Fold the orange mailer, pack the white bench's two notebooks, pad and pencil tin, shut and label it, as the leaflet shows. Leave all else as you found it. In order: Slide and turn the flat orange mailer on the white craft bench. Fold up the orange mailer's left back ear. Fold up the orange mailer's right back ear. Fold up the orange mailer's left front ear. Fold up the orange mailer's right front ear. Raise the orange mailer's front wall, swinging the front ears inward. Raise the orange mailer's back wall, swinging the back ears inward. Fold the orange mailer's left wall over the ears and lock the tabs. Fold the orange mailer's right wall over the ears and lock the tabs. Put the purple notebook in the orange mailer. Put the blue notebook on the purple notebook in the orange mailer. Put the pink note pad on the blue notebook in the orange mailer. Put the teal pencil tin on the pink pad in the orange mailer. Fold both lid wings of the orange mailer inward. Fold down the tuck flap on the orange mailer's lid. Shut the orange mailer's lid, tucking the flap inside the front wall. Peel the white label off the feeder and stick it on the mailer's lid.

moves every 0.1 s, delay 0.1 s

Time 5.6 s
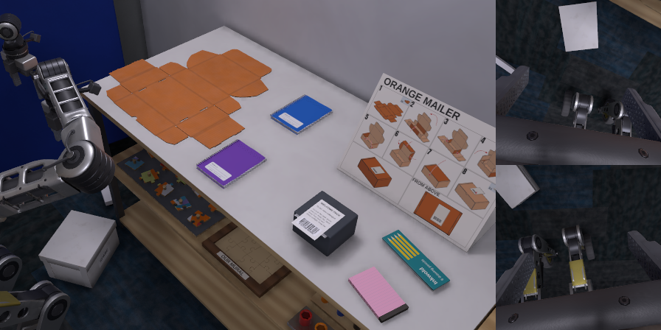C543 R390712494500600500581500441110e421668430 L328733586500600500581500441110e258687568

hold
B500500497
B499500488
B497500477
L501500499 B495500465
R500500499 B494500454
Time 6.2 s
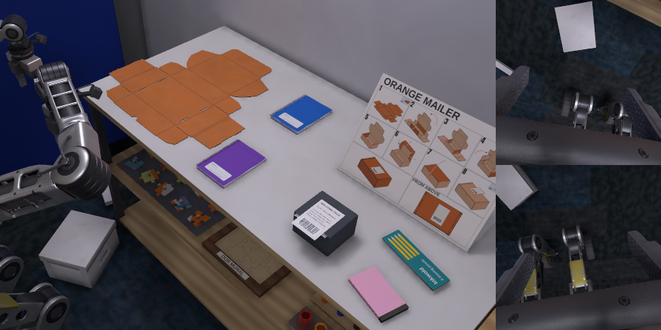C543 R392712489500600500578500438110e420668425 L334733583500600500578500438110e262687569

B494500445
L501500500 B493501438
B492501432
R500500499 B492501427
B491500424
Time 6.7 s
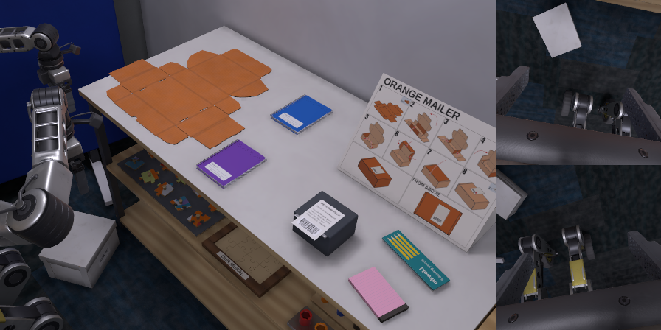C543 R395712464500600500562500421110e409668397 L361733569500600500562500421110e286687571

B491500422
L500499499 B491501423
B492501427
B492501431
B493500437
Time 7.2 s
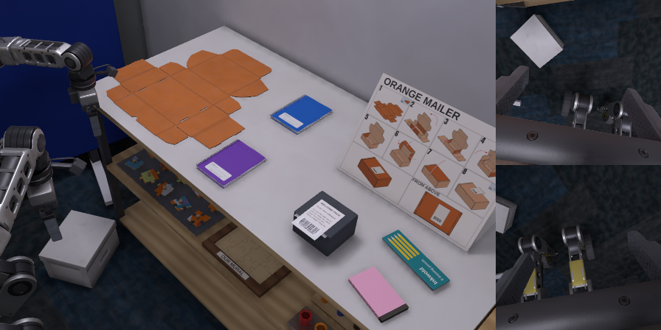C543 R392712432500600500537500407110e386668364 L389732543500600500537500407110e318687566

B493500445
L500500501 B495500454
R500499501 B496500464
L500501501 B497500475
L499501501 B498500487
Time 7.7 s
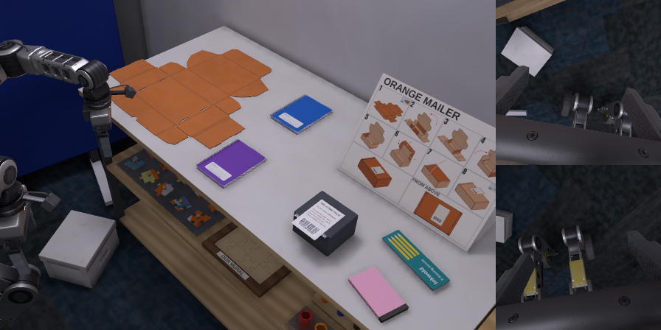C543 R385712414500600500520500402110e365668346 L402732523500600500520500402110e338687558

R500500501 L499500502 B502500497
L500500501 B509500503
B518500506
B528500508
B537501510
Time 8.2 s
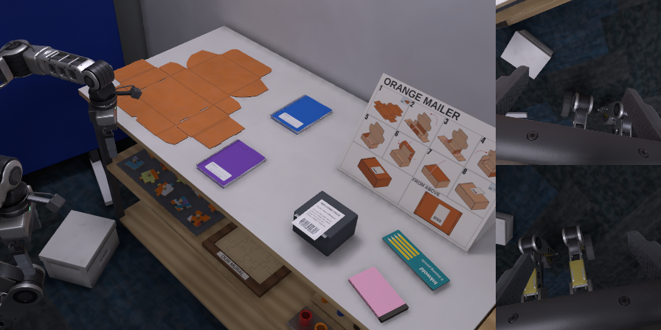C543 R390712415500600500520500402110e367668346 L406732524500600500519500402110e342687558

B545501513
B552501515
B558501517
B562501518
B565501519
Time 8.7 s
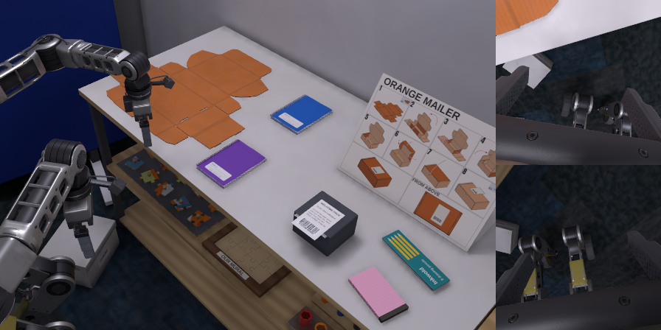C543 R418712426500600500525500403110e397668356 L429732537500600500525500403110e361687566

B568501519
B569501520
B567501520
L499500501 B565501519
L499500500 B562501518
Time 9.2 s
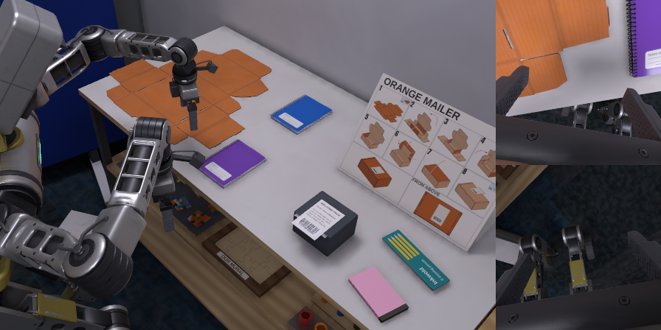C543 R456712444500600500532500405110e439668372 L458733555500600500532500405110e388687579

B557501517
B551501515
B544501513
B536500510
B527500508
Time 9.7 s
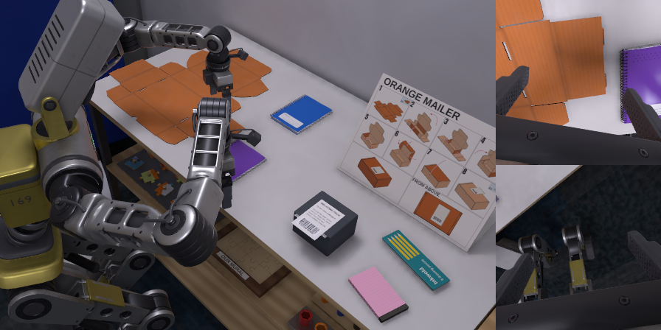C543 R483712460500600500538500407110e473668388 L479733571500600500537500407110e409687592

B518500505
B509500503
B502500504
B500500511
B500500522
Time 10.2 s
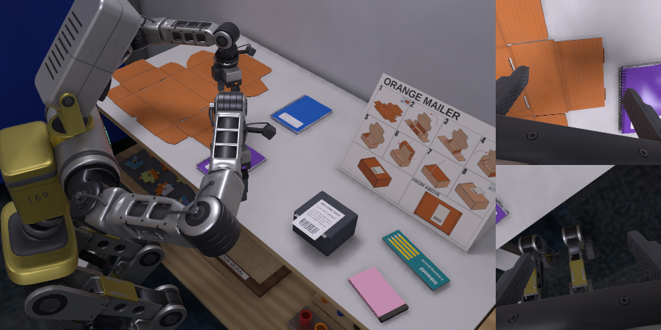C543 R489712464500600500539500408110e482668393 L483733575500600500539500408110e414687595

L500500501 B500500534
R500500501 B500500543
B500500552
B501500559
R500500501 L499500501 B501500566
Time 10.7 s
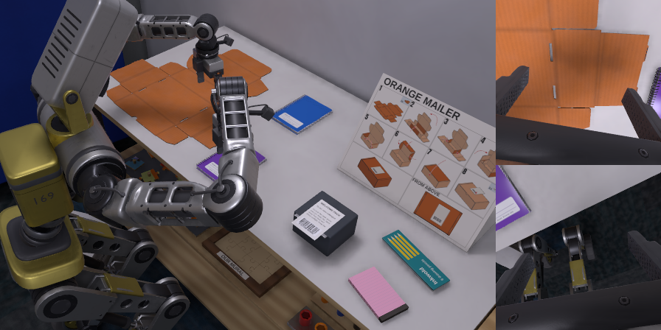C543 R490712480500600500553500415110e492668407 L466732588500600500553500415110e398687598

B500500572
B500500576
B500500578
B500500579
B500500578
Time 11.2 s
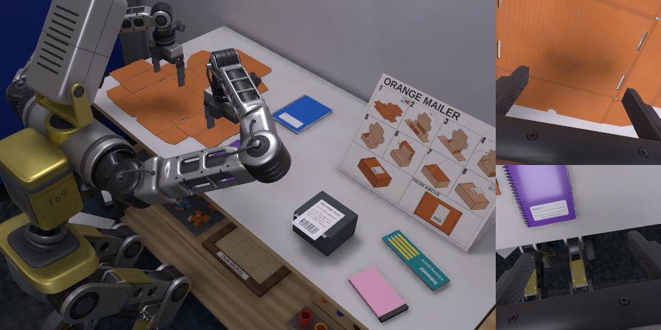C543 R484712508500600500575500434110e507668438 L431732606500600500575500433110e363687596

B500500576
B500500573
B500500569
B500500562
B500500555
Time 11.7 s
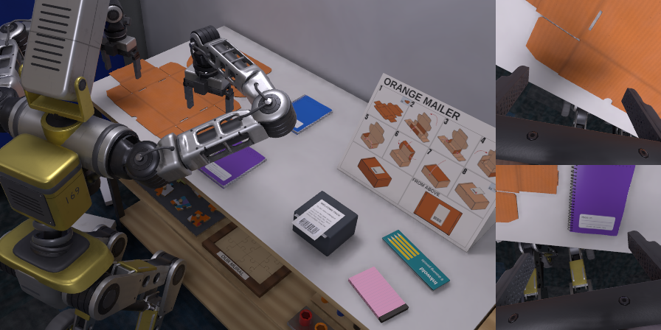C543 R471712533500600500590500457110e513668472 L393732612500600500590500457110e330687583

B500500546
L501500500 B500500537
B500500527
R501500499 B500500516
L501500500
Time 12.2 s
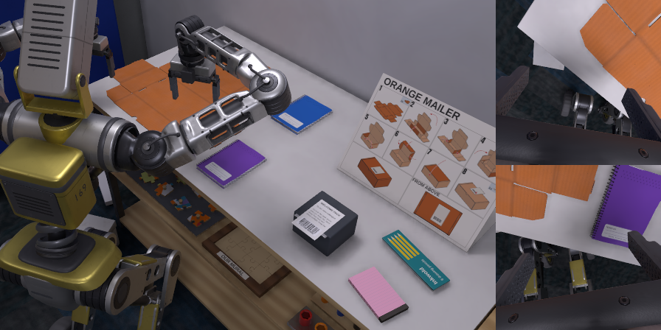C543 R461712545500600500595500470110e511668493 L373732611500600500595500470110e313687572

hold
hold
hold
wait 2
R497501500500501502500
R493501499499502505500
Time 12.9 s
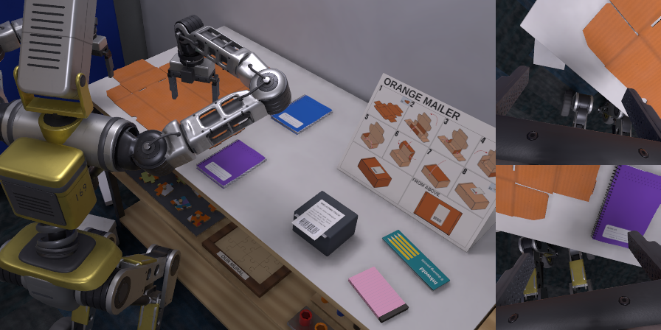C543 R461712545500600500596500470110e511668493 L373732611500600500596500470110e313687572

R488501498499504507500
R483501497499505510500e501501497
R479501496498507513500e502501496
R475499497497509516500e503503496
R470497497496511520500e503504495
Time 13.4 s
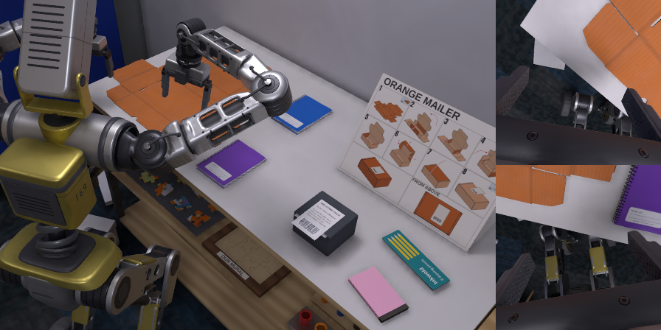C543 R453712543481598498591517461110e512669493 L373732611500600500596500470110e313687572

R467493497494514522500e504505494
R465488497493516524500e504505493
R463483499491518527500e504506493
R463477502488521529500e504507493
R466470505485523530500e505507492
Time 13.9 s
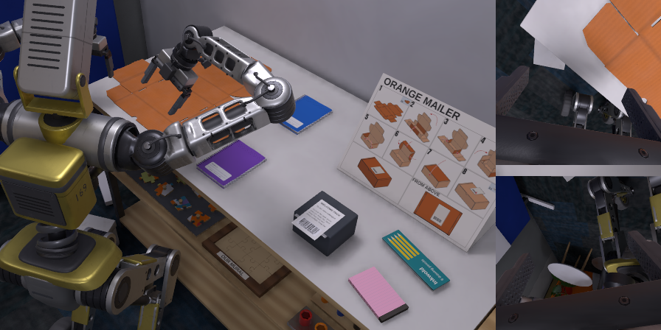C543 R434706542440580498560544433110e514671490 L373732611500600500596500470110e313687572

R470465510483525532500e505508491
R476460516480527534500e505508490
R485457522476529536500e505509489
R495456529473530537500e505509489
R506459535470530537500e504509490
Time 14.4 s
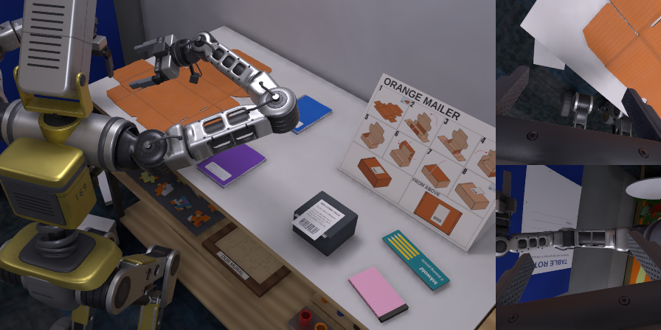C543 R421685550407532517492528404110e516675485 L373732611500600500596500470110e313687572

R517464540467531538500e504509489
R528472543463531539500e504509489
R537483543461530540500e503508490
R542496542459530541500e503507491
R543508537456529542500
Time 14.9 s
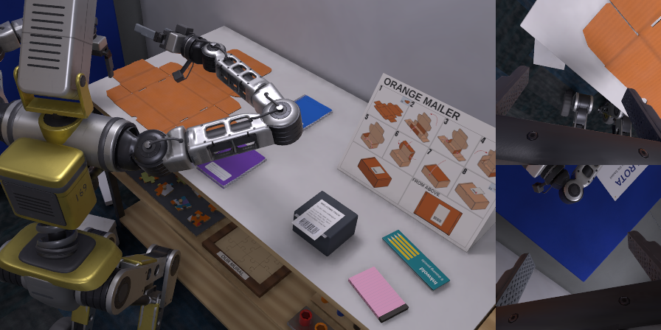C543 R434671573423494563451442435110e518679480 L373733611500600500596500470110e313687572

R542518530455527544500
R537527523456526544500
R530532514458525542500
R521533506462523539500e499496503
R516534499466523536500e498494504
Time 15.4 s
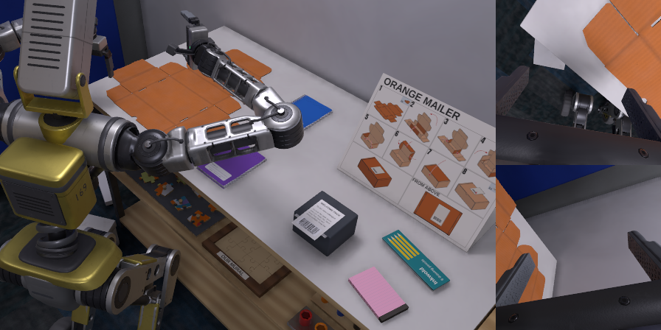C543 R454683585462514591511403520110e518680478 L373733611500600500596500470110e313687572

R512533494468523533500e498494505
R509531490470524531500e498493506
R507529486473524528500e497492506
R506528483475524525500e497491505
R505527480477525522500e497491505
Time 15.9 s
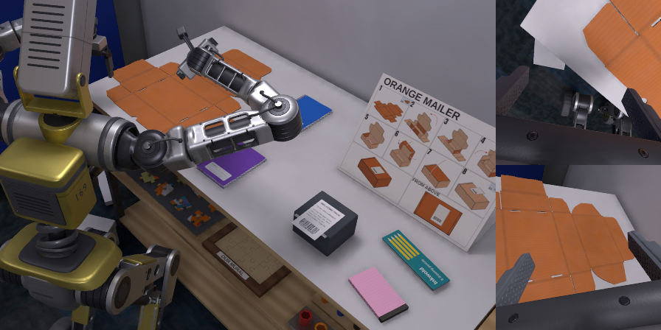C543 R459701580483550585574449544110e517677480 L373732611500600500596500470110e313687572

R504524478478525519500
R504522477480524516500
R504519476482523513500
R504517475484522511500
R504515476486521509500
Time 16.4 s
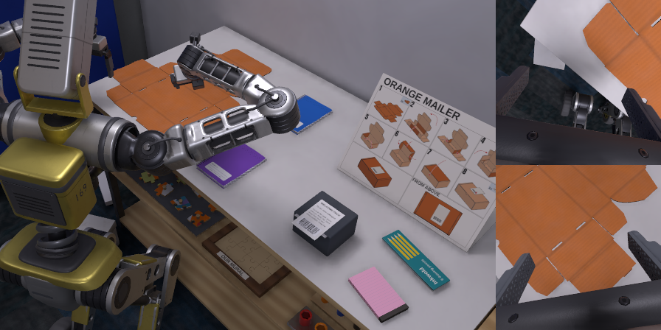C543 R462713568498576565598490515110e516673483 L373732611500600500596500470110e313687572

R504512478487519507500
R504510479488517505500
R504508481490515503500e497492502
R503506483492513502500
R503505486494511502500
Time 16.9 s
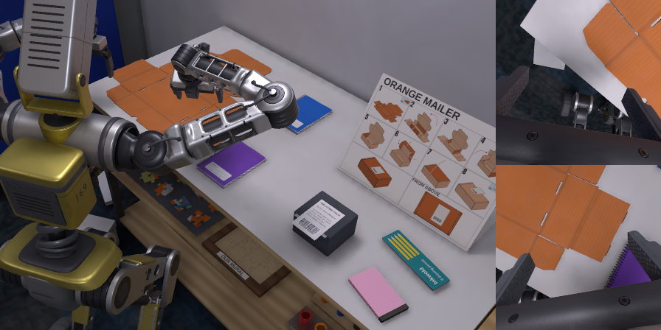C543 R464718556508588546598500482110e515671484 L373732611500600500596500470110e313687572

R502504489495509501500
R502502492496506501500
R501501496498503500500
hold
hold
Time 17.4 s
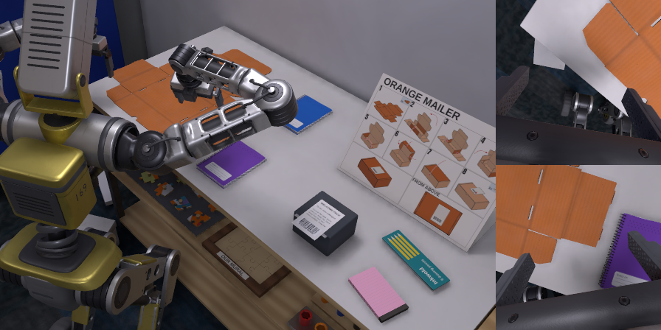C543 R465720552512591539595500470110e514670485 L373732611500600500596500470110e313687572

R495512514500500500460 L514505515506500498460
R490524527500500500460 L528510529513500496460
R489531532499500501460 L533513535515500495460
R489530531500500501460 L532513534516500495460
R489531529501500500460 L532515533516500495460
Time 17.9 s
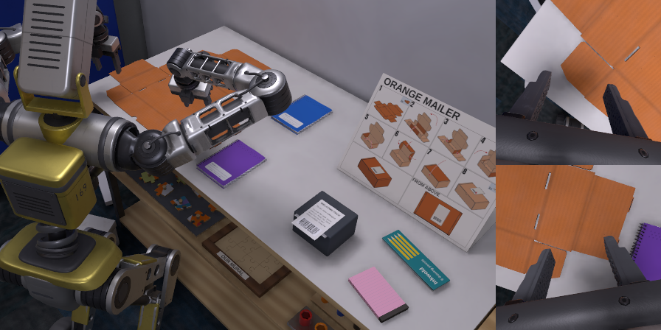C543 R461730562512592538595500470045e511670495 L384737623506598517596499470048e319689574

R490532528501500500469e487508531 L531517532515500495467e522507504
R492533523500500500500e488511527 L526521528513500496500
R494531517e491512521 L521522522510500497500
R497520509 L512515512
R499507503 L504505504
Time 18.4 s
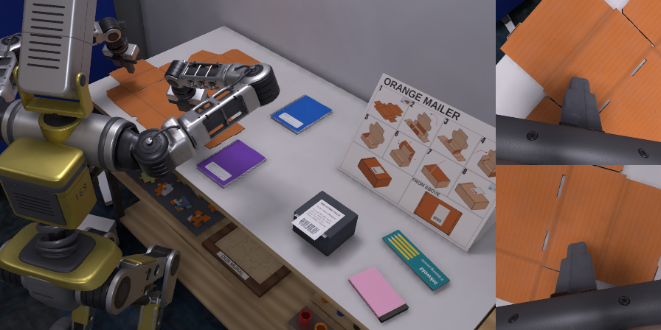C543 R457747574512592538595500470000e505675511 L398747637512592538595500470000e330694577

hold
hold
R500510500 L500510500
R499520500 L500520500
R499523501 L500523501
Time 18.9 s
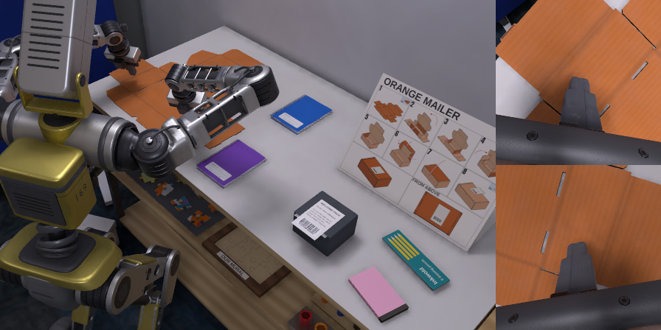C543 R457750575512592538595500470000e505677512 L398750637512592538596500470000e331695577

R500518501 L500519501
R500512500 L500513500
R500508500 L499508499
R501505500 L497506496
R503505501 L495506492
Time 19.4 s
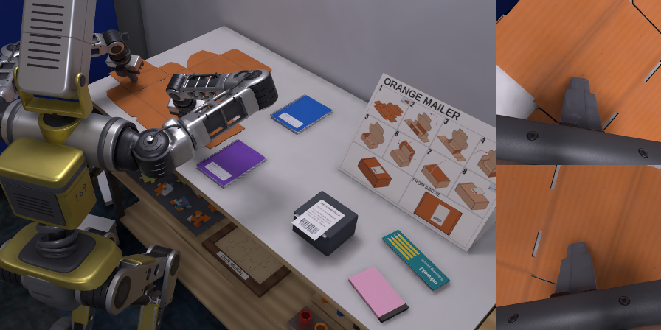C543 R457757575512591539595500470000e504681514 L398757638513591540595500470000e331699577

R505505501 L492506488
R507505502 L490506485
R509505503 L487506480
R511505504e502499497 L484506475
R513505505 L483506471e475498494
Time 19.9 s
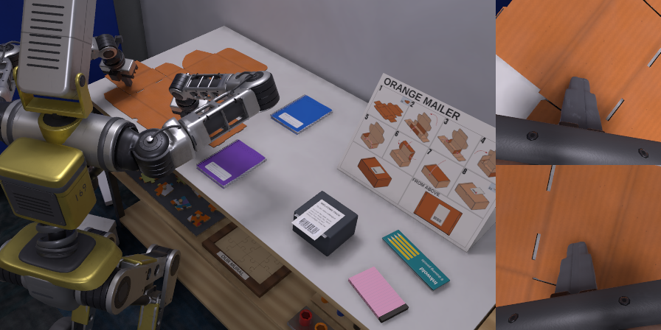C543 R459757576512591539595501470000e505681513 L393757630513591540595499470000e324699575

R513505506 L484506469e476497493
R511505507 L484506468e479499493
R510505508 L485506468e481499493
R509505509 L486506468
R508505510 L488506468
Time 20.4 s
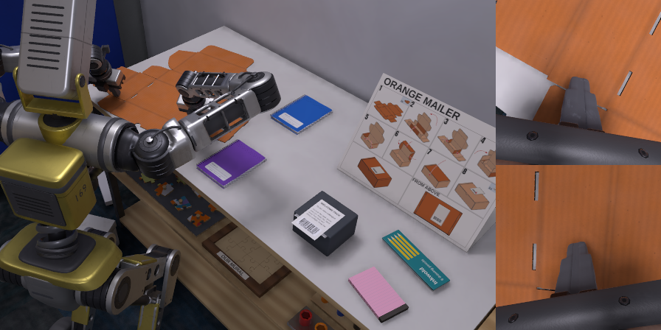C543 R463757579512591539595501470000e506681512 L386757614513591540595500470000e311698572

R507505510 L490506471
R505505510 L492506472
R504505509 L493506475
R503505508 L495506479
L497506487
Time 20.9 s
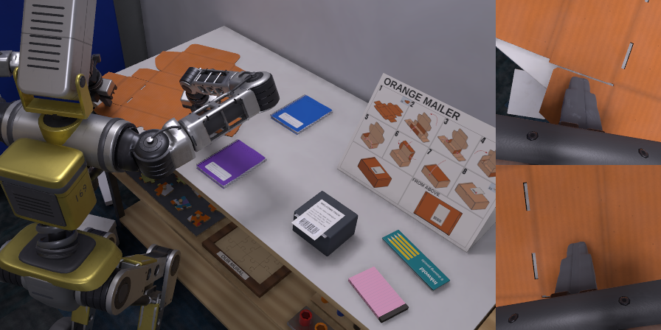C543 R466757584512591539595500470000e505682513 L382757601513591540596500470000e304698568

L498506494
hold
R501505501
L498506497
R501505500500498500500 L497506491499499501500
R501505499500496500500 L497506484499497501500
R500505497499495500500 L496506478498495501500e500500500
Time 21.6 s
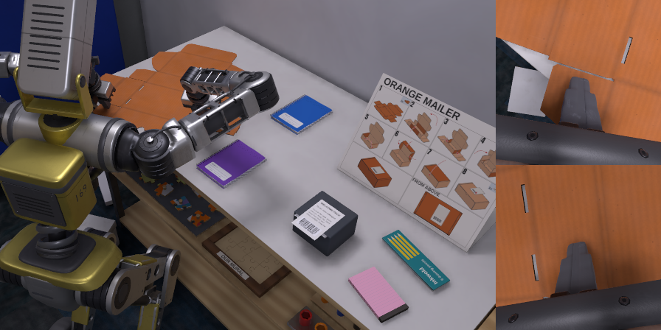C543 R466757584511591539596500471000e505682513 L381757598512591541596500471000e303699568

R500505496499495500500 L496506476498494501500e502499501
R500505495499494500500 L496506475498494500500
R499505494499494500500 L497506476498494500500
L497506484498496501500
hold
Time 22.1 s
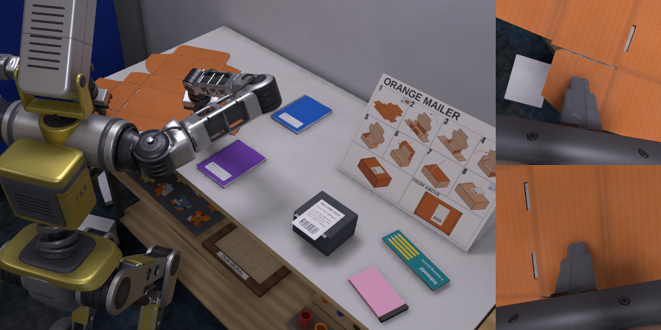C543 R465757583508591541598500481000e507682511 L380757588509590542598499481000e304699568

hold
R500500498 L499501497
R500494500e498493501 L499495500
R497484513499501500500 L501487517498501501500
R493477528498503501500 L502481537498503501500
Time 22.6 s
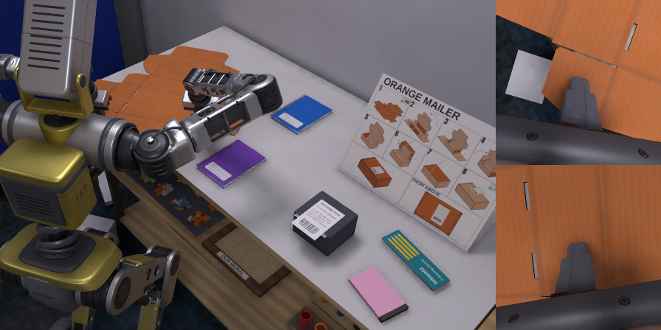C543 R465756582507591540598500482000e507681510 L380756586507591540598500482000e304698568

R490483537497504501500 L503485548498504500500
R489491542498504500500 L504492551498504500500
R488498544498504500500 L504497552498503500500
R488501544498504501500 L504500552498503500500e517498509
R489505543498504501500 L504503552499504501500e521499509
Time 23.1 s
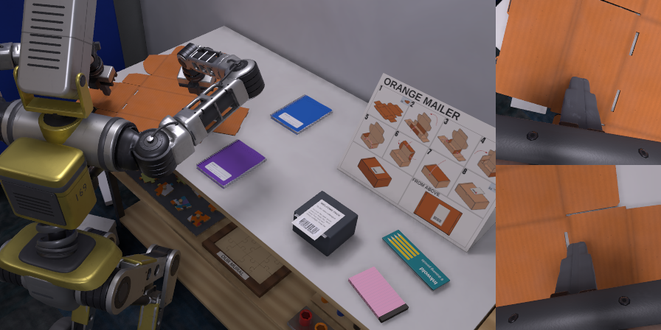C543 R460749602509593535597500475000e494680525 L381750611509593536597500476000e307695570

R490510540499504500500 L504505552499504501500e524502509
R491516532500503500500 L504509550499503500500e527505509
R494520523500501500500 L504511546499503500500
R498516512 L503516536
R500509504 L502518525
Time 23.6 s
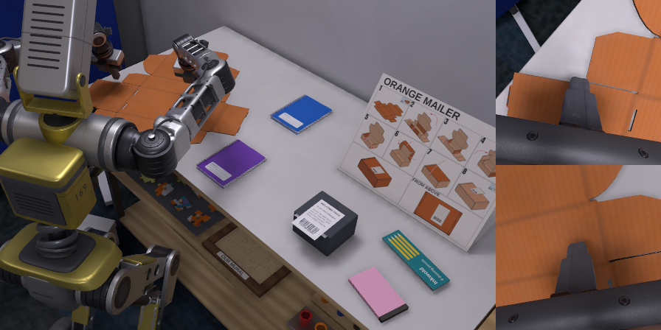C543 R455755621510594532595500469000e476689538 L383753638510594532595500470000e322697575

R501505501 L505512512
R501506500 L508506502
L510503498
L509502497
L508498497
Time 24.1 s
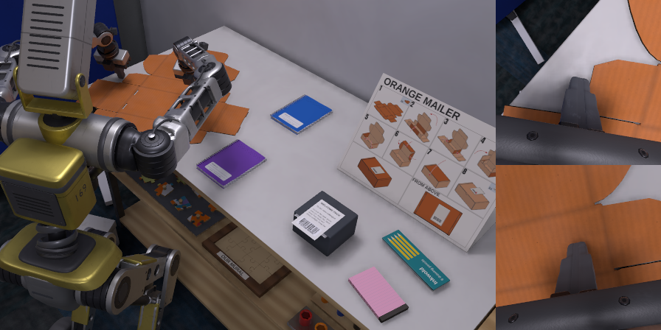C543 R455757622510594533595500470000e475691539 L385757645510594533595500470000e329700576

L506493498
L507487498499502496500
L508483498497503492500
R499506500 L511482497496504489500
L515481495496505488500
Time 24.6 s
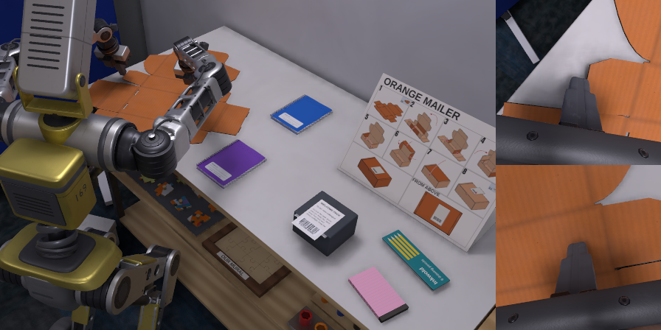C543 R455757622511594533595500470000e475691538 L387753644515594531595495468000e328698576

L521482493497505490500
L527485491497504492500
L533492489498502494500e513495503
L536501488498502497500
L533504490499501498500
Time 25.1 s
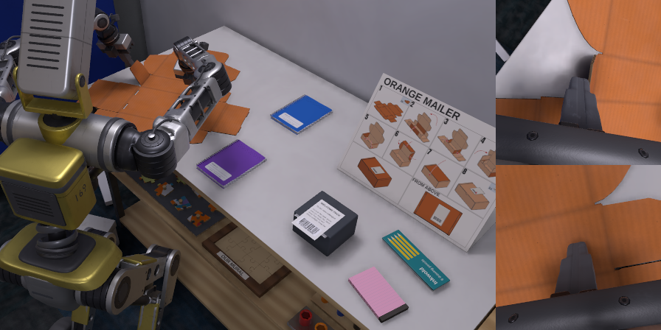C543 R455757622511594533595500470000e475691538 L398743641532591525590479463000e329697577

L531508490499501497500
L528515491
L524520493
L517523495
L511523497
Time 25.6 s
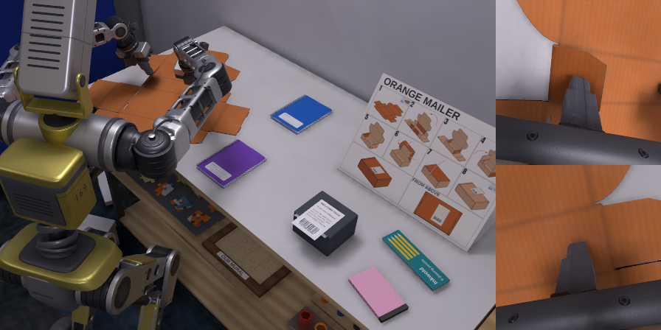C543 R455757622510594533595500470000e475691538 L414749635535591524589476462000e339700577

L505519498
L502514499
L501509500
hold
hold
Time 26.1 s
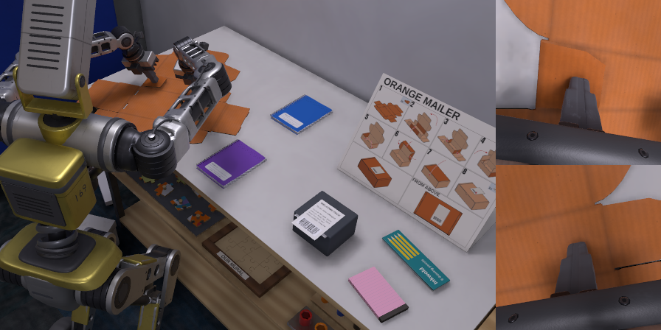C543 R455757622511594533595500470000e475691539 L417755635535590524589475462000e341703577

R498500500
R501493499 L501509500
R516483496e513486493
R532479491e524483487
R542487487e530489483
R546498485
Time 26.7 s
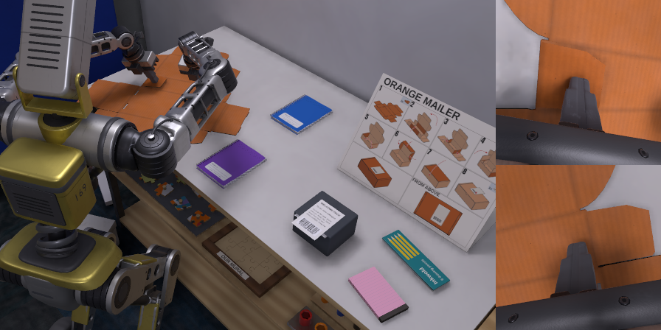C543 R462751620510594533595500470000e480686536 L417755635535590524589475462000e341703577

R546507486
R541513488
R530519491
R519521495
R506515499
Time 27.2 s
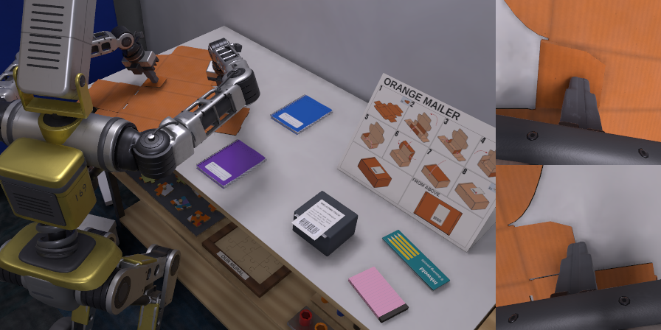C543 R484754613510594533595500470000e494688526 L417755635535590524589476462000e341703577

R497506502
R491502504
R491501504e494497505
R493497503
R494492502
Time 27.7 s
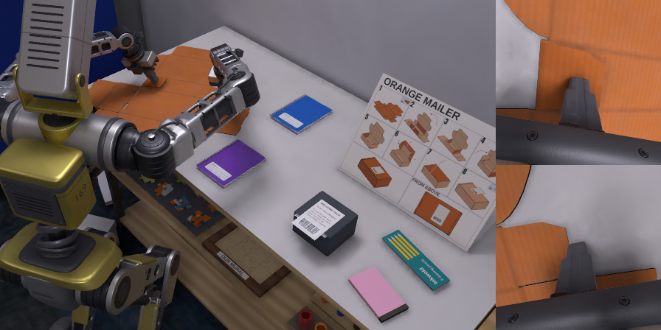C543 R484758613511594532595500469000e494690527 L417755635535591524589476462000e341703577

R493487503501498504500
R492484503503497508500
R488481505504496511500
R484481506504495513500
R478482508503495511500
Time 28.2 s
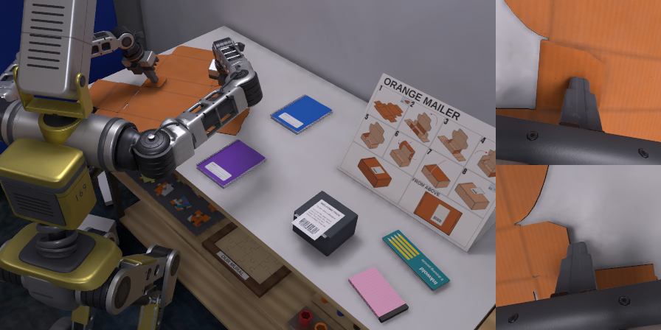C543 R482750614502594535596509472000e496688525 L417755635535591524589476462000e341703577

R473486509502496508500
R467493511502497506500e490497509
R464502512
R466507513500499503500
R469508511
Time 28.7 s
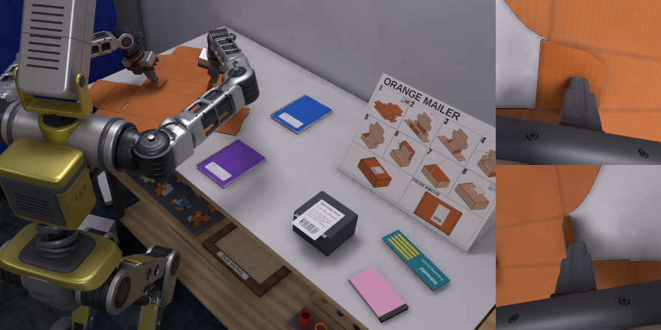C543 R468744618488591539595522478000e493687527 L417755635535590524589475462000e341703577

R473515509501500502500
R476520509
R484523506500500500500
R490522504
R495517502
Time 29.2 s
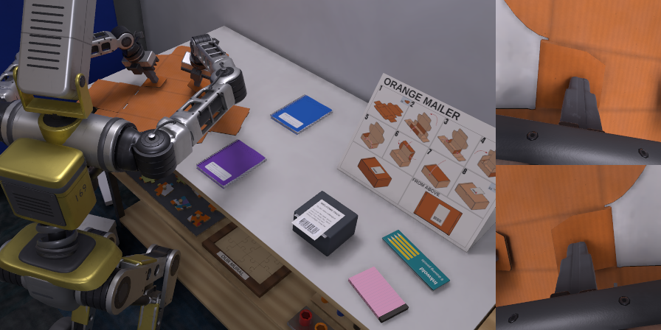C543 R454751622485591539595525479000e485692533 L417755635535590524589475462000e341703577

R498510502
R499505501
R500504501
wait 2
R500502501 L501504500
R499499499e500493500 L499498498499500501500
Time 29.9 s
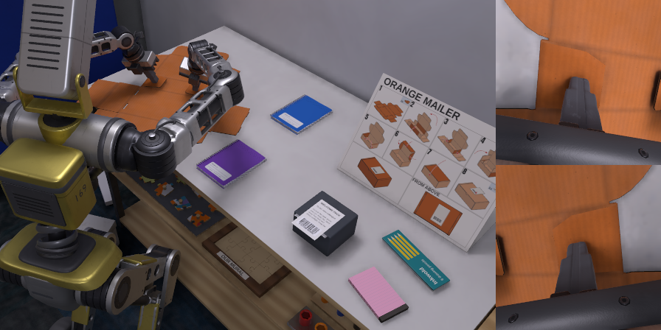C543 R453755623486591539595524479000e484694534 L417755635535590524589476462000e341703577

R496490485499501498500e509483494 L487490488500499503500
R492481469498502495500e517474487 L474483478502498504500e463485501
R489482458498502494500 L465485472502498505500e457486497
R488490455498502494500 L463492469501498505500e457488494
R488496453498502494500 L462497468501498505500e458492491
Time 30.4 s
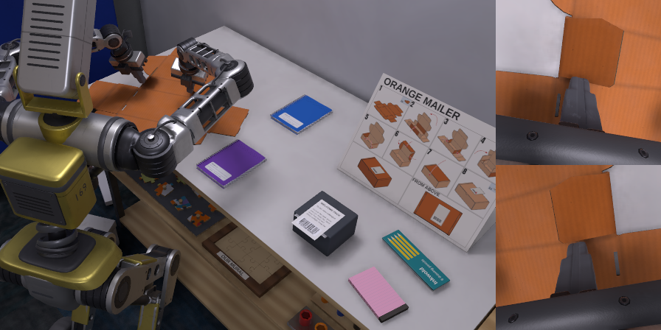C543 R449749609493592537595517476000e490684529 L406750625528592526591482464000e329698576

R488499452498502494500 L461499467501498506500
R488501452498502494500 L462500468501498506500
R488504453497503494500 L462503468501498505500
R488507454497503494500e498489498 L462505468501498505500
R489510456497502494500e496491500 L462507468502498506500
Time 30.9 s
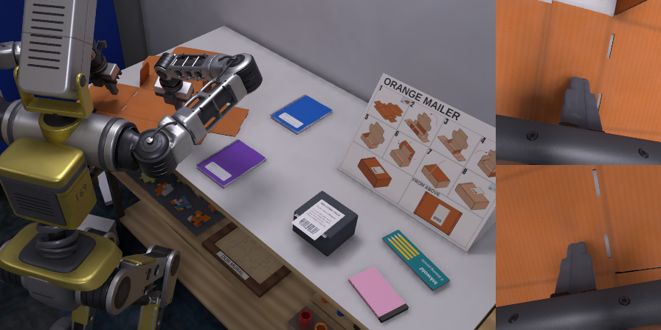C543 R442749583505594534596506471000e494676523 L385750607519593530594492467000e308696570

R490515464498501496500e496499503 L464509470502498506500
R492519474e498505504 L467511473501498505500
R496515486 L475514479
R499509495 L484516485
R500506500 L495512491
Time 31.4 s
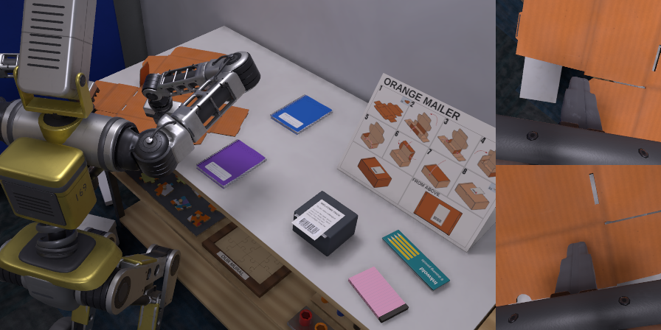C543 R439757569510594533595500470000e493675524 L369756593511594533595500470000e293697561

R500506500 L504505496
L509501497
L509499498
R500506500 L506495499
L506490499
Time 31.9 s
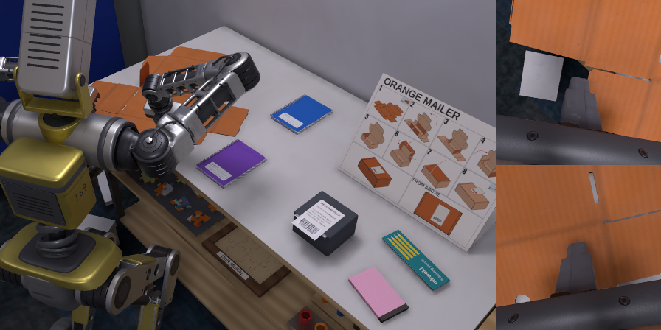C543 R439757569510594533595500470000e493676524 L370758591509594533595501470000e294698561

L507486499499502495500
L508483498497503492500
L511481497496505489500
L515481496496505487500
L521482494497504489500e498494499
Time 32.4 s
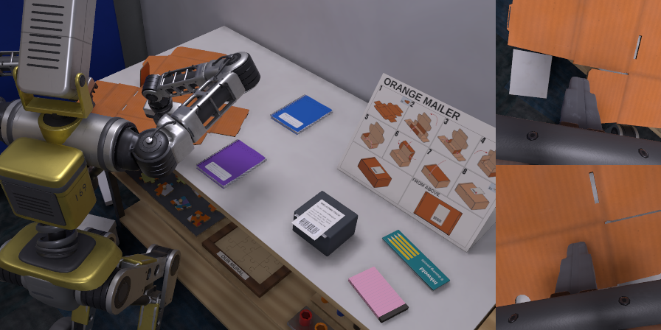C543 R439757569510594533595500470000e493676524 L372749590521593529594489466000e291696559

L527485492497504492500
L533492490498503494500
L534499490498502496500
R499506500499500500500 L532502490499501497500
L531507491500501498500
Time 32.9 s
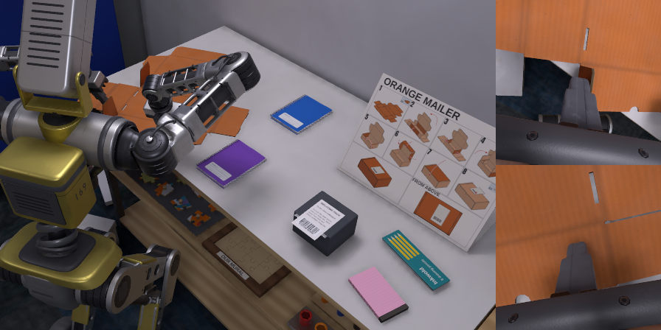C543 R439757569510594533595500469000e493675524 L387744585533591524590477463000e296694563

L528515492e524503515
L524520493499500499500
L517522495
L511521496
L506518498
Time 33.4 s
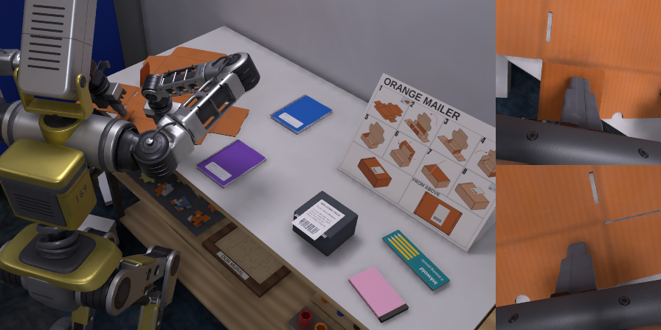C543 R439757569511594533595499469000e493676524 L400753581535591524589476463000e308698570

L502514499
L500509500
L500509500
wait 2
R499500500
R502493499
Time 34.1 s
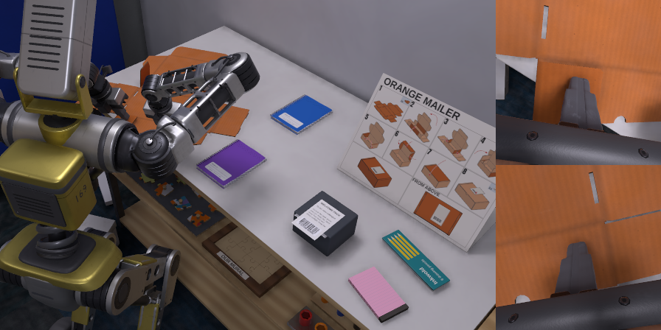C543 R439757569511594533595499469000e493676524 L401755581535590524589475462000e309700571

R515483495
R530478490e525487470
R541486486e532494461
R545498484e532502458
R544507484e530510458
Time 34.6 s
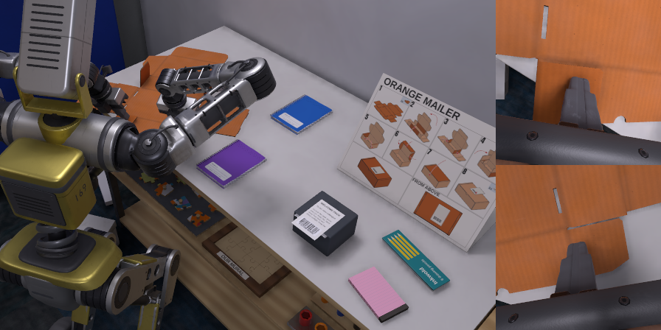C543 R452750563510594532595500470000e503672513 L401755581535590524589475462000e310700571

R540512485e524512462
R530518489
R518520494
R505515498e505513497
R496506502500500500500e501511504
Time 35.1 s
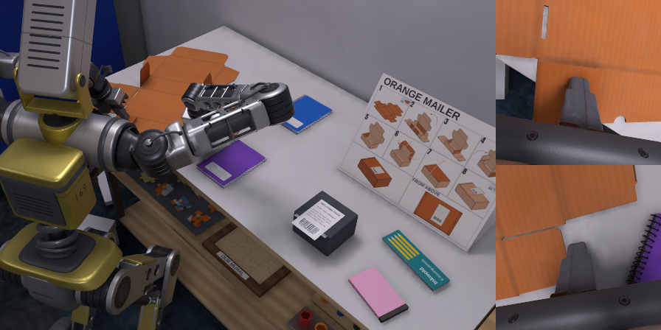C543 R468757557510594532595500470000e514679496 L401755581535590524589475462000e309700571

R491502504
R490501504
R493497503
R495492503
R494486503502498505500
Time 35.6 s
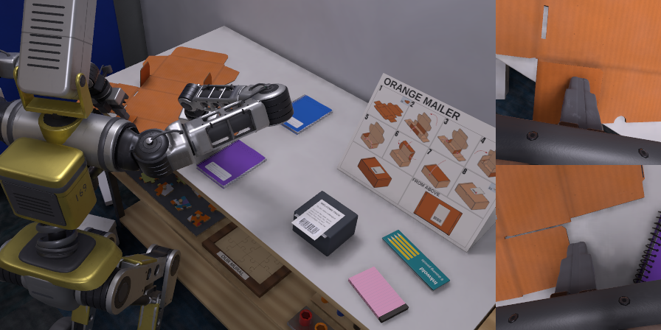C543 R466757558512594532595499469000e513681499 L401755581535591524589476462000e310700571

R492483504503496509500
R489481505504496511500
R485480507504495512500
R479482508504495511500
R474485510503497509500
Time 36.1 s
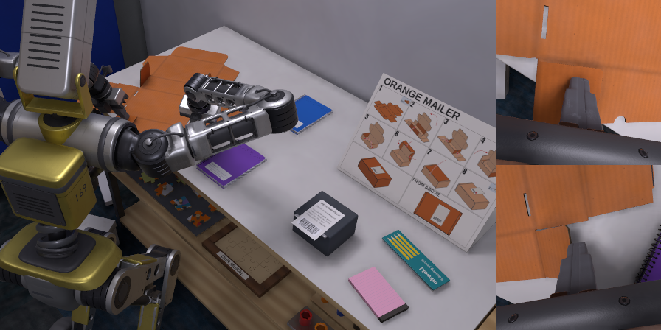C543 R462747559495593536596515475000e516680491 L401755581535590524589476462000e310700571

R468492511502498507500e492492518
R466500512
R467502512501499503500
R469507510501499503500
R473514509
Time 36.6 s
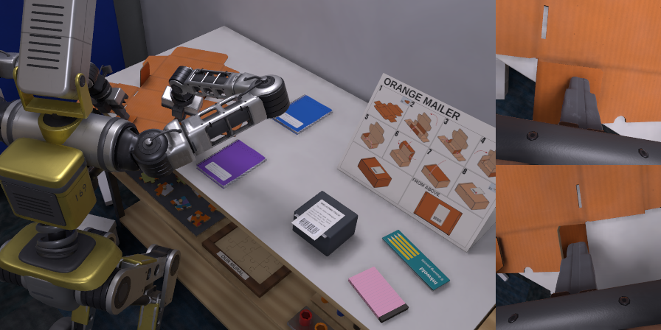C543 R446744565486591539595524479000e511677501 L401755581535590524589475462000e309700571

R476520508
R483523506
R489522504e490507516
R495516502
R498509501
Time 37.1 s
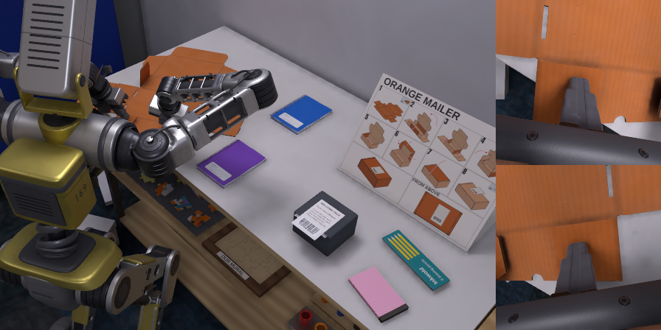C543 R436755568485591539595524479000e504681514 L401755581535590524589475462000e310700571

hold
R500504501
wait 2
R500502501
R499499504499500501500
R496494522498499505500
R491490542498498509500
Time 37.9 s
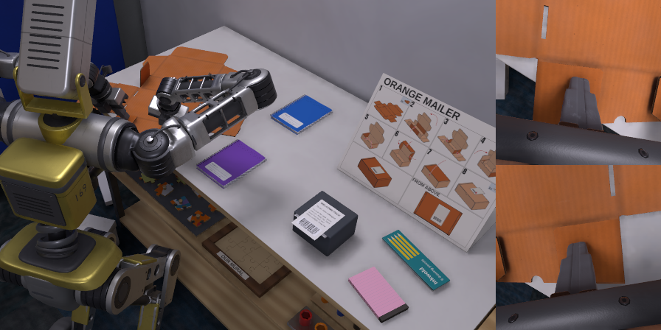C543 R435755569484591538594525479000e504681515 L401755581535590524589475462000e310700571

R484491549497497511500
R477494549497497512500
R472499547497497512500
R470502544497498511500
R472508539498498508500e470520525
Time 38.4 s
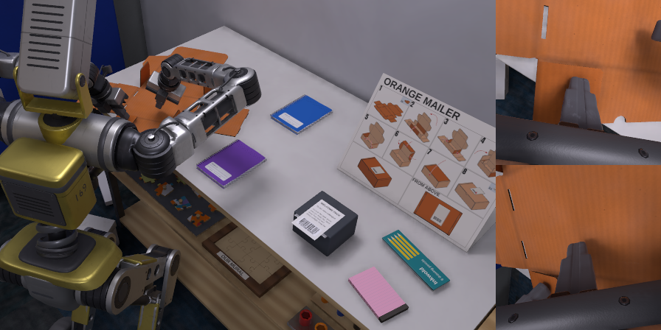C543 R424752595464588532588543482000e495687526 L401755581535590524589475462000e310700571

R477514531499499506500e472519521 L500508500
R487515518e484513511 L500502500
R496512506500500501500e494507504 L498495500
R500510501 L483491501497500501500
R501513500 L467491502493500502500
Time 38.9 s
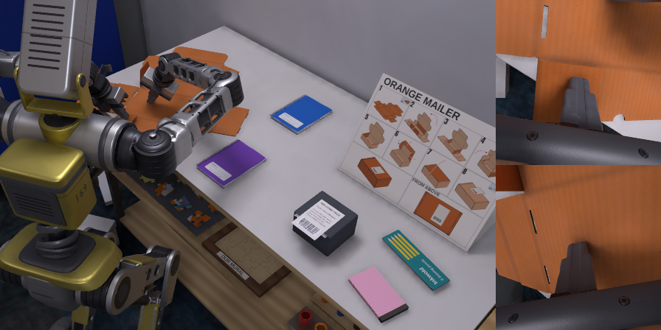C543 R416757605456585529585550482000e484695534 L400754581535591523589475462000e309699571

R501513500 L460494497491500503500
L462496489491500503500
L470498478493500502500
L481501471495500502500
L499503475495500502500
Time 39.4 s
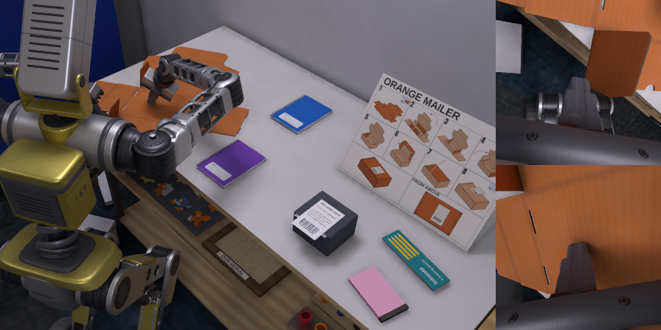C543 R416757605456585530585550482000e484696534 L381751574531595510590474466000e293697561

L513504485495500502500e516498512
L514503499
L509500510
L505492513498500500500
L505484512498500501500
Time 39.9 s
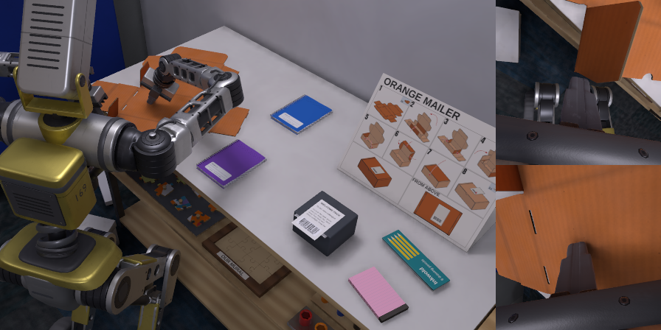C543 R416757605456585530585550482000e484696534 L385751571529596505591474467000e297697564

L505480515499500503500
L506480518499500504500
L507482521500499504500
L508484524500499504500
L509488526500499505500
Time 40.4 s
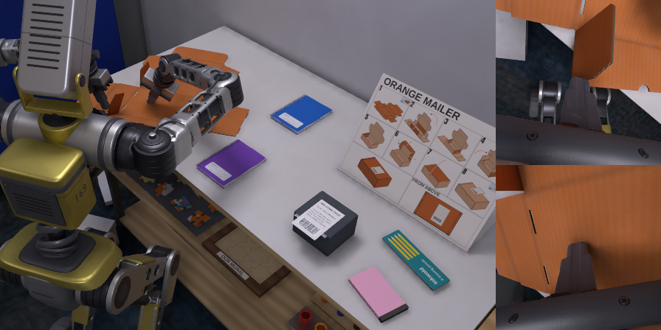C543 R416757606456585530585550482000e484696534 L388741578522597502593480468000e303692568

L510492528501499506500
L510497529501499506500
L509500529501499506500e523493508
L508504528500499505500e522495507
L508507524500500504500
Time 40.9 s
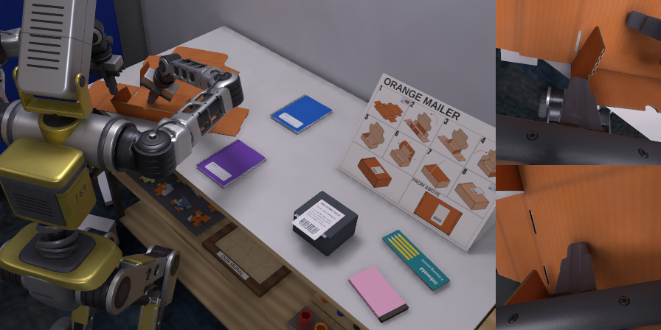C543 R416757606456585530585550482000e484696534 L393738592511599502595490469000e316688573

L505507515500500503500
hold
hold
hold
L496499491501500498500
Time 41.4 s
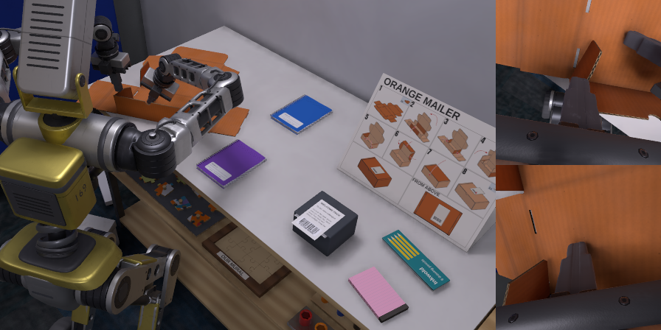C543 R416757606456585530585550482000e484696534 L394739597508600502595493469000e321688575

L493495480501500495500
L491493476501500494500
L490494481501500495500
L485498505503501495500
L481503532504501495500
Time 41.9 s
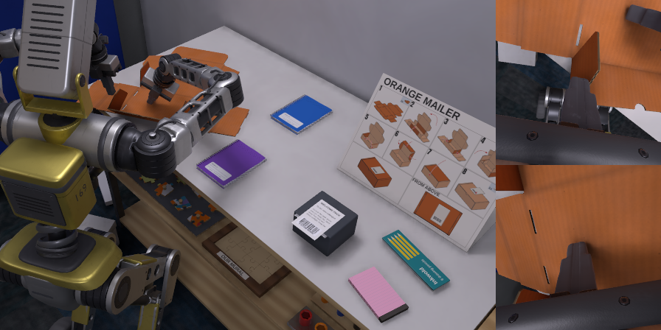C543 R416757606456585530585550482000e484696534 L390736588516599505594486469000e312688572

L487506548505501495500e491503496
L496508553505501496500
L504509554505500496500
L509510553506500496500
L514511552506501495500
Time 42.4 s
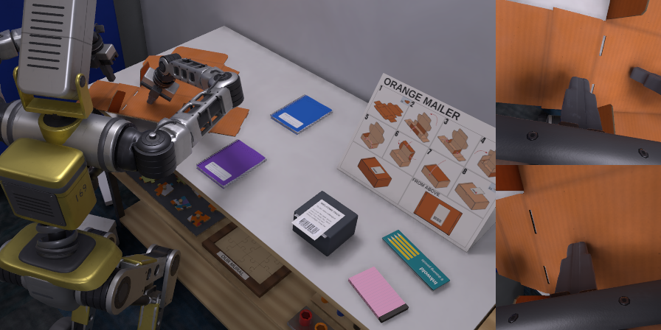C543 R416757606456585530585550482000e484696534 L387739614524596513592481466000e310691571

L517511552506501495500
L521512551506500495500
L524512549506500496500e541507509
L528513545506501496500e548506508
L532514539506501496500
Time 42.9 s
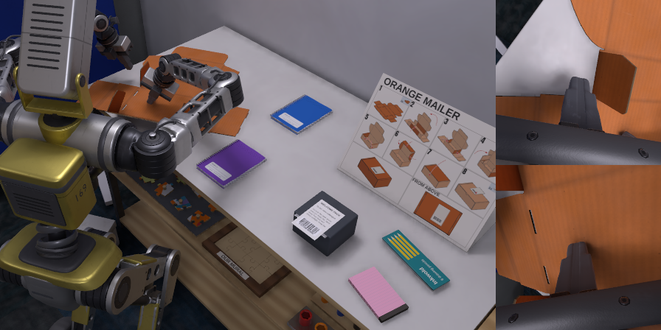C543 R416757606456585530585550482000e484696534 L397745642532592523590478463000e327696576

L535514525504500497500
L533513511
L519508498
L504502489
L496493487
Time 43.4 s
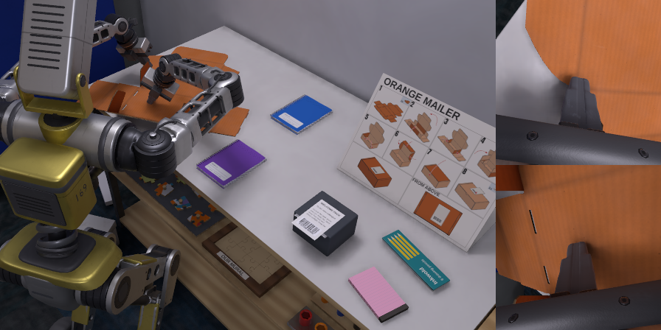C543 R416757606456585530584550482000e484696534 L410750649535590527589476462000e349700577

L497488485
L496484484499500502500
L495483481500499504500
Re498504502 L495484478500499504500e482484500
L494489475499499505500
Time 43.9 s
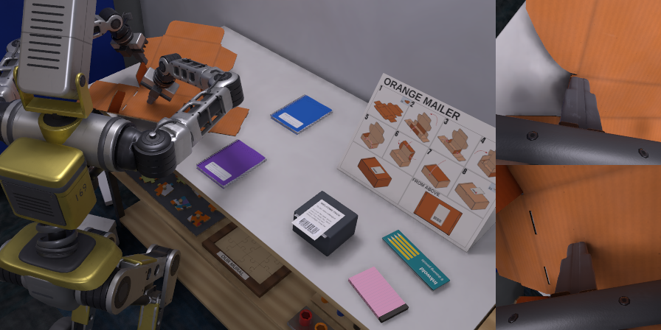C543 R416757606456585530584550482000e484696534 L408741642533589531590479463000e337696577

L493495473499498506500
L492498472499498507500
L491503471499498507500
L492506472499499506500
L492509473499499505500
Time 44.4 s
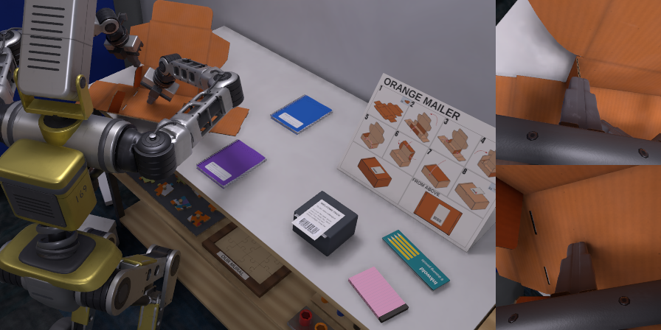C543 R416757606456585530584550482000e484696534 L404736628523591534593489466000e329689576

L493510477499498504500
L496509486499499503500
L499506495
hold
hold
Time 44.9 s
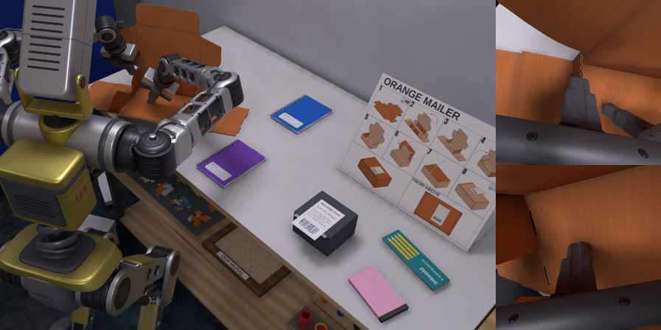C543 R416757606456585530584550482000e484696534 L402738621518592534594493467000e325689575

R501502499
R501490499499499498500
R504476497500496498500
R507466494501492497500
R509470492501488495500
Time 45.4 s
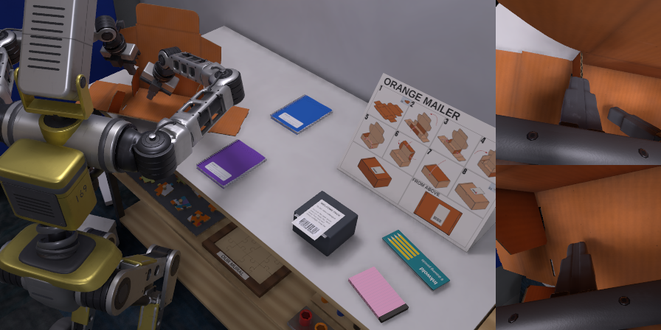C543 R417750605457586528586548486000e484693534 L402738621519592534594493467000e325689575

R509478492501484493500
R509483492501483493500
R510484491501483493540e500487499
R512485489501482492540
R512486487501482493540
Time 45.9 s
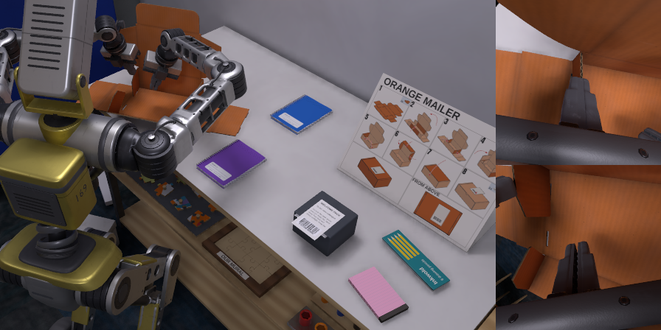C543 R422738600461590518592537514018e486686532 L402738621518592534594493467000e325688575

R513489487500483493540
R514489486500483493540
R514491486501482493539
R515492485501482493500
R516494485501483492500
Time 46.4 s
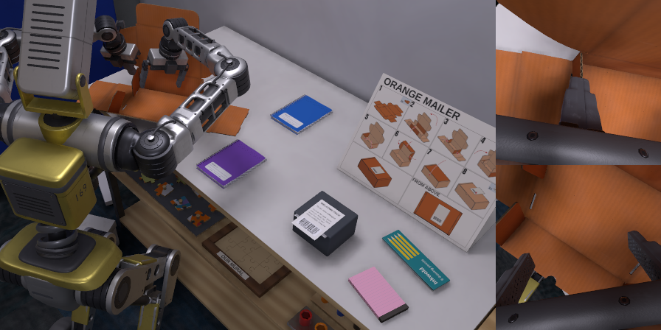C543 R429732592469595507586524545110e488682530 L402738621518592534594493467000e325688575

R516496484501483492500
R516498484501482493500e507493493
R516499484501482493500
R517501484501483493500
R517504484500483493500
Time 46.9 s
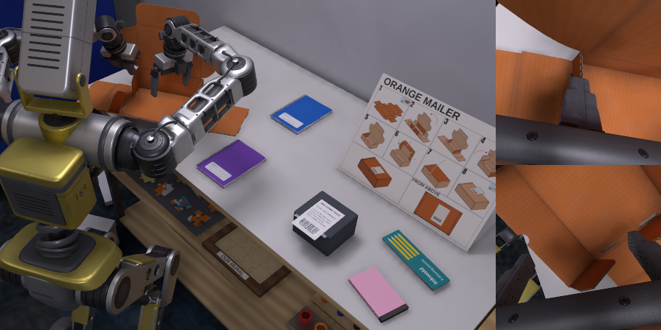C543 R438730583481598502569512572110e492679526 L402738621518592534594493467000e325688575

R516507485500483493500
R515509486501483493500
R514512487501482493500
R513515489501483493500
R510520491501486494500e504503497
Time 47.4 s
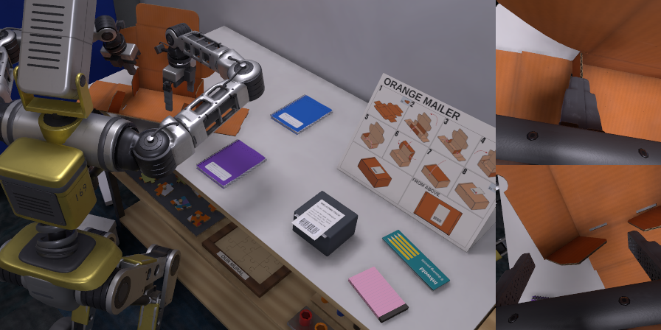C543 R447735575494600499542503591110e497680522 L402738621518592534594493467000e325688575

R507522495501489495500e502503499
R506511507500494497500
R506499517 L500504499
R507493523500500500500
R508492526
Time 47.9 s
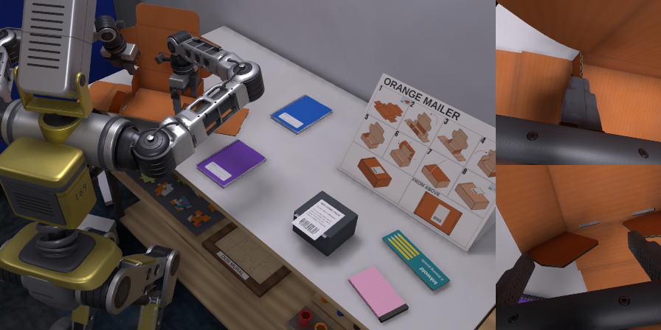C543 R451740578500600499530500595110e497681523 L402738621518592534594493467000e325688575

R509496529
R508500528500500500495
R507506521
R505510512502500500481
R503513505
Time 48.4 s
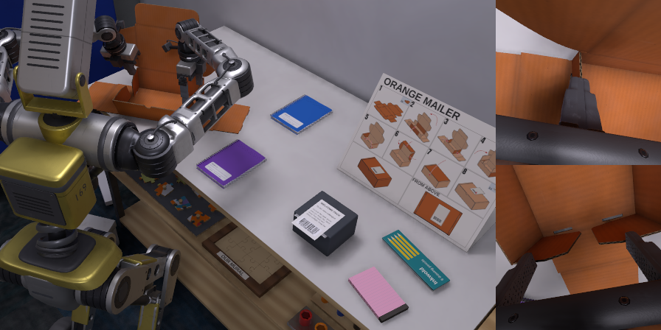C543 R455738591500600498530502596091e490682529 L402738621519592534594493467000e325688575

R501513502501500499483
R501514501
hold
hold
R500511500500500500507
hold
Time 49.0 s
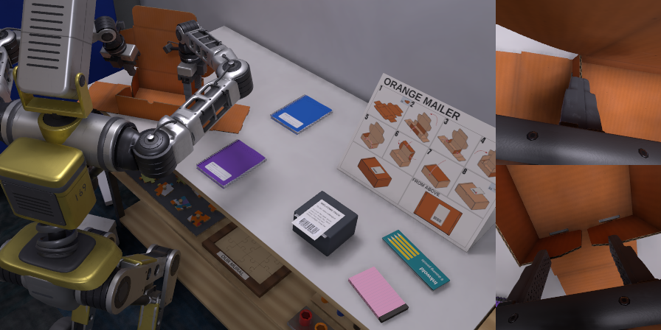C543 R455740591500600500530500596069e490683529 L402739621518592534594493467000e325688575

hold
hold
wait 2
L478499503498499502500
L455498505496498503500
L445503507495498504500
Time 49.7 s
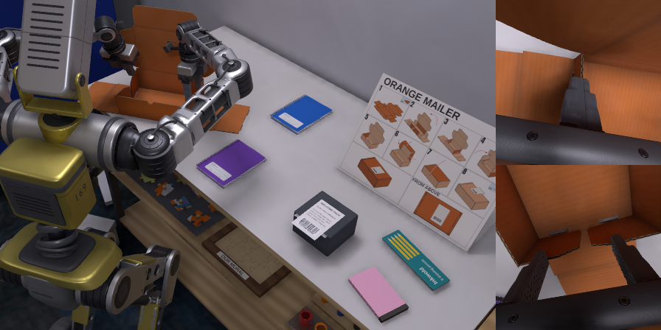C543 R455739592500600500529500596075e490683529 L398738621517593533594494468000e322688575

L447511506494498504500e469502489
L448518505494498504500e469504487
L449522505495498504500e472506487
Re501500499 L452526504495498504500
L458529503496498504500
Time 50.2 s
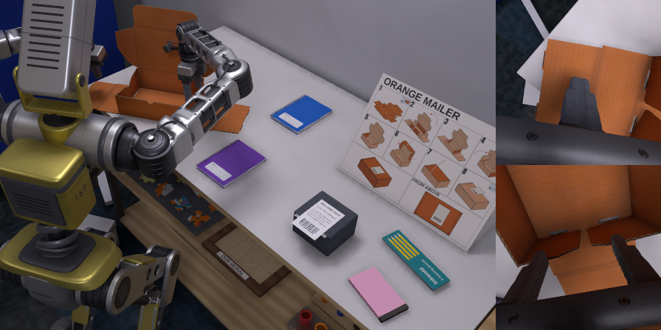C543 R455739592500600500529500596075e490683529 L369745623510596524596498472000e305690569

L470529503497499502500
L482527502
L494517500
L505507499500500501500
L510503498
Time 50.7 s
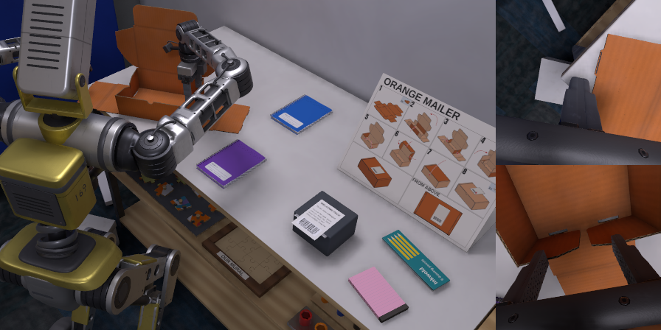C543 R455739592500600500529500596075e490682529 L355758624506598520596499473000e298695565

L512502498
L509498498
L506492499
L507485499499501496500
L509482499498502493500
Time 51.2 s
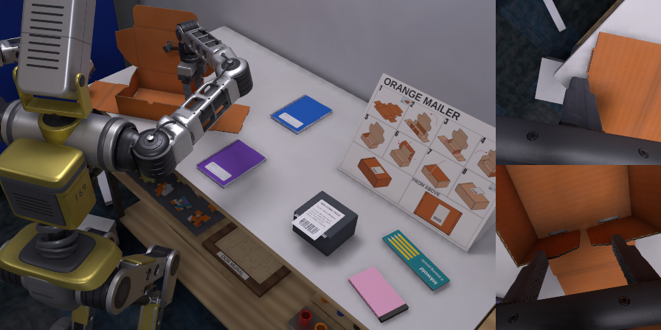C543 R455739592500600500529500596075e490682529 L357757623504598520597501474000e300695566

L513479497497502491500
L518478496497502489500
L525480494497503489500
L530484493497503489500
L532492492497503489500
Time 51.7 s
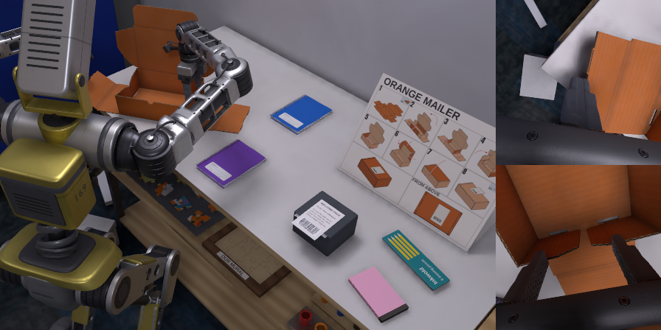C543 R455739592500600500529500596075e490682529 L362745622519597516595486471000e298693565

L530501492496503488500e505503503
L523509494496503487500
L515511497496503487500
L509514498496503487500
L507511499496503487500
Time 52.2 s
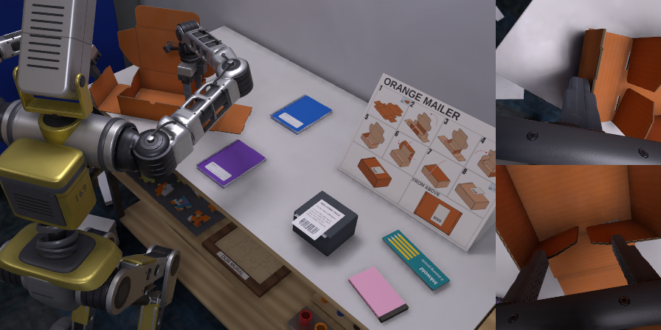C543 R455739592501600500529500596075e490682529 L374745619541591509588464468000e299696565

L510499498497502491500
L515485497499501496500
L520479496
L522480495500500499514
L523484495
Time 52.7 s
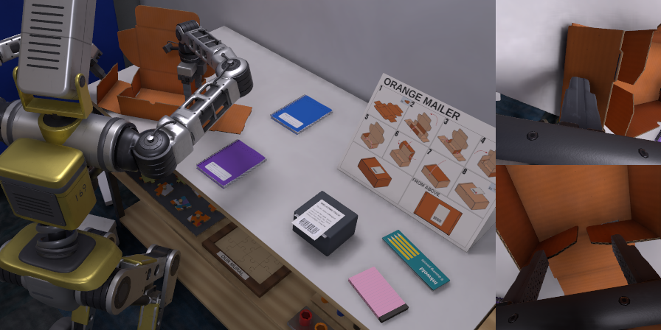C543 R455739592500600500529500596075e490682529 L380742617553585505581452467000e299698565

L522489495499500500520
L521494496e512494507
L519498497500501500515e511494507
L518503497
L516506497500500501515
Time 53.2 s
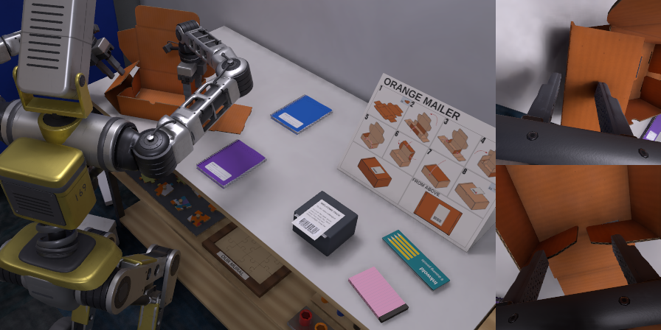C543 R455739592500600500529500596075e490682529 L391737615553584504580451467043e305695569

L514508498
L513509498
L516509494
L518509490500500501496
L513511493502498508500
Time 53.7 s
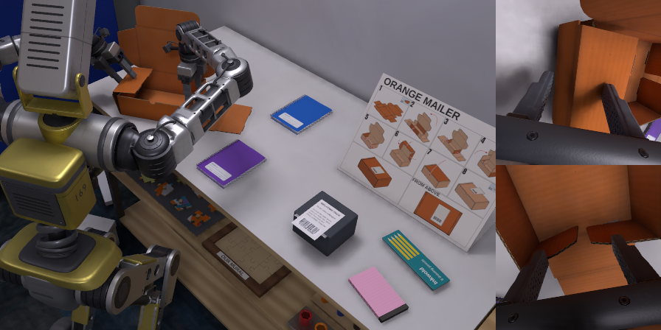C543 R455739592500600500529500596075e490682529 L400739612553585504581451467058e310696571

L505513498504497515490
L500514501505497517500
L498516503505496517488
L497518504505496518500
L498520503504496518495e528492506
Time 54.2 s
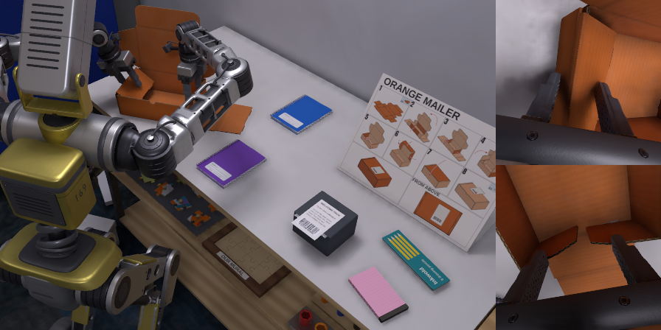C543 R455739592500600501529499596075e490682529 L403745610532594512591473469042e320692574

L497519503504496516500e527493505
L497518503505497513488
L495513502507498507500
L493507503510499501489
L491504504513499498500
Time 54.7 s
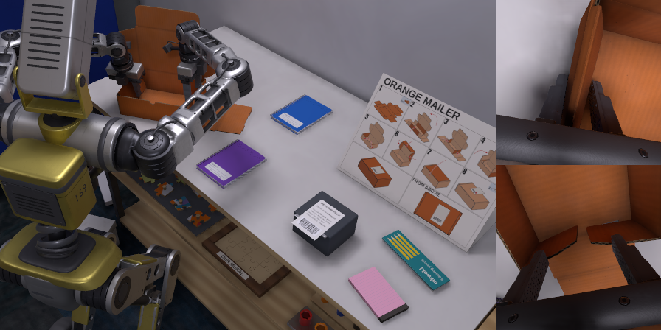C543 R455739592500600501529499596075e490682529 L402753611508597523596499473027e330689576

L492502504513500497500
L493502503508500498492
hold
R500501501500500500500 L503501500498500500500
hold
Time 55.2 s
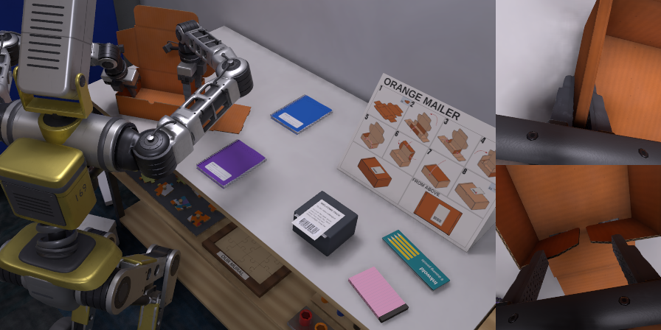C543 R455739592500600500529500596075e490682529 L400754612512591539596499473011e324690575

hold
hold
hold
hold
hold
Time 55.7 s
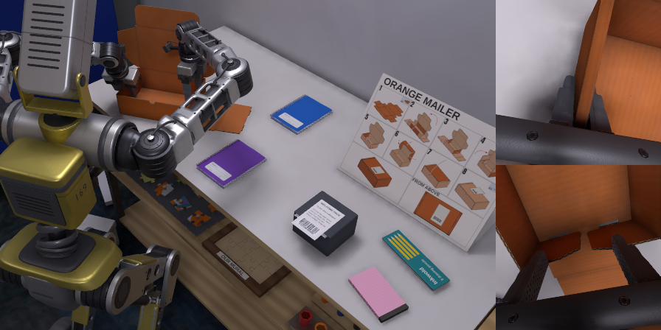C543 R455739592500600500529500596076e490682529 L400754612511592537596499473010e325690576

hold
hold
L500505500
L500510500501501500500
L500515501
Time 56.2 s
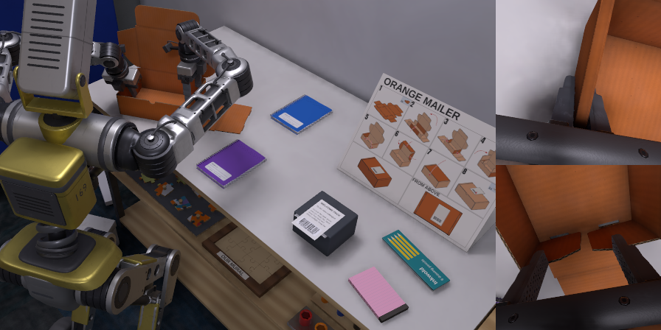C543 R455739592500600500529500596076e490682529 L400754612511592538596499473010e325690576

L501518501
R500501501 L501522501500500501500
L501525501
L501524501
L501524501500501500500
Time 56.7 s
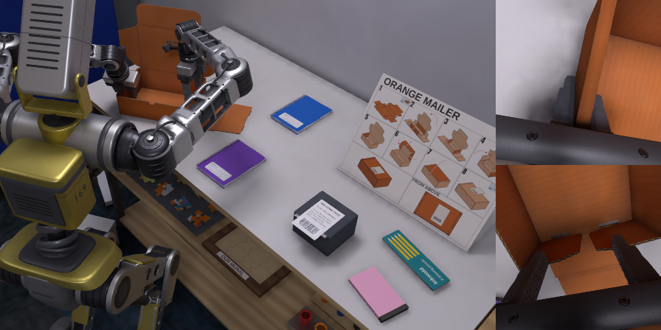C543 R455739592500600501529499596075e490682529 L400756612510591539596500473010e326691576

L501523501
hold
hold
hold
hold
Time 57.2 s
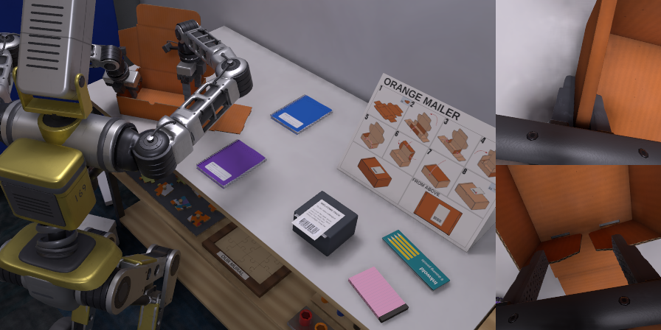C543 R455739592500600501529499596075e490682529 L400756612510592539596500473010e326691576

hold
hold
L500523502501501500497
L499523502
hold
hold
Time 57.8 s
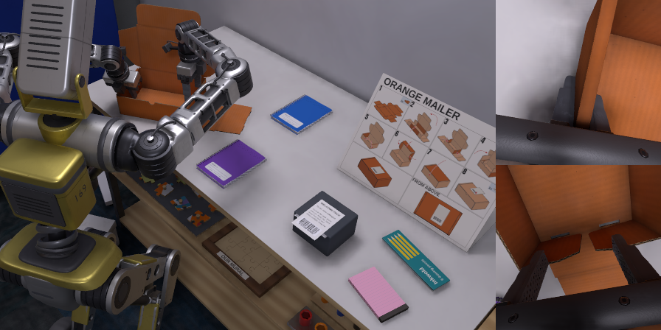C543 R455739591500600501529499596076e490682529 L400756612510592538596500473009e326691576

hold
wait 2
L499524502
L499525502
L499527502
L499528502
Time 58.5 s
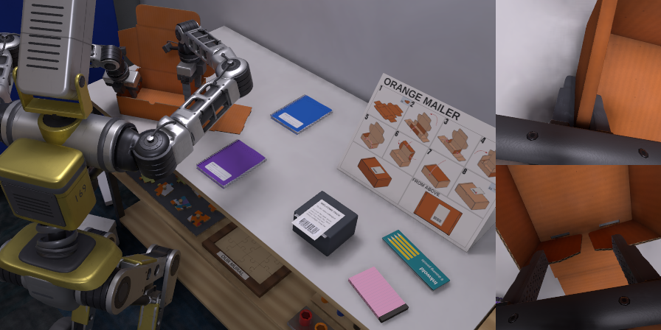C543 R455739591500600501529499596076e490682529 L400756612510592538596500473009e326691576

hold
hold
hold
hold
hold
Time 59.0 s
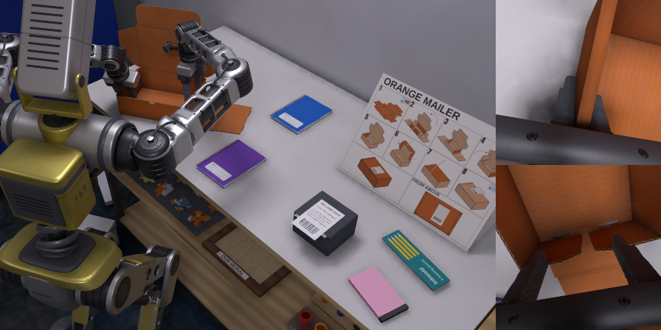C543 R455739591500600501529499596076e490682529 L400756612510592538596500473009e326691576

hold
L500519502501501500508
L500511502
L501502502e500498500
L501495503e498493499
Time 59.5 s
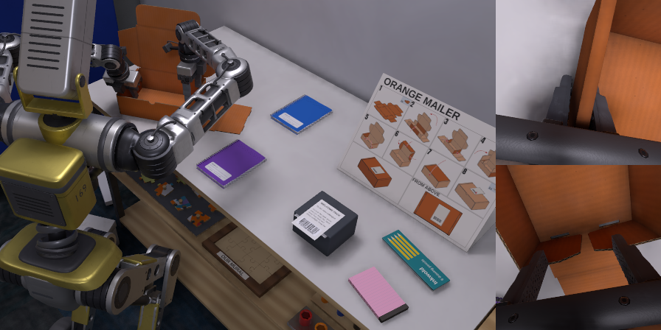C543 R455739592500600500529500596075e490682529 L400756612510592537596500472017e326691576

L501494503
hold
hold
hold
hold
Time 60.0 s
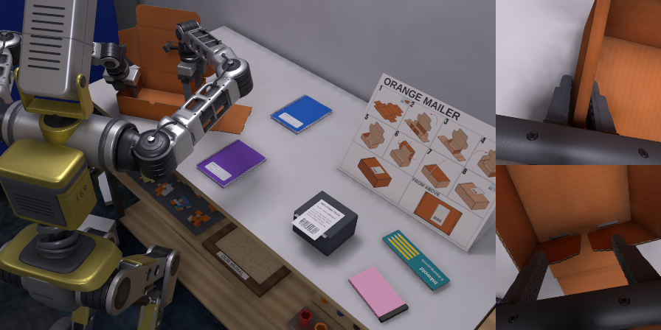C543 R455739592500600500529500596076e490682529 L401754612511592539596501472017e326689576

hold
hold
L500501500
hold
L500501500
hold
hold
L500501500500500500490
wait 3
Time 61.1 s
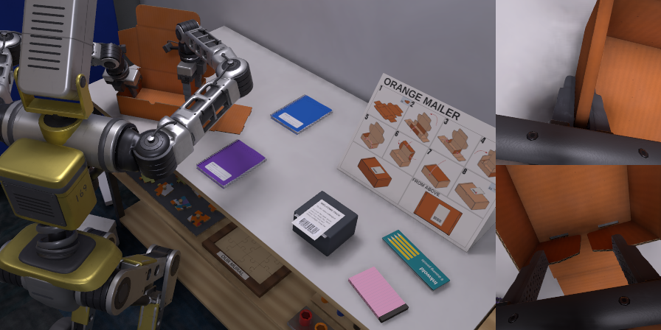C543 R455739592500600500529500596076e490682529 L400754612511591539596501472009e326689576

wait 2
L500504500
L500508500
L500513500500500500500
L500519500
L500522499
L499526499
L499527499
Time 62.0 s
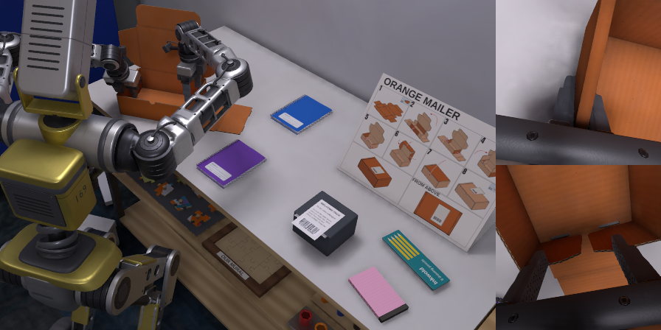C543 R455739592500600501529499596076e490682529 L401755612511591540596500473010e326690576

L499527499
hold
hold
hold
R500498502 L500518500
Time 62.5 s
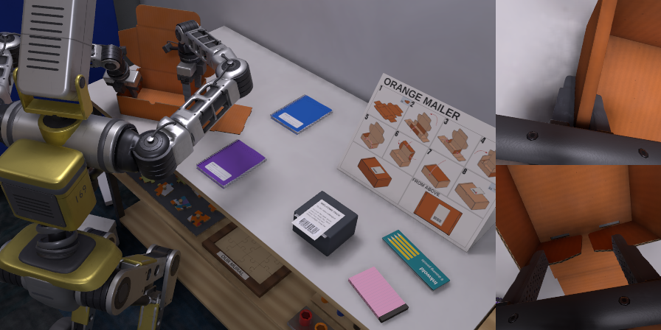C543 R455739592500600501529499596076e490683529 L401756612511592539596500473009e326691576

R502494502500501500460 L500511500
R508492500501508501460 L500509500
R515492498502515501460
R519496497502518502500
R520500496502518502500e515498487
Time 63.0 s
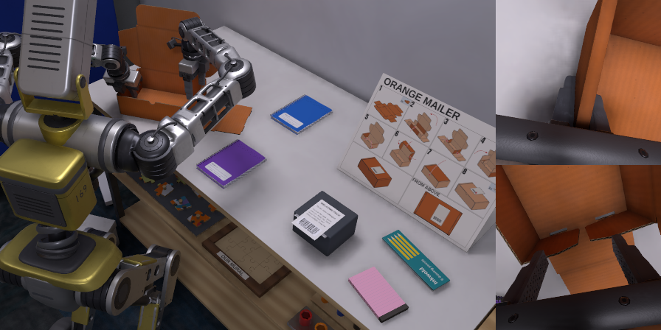C543 R458736591500600502540498592076e492681526 L400756612510592538596501473009e326691576

R521503496502518501500e514497487
R520504497502518501460
R520506497502518502464
R520507497502518502500
R520507497502518501500
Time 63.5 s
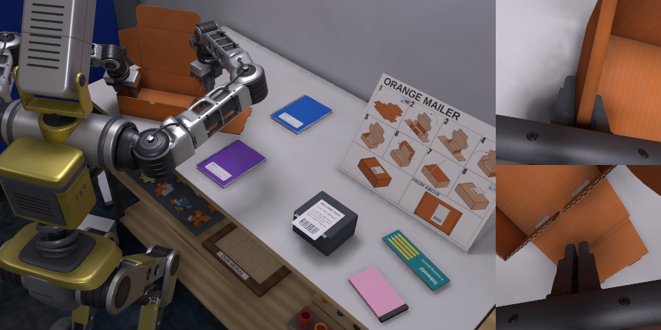C543 R469737589498600507569496572000e500681520 L401756612511592538596500473009e326690576

R520507497502518501500
R519507497502518501500
R520508497502519501500
R520509497502519501500e508501489
R519509497502518502500e508501488
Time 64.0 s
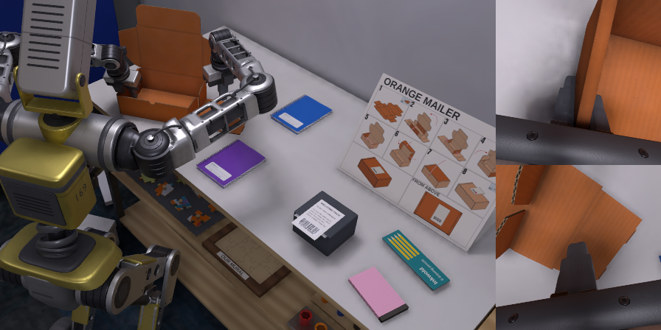C543 R480740587499599512590495544000e506684513 L401756612511592538596500473009e326690576

R518509497503518502500e508501488
R519510497503518501500e508504488
R519510497502518501500
R518511497502518501500
R518512497502518501500
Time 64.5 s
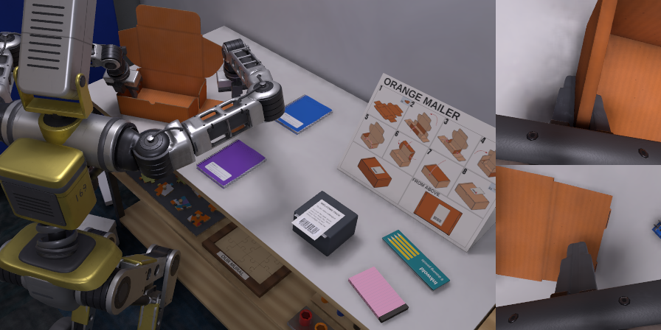C543 R490745585501599517599497510000e510685507 L401756612511592538596500472009e326691576

R517513497502518502500
R517514498502518501500
R516515498502517501500
R514519498502511501500
R512522498501505500500
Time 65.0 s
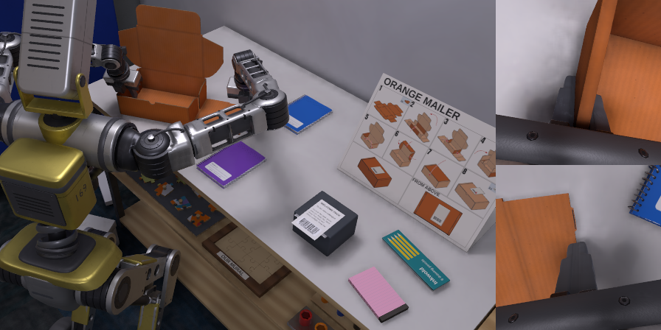C543 R499752583505598520597500477000e512688503 L401756612511592538596500472009e326691576

R503516500e500502500
R495507502
R490503503
R489502504
R491498503
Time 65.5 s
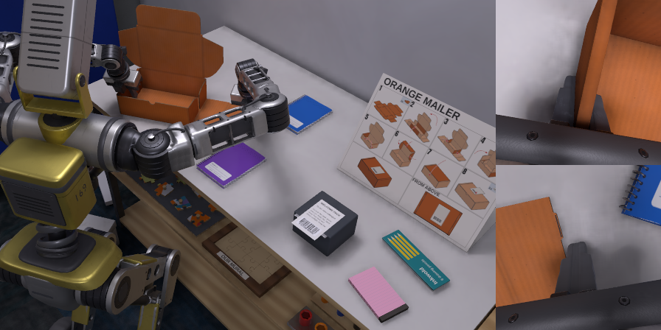C543 R501758583507598521596499472000e513690503 L401756612511592538596500472009e326691576

R494492502500500502500
R494485502501499504500
R492482503502498506500
R488480504503497509500
R483479506503497511500
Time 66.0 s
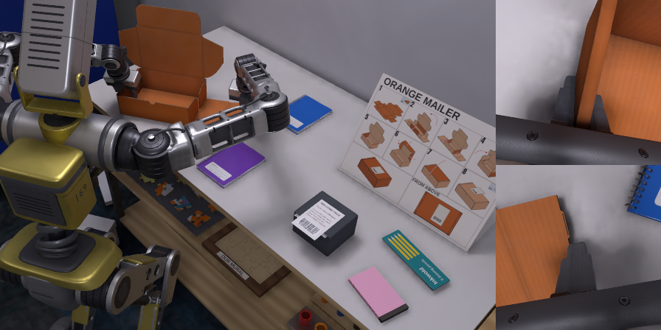C543 R499753584503598521596503472000e513689502 L401756612510592538596500472009e326691576

R476480508503497511500
R470483509503497511500
R468492510503497511500
R470502509503496512500e498503505
R479507507503497513500e500507501
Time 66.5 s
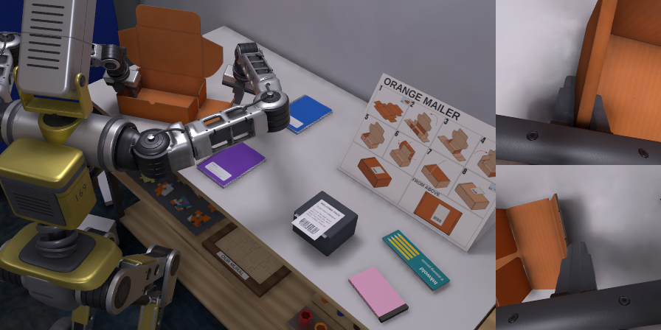C543 R488743587484595527595522477000e513688502 L400756612510592538596500473009e326691576

R486511505504497513500
R492514503504497513500
R495511502504497513500
R491499503502498509500
R485485505501499504500
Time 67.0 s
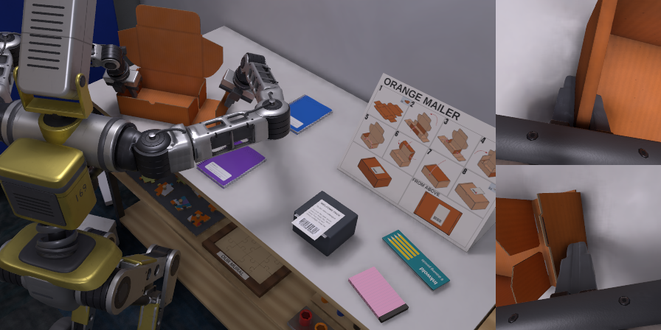C543 R481748589461586531588546484000e514694501 L400756612510592538596500473009e326691576

R480479507
R479480507500499501514
R479484507
R479489507500500500523
R481495507
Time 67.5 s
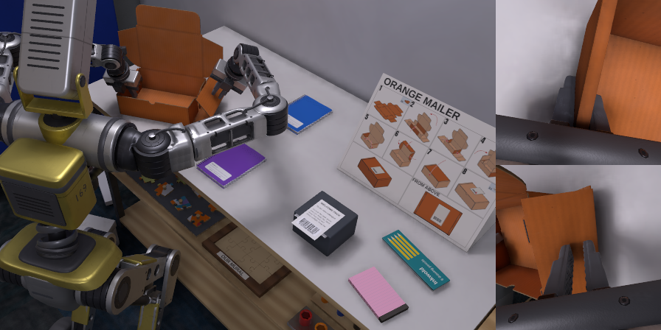C543 R472739592457584532586549486014e512692504 L400756612510592538596501473009e326691576

R482499507500500500515e494493510
R484502507e495496508
R485505506500500500515e495499508
R487508506e495501508
R487509505e495504509
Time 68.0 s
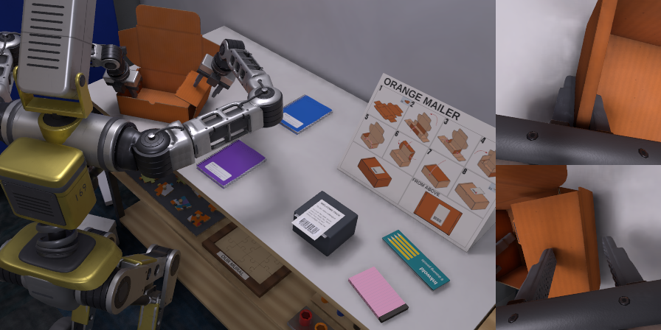C543 R463738595457584532586549486058e509690509 L400756612510592538596500472009e326691576

R484509503e496502506
R480509501499500499496
R485511500497501492500
R495512501496503486494
R500514501495504483500
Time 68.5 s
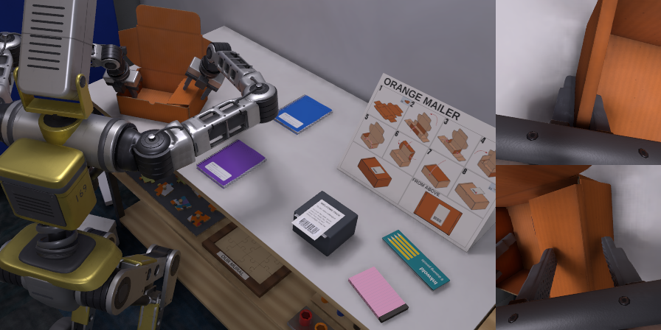C543 R454742596461587531588545484054e506689514 L400756612511592538596500472009e326691576

R502516501494504482494 L500509501
R503518501494504482500
R503521501495504483494
R504520501496503484500
R503519501497503487490
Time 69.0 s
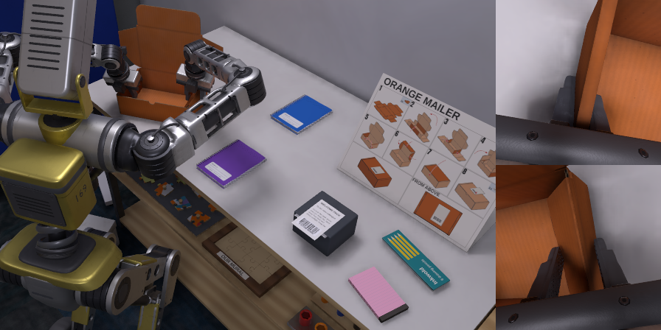C543 R455749596493597524596513475037e497684523 L400756612511592538596500472009e326691576

R505512500502502491489
R504508500508500495486e504495496
R506506499512500497500
R504504499513500497491
R503504499508500498491
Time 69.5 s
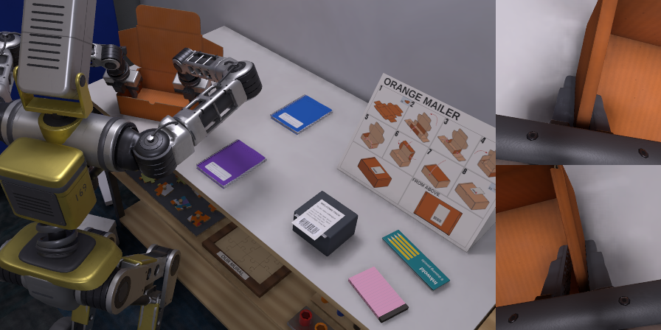C543 R457754596510594532596500472017e495682524 L400756612511592538596500472009e326690576

hold
R500503500500500500500
hold
R500503500500500501497
hold
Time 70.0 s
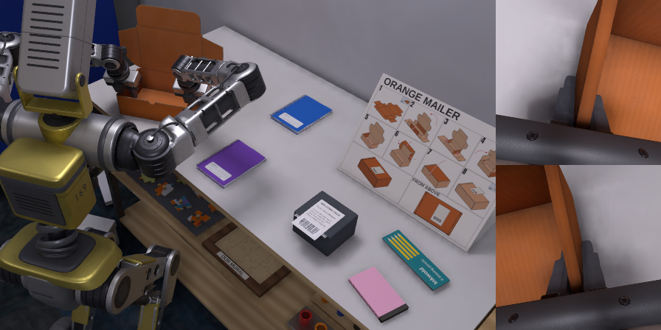C543 R458754596512591540596500472010e497682523 L400756612511592538596500472009e326690576

hold
R500507500499500500500
R500512500
R500516500
R500520500
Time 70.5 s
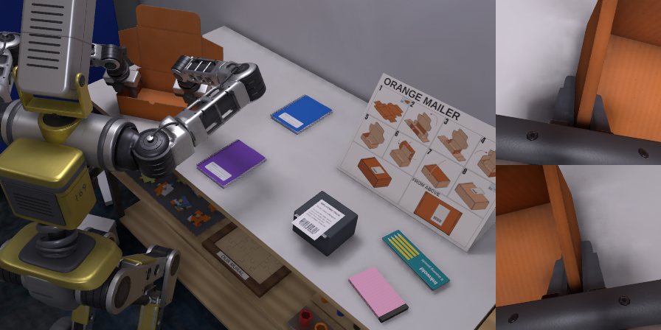C543 R458754596512591540596500472009e497682523 L400756612511592537596500472009e326690576

R500523499
R500526499
R500526499
hold
hold
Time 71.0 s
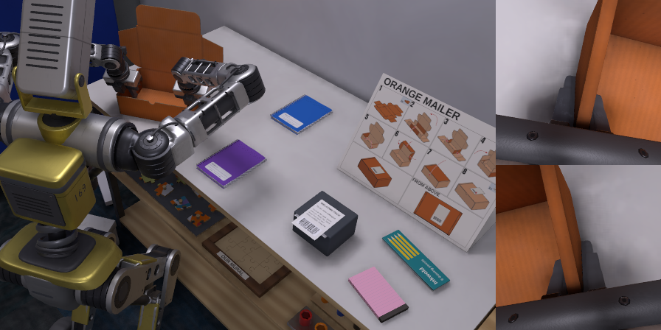C543 R458756596512591539596500472010e497683523 L400756612511592537596500472009e326691576

hold
hold
hold
R501503502500500500500 L501502502500500500500
hold
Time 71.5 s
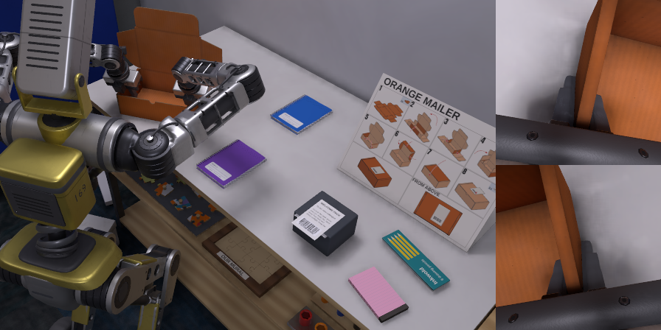C543 R458756595512592538596499472009e497683523 L400756612511592537596500472009e326691576

R501502503502500500500
hold
R500501500500500500500 L500501500500500500500
hold
hold
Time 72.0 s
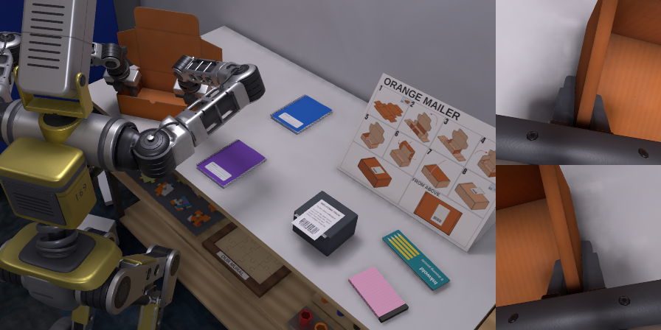C543 R458756595511593536596499472009e497683523 L400756612510593536596500472009e326691576

hold
hold
R500500500500500500500 L500500500500500500500
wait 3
R500500500500500500527 L500500500500500500527
hold
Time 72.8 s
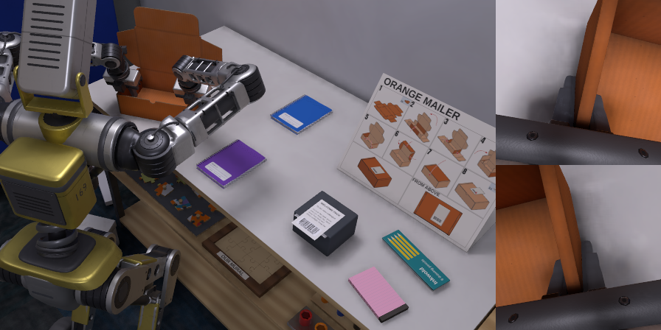C543 R458756595511593536596499472009e497683523 L400756612511593536596500472009e326690576

hold
hold
R500500501502500500500 L500496501502500500500
R501495501504500500500 L500481501504500499500
R501487500 L500466500
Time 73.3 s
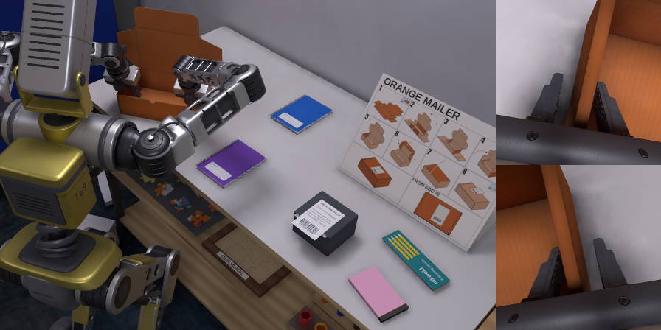C543 R458755596511592537596500472036e497683523 L400754612511592537596500472036e326690576

R500474500 L500457500
R500466500 L497456497
R500463500 L487461489e486479493
R501466497500498499500 L476469481
R505475486499491499500e510486483 L468477475
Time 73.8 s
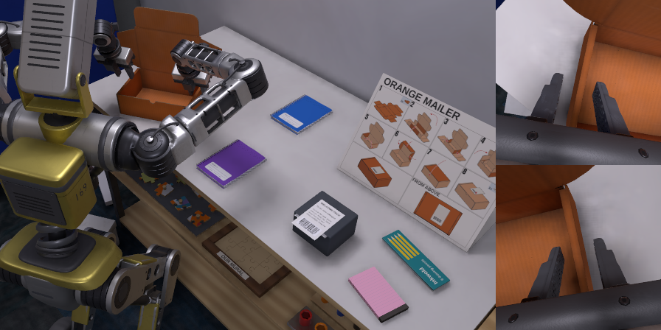C543 R459739595511591539596500473036e498677520 L397732609512591539596500472036e321681574

R508485475498484499500 L464484472
R510493470498482499500 L463488471
R511498468497482499540 L467492474
R511502467497481499540 L481497485
R511503467497481499540
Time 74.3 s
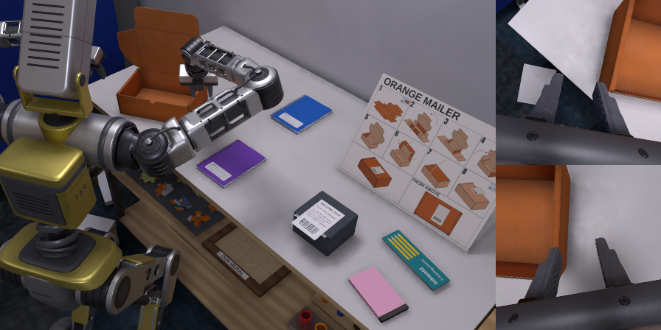C543 R463733581501593538600498502056e508675507 L379724595512591539596500472036e302678565

R512504468497481499529 L500501500
R512504467497482499500
R511504467497482499500
R511505467497481499500
R511506467497481499500
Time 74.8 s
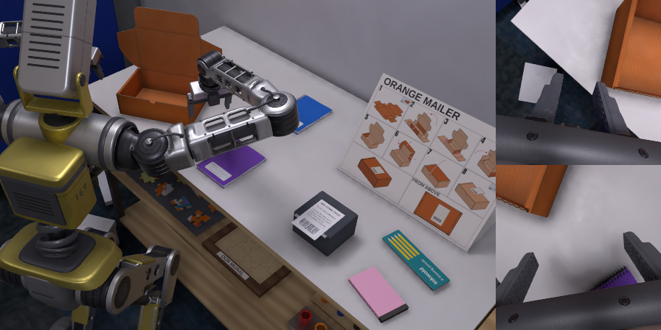C543 R470735563490594532593497537101e517680489 L378724595512591539596500472036e301678564

R512506467497481499500
R512507467497481499500
R511508467497482499500
R511509467497482499500
R512510467497481499500
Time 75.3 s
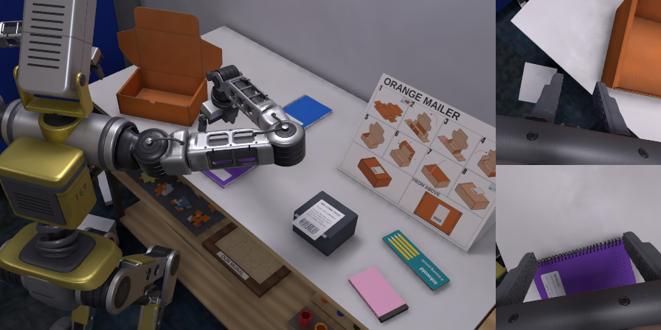C543 R476739545482596522574498567101e520687471 L378724595512591539596500472036e301678564

R512512468497481499500
R511515469497483499500
R511521471498489499500
R509522476499495499500
R505513487
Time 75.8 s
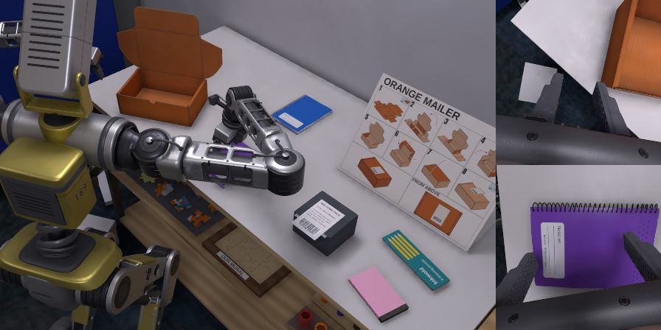C543 R482748528479597513552500585101e519694454 L378724595512591539596500472036e301678564

hold
R500500500
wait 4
L500499500
hold
hold
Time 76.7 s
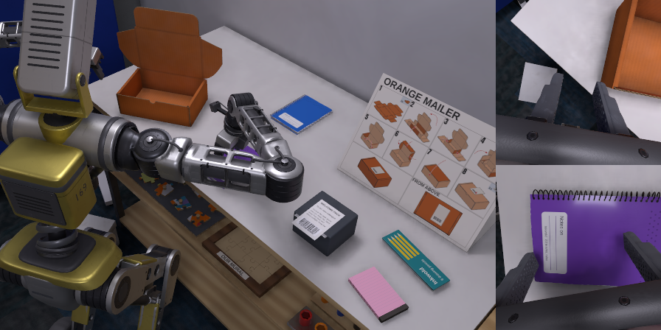C543 R483750526479597512552500585101e518696451 L378724595511591539596500472036e301678564

hold
R501512501500498500500
R501522501500497500500
R501519501500498500500
R500511501
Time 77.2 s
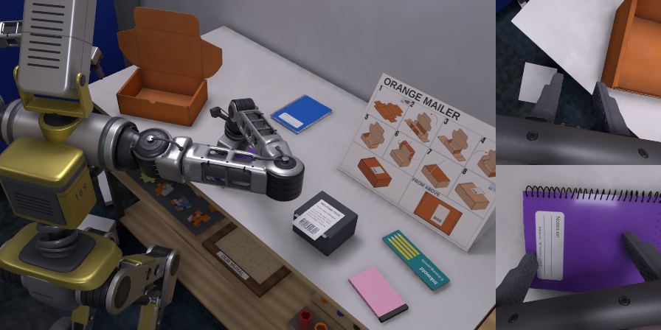C543 R483755526479597512550500587100e518696451 L378724595511591539596500472036e301678564

R498509502498502498500
R496509504497506496500
R492509507497510496500
R488510510497512496500
R482510514497514497500e504489534 Le500501500
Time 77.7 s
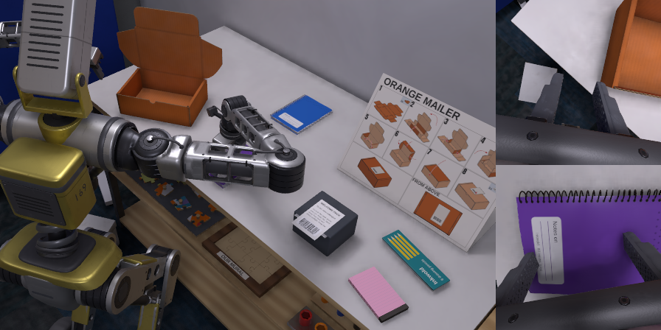C543 R482756528486599509558500582100e519694456 L378724594512591539596500472036e301678564

R478510516497515497500
R474509518497515497500
R470509521496513497500
R468509523496511497500
R467509523496509497500
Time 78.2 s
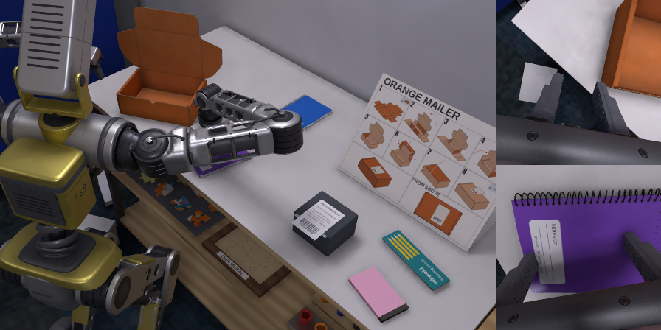C543 R469756538497600504575500566100e519687480 L378724594511591539596500472036e301678564

R466509523497507498500
R466509523497506498500e477493551
R470509520496504498500 Le501496499
R475508516496502497500
R485509509
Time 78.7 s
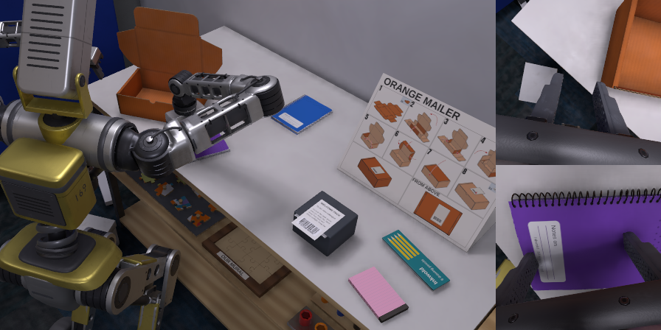C543 R453756549503600496582500557100e509682508 L378724594511591539596500472036e301678564

R494509504499501500500
hold
hold
R499503500 L515505486497506502514
R500496500500499500500 L530509470495513505500
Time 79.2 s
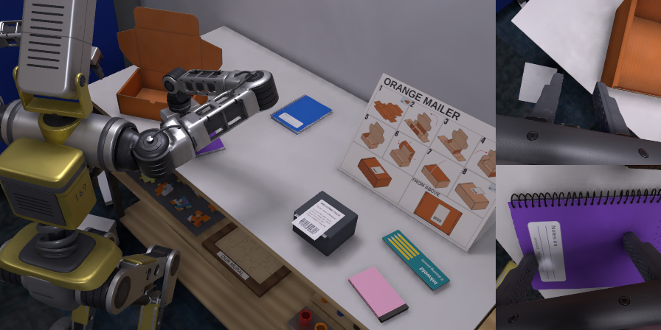C543 R450756551504600495582500557100e505681513 L379724594512592538596500471038e301677564

R502491501500493500500 L535511464494515506500
R505487502500486501500 L533511464494515505500
R509487503500483501500 L533511464493516505500
R511489503500483501460 L534511464493516505500e540496511
R512492504501483501460 L534512464494516505500e542497509
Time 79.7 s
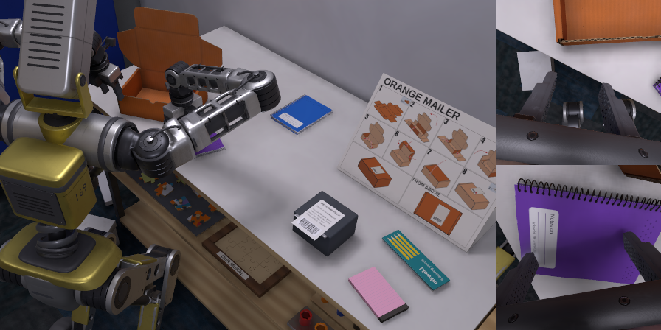C543 R453751551503600496569501573098e506680511 L397730574511596524583505444050e318676571

R513493504501482501466 L533513464494516505500e543500507
R514494504500482501500 L532514464494515505500
R514494504500483500500 L532514465494515505500
R514495504500483500500 L532514465493515505500
R514496505500482501500 L532515466493515504500
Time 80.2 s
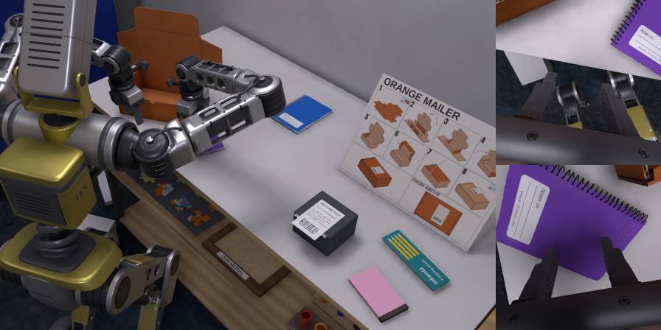C543 R460747554503600497541501591049e509680506 L416737555506599510563504422050e343676575

R514497504500482501500 L531518466494516504500
R514497504501482501500 L529520467494515504500
R514498505501483501500e504499492 L525523473496509503500e535512491
R514499505500483501500 L519525480
R514499504500482500500 L511516489
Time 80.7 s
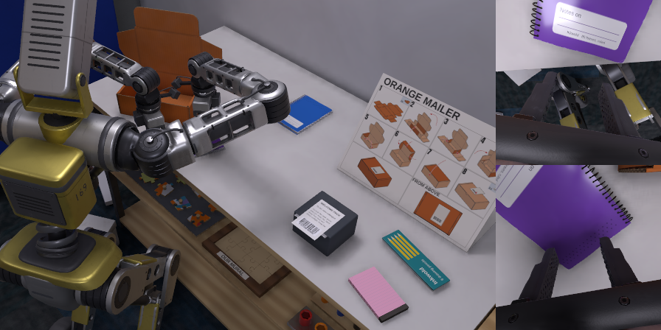C543 R468745556502600499509501600049e512681501 L431748538499600500543500410050e366683571

R515500504500482500500 L504505497
R515500505501483501500
R514501504501483501500
R514503504500482501500 L500500500500501500500
R514506504500483500500
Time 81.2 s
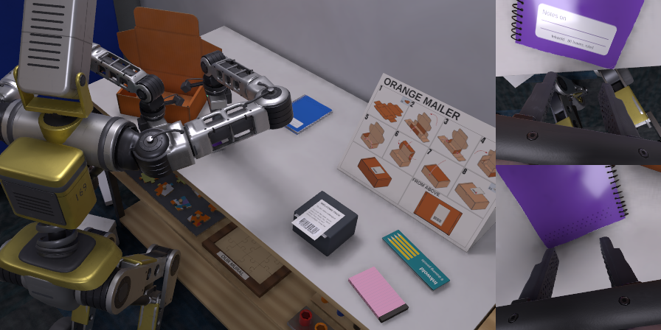C543 R476745558500600500475500597049e514683498 L433751537500600500543500410050e370685570

R513513504500486500500
R511517503500489500500
R507512502
hold
R500501500
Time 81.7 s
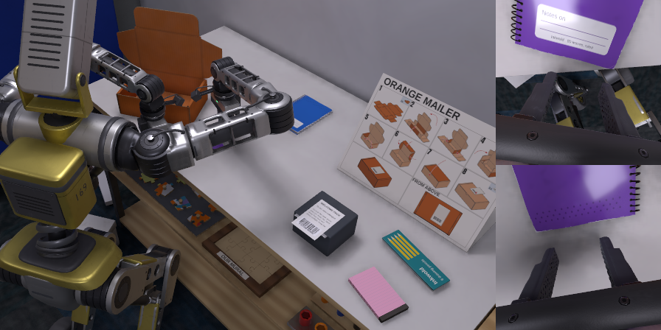C543 R481751560500600499457501590049e515686497 L433751537500600500543500410050e370685570

hold
hold
hold
R499507500e500499500 L500509500
R498515499e500502501 L501516501
R499518499e500506502 L501518501
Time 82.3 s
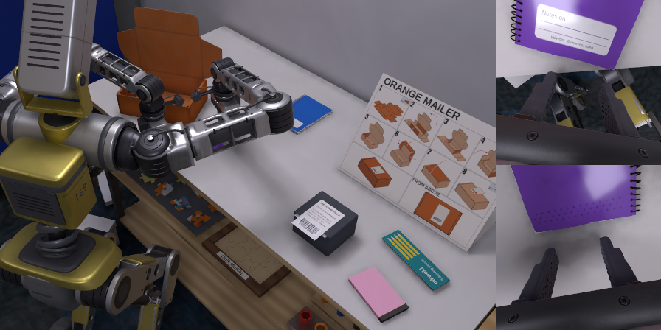C543 R481752560500600500457500590049e515686497 L433752537500600500543500410050e370686570

R499515500e500506502 L502514501
R496508498e500503501 L505509502
R492503496 L508503503
R491500496 L508500504
R493499497500499501500 L507498504
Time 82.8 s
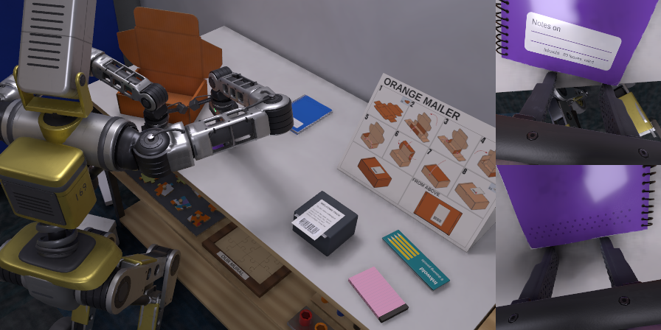C543 R479758559500600500457500590049e515688498 L435758537500600500543500410050e372689570

R494490497 L505490504
R494478496499499501500 L505478504
R494466496 L504465506
R495461496498501502500e499484496 L503458508501501498500
R494462494498506502500e499485496 L500459514501506498500
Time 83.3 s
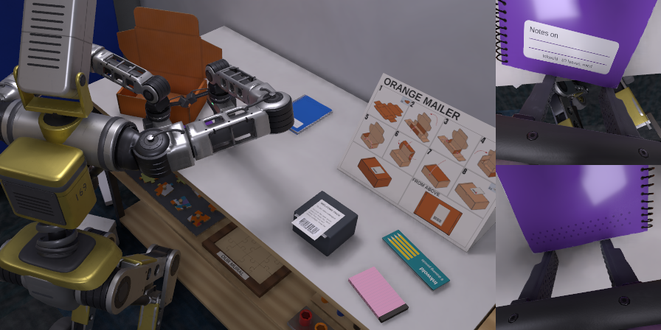C543 R479750559502600501458500591050e515685497 L436750537498600499542500409051e372686569

R494466493499511502500e499488496 L497464520501511498500
R492475495499514502500e498489499 L496473526501514498500
R490483499499514503500 L495482530501514498500
R487489505499514503500 L494487536501514497500
R484491511499514503500 L493490541501514497500
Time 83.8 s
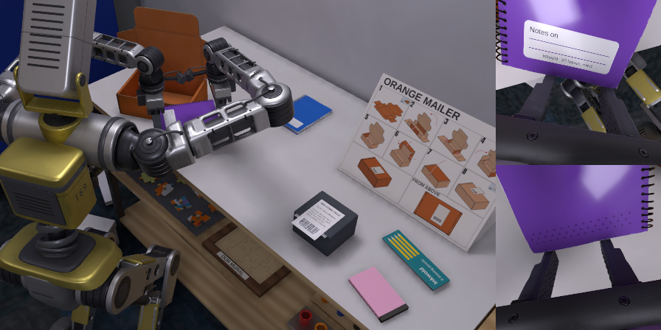C543 R478734558502600501479499598050e514678496 L431734547497600499520500402051e365679571

R481493517499514503500 L491492546501514498500
R479495520499513503500 L491493549501514498500e479500505
R476497524499512503500 L489495549500512497500e479501505
R472498526499511503500 L487497549501511497500e480502504
R469499528500510502500 L485499548501510497500
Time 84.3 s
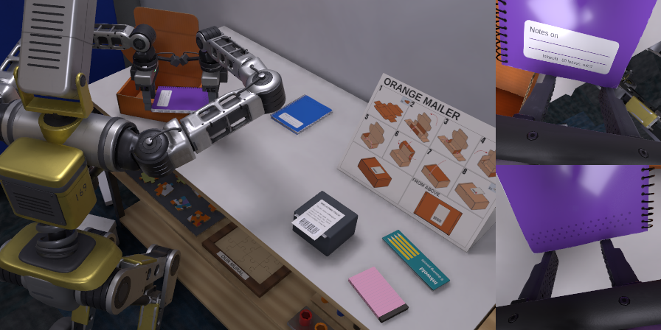C543 R472731568502600500507500600050e508675506 L424731570498600499492499400051e353680575

R468500529500509502500e476496530 L484500547501509498500
R466502530500507503500e473497531 L482501545501508498500
R465504531501506503500e471500530 L481503543501507497500
R464506531501504503500 L480506539500504497500
R466506529501502503500 L481507534500502498500
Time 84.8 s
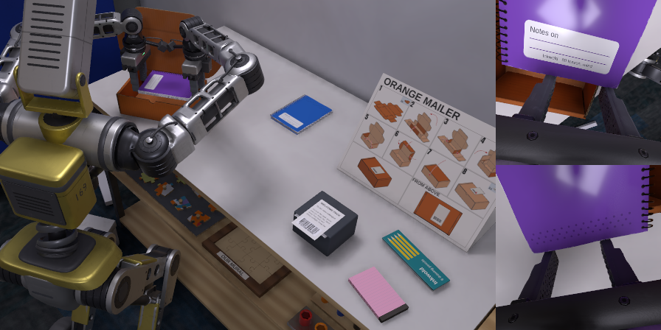C543 R458732584502600500526500597050e494674523 L411732595498600500474499404051e343683576

R476505518 L490504520501501498500
hold
R492499500
hold
R492501500 L506501499
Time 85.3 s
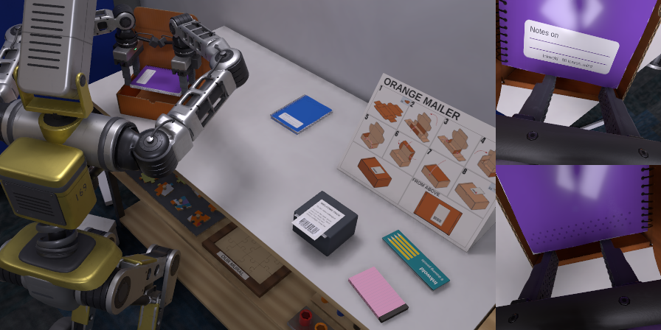C543 R451734592502600500529500596050e486676530 L405734605498600500471499404051e340685577

R494515501500499502500 L507514501
R495531502 L509531503500500498500
R494541502e499517505 L508541502
R493541500 L507541499
R492534499 L506534498
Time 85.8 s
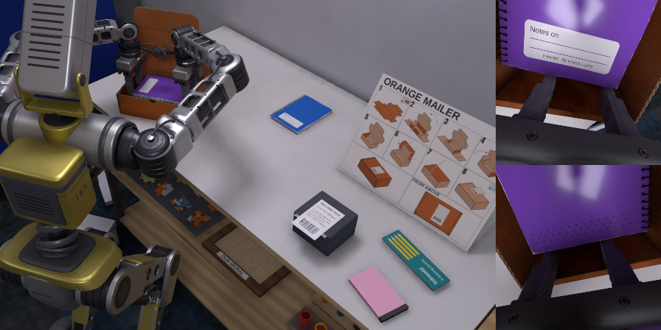C543 R452746593502600500530500595050e487681531 L405746606497600500470499405051e341691577

R493527500 L506526499
R497515499 L502514500e498504500
R501504497 L498503501
R502495496500499502500 L496495501500499498500
R502490497 L497490500
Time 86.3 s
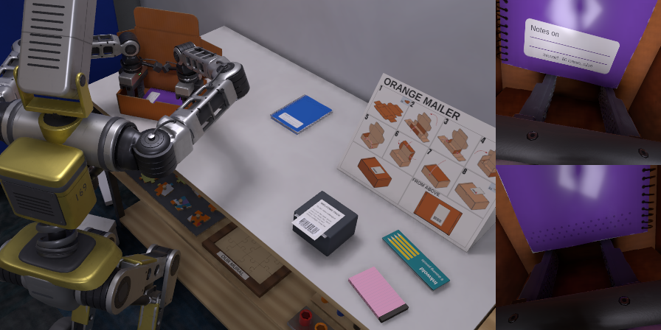C543 R452758592501600500529500596049e487687531 L405758606499600500470500405050e340696577

R500491499 L499491499
R500497500
hold
R500500500
R500498500 L500498500
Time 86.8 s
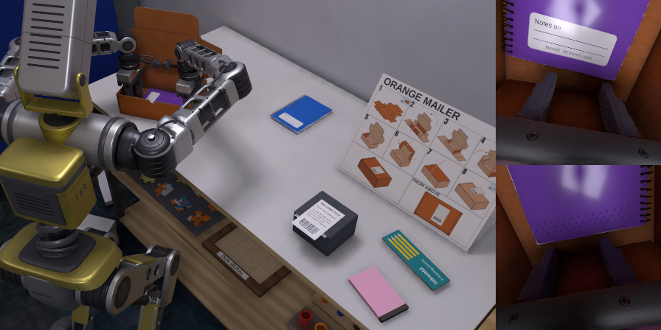C543 R452755591500600500529500596049e488686531 L404755606500600500471500404050e338695577

R500484500 L500484500
R500467500e500483497 L500468500
R500459500e499478496 L500459499
R502460499 L499459498
R517470497502503503500 L495464484
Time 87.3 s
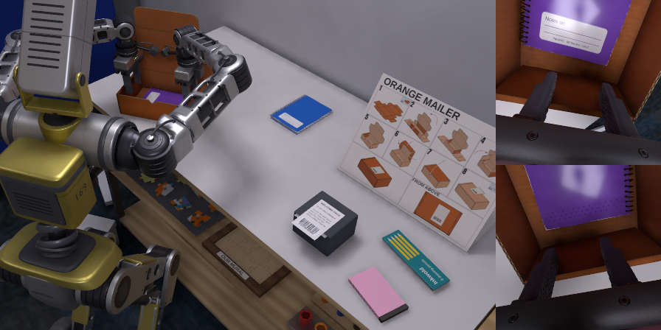C543 R452741591500600500529500596049e488680529 L404741606500600500471500404050e338689577

R535481494504506507460 L490471467
R545492492504507509460 L487478455e476486496
R547498492504507509461 L484485451e475488495
R548502491504507508500 L483490449e477492495
R548503491505507508500 L484492448e480494495
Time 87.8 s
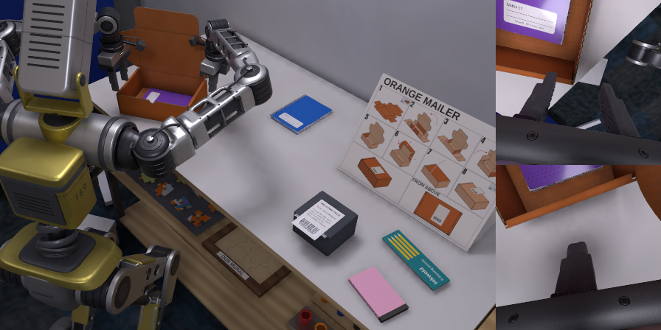C543 R473734588487599508540498592000e502679517 L398728586500600501471501404050e328681575

R548505492505507509500 L484493447
R548506492504508509500e517510473 L484495450
R548507492504508508500e513508477 L489497467
R548508492505507508500 L496499487
R548510492505507508500
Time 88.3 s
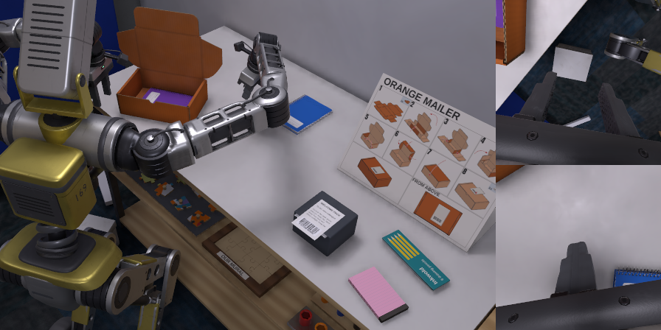C543 R499737583473594519552498585000e512685502 L391725563500600501471501404050e320679573

R548510492505507508500
R546512492504507508500
R545515493504507508500
R539520494503505505500e499511506
R530523494e496510511
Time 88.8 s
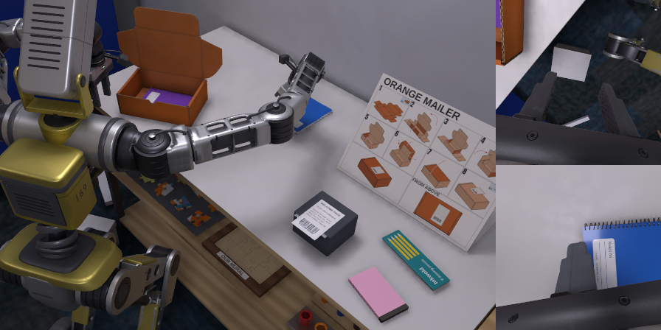C543 R524744579462587531563500578000e516693496 L391725563500600500471500404050e320679573

R517516497e497506508
R506506499
hold
hold
R501511502
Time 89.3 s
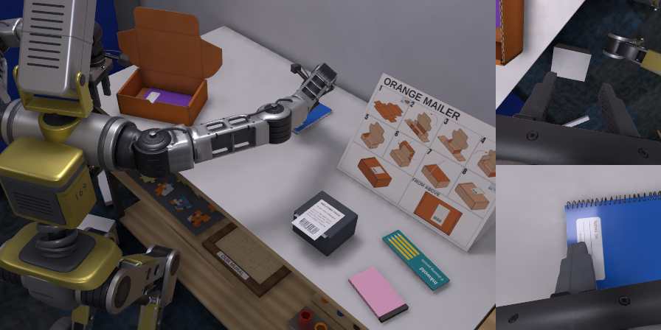C543 R531749578462587531563500577000e514695499 L391725563500600500471500404050e320678573

R501521502
R500519502
R500509500
R495506496499500499500
R489506491498500498500
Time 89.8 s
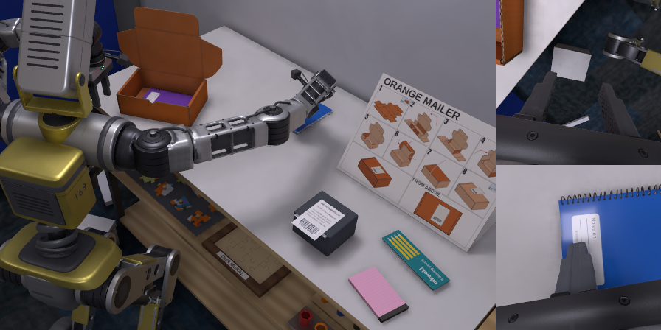C543 R531755578462587532564499577000e514698501 L391725563500600500471500404050e320678573

R481507485497500498500
R476507481496500498500
R471506478496499498500
R466506476496499498500
R464506475497500498500e506495471
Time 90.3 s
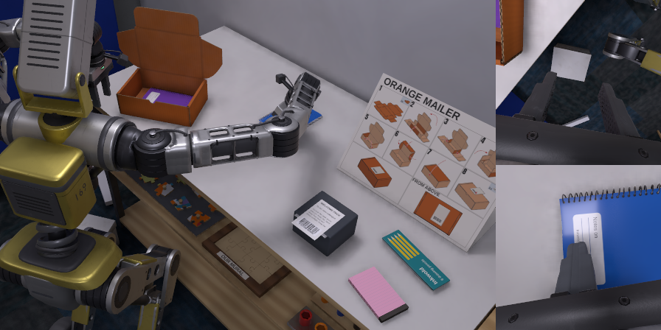C543 R519755570466589529564499577000e518696487 L391725563500600500471500404050e320678573

R463506475497500498500e504495474
R462506476496499499500e503498480
R461506478496499499500e502500484
R461506479496500498500e501500487
R460506479496500498500e499500490
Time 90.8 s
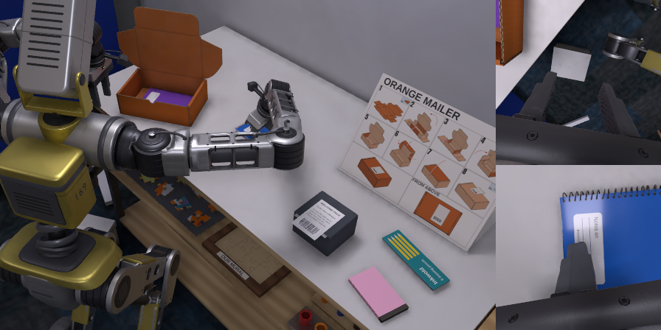C543 R500755559470592526564499577000e520694474 L391725563500600500471500404050e320678573

R460506480e499500494
R460506481497499499500e499500498
R459506482496500498500e500500502
R458506482496500498500e499498507
R458506483496499498500
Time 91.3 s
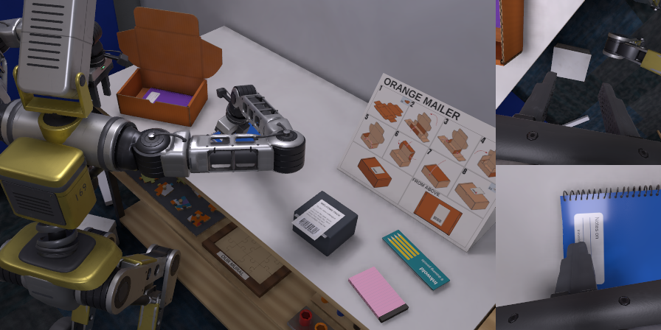C543 R480755550475594523564498577000e520694471 L391725563500600500471500404050e320678573

R458506484496499499500
R458506485497500499500
R458506485497500498500
R459506487496500498500
R462506490496500499500
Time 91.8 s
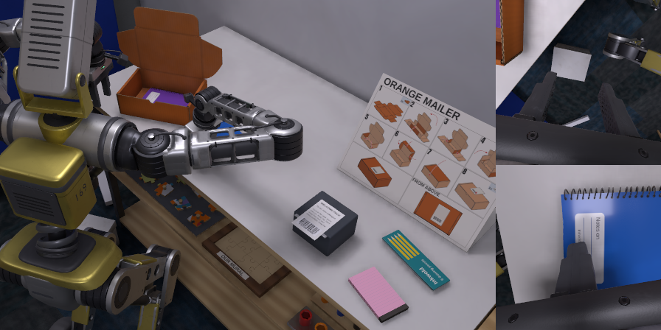C543 R458755543479596519564498577000e520692480 L391725563500600500471500404050e320678573

R466506493497500499500
R471506494497499499500
R482506496
R492506497499500500500
hold
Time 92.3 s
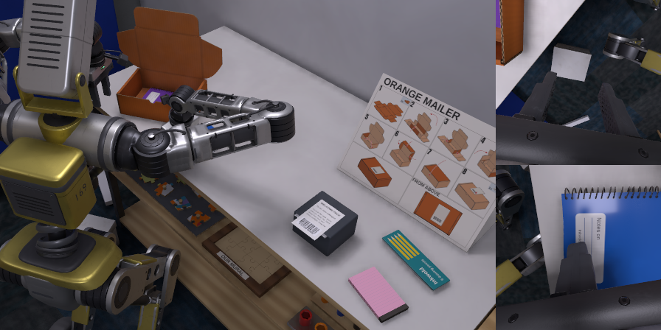C543 R445755541482597516564499577000e516691495 L391725563500600500471500404050e320678573

hold
R498501498 L513504492500492500500
R499496499499499501500 L526508484500485500500
R504490502499493500500 L531510481500483500500
R508486505500486498500e500488497 L530510482500482500500
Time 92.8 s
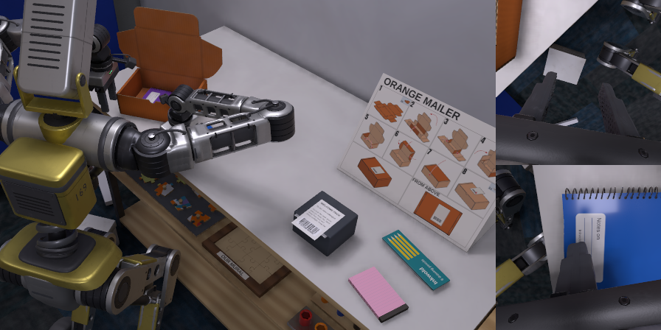C543 R445754541482597515562500578000e516691496 L398727558500600500484500401050e326678574

R512488508500483497500e500491498 L530511482500482500500
R514491509500483497540e500495498 L530511481500483499500
R515493510500483497540 L530511481500483499500
R515493511500483496532 L529512482500482500500e535498496
R515494511500483496500 L529512482500482500500e535497494
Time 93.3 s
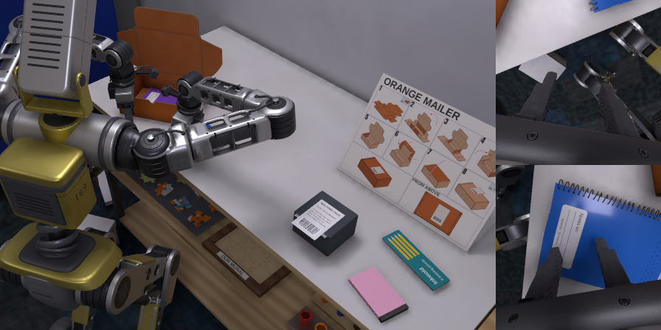C543 R452749546483598509535497594050e516687494 L414733548500600500518500402050e346677575

R516495511500482497500 L529513482500483499500
R516496511500482497500 L529514482500483499500
R516496511500483497500 L528515482500482500500
R516497511500483496500 L528516482500482499500
R517498511500483496500 L526519484500484499500
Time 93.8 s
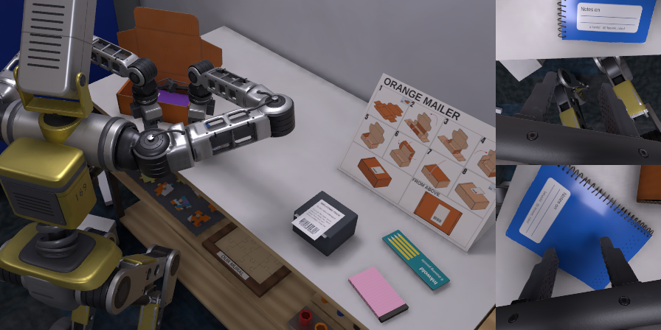C543 R461746552487599504502496600050e515686495 L430741538499600500550500413050e365678571

R516498511500483497500 L523524486500489499500
R516498511501483497500 L519525488500493500500
R516499512501483497500 L511516493
R517500512500483496500 L503506498
R516501511500483496500e497497506
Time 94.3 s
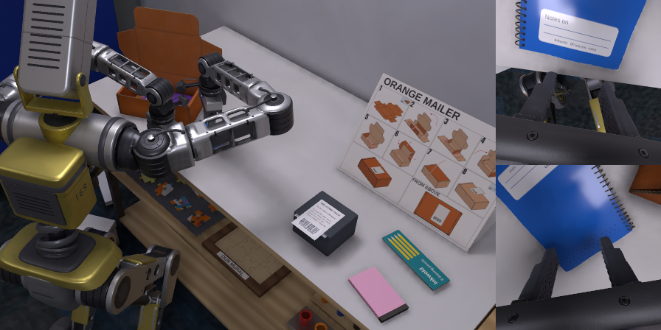C543 R470745558492600501470497595050e515687497 L440751532499600500562501422050e377683566

R516502511500483497500e497497506
R517503512500483497500
R517505511500484497500
R516512511501487497500
R514517511501491498500
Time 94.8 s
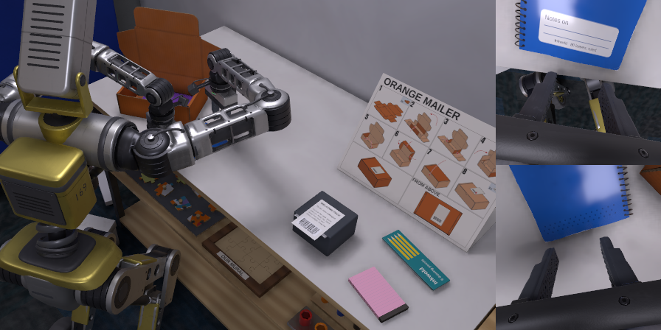C543 R479747564498600499442500581050e513686501 L440751533500600500562500422050e377683566

R509512507
R503504502
hold
hold
R499508499 L500508500
R497516498 L500516500e503505499
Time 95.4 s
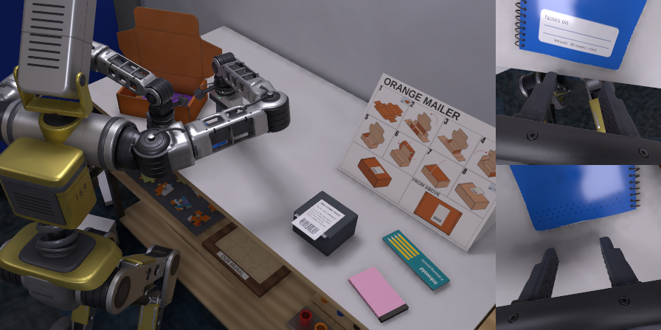C543 R482751566500600500438500578050e513688502 L440751533500600500562500422050e377683566

R498518498 L500518499
R498515498 L501514500
R496508497 L503508503
R493503494 L506503506
R493500494 L507500505
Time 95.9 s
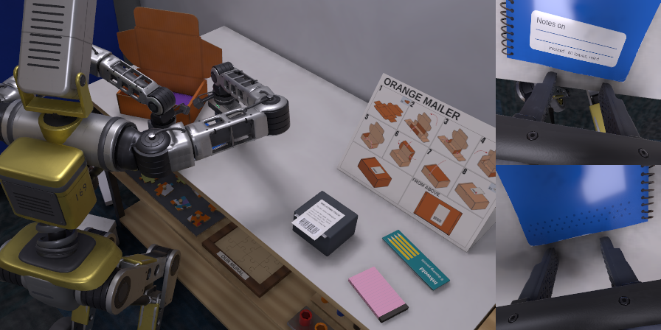C543 R480758565500600500438500578050e513691502 L440758533500600500562500422050e378687566

R494498495 L507498505
R495489496 L505489504
R495477497e499488500 L504476504
R494465497498501501500 L503464506501501498500
R494459496498504501500 L500458509501504498500
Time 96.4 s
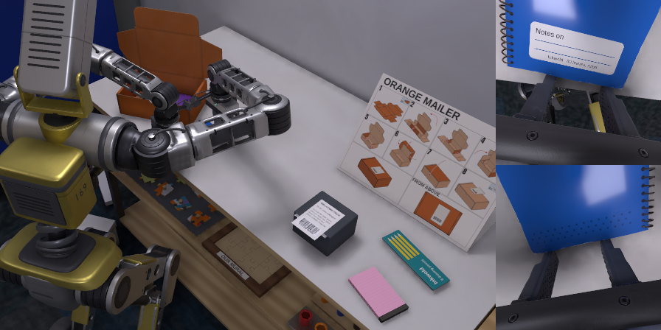C543 R479753564501600501438500578050e513689501 L442754534498600499562500422050e379685565

R494463495499509502500 L496461514501509498500
R493471494499513502500 L492469520501514498500
R491479495498516502500 L489477524501516498500e479489508
R488484498498516503500 L487483528501516498500e476492509
R482489504499516503500 L483487533501516498500e472497511
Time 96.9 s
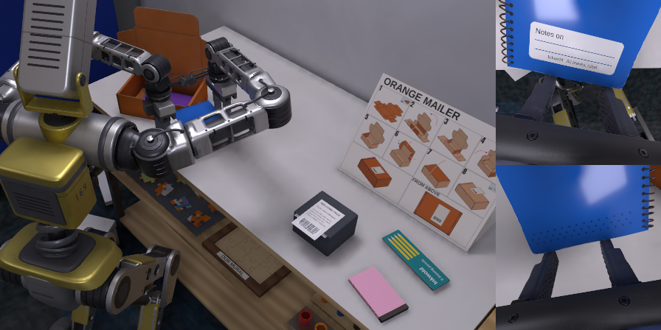C543 R479736563502600501454500589050e513683500 L436737540498600499546500411050e371677568

R476491509499516502500 L479490539501516498500e467500512
R471493515499515502500 L476492543501515498500e464501511
R468494519499514503500 L475493545501514498500
R466495521499513503500e480492528 L475494546501513498500
R465496523499513503500e477492529 L476495546501513498500
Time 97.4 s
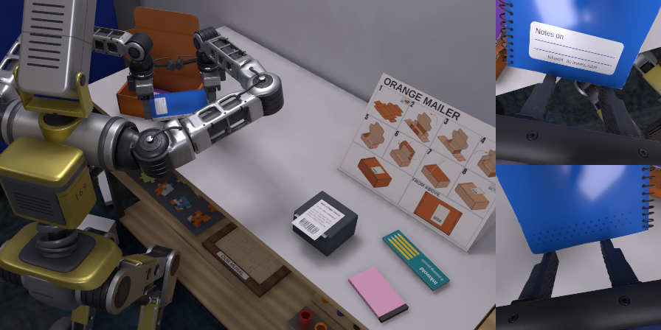C543 R470732570502600501482500598050e508679509 L422732561498600499518500402050e352678574

R466497523500513503500 L478497547501514498500
R468498524500514503500 L480498548500514498500
R471500524500515503500 L485500548501515498500
R475503524501516502500 L490503549501516497500
R478506525501516502500 L495507549501516498500
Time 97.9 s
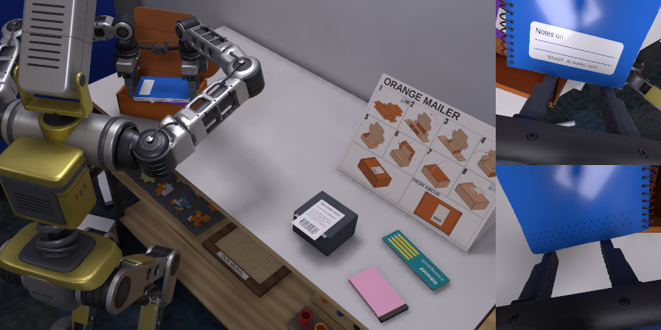C543 R456731582502600499509501600050e496677523 L408731586498600499491499400051e338681576

R481507525501514503500 L499508546501515498500e509504501
R486505516501509503500 L502506528500509498500
L505501508
hold
L506499498501500498500
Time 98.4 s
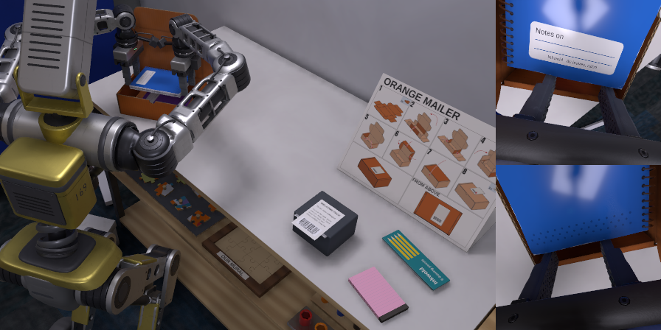C543 R451735591502600499529500596050e488679529 L405734605498600499471499404051e340684576

R493501502 L506501499
R494514504 L507514501
R495529506e497511505 L507529502
R494536505 L507536501
R494534503 L506534499
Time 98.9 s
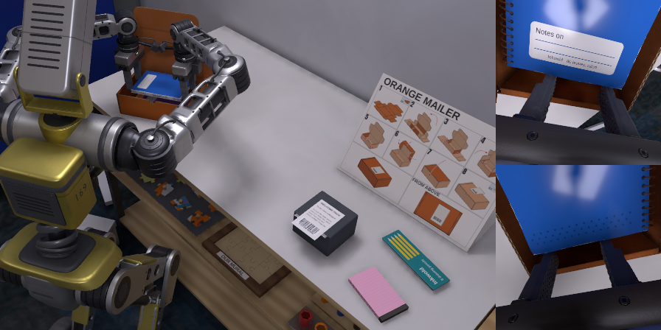C543 R451741592501600500529500596050e488681530 L405741606498600500471500404051e340687577

R494529502 L506529498
R494522501 L505522498
R498511500 L501512499
R502502498 L497503500
R503493497 L496494499
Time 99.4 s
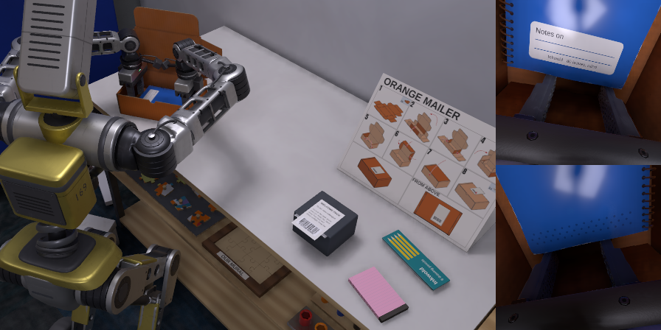C543 R451755592501600500529500596050e488688531 L405755606499600500471500404050e340694577

R502489498 L497490499
R500492499 L499492499
L500497500
hold
hold
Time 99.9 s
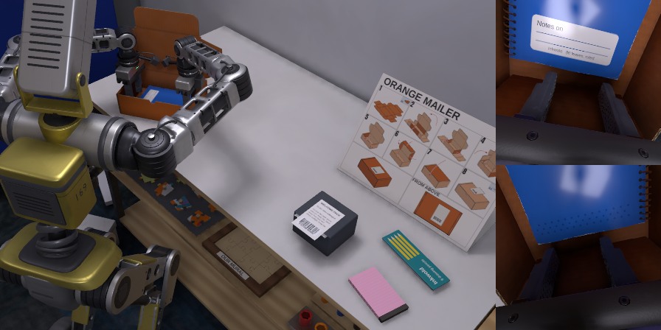C543 R452752591500600500529500596050e489687530 L404752606500600500471500404050e338693577

R500485500 L500485500
R500471500e499484498 L500471500e501484500
R500464500e498481498 L500464500e501480499
R501465498e499483497 L499465498e501482499
R506465490500501500500e507483490 L491465488e488482497
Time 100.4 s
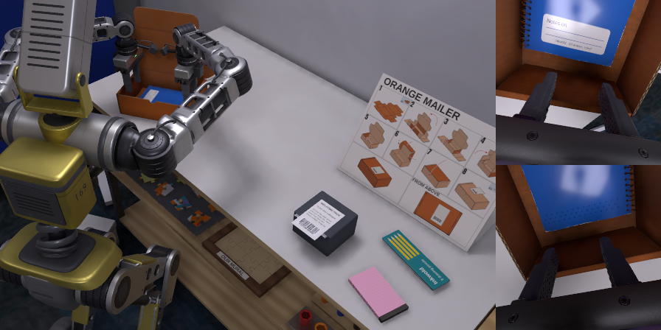C543 R452740591500600500529500596050e489682529 L404740606500600500471500404050e338688577

R512466480501502501500e517482481 L481465477
R519475468501502501500e528488471 L473472468
R525486459501502501540e535495462 L472481465
R528492454501502501540e536501457 L481491477
R529494453501501501540e533502453
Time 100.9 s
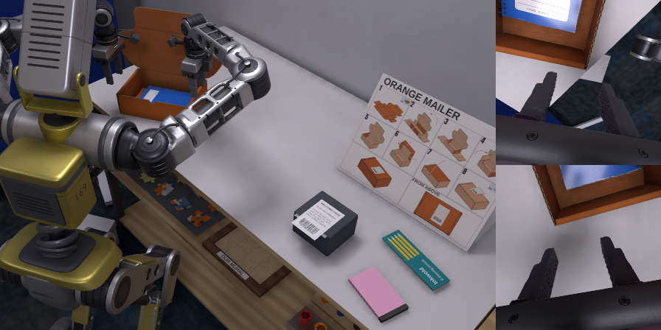C543 R462727576498600503532498595067e500675517 L393725592500600501471501404050e325679574

R530497454500501501522
R530499454500501500500
R529499454500501500500
R530500454500501500500
R530501454500501501500 L500500500
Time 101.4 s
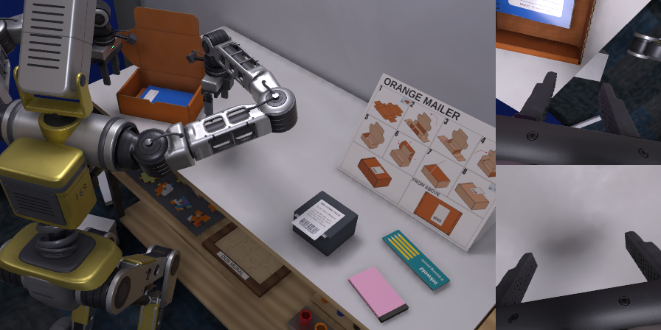C543 R478725551497600505534496594104e516678490 L392725591500600500471500404050e323679574

R531501454500501501500
R531501454500501500500
R531502454500501500500
R531502455500502500500
R532502455499503500500
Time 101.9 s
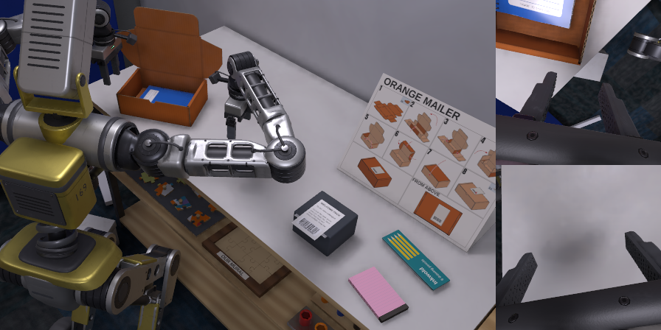C543 R494725526496600507536495593104e519690460 L392725591500600500471500404050e323679574

R533503455499505500500
R533504455499506501500e482526457
R532504455499507501500e480522461
R532505456499507500500e477510460
R533505455499507500500e475500461
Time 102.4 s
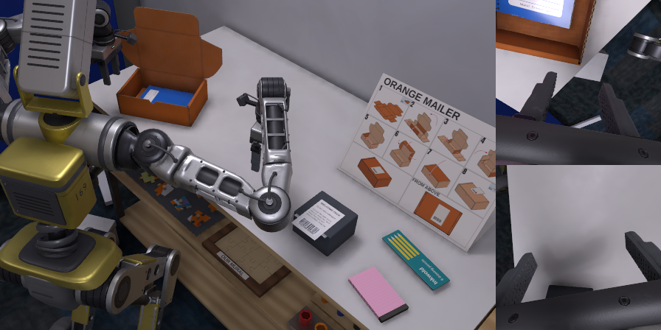C543 R511727501495600507546496589104e511703435 L392725591500600500471500404050e323679574

R534504455499507500500e474494463
R534504455499507500500e474487467
R533505456500507500500e475480472
R533505456500507500500e477476476
R533505457499507500500e480473483
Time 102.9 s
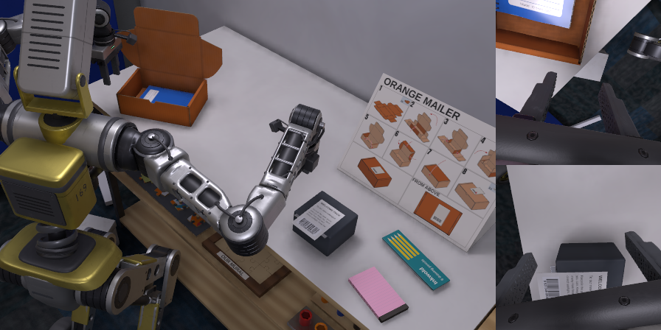C543 R529730477495600507557497582104e497698416 L392725591500600500471500404050e323679574

R533506457499507500500e486482489
R533507457500507500500
R534508457500508500500
R533508457499508500500
R533509457499508500500
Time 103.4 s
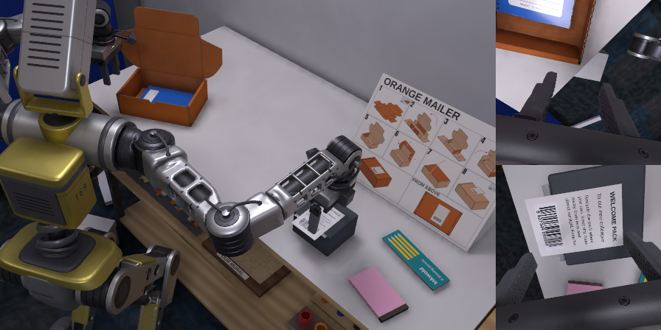C543 R548733453495600507568498573104e491691411 L392725591500600500471500404050e323679574

R533510458500509500500
R534511459500510501500
R533512459499511501500
R532515461499512500500
R530517464499512500500
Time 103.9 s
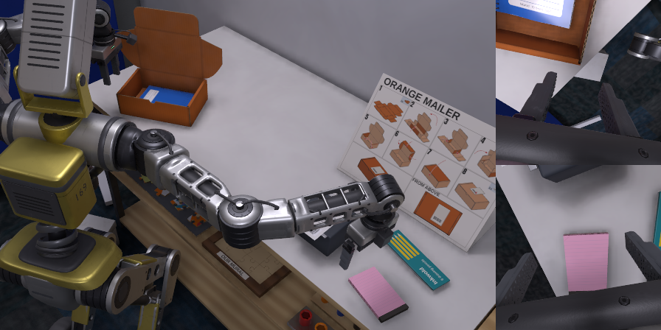C543 R565739430495600508580499560104e496690415 L392725591500600500471500404050e323679574

R522523474499511501500
R514528485499509500500
R507521494
R503508499500502500500
R501501500500501500500
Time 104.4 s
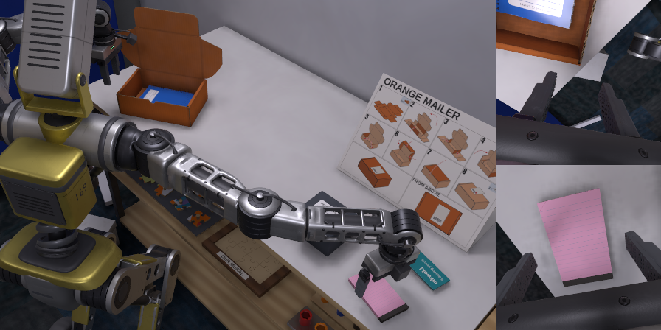C543 R574750420495600508588500547104e505694424 L392725591500600500471500404050e323679574

hold
R500501500
R500508501
R499517501
R500519501
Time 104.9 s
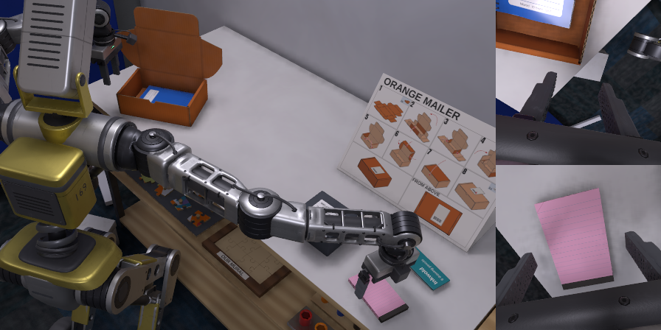C543 R574752420496600508589500546104e505695425 L392725591500600500471500404050e323679574

R500517500
R500511500
hold
hold
R500500500500500500463
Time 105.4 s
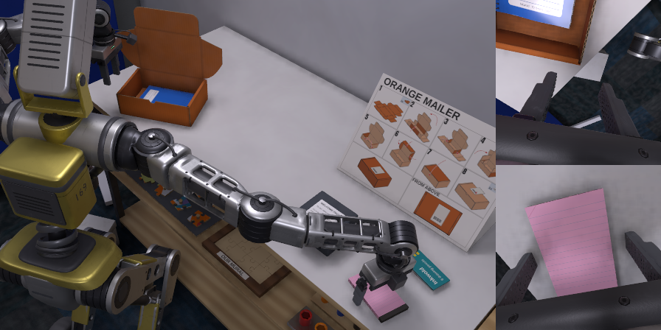C543 R574758420496600508589500546104e505698425 L392725591500600500471500404050e323679574

R500500500
hold
hold
R500498500
R501481498500500500491
R501460496
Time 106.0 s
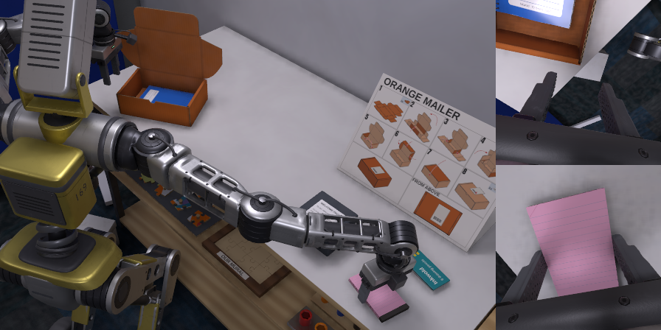C543 R574758420496600509589500546075e505698425 L392725591500600500471500404050e323679574

R497453508502499500500
R492457525506497501500
R487464538508495501500
R484470545509495501500
R481476548509495501500
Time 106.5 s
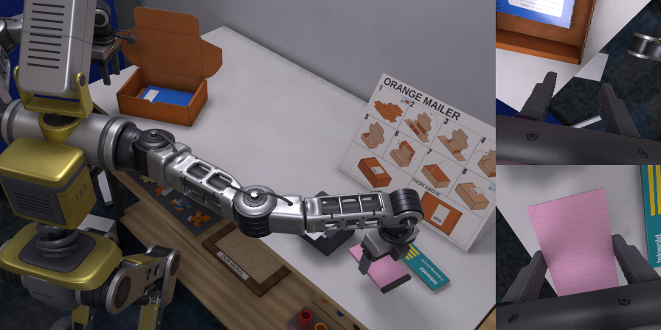C543 R571737429495599515587497550075e502691422 L392725591500600500471500404050e323679574

R480480550508495502500
R479482551507496501500
R478484551507497501500e494498495
R476486550507497501500e494494495
R474488550507496501500
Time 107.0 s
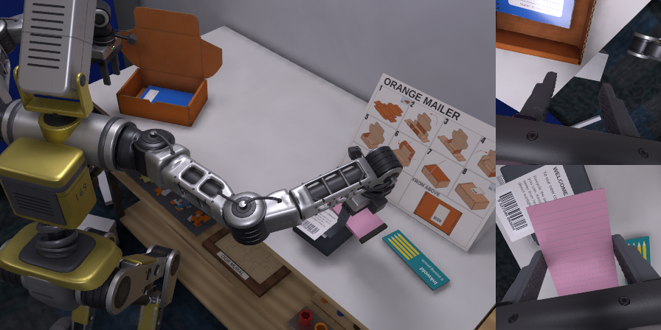C543 R560726455492596527583491555075e498691417 L392725591500600500471500404050e323679574

R474489550507496501500
R473490549506497501500
R471491549506497501500
R470492548505497501500
R469493547505497501500
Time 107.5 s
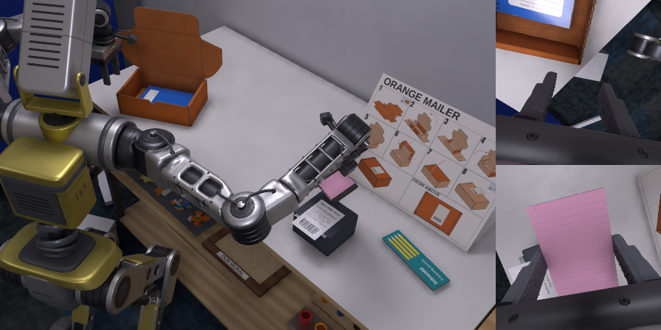C543 R546720482489592537579486559075e499691418 L392725591500600500471500404050e323679574

R468494546506497501500
R467495545505497501500
R466496544504497501500
R465498543502496500500
R464499541499495499500
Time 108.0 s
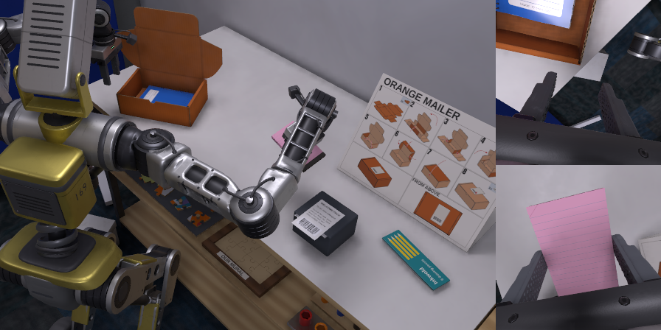C543 R528717506486589543576482562075e503691422 L392725591500600500471500404050e323679574

R463501539498495499500e520502530
R462501538497495498500
R461501538497495498500
R460502537497495499500
R460504536497495499500
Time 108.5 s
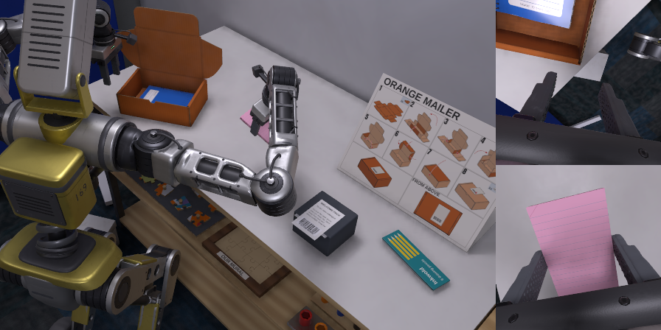C543 R508717528485591538570482570075e514692439 L392725591500600500471500404050e323679574

R460504535497495498500
R460504535497495498500
R459504535497495498500
R459505534497495498500e501502558 Le500500500
R458505533497494499500e496500558
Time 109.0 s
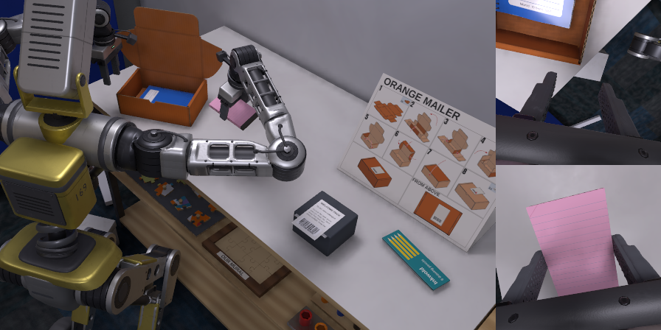C543 R485720547485594531562485577075e520695469 L392725591500600500471500404050e323679574

R458505533497494499500e491497556 Le500500500
R458507533497495498500e486496555
R458507533497495498500
R458507532497494498500
R458507532497494498500
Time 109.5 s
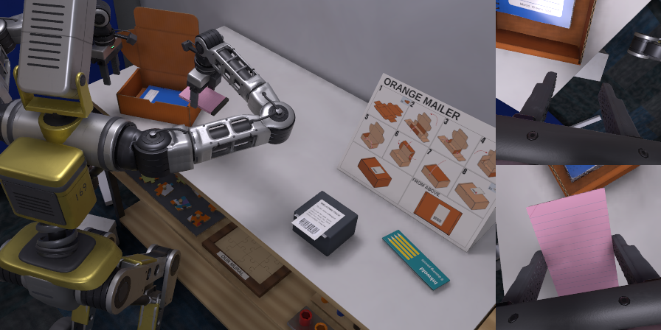C543 R462723566485596523553489584075e514693500 L392725591500600500471500404050e323679574

R458508532496494498500
R459508533496493498500
R460509533496492497500e460495541
R461510533495491497500e455494538 Le500501500
R463511534494490497500
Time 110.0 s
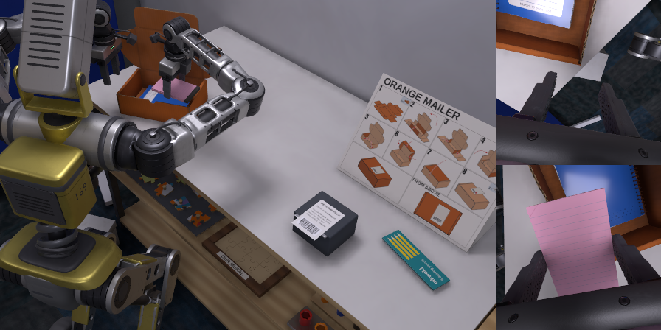C543 R439728583487598513542494591075e495692526 L392725591500600500471500404050e323679574

R476511535495492497500
R490509535497494498500
R499506524498496499500
hold
R502500501
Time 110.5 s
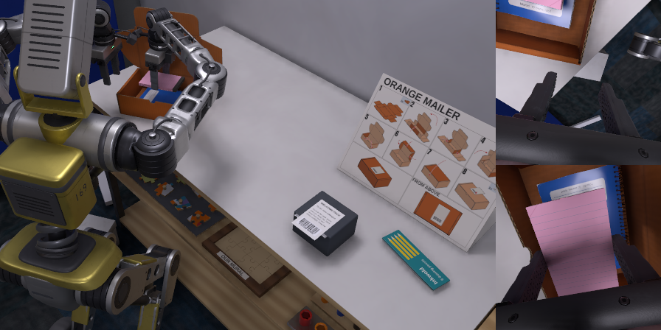C543 R428733600491600502529501596075e472691540 L392725591500600500471500404050e323679574

hold
hold
hold
R501516500
R502532499
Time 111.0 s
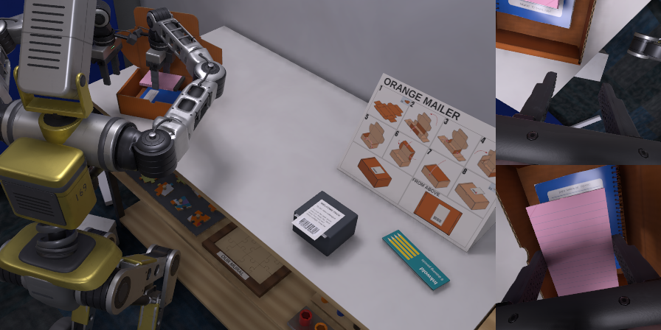C543 R428734600491600503529500596075e472691540 L392725591500600500471500404050e323679574

R501535499 L500500500
R501528500
R500522500
R500518500500500500513
R500510500
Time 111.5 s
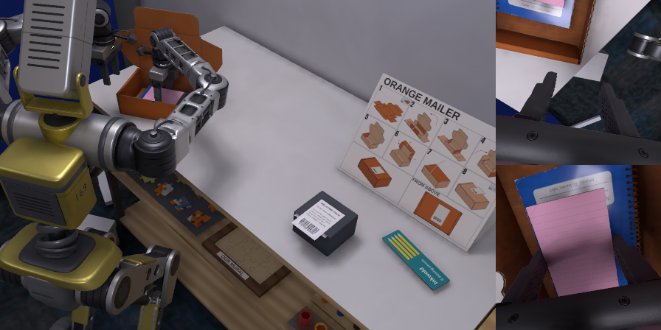C543 R429750600491600502529501596075e474700539 L392725591500600500471500404050e323679574

hold
hold
R500499500
R500494500e501492500
R500489500e501491500
R500492500
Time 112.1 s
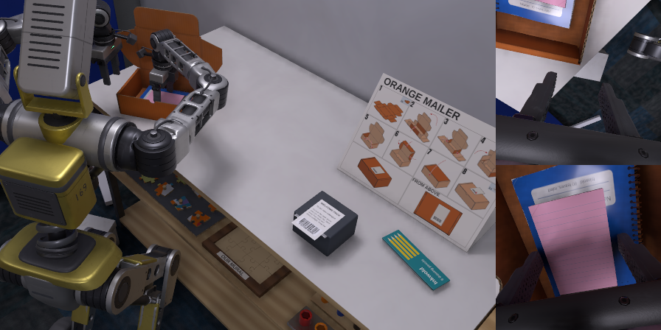C543 R429750600491600502529500596088e474700539 L392725591500600500471500404050e323679574

hold
R500499500
hold
R500500500
hold
R500488500 L488500499
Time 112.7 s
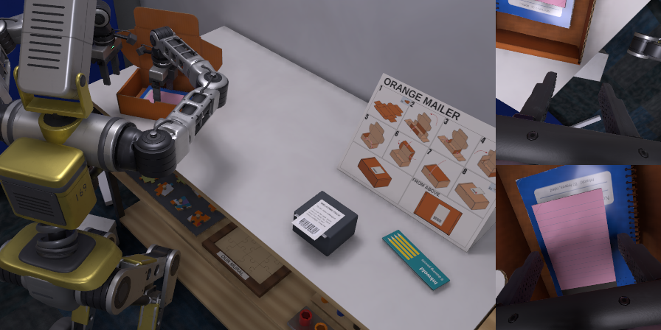C543 R429748600491600502529500596088e474699539 L392725591500600500471500404050e323679574

R500467500 L466500498
R508460492501502500500 L450500497
R523473479501507501500 L446500497
R537488469501512501500 L447500497
R540496465501513501500e549500468 L446500497e457505474
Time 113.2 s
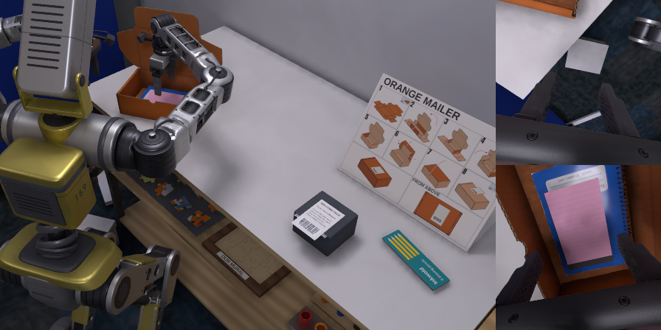C543 R433735596491599504533499594088e480694536 L374725590500600500471501404050e306682568

R539498464501513501500 L458500497
R540499464501513501500 L480500498
R541501465501513501500 L496500500
R541501465501512501500
R540501464501512501460
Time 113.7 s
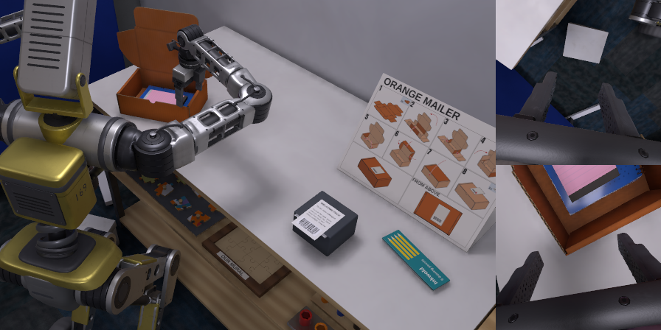C543 R455733577491599510555497583088e504695517 L357725589500600500470500404050e292684559

R541502464501513501460
R541501464501513501460
R540501464501513501460e518496448
R539502465501512501460
R540502465501512501500
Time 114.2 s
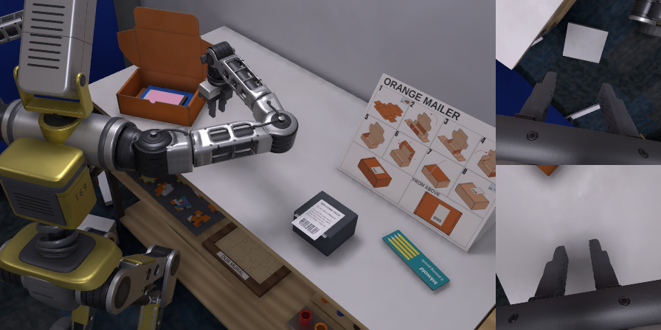C543 R477734558492598515573496568011e518696489 L357725589500600500471500404050e292684559

R540502465501512501500
R540501465501513500500
R540502465501513500500
R540503465501512501500
R541503465501512501500
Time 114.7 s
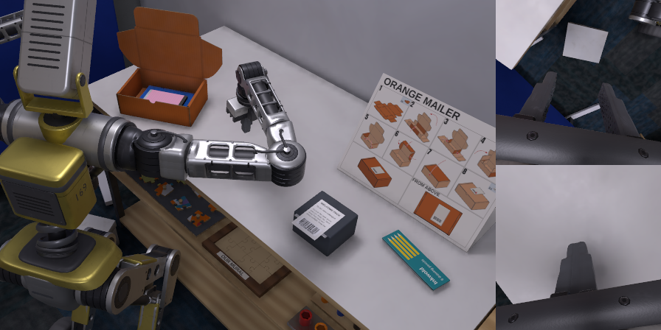C543 R499735539495598520587495548000e520694459 L357725589500600500471500404050e292684559

R541502465501513501500
R540502465502513501500
R540503465502512500500e484497465
R540503465501512500500e484500469
R540503465501513501500
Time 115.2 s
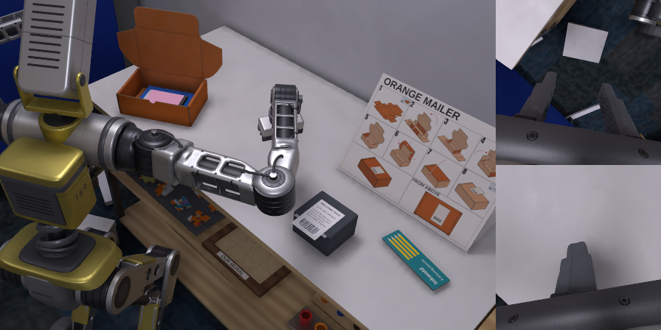C543 R521736519498597524596496526000e512691436 L357725589500600500471500404050e292684559

R540504465501513501500
R540504465502512501500
R540504465502512500500
R540504464501513500500
R540504465501513501500e494503492
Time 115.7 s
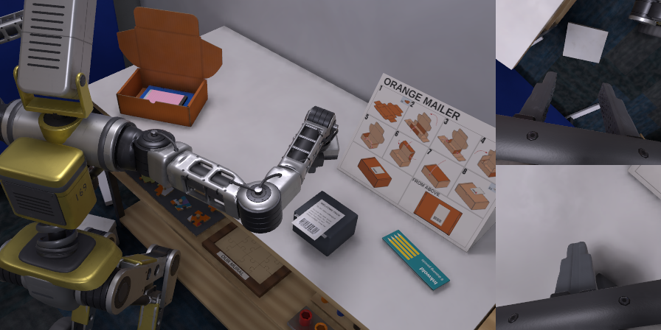C543 R543738500502596527600497503000e504690424 L357725589500600500471500404050e293684559

R540505465501513501500
R541506465502513500500
R540506465502512500500
R540506465501512500500
R540506465501512500500
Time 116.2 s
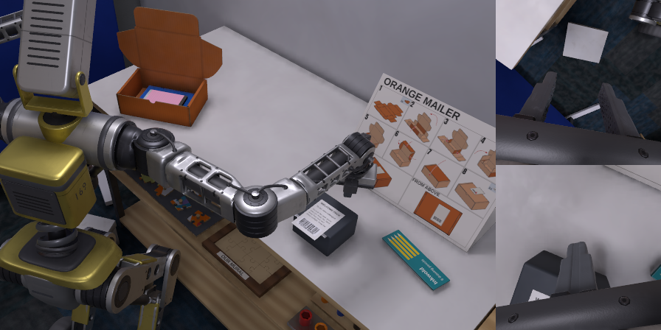C543 R565741481507595529598499479000e503691422 L357725589500600500471500404050e292683559

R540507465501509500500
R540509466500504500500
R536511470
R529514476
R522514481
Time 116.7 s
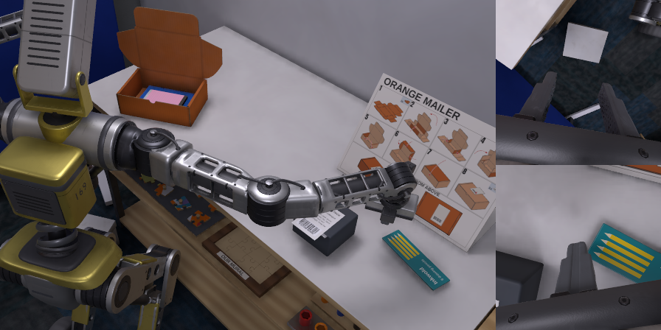C543 R586745462509595529594501467000e510693433 L357725589500600500471500404050e292683559

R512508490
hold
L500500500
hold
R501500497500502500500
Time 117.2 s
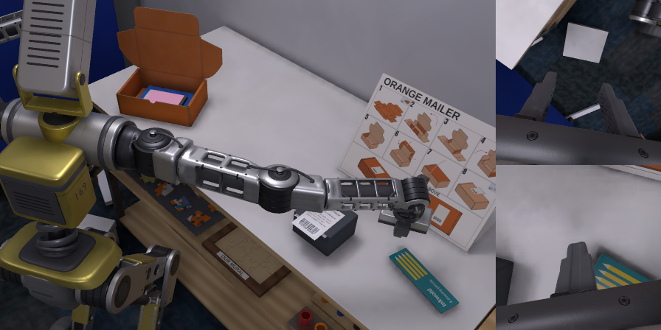C543 R592749457510595529594500467000e515694441 L357725589500600500471500404050e292683559

R502497485502509499500
R503496473503515498500
R503499468503516498500
R503505471503513499500
R502515482501508500500
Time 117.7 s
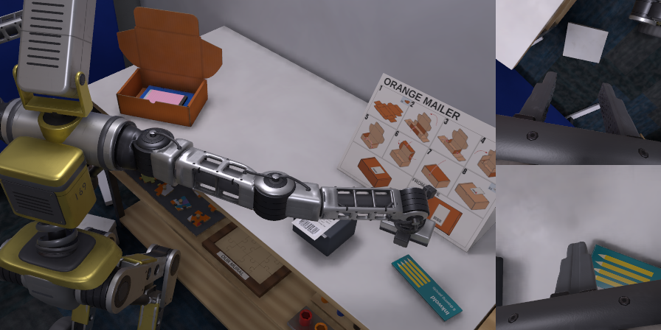C543 R593748447517594530587500450000e512694436 L357725589500600500471500404050e293683560

R500521495
R500516501
R498509500
R493507499496500502500
R486507498493499505500
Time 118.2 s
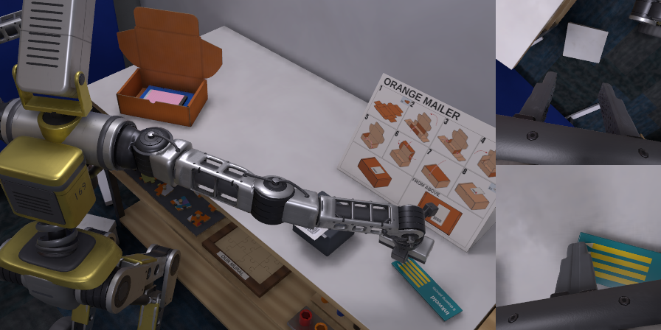C543 R594754443520593530583500444000e511696435 L357725589500600500471500404050e292683560

R478507497492499507500
R472507498491500507500
R467507504491500507500
R466507510492500507500
R469507514492500507500
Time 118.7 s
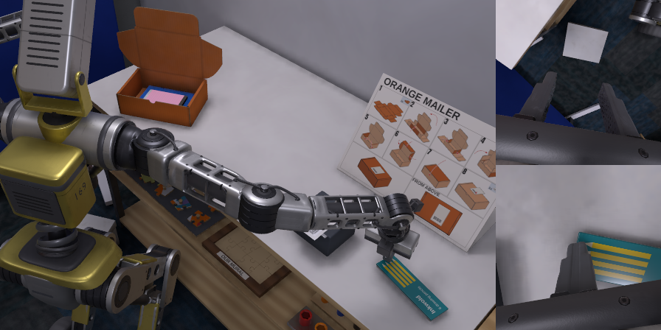C543 R582755443513598517583499444000e505692425 L357725589500600500471500404050e293683560

R475507513492499507500
R485507509
hold
hold
hold
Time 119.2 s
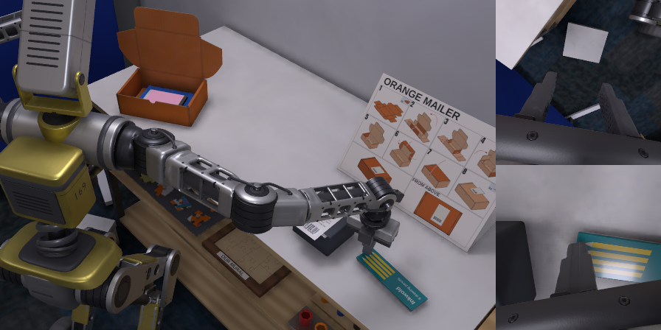C543 R573755448506600507583499445000e502688422 L357725589500600500471500404050e292683560

R499501501
R499497500499499501500
R500491499499493500500e501502500
R501487497498486500500
R502488495497482500500
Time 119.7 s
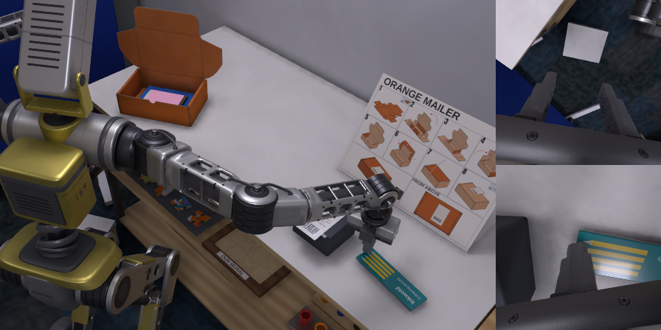C543 R572753447504600506587499451000e502688422 L357725589500600500471500404050e293684560

R503490494497482500540
R504491493497482500540
R505492492497482500540
R505493491497482500540
R505493490497482500531
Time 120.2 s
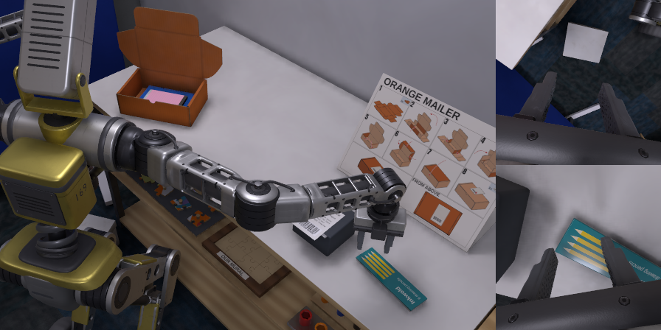C543 R574747444503600502599498483066e503687423 L357725589500600500471500404050e293684560

R505493490497482500500
R506495490497482500500
R506496490497482500500
R506497489497482500500
R507498488497483500500
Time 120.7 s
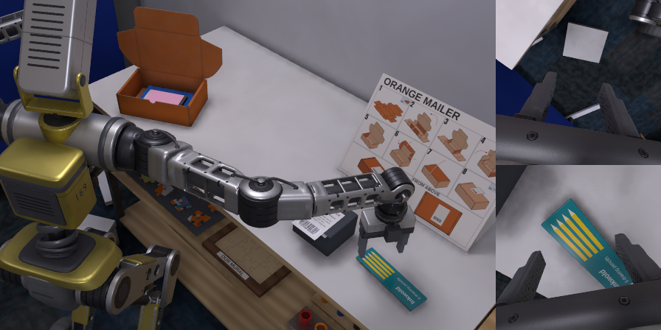C543 R577744438503600497598498518083e505687425 L357725589500600500471500404050e293684560

R507500489497483500500
R506503490497482499500
R506506490497482499500
R505511491497485500500
R503515495498488500500
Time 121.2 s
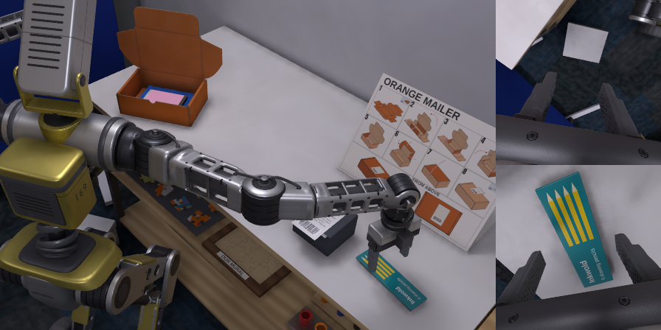C543 R581746432505600493587499549083e506688427 L357725589500600500471500404050e293684560

R502511497499493500500
hold
hold
hold
R499510500
R499519500
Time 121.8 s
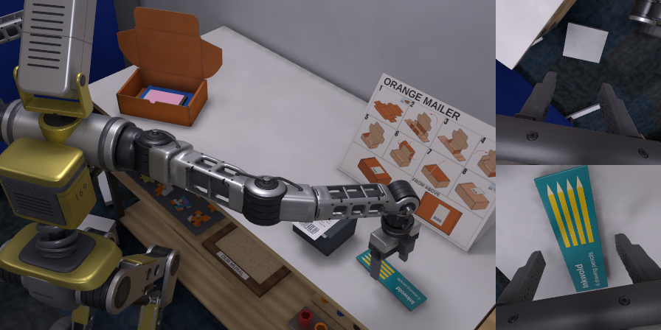C543 R582750431505600492582500557083e507689428 L357725589500600500471500404050e293684560

R500520501
R500516501
R500509500
hold
hold
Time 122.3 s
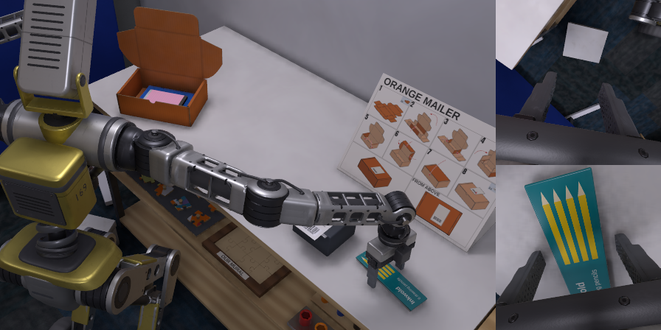C543 R581758431505600492583500556083e508691429 L357725589500600500471500404050e293684560

R500500500500499500463
hold
hold
hold
R500496499
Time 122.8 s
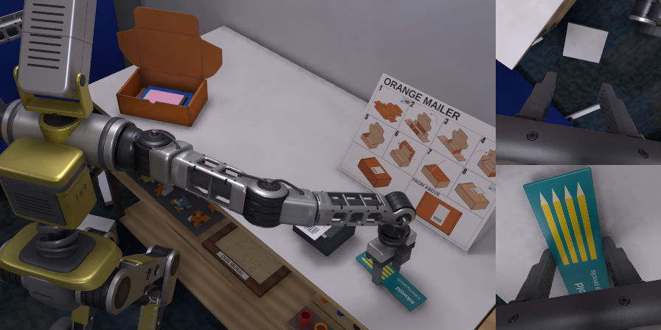C543 R581758431505600492582500557054e508691429 L357725589500600500471500404050e293684560

R502478497
R503459497
R493455508501498502500
R481460522501496504500
R473468531502495504500
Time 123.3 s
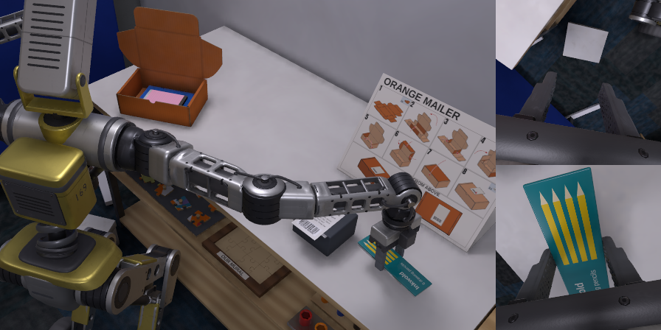C543 R580742433504600493581501559054e507688428 L357725589500600500471500404050e293684560

R468475536502495505500
R465481539502496505500
R465484540503496505500
R464486540503496505500
R464488540502496504500
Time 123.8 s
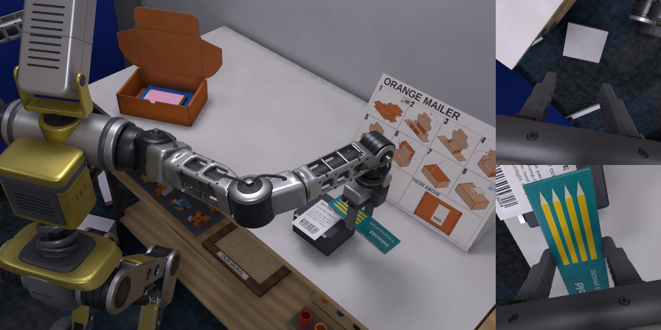C543 R562730453497600497575505565054e501683421 L357725589500600500471500404050e293684560

R463489540502496504500
R463490540502497504500e500492502
R463491541502497504500e502493504
R462492541502497504500e505498506
R462493541502497504500
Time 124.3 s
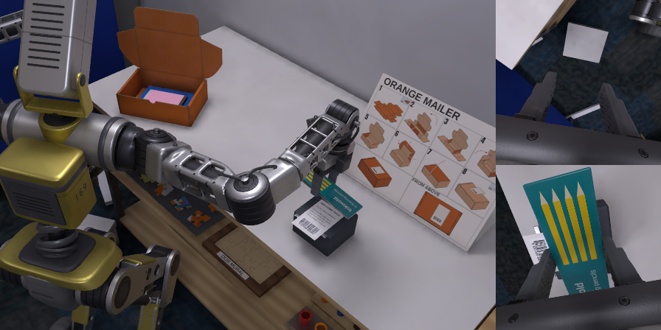C543 R542724474491600499571507570054e500680421 L357725589500600500471500404050e293684560

R462494541502497504500
R462495540502497504500
R462495540502497503500
R462496540502497503500
R462497539501497504500
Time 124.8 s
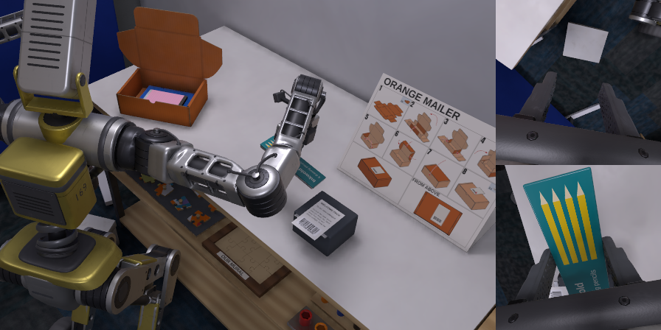C543 R522721496486599501566509574054e506682428 L357725589500600500471500404050e293684560

R462497539501497504500
R462497539502497503500
R461498538502497503500
R461499538501497503500
R462500538501497501500
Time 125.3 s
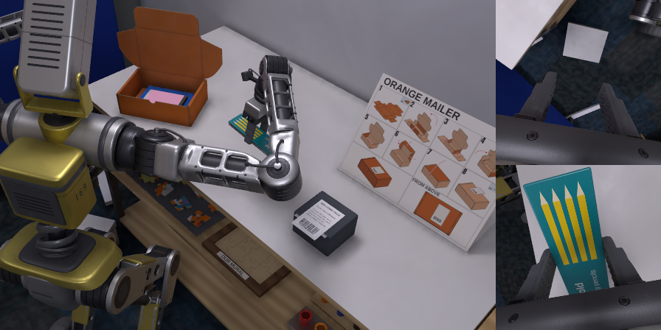C543 R501720517480598502561511578054e516689445 L357725589500600500471500404050e293684560

R463501538501497499500e510520557
R462501537500496498500e504515560
R462501536500496497500e499508559
R462503536500496497500e495501555
R462503536500496497500e491490552
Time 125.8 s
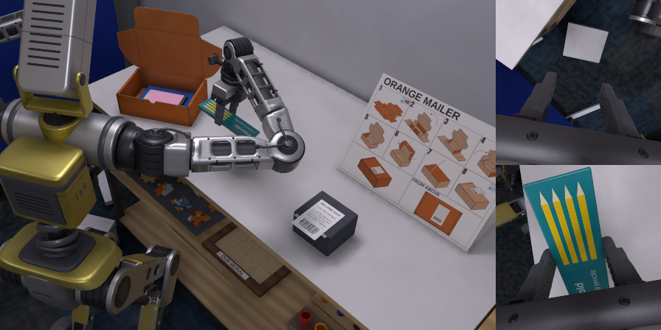C543 R480720537483599501556509582054e520699477 L357725589500600500471500404050e293684560

R462503536500496497500e489484548
R462504536500496497500e485481545 Le500501500
R462505536500496497500e481487545
R462505536501495497500e475492547
R462506536501495497500e472487543
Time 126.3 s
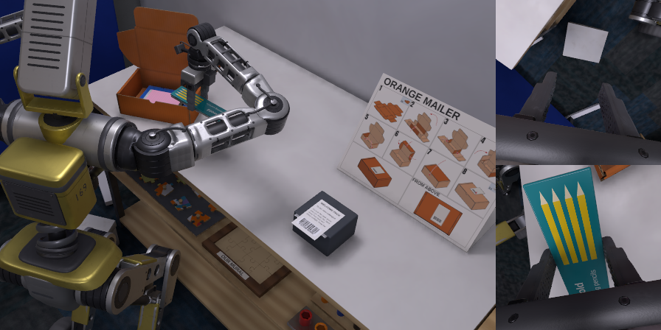C543 R459723557490599499550506586054e512692504 L357725589500600500471500404050e293684560

R463507536500495497500e468486541
R463507537500495496500
R463507537500495496500
R464509537500494496500
R465510538500494496500
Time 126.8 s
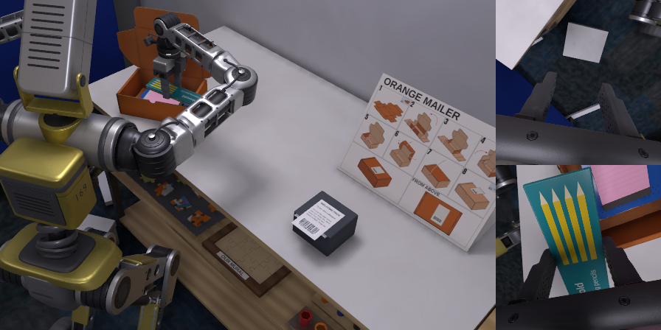C543 R439726577498600497542504591054e493687527 L357725589500600500471500404050e293684560

R467510539500493495500
R471511539500492494500
R483511539500493495500
R496510536501495496500
R502507523501497498500
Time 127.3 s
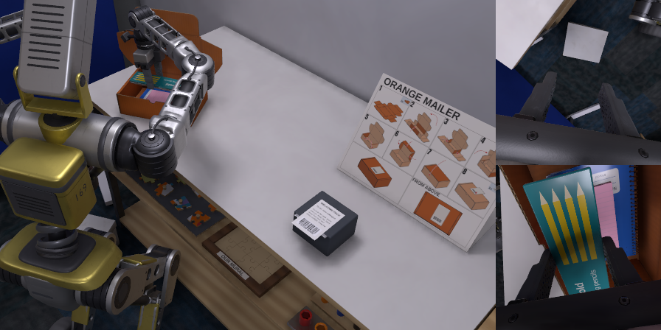C543 R425732597508600496530501595054e465687542 L357725589500600500471500404050e293684560

hold
hold
R501500500
R500503500
R499519501500499500500e500506501
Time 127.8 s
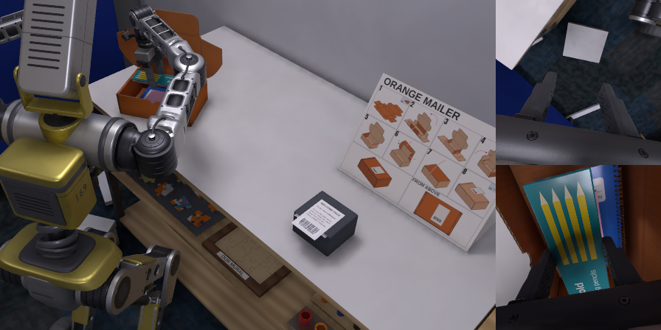C543 R425733601509600497529500596054e460687543 L357725589500600500471500404050e293684560

R499536502500498500500
R500537501
R500528501500499500513
R500514500
hold
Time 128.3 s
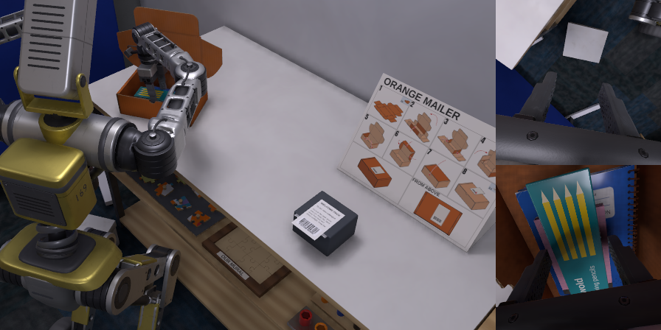C543 R425748602510600497526500596067e460694543 L357725589500600500471500404050e293684560

R500500500
R500499500
R500495500
R500490500
R500492500
hold
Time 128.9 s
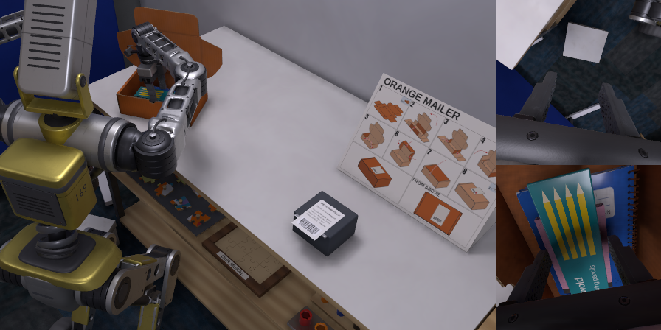C543 R425747602510600497526500596067e460693543 L357725589500600500471500404050e293684560

hold
R500482500 L512489513502500498540
R501464499499500501500 L524478526505500495540
R505457494496502502500 L529473531506499494540
R510458487492503503500 L529474532506499494500e523486512
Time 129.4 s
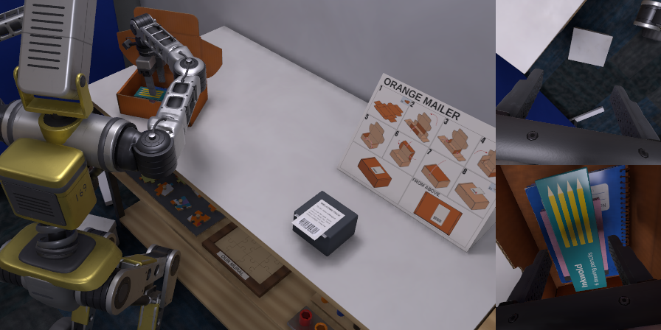C543 R425738602509600497526500596067e459689543 L362720595503600503471504405091e297682563

R520460479489504504500e513479495 L530475532506500494500
R530464474488505505537e524478491 L531476531506500494500
R537468476490504505500e528475487 L531477531506500494500
R541470482494503505500e529472483 L532479532507500494500
R545472490503501504500e535471476 L532484531505500495500
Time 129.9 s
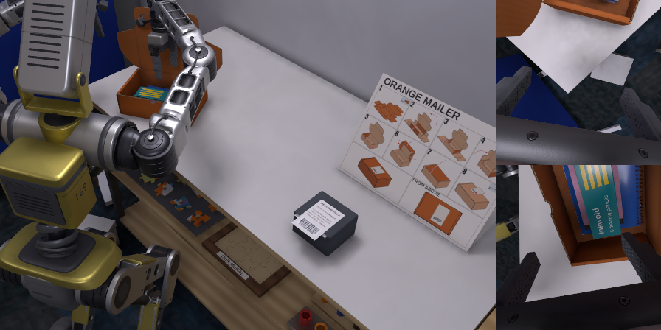C543 R437717591501598479532519593104e468678539 L378707612514598514472517405104e312676569

R548475498513498502500e542477471 L531490527504500497500
R549478505517497501500e540487471 L520496516
R547480511518497502500e534494473 L507499506501499499500
R541483515519497502500
R534487517519497501500 L499501500
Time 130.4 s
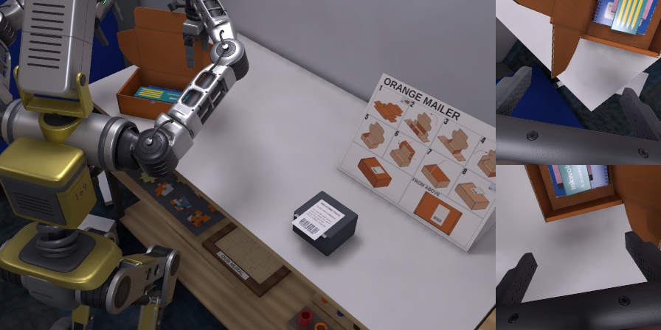C543 R463704591495600500529501596104e488668525 L391702623519596519474524406104e325673572

R521496519516498501500
R509503521513498501500
R502504514507499501500
hold
R499500500501500500500
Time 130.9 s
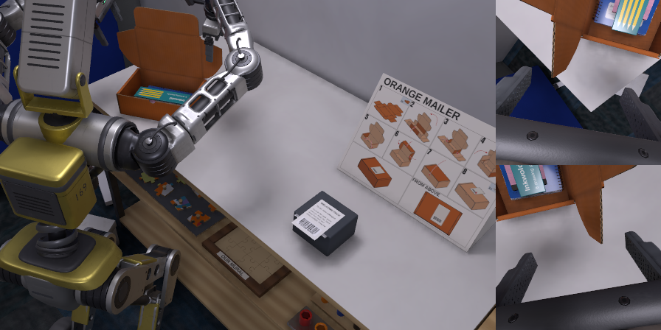C543 R473702600493596526526477594104e496670519 L390702623520596519474524406104e324673572

R499500500
hold
R500502501 L501501500
R499511502500501500500 L504510502500501500500
R497520503 L507520505500502500500
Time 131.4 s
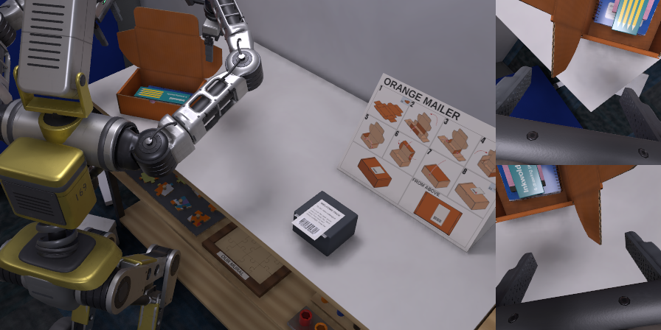C543 R473702601493596527526476594104e496670519 L390702623520596519474524406104e325673572

R496524504499501500500 L508525506
R497523504500502500500 L508522505500501500500
R498514503500501500500 L505514502
hold
hold
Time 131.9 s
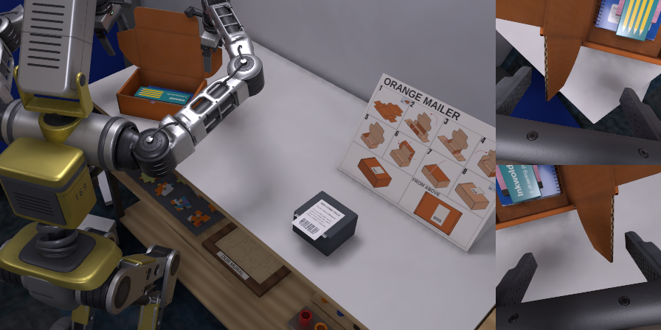C543 R471713602493596527528476593104e497675521 L394713625520596519472524407104e327678574

R499500500500500500460 L500499500500500500460
R500500500500500500460 L500500501500500500460
R500500500500500500460 L500500500500500500460
R500500500500500500460 L500500500500500500460
R500500500500500500460 L500500500500500500460
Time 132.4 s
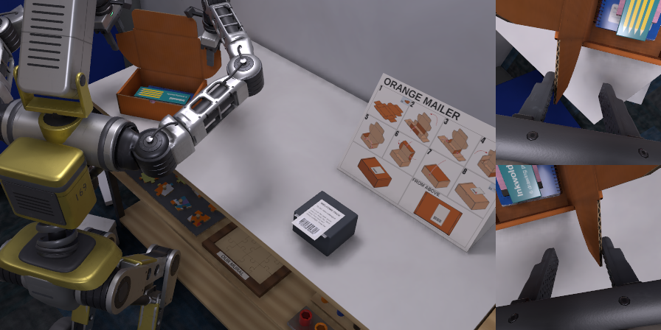C543 R471712602493596527528476593047e497675521 L394713625520596519472524407050e327678574

R500500499500500500476 L500500500500500500476
hold
hold
R499500500500501500500 L500500500500499500500
R499501497501507502500 L499500497500493498500
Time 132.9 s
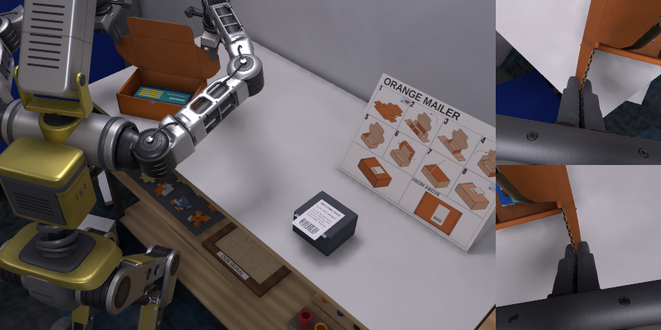C543 R471712602493596527528476593002e497675521 L394713625520596519472524407002e327678574

R497502494502514503500 L499501494500486496500
R497502493502517504500 L499502492499483496500
R496502494501517504500 L499502492499482495500
R496502494502518505500 L500502492499482495500
R495502493502518505500 L501502492499483495500e492496497
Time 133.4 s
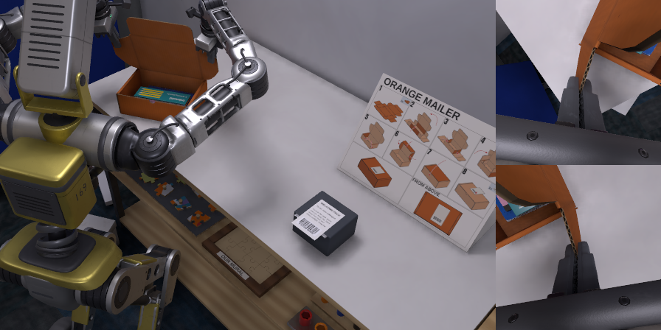C543 R470713600495595530550476583002e500675518 L393713622520595523497524403002e322679574

R495502494502518505500 L501502492499483495500e493495497
R494502494502518505500 L502502491499482495500e494499498
R494502494502518504500 L502502491499482495500
R494502495502517504500 L503502492499483495500
R493502495502517505500e501496497 L503502492499483495500
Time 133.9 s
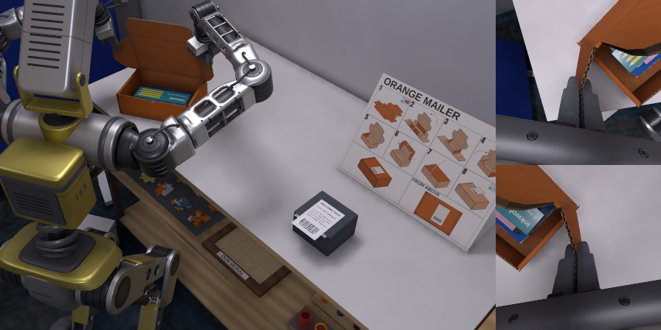C543 R467714596498594535577479560002e503675514 L394714618520594529531522407002e319678572

R493502495502518505500 L504502492499483495500
R492502496503518504500 L504502492500483495500
R492503496503517504500 L505502492500482495500
R492502497503517505500 L505502492500483494500
R492503497503517505500 L506503492500483494500
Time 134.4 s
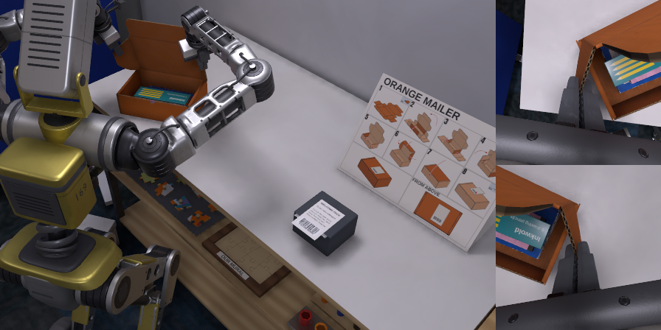C543 R463715594503592540594483531002e503674513 L396715614518592535561517423002e318678572

R491503498503518505500 L506503493500483494500
R491503498503518505500 L507503493500483494500
R492503498503517505500e496496503 L507503493500483494500e505497501
R492503499504517505500e496495503 L508503494500484494500e506497501
R491503499504517505500 L508502494500484493500e507498501
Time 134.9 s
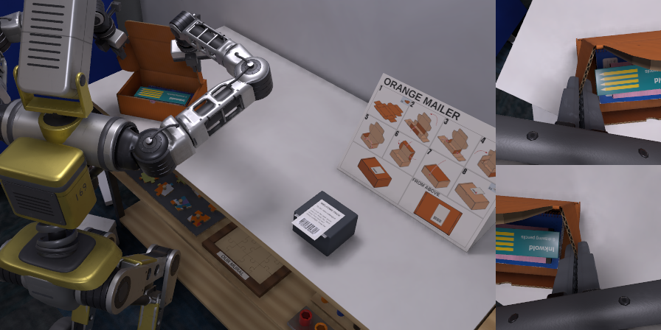C543 R459717592509590543600491498002e502673514 L398717610516590541585509448002e320678573

R491503500504517505500 L508503494500483493500
R492502501504517505500 L508502495501483493500
R492503500505516505500 L508503495502485493500
R494507496509510501500 L504506493507491494500
R496511492513503497500 L500511491512498495500
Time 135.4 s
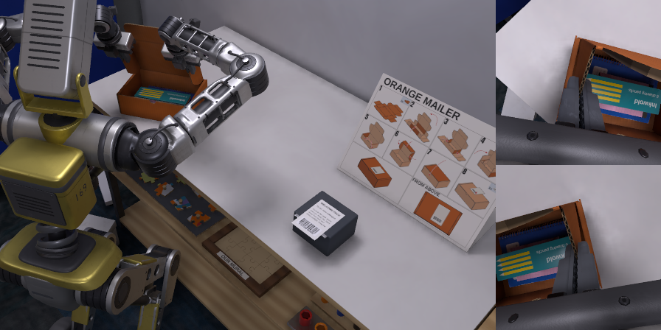C543 R454718592515587547594502466002e499672517 L402718608513587547597498477002e324677573

R498513490514499495500 L498513490514501496500
R498514491514498495500e507505494 L497514490515502497500
R498514492514498494500 L497515491515503497500
R498514492513498494500 L497514492514503497500
R499509495507499497500 L499509495508502498500
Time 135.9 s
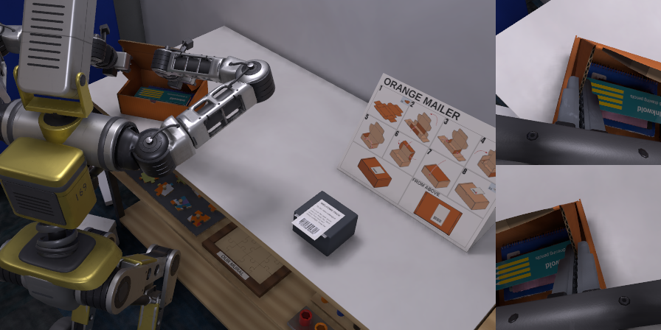C543 R453725587521569569594504467002e503675514 L401725603519570569597497477002e319681573

L500503497
R500500500499500500500
hold
R500500500499500500516
hold
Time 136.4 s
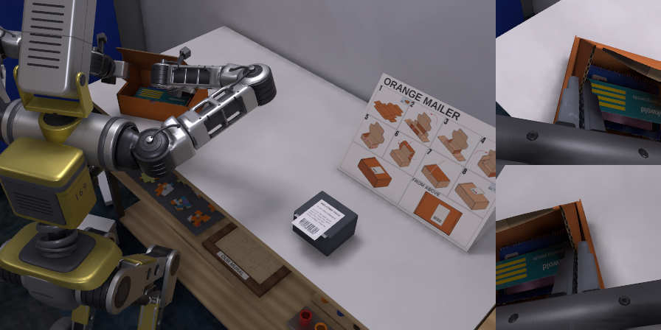C543 R453727586522564574595504468002e504677514 L401727602521564574597497476002e319683573

hold
R500500501
R500499499
R498494493500499499500
R497488487500498498500
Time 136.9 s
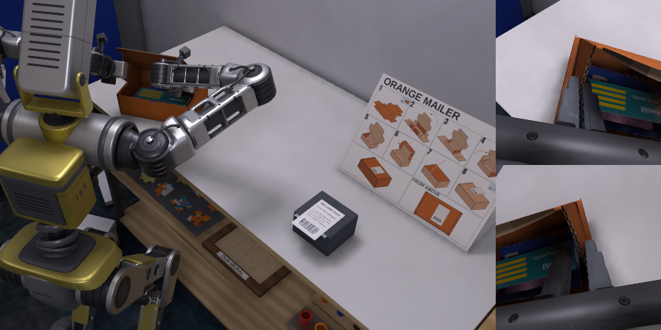C543 R453727586522564573595504468018e504677514 L401727602521564574597497475002e319683573

R496486484
R498486484499498499500 L500501500
R509488487497492500500e515494473
R519490491495485501500
R524491492494482501500
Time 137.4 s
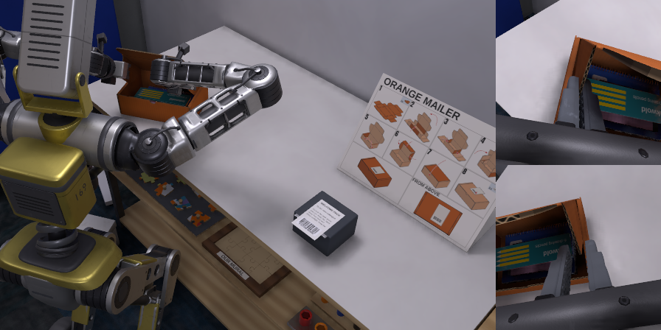C543 R454719578516566573597501477018e507673507 L401727602521564574597497475002e319683573

R523490493494482501540
R521488494494483501540
R519487494494483501526
R516486495494482501500
R513486496494482501500
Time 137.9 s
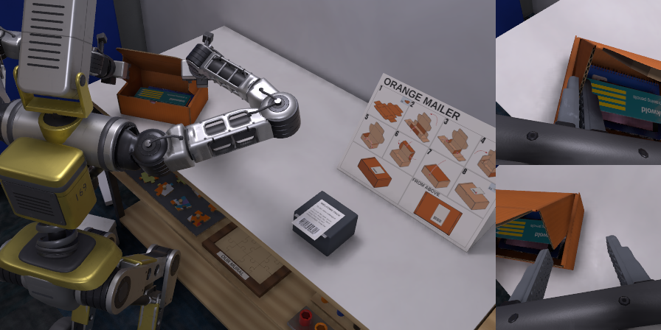C543 R466713574491574566599503510064e517678484 L401727602521564574597497475002e318683573

R510484498494483498500
R507482499495484495500
R503480501495485492500
R500480503495485490500
R496480505495486489500e490481520
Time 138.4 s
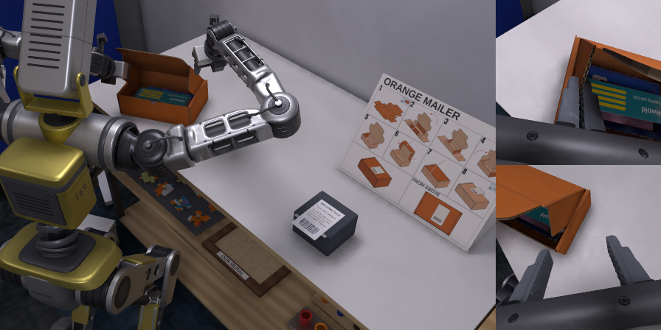C543 R470703574479582553592498540064e517677483 L401727602521564574597497475002e318683573

R493480507496486489500e488479521
R490481509496486489500
R487483512495486489500
R483485515495486489500
R480487517496486489500
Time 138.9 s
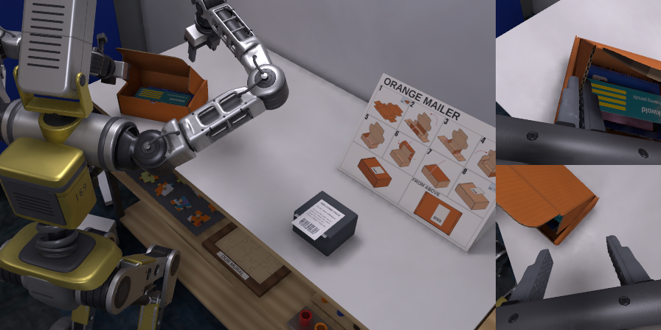C543 R464693578484590540576485564064e510666496 L401727602521564574597497475002e319683573

R476490521495486489500
R471493525494486489500
R467498528494486490500e458486539
R465502528494486490500e454490537
R465506526494486490500e452495535
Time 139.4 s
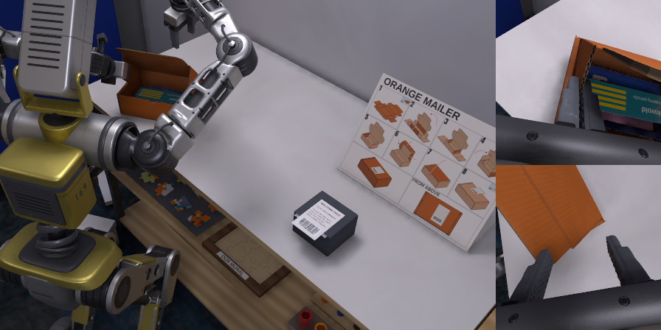C543 R449689591493596527552481583064e492658516 L401727602521564574597497475002e319683573

R466510523494487490500
R468513515495488491500
R470515506496490492500
R475517495498494495500
R480516488
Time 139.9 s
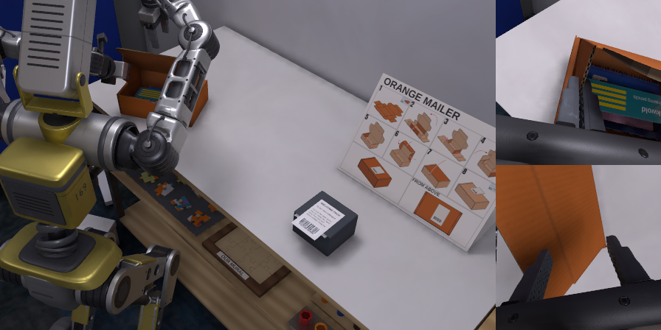C543 R431696599505599516529483594064e468658531 L401727602521564574597497475002e319683573

R489510490
R496504496
hold
hold
L500501500499500500515
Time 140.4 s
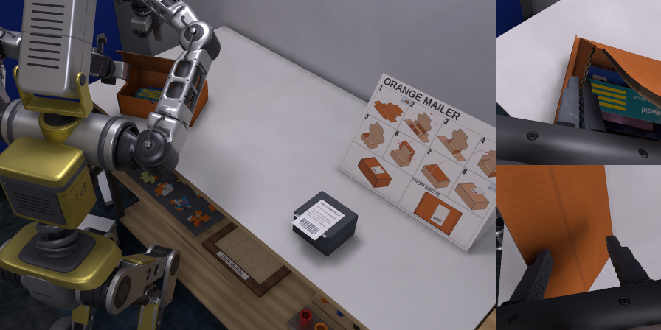C543 R427699596505598517528482594064e469659531 L401727602521564574597497475002e318684573

hold
hold
hold
L500500499
R500500498500499501500 L498505493499501501500
R500500496 L496511486497502503500e498500500
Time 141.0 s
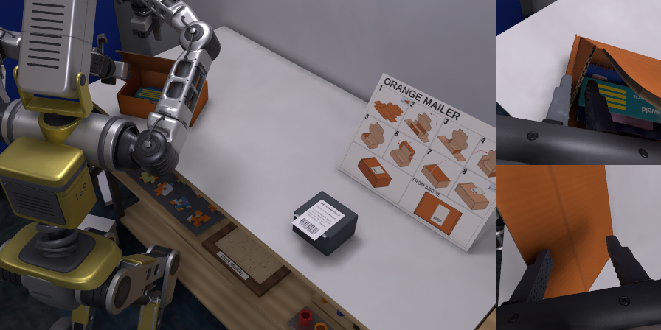C543 R427699596505598517528483594064e469659531 L401727601521565573597497475017e318684573

L494514483496502504500e499500500
R501500498 L495512484496502502483e499500499
L498509491495505497500e487504496
L501505497494510492500e473508491
Re499496499 L502503501493511489500e468511488
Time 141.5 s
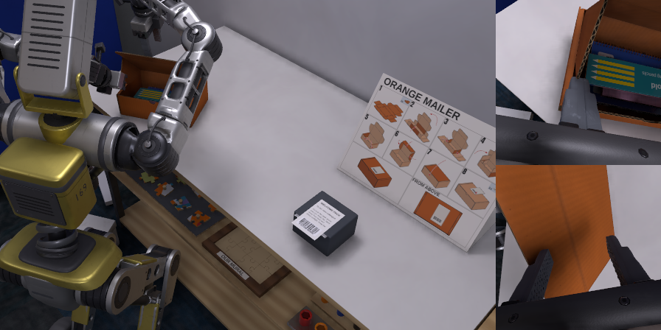C543 R427699594504599517527483595064e470659531 L399733594524570567595497470000e316685573

L502502501493511489500
L502501502494511489500
L502502501494511489500
L502501501493511488500
L502501501493511488500
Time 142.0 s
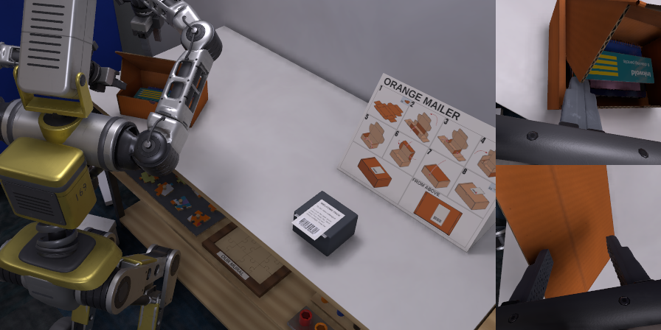C543 R427699594504599517528483595064e470658530 L400734595550570551584474453000e300690566

L501501501494511489500
L501501500494511489500
L501501500493511489500
L501500500493511489500
L501500500494511489500
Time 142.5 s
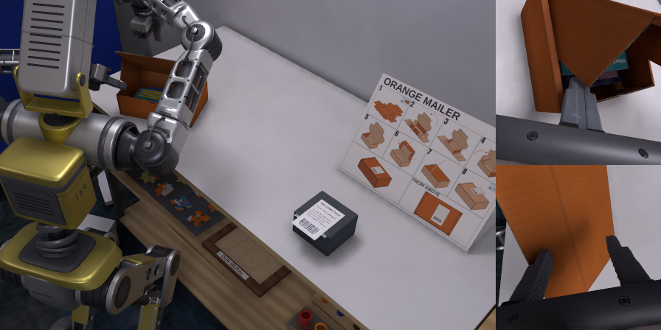C543 R427699594504599517528483595064e470658530 L400735595573561530565451442000e291693559

R499502499 L500501501494511489500
R497513490 L500505501496507493500
R495525483 L501509500
R496527485 L501507499
R498525492 L501504499500500500500
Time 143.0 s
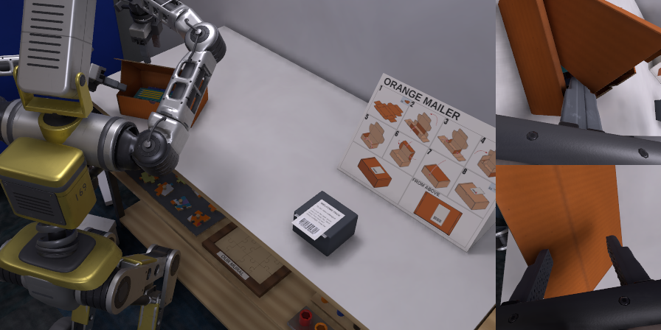C543 R426704591504598517528483595063e473659529 L400737595585551514548437439000e289698558

R500524498
R501522502
R502520505e500506503
R502518507
R503516509
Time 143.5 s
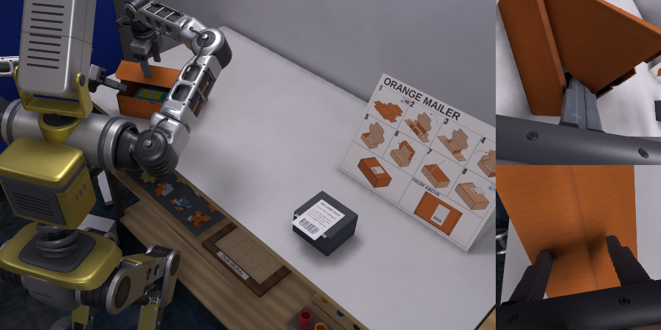C543 R426715589504599516528483595064e476663531 L400737596585551515548437438000e289698557

R504515511
R504513512
R504510512
R504508511
R503506509501500499500 L500502499
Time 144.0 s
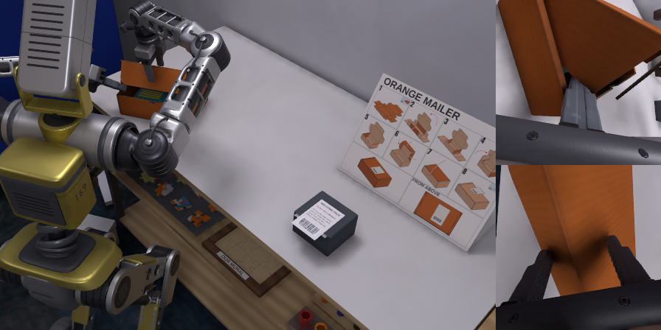C543 R427721594504599516528484595064e475667533 L400737595585551515548437438000e289698557

R501502502 L500500500
R499498494 L497496501
R499497495 L486488504
L477484506500500501500
L483491502498497507500e493487494
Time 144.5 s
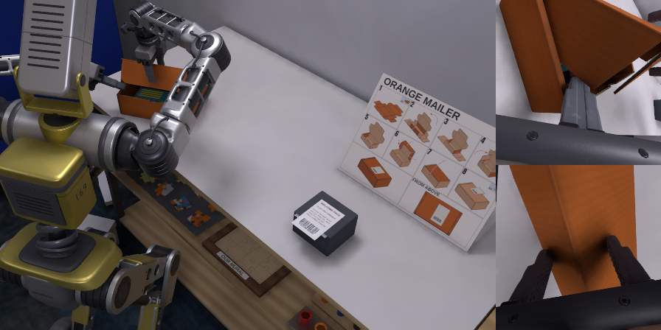C543 R427721594504599516527483595065e475667533 L398735596585552514548437439000e288698556

R500501500 L495499497497494513500
L501504493496492516500
L501505493495492517500
L501504494496492517500
L501505494496492517500
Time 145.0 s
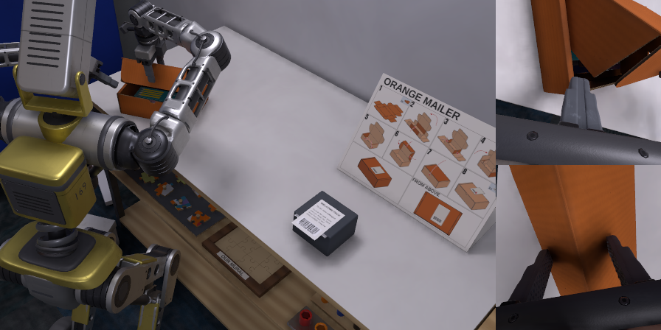C543 R427721594505598517528483595065e475666533 L394733595569570518567447448000e289690557

L500504493495492517500e522481514
L500504493496492516500
L500506496498495510500
L500510498
L500513500499500500500
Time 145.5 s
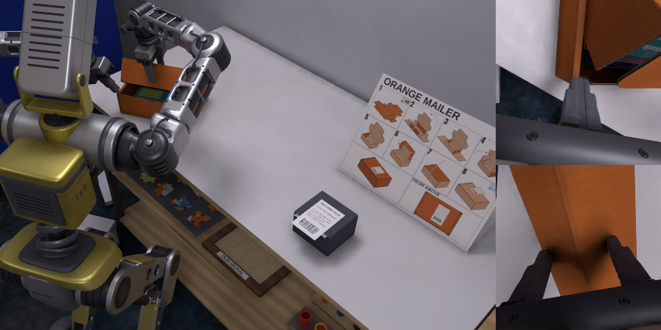C543 R427721594504598517528483595065e475667533 L394736591545587521585465461000e299682564

L500511500
L500508500
hold
hold
R501505503501502500500
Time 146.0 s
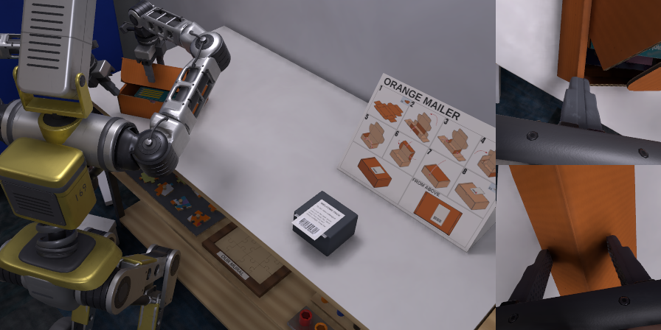C543 R427721594505598517528483595065e475667533 L394738591545587521585465462000e299683564

R502510504503505499500
R502515503507504497500
R500517500512502496500e506495495
R499516497515501495500
R499516496514500495500
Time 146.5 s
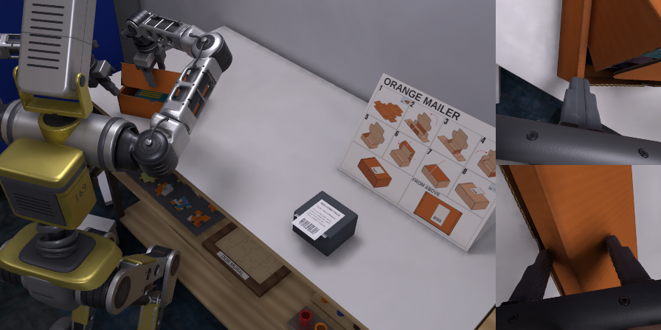C543 R427726594509596527531472591064e476666532 L394738591545587521585465462000e299683564

R499516497513500495500
R499514498512500496500
R500509499507500498500
R500504500
R500502501500500500500
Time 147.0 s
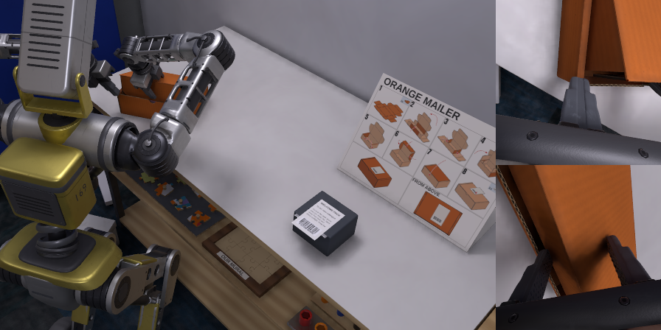C543 R427732592516587547528450582065e477664530 L394738591545587521585465462000e299683564

hold
R500502500499500500520
R499502497495500502500
R498503494491500503500
R497503493489500504500
R497503492489500504500
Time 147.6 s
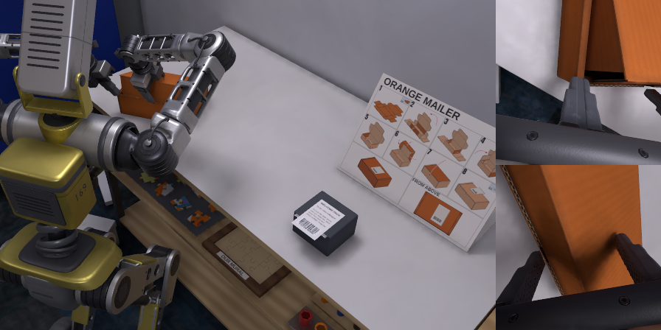C543 R426733590514590541529456585085e478665531 L394738591545587521585465462000e299683564

R497507492488499504500
R497510493487500504500e498507504
R498513495491500503500
R498515496
R499515497
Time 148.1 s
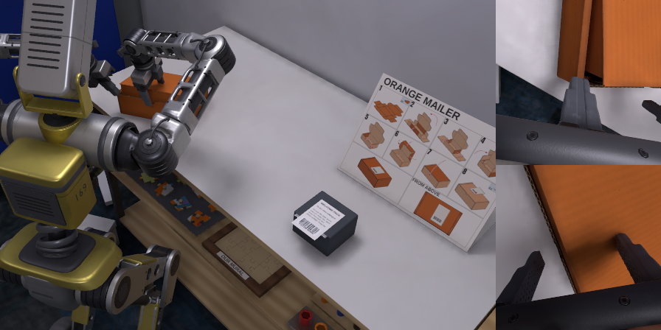C543 R425736587508597524532475591085e478669532 L394738591545587521585465462000e299683564

R499512498
R500509499
R500507500
R500507501
R500506501
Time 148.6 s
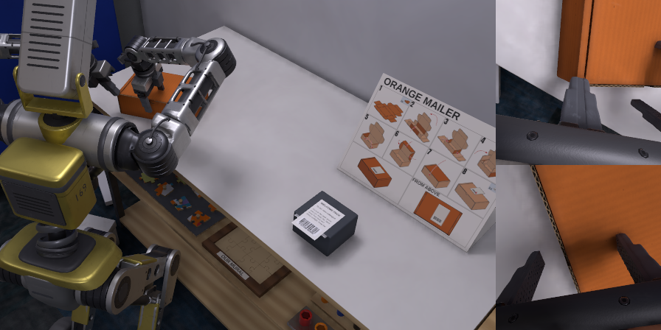C543 R425741586508597524531475592085e478671533 L394738591545587521585465462000e299683564

R500505500
hold
hold
R500499500 L500502500
R502491499 L499495500
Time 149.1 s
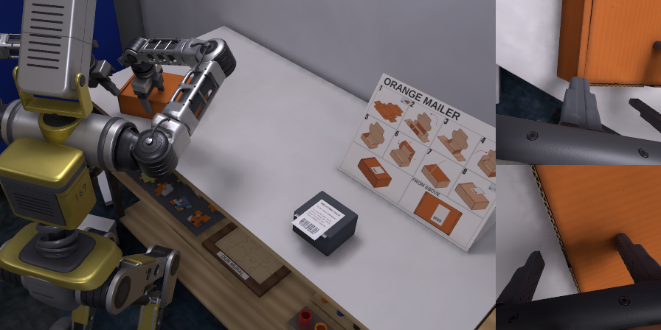C543 R425742586508597524531474591085e478671533 L394738591545587521585465462000e299683564

R512477494 L496481501
R525467488e522482479 L490468501
R536470482e530483472 L482468501
R543479478e536491468 L478475501
R546486477e537497465 L485486501
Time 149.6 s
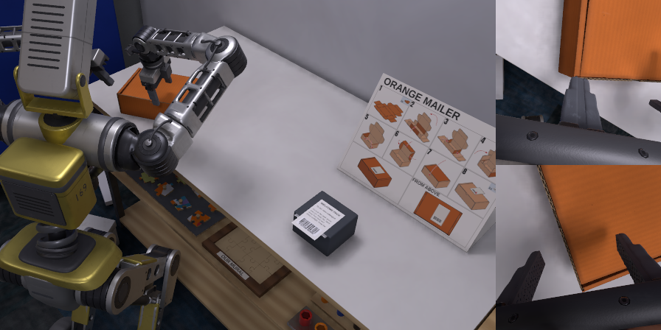C543 R434730581507597523531476592085e487665525 L389728592545587520585465462000e295681561

R547490476e535501462
R547494476e533504460 L500500501
R544495477
R527497486 L500500500
R509500495
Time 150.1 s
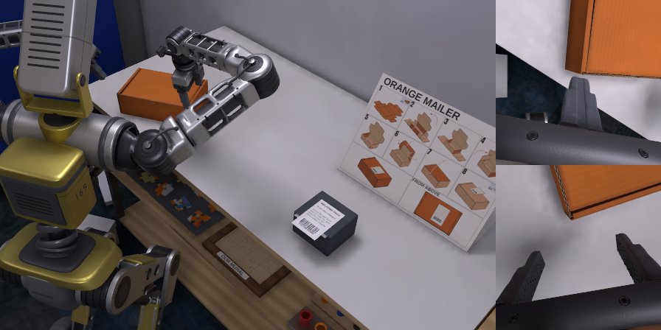C543 R459725568507597523531476592085e506666504 L386724592545587520585465462000e292680559

hold
hold
B499500499
R500500501 B491500489
B479500473
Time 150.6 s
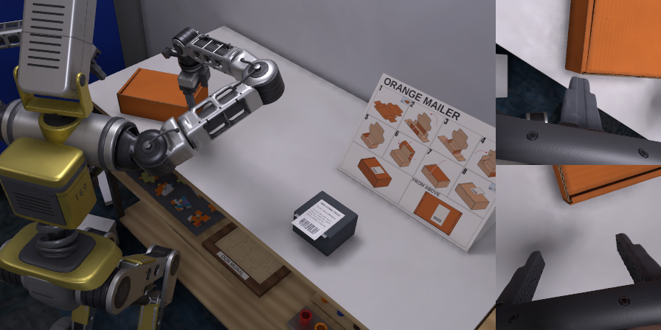C543 R462725567507597523532476592085e507667502 L386724592545587520585465462000e292680559

R501499498 B469501460
L501499499 B469501461
B479501474
L500501501 B490500487
R499501502 L499501501 B489500483
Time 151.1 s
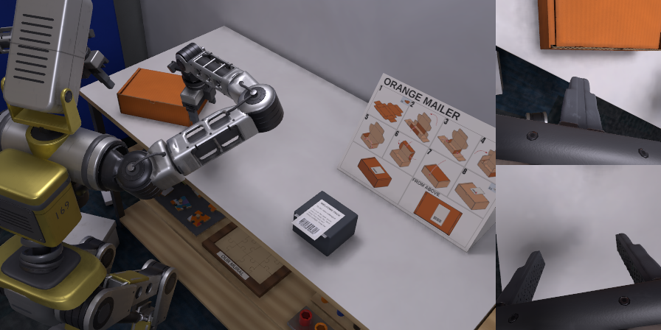C543 R468724545510597522542476587085e505667475 L395724579547587515580465452000e299680557

L500500500 B478501466
R500499498 B467502451
B462502445
B464501449
B473501461
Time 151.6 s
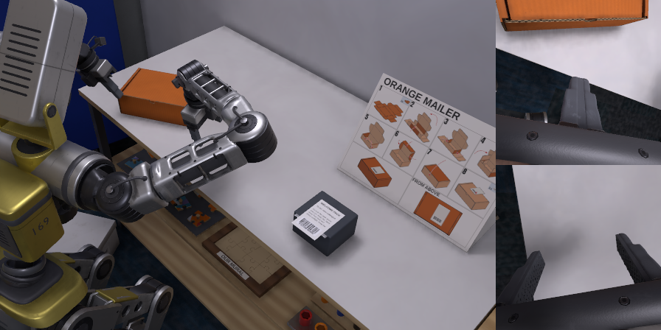C543 R472725522513597520554476581085e500667447 L405724565548587508573465442000e306680556

B486501480
hold
R500501502 L499501502
hold
hold
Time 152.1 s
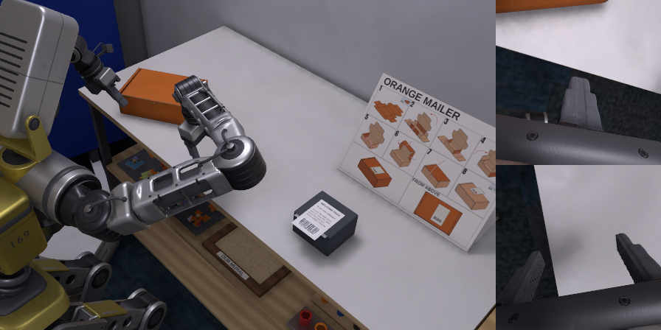C543 R473725509514597519559476577085e495667432 L408724557549587505569465436000e310680555

hold
R512502487507498497460
R524504474514496494460
R528505468517496493462
R526505469516496493500
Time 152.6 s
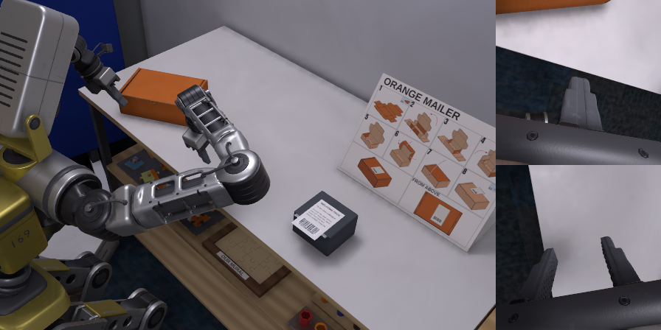C543 R478726503518594530556466575044e497671421 L408724557549587505569465436000e309680555

R526504469516495492500
R527504469516495492500
R527504469516496493500
R527504469516496493500
R527505469516496493500e452547442
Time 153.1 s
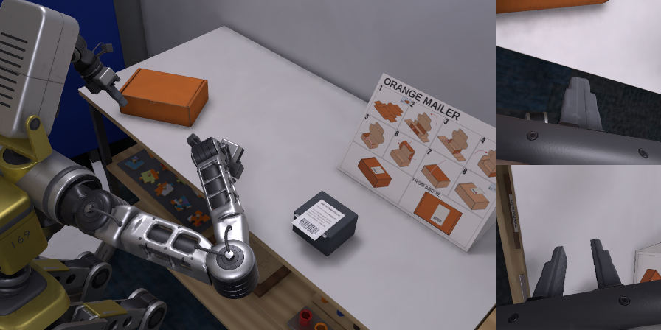C543 R492728487526577559543436564029e490693384 L408724557549587504569465436000e309680555

R527505469517496493500
R527504470517495493500
R526504468516495493500e449527472
R527503468516496492500e455526482
R528504468516496492500e462531492
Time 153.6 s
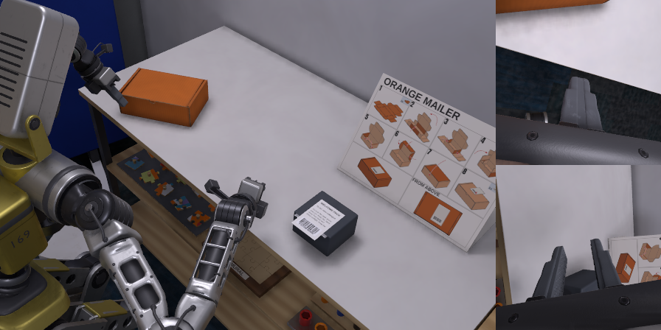C543 R507730470528551581528415544029e463714360 L408724557549587504569465436000e309680555

R528504468516496492500e469540504
R527505469516495492500e476547514
R527505470516495492500
R527506471515496493500
R527511475510497495500
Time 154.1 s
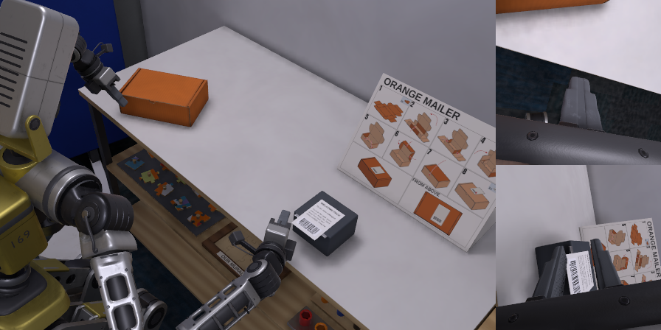C543 R522733452526520595513402517029e447735363 L408724557549587505569465436000e309680555

R526515481
R517510490
R506503497
hold
hold
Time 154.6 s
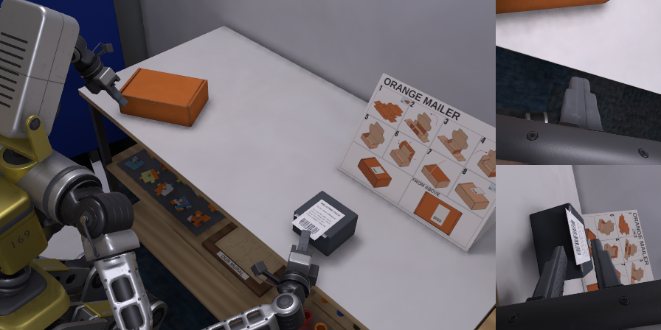C543 R532737444524510597509401508029e451742369 L408724557549587505569465436000e309680555

R503501509
R505502518
R505503520
R504502517
R503501510
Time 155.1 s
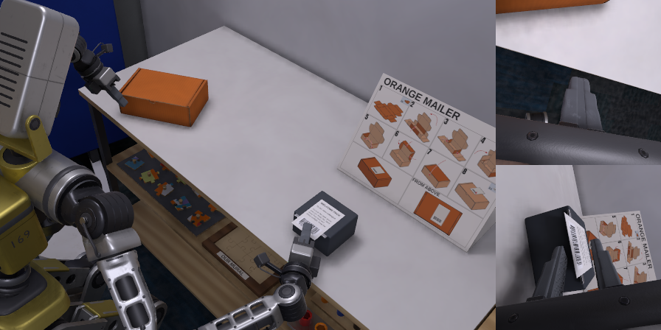C543 R534738451524510597509401508029e454742371 L408724557549587505569465436000e309680555

R501500503
hold
R500500499500500500470
hold
R500500500
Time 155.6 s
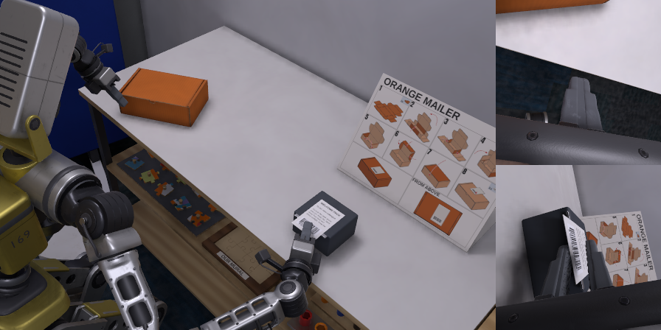C543 R535738452524510597509401508004e455742372 L408724557549587505569465436000e310680555

hold
R500499500
R499494499
R497486497
R492476493
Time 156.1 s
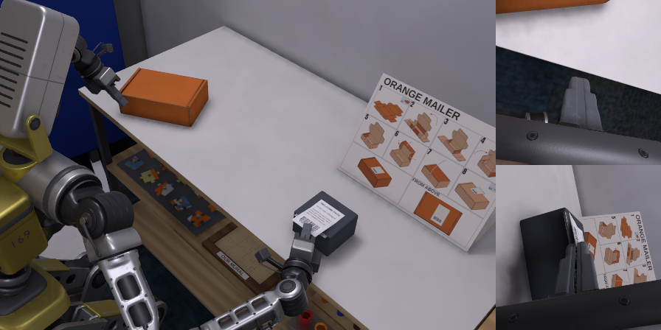C543 R534736452524510597509401509000e455741372 L408724557549587505569465436000e309680555

R488470494
R481471509500498500500
R473476527500496500500
R469483538500495500500
R468489541500494501500
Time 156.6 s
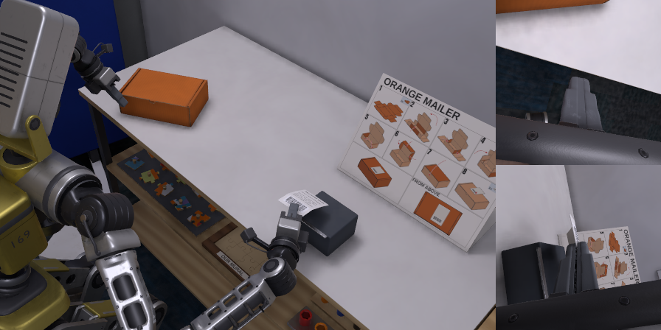C543 R524722458521511597508401509000e454737367 L408724557549587505569465436000e309680555

R468493543500494501500
R468495543499495500500
R468495543499495500500
R469496543500495500500
R470497543500495500500e536462506
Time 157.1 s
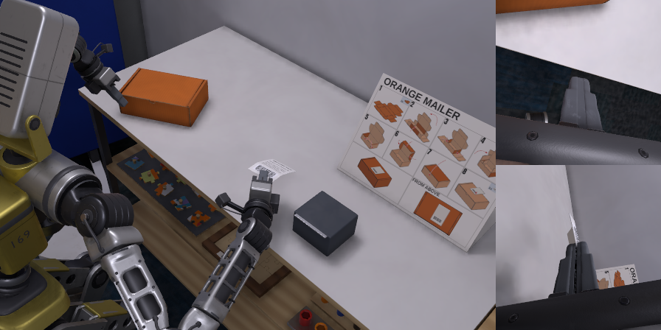C543 R507719481511512599508401511000e463729367 L408724557549587505569465436000e310680555

R471497541500496500500e542445510
R477498532499497500500e536448513
R485499521499498500500e525462514
R489499516500498500500e519470514
R489499515500498500500e517473515 Le501500500
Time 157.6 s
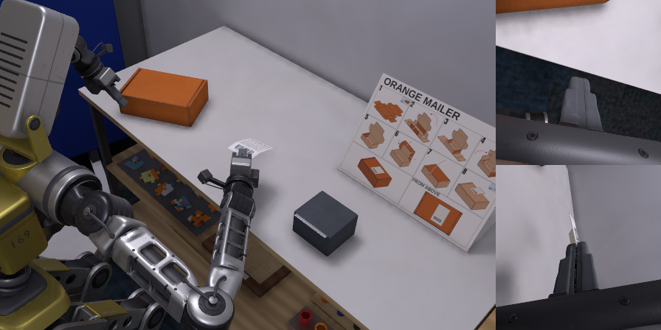C543 R494718499505513599508401512000e481706372 L408724557549587505569465436000e310680555

R489499516500498500500e516479517
R487499519500498500500
R482498525500497500500
R478500530499497500500e520494533 Le499500500
R476500535499497500500e520493541
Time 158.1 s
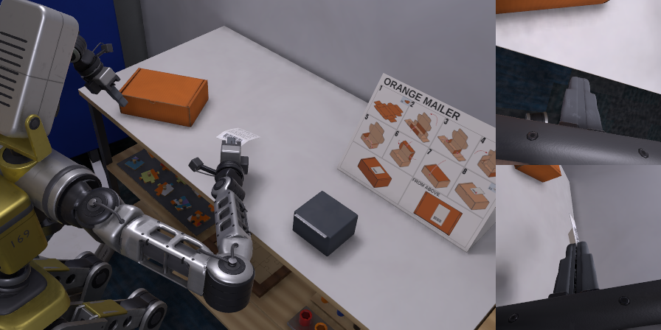C543 R486717510500512599507401512000e490695383 L408724557549587505569465436000e310680555

R472500540499496501500e520486550
R470497543500495500500e518480556
R470499543500495500500e512478560
R470500543500495500500
R469499544499495500500
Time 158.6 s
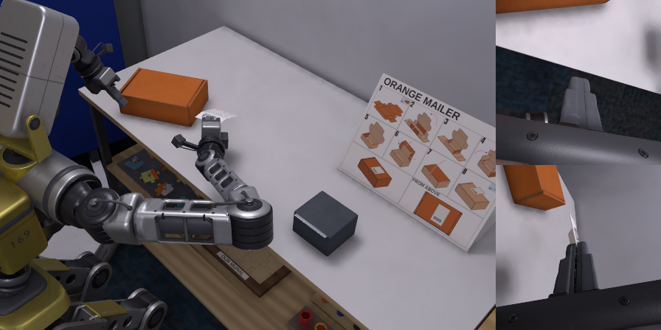C543 R471717533491513599507401514000e500687411 L408724557549587505569465436000e310680555

R469500544499496501500
R469500543500496501500e491488556
R469501543500495500500
R470500544499495500500
R470501543499495500500
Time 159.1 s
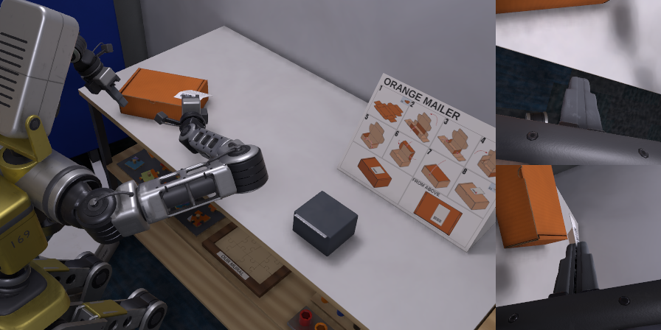C543 R453717557482514597506401515000e497681443 L408724557549587505569465436000e310680555

R470500543500495500500
R470501543500496501500
R471502543499498501500
R473503541499499500500
R476504538
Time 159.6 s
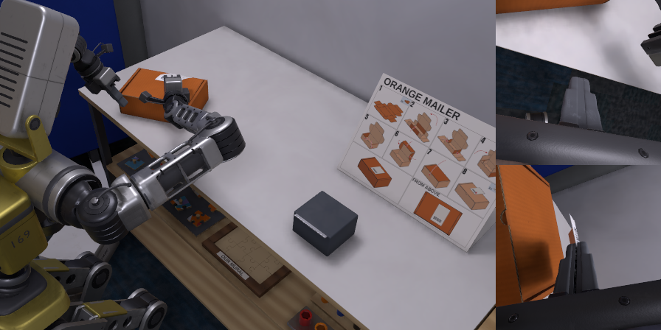C543 R437717581475515596506402516000e484682467 L408724557549587505569465436000e310680555

R484504526
R494502510
R501500501
hold
hold
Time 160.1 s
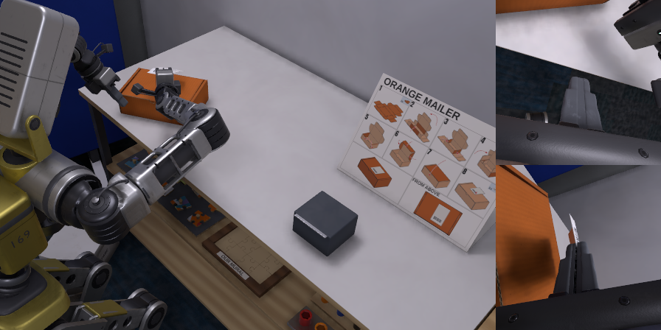C543 R431718589475515596505402517000e475683477 L408724557549587505569465436000e310680555

hold
hold
R501501501
hold
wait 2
R500514501500499500500 L510500519503500502500
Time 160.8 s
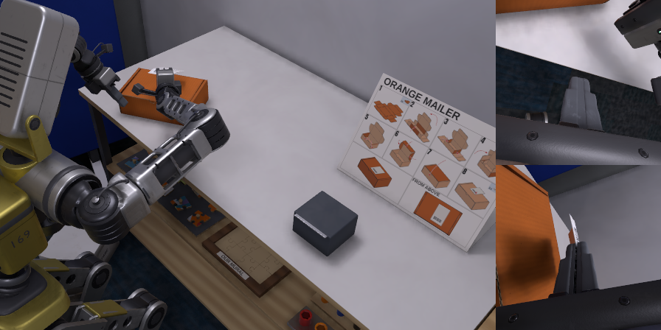C543 R431719590475515596505402517000e475684477 L408724557549587505569465436000e309680555

R500528503500498500500 L521500539505500505500
R501531503500498500500 L525501546506499506500
R500523500 L524501545506499506500
R499516499 L524501545506499506500e539494505
R500512500 L525503546507499506500e541495503
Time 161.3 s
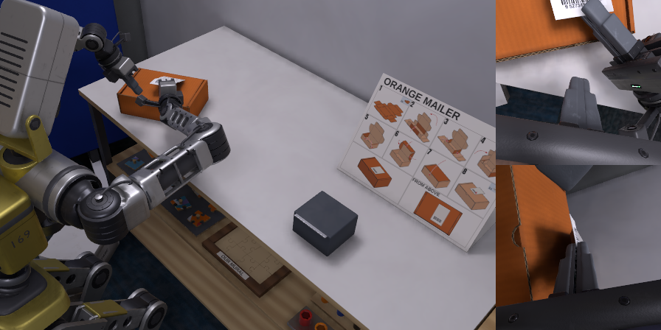C543 R431730590473515595505402517000e476695478 L418724575542590512572476435000e324678559

R500507500 L524505546507500506500e541499501
R500502500 L524508545507500506500e543503499
L524510544507499505500e545506497
L522514541506499505500e545509494
L517520533504499504500
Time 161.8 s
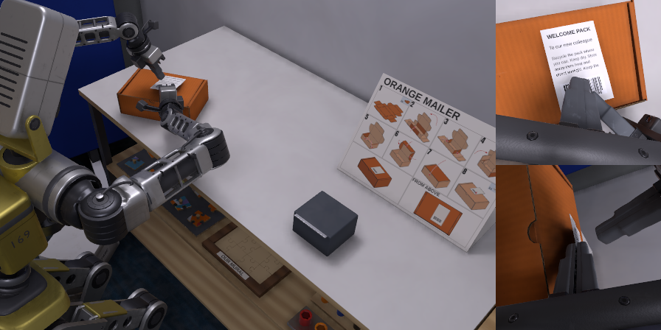C543 R431733590473515595505401517000e476698478 L431727599531592523574491433000e347679559

L512524523503500502500
L507523512
R500500500500500500513 L502518504
L500510501
hold
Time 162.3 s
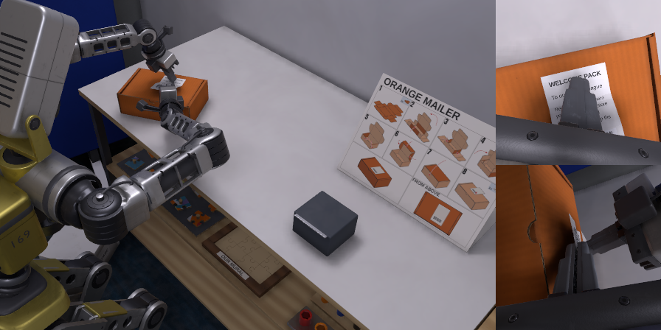C543 R431733590473515595505401517013e476698478 L437737610528592527574497433000e360685557

hold
R500501499
R502499495
R503497490
R505497487
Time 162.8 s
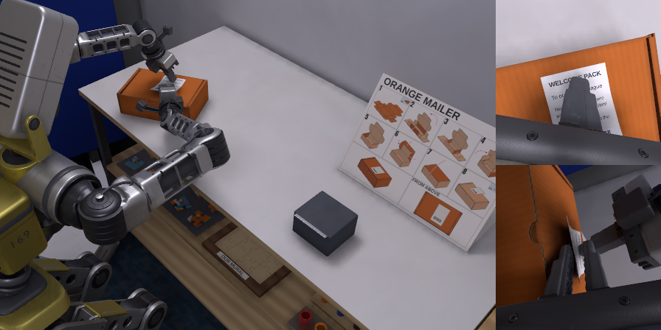C543 R431733589473515595505402517013e476697477 L437737610528592527574497433000e360686557

R505498486
R506495484
R505492483
R503495489
R501499497
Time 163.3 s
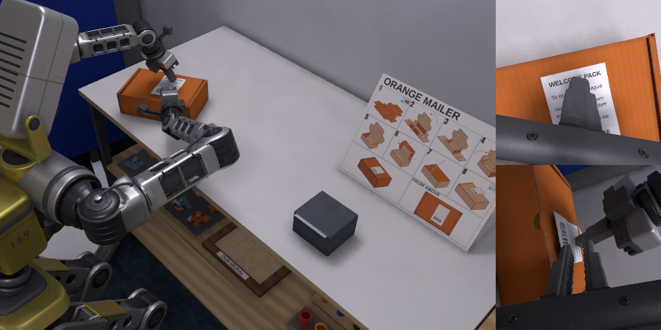C543 R434730580473515595505401516013e482692472 L437737610528592527574497433000e360686557

hold
hold
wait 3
R500501502
hold
hold
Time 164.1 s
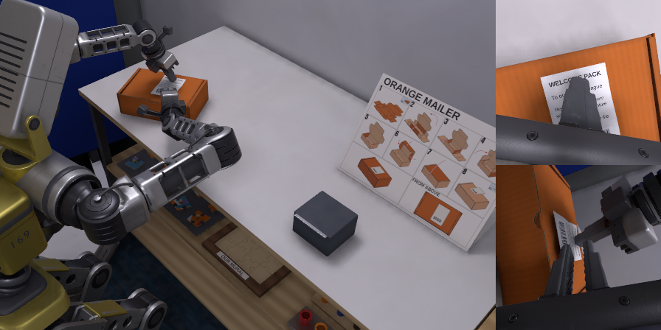C543 R434729580473515595505401517013e482691471 L437737610528592527574497433000e360686557

hold
R518490491 L499500498
R536480481 L498493494
R544476476 L494493481
R543478475500500500540 L491499471
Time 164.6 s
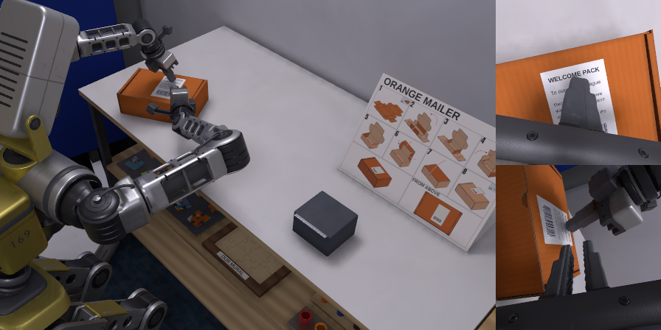C543 R444724575473515595505402517013e487689465 L436736608528592527574497433000e359685557

R543480475500500500540 L492509478
R543480475500499500540 L497512491e495500502
R543481475500499500518 L500510499
R541484476 L500506499
R526491485 L500500498
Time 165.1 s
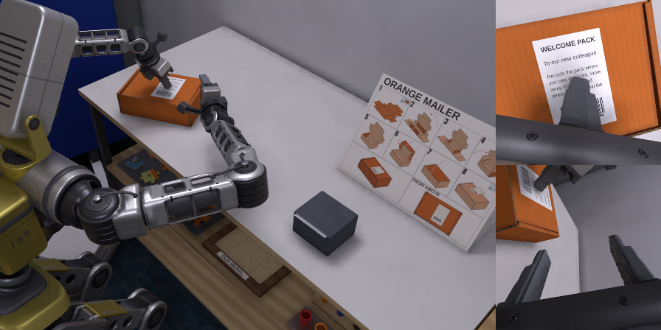C543 R467713561473515595504401517069e498691442 L434738600528592528574497433000e351682559

L498493494
L494493481
L491499470
L494508478
L498513492
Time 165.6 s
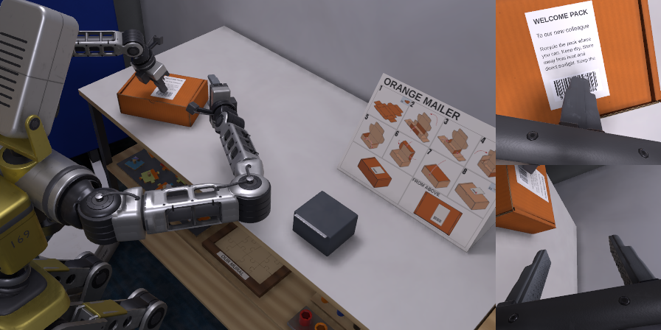C543 R472711558473515595504402517069e500695435 L431737591528592527574497433000e347680559

L500510499
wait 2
L499502500
L498494500e499495499
L491478500e492487498
L482463499500500500540e482483498
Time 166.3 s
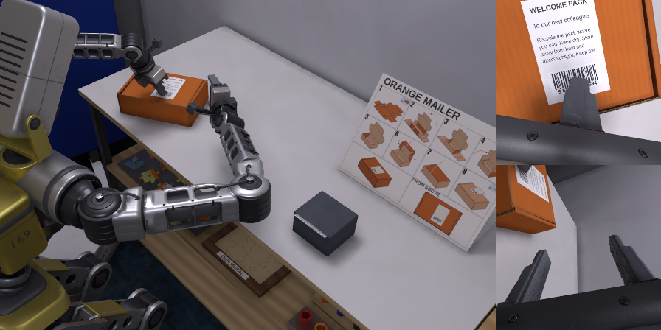C543 R472711558473515595505402517069e500695435 L431737591528592527574497433000e346680560

L472462498500500500540e472484498
L465468497500500500540e465487497
L462475497500500500534e463492496
L464481498e466497496
L478490498e480498497
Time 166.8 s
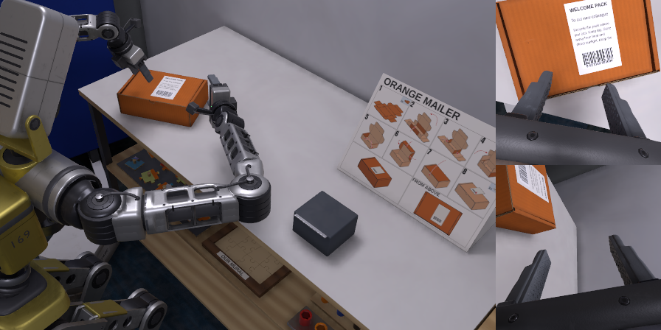C543 R472711558472515595505401517069e500695436 L415720589528592527574497433071e330673558

L493497499
hold
hold
hold
hold
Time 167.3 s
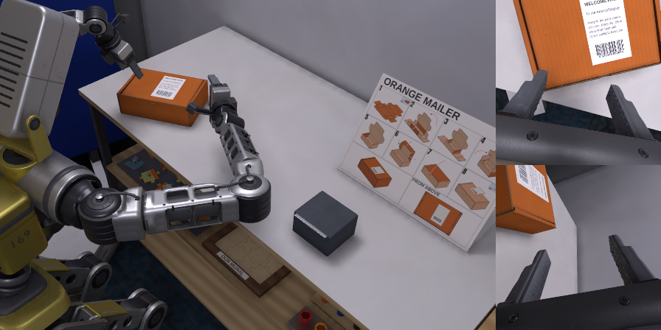C543 R472711558473515595505402517069e500695435 L410717589528592527574497433070e324672557

hold
hold
hold
hold
hold
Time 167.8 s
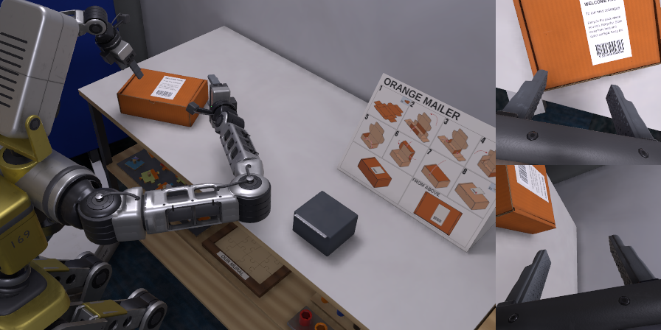C543 R472711558473515595505402517069e500695436 L410717589528592527574497433070e324672557

hold
hold
hold
hold
hold
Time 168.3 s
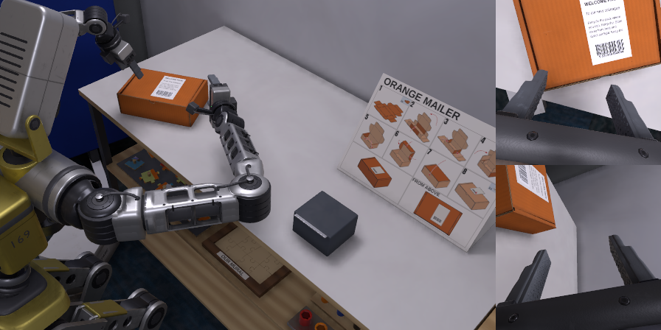C543 R472711558473515595505402517069e500695436 L410717589528592527574497433070e324672557

done
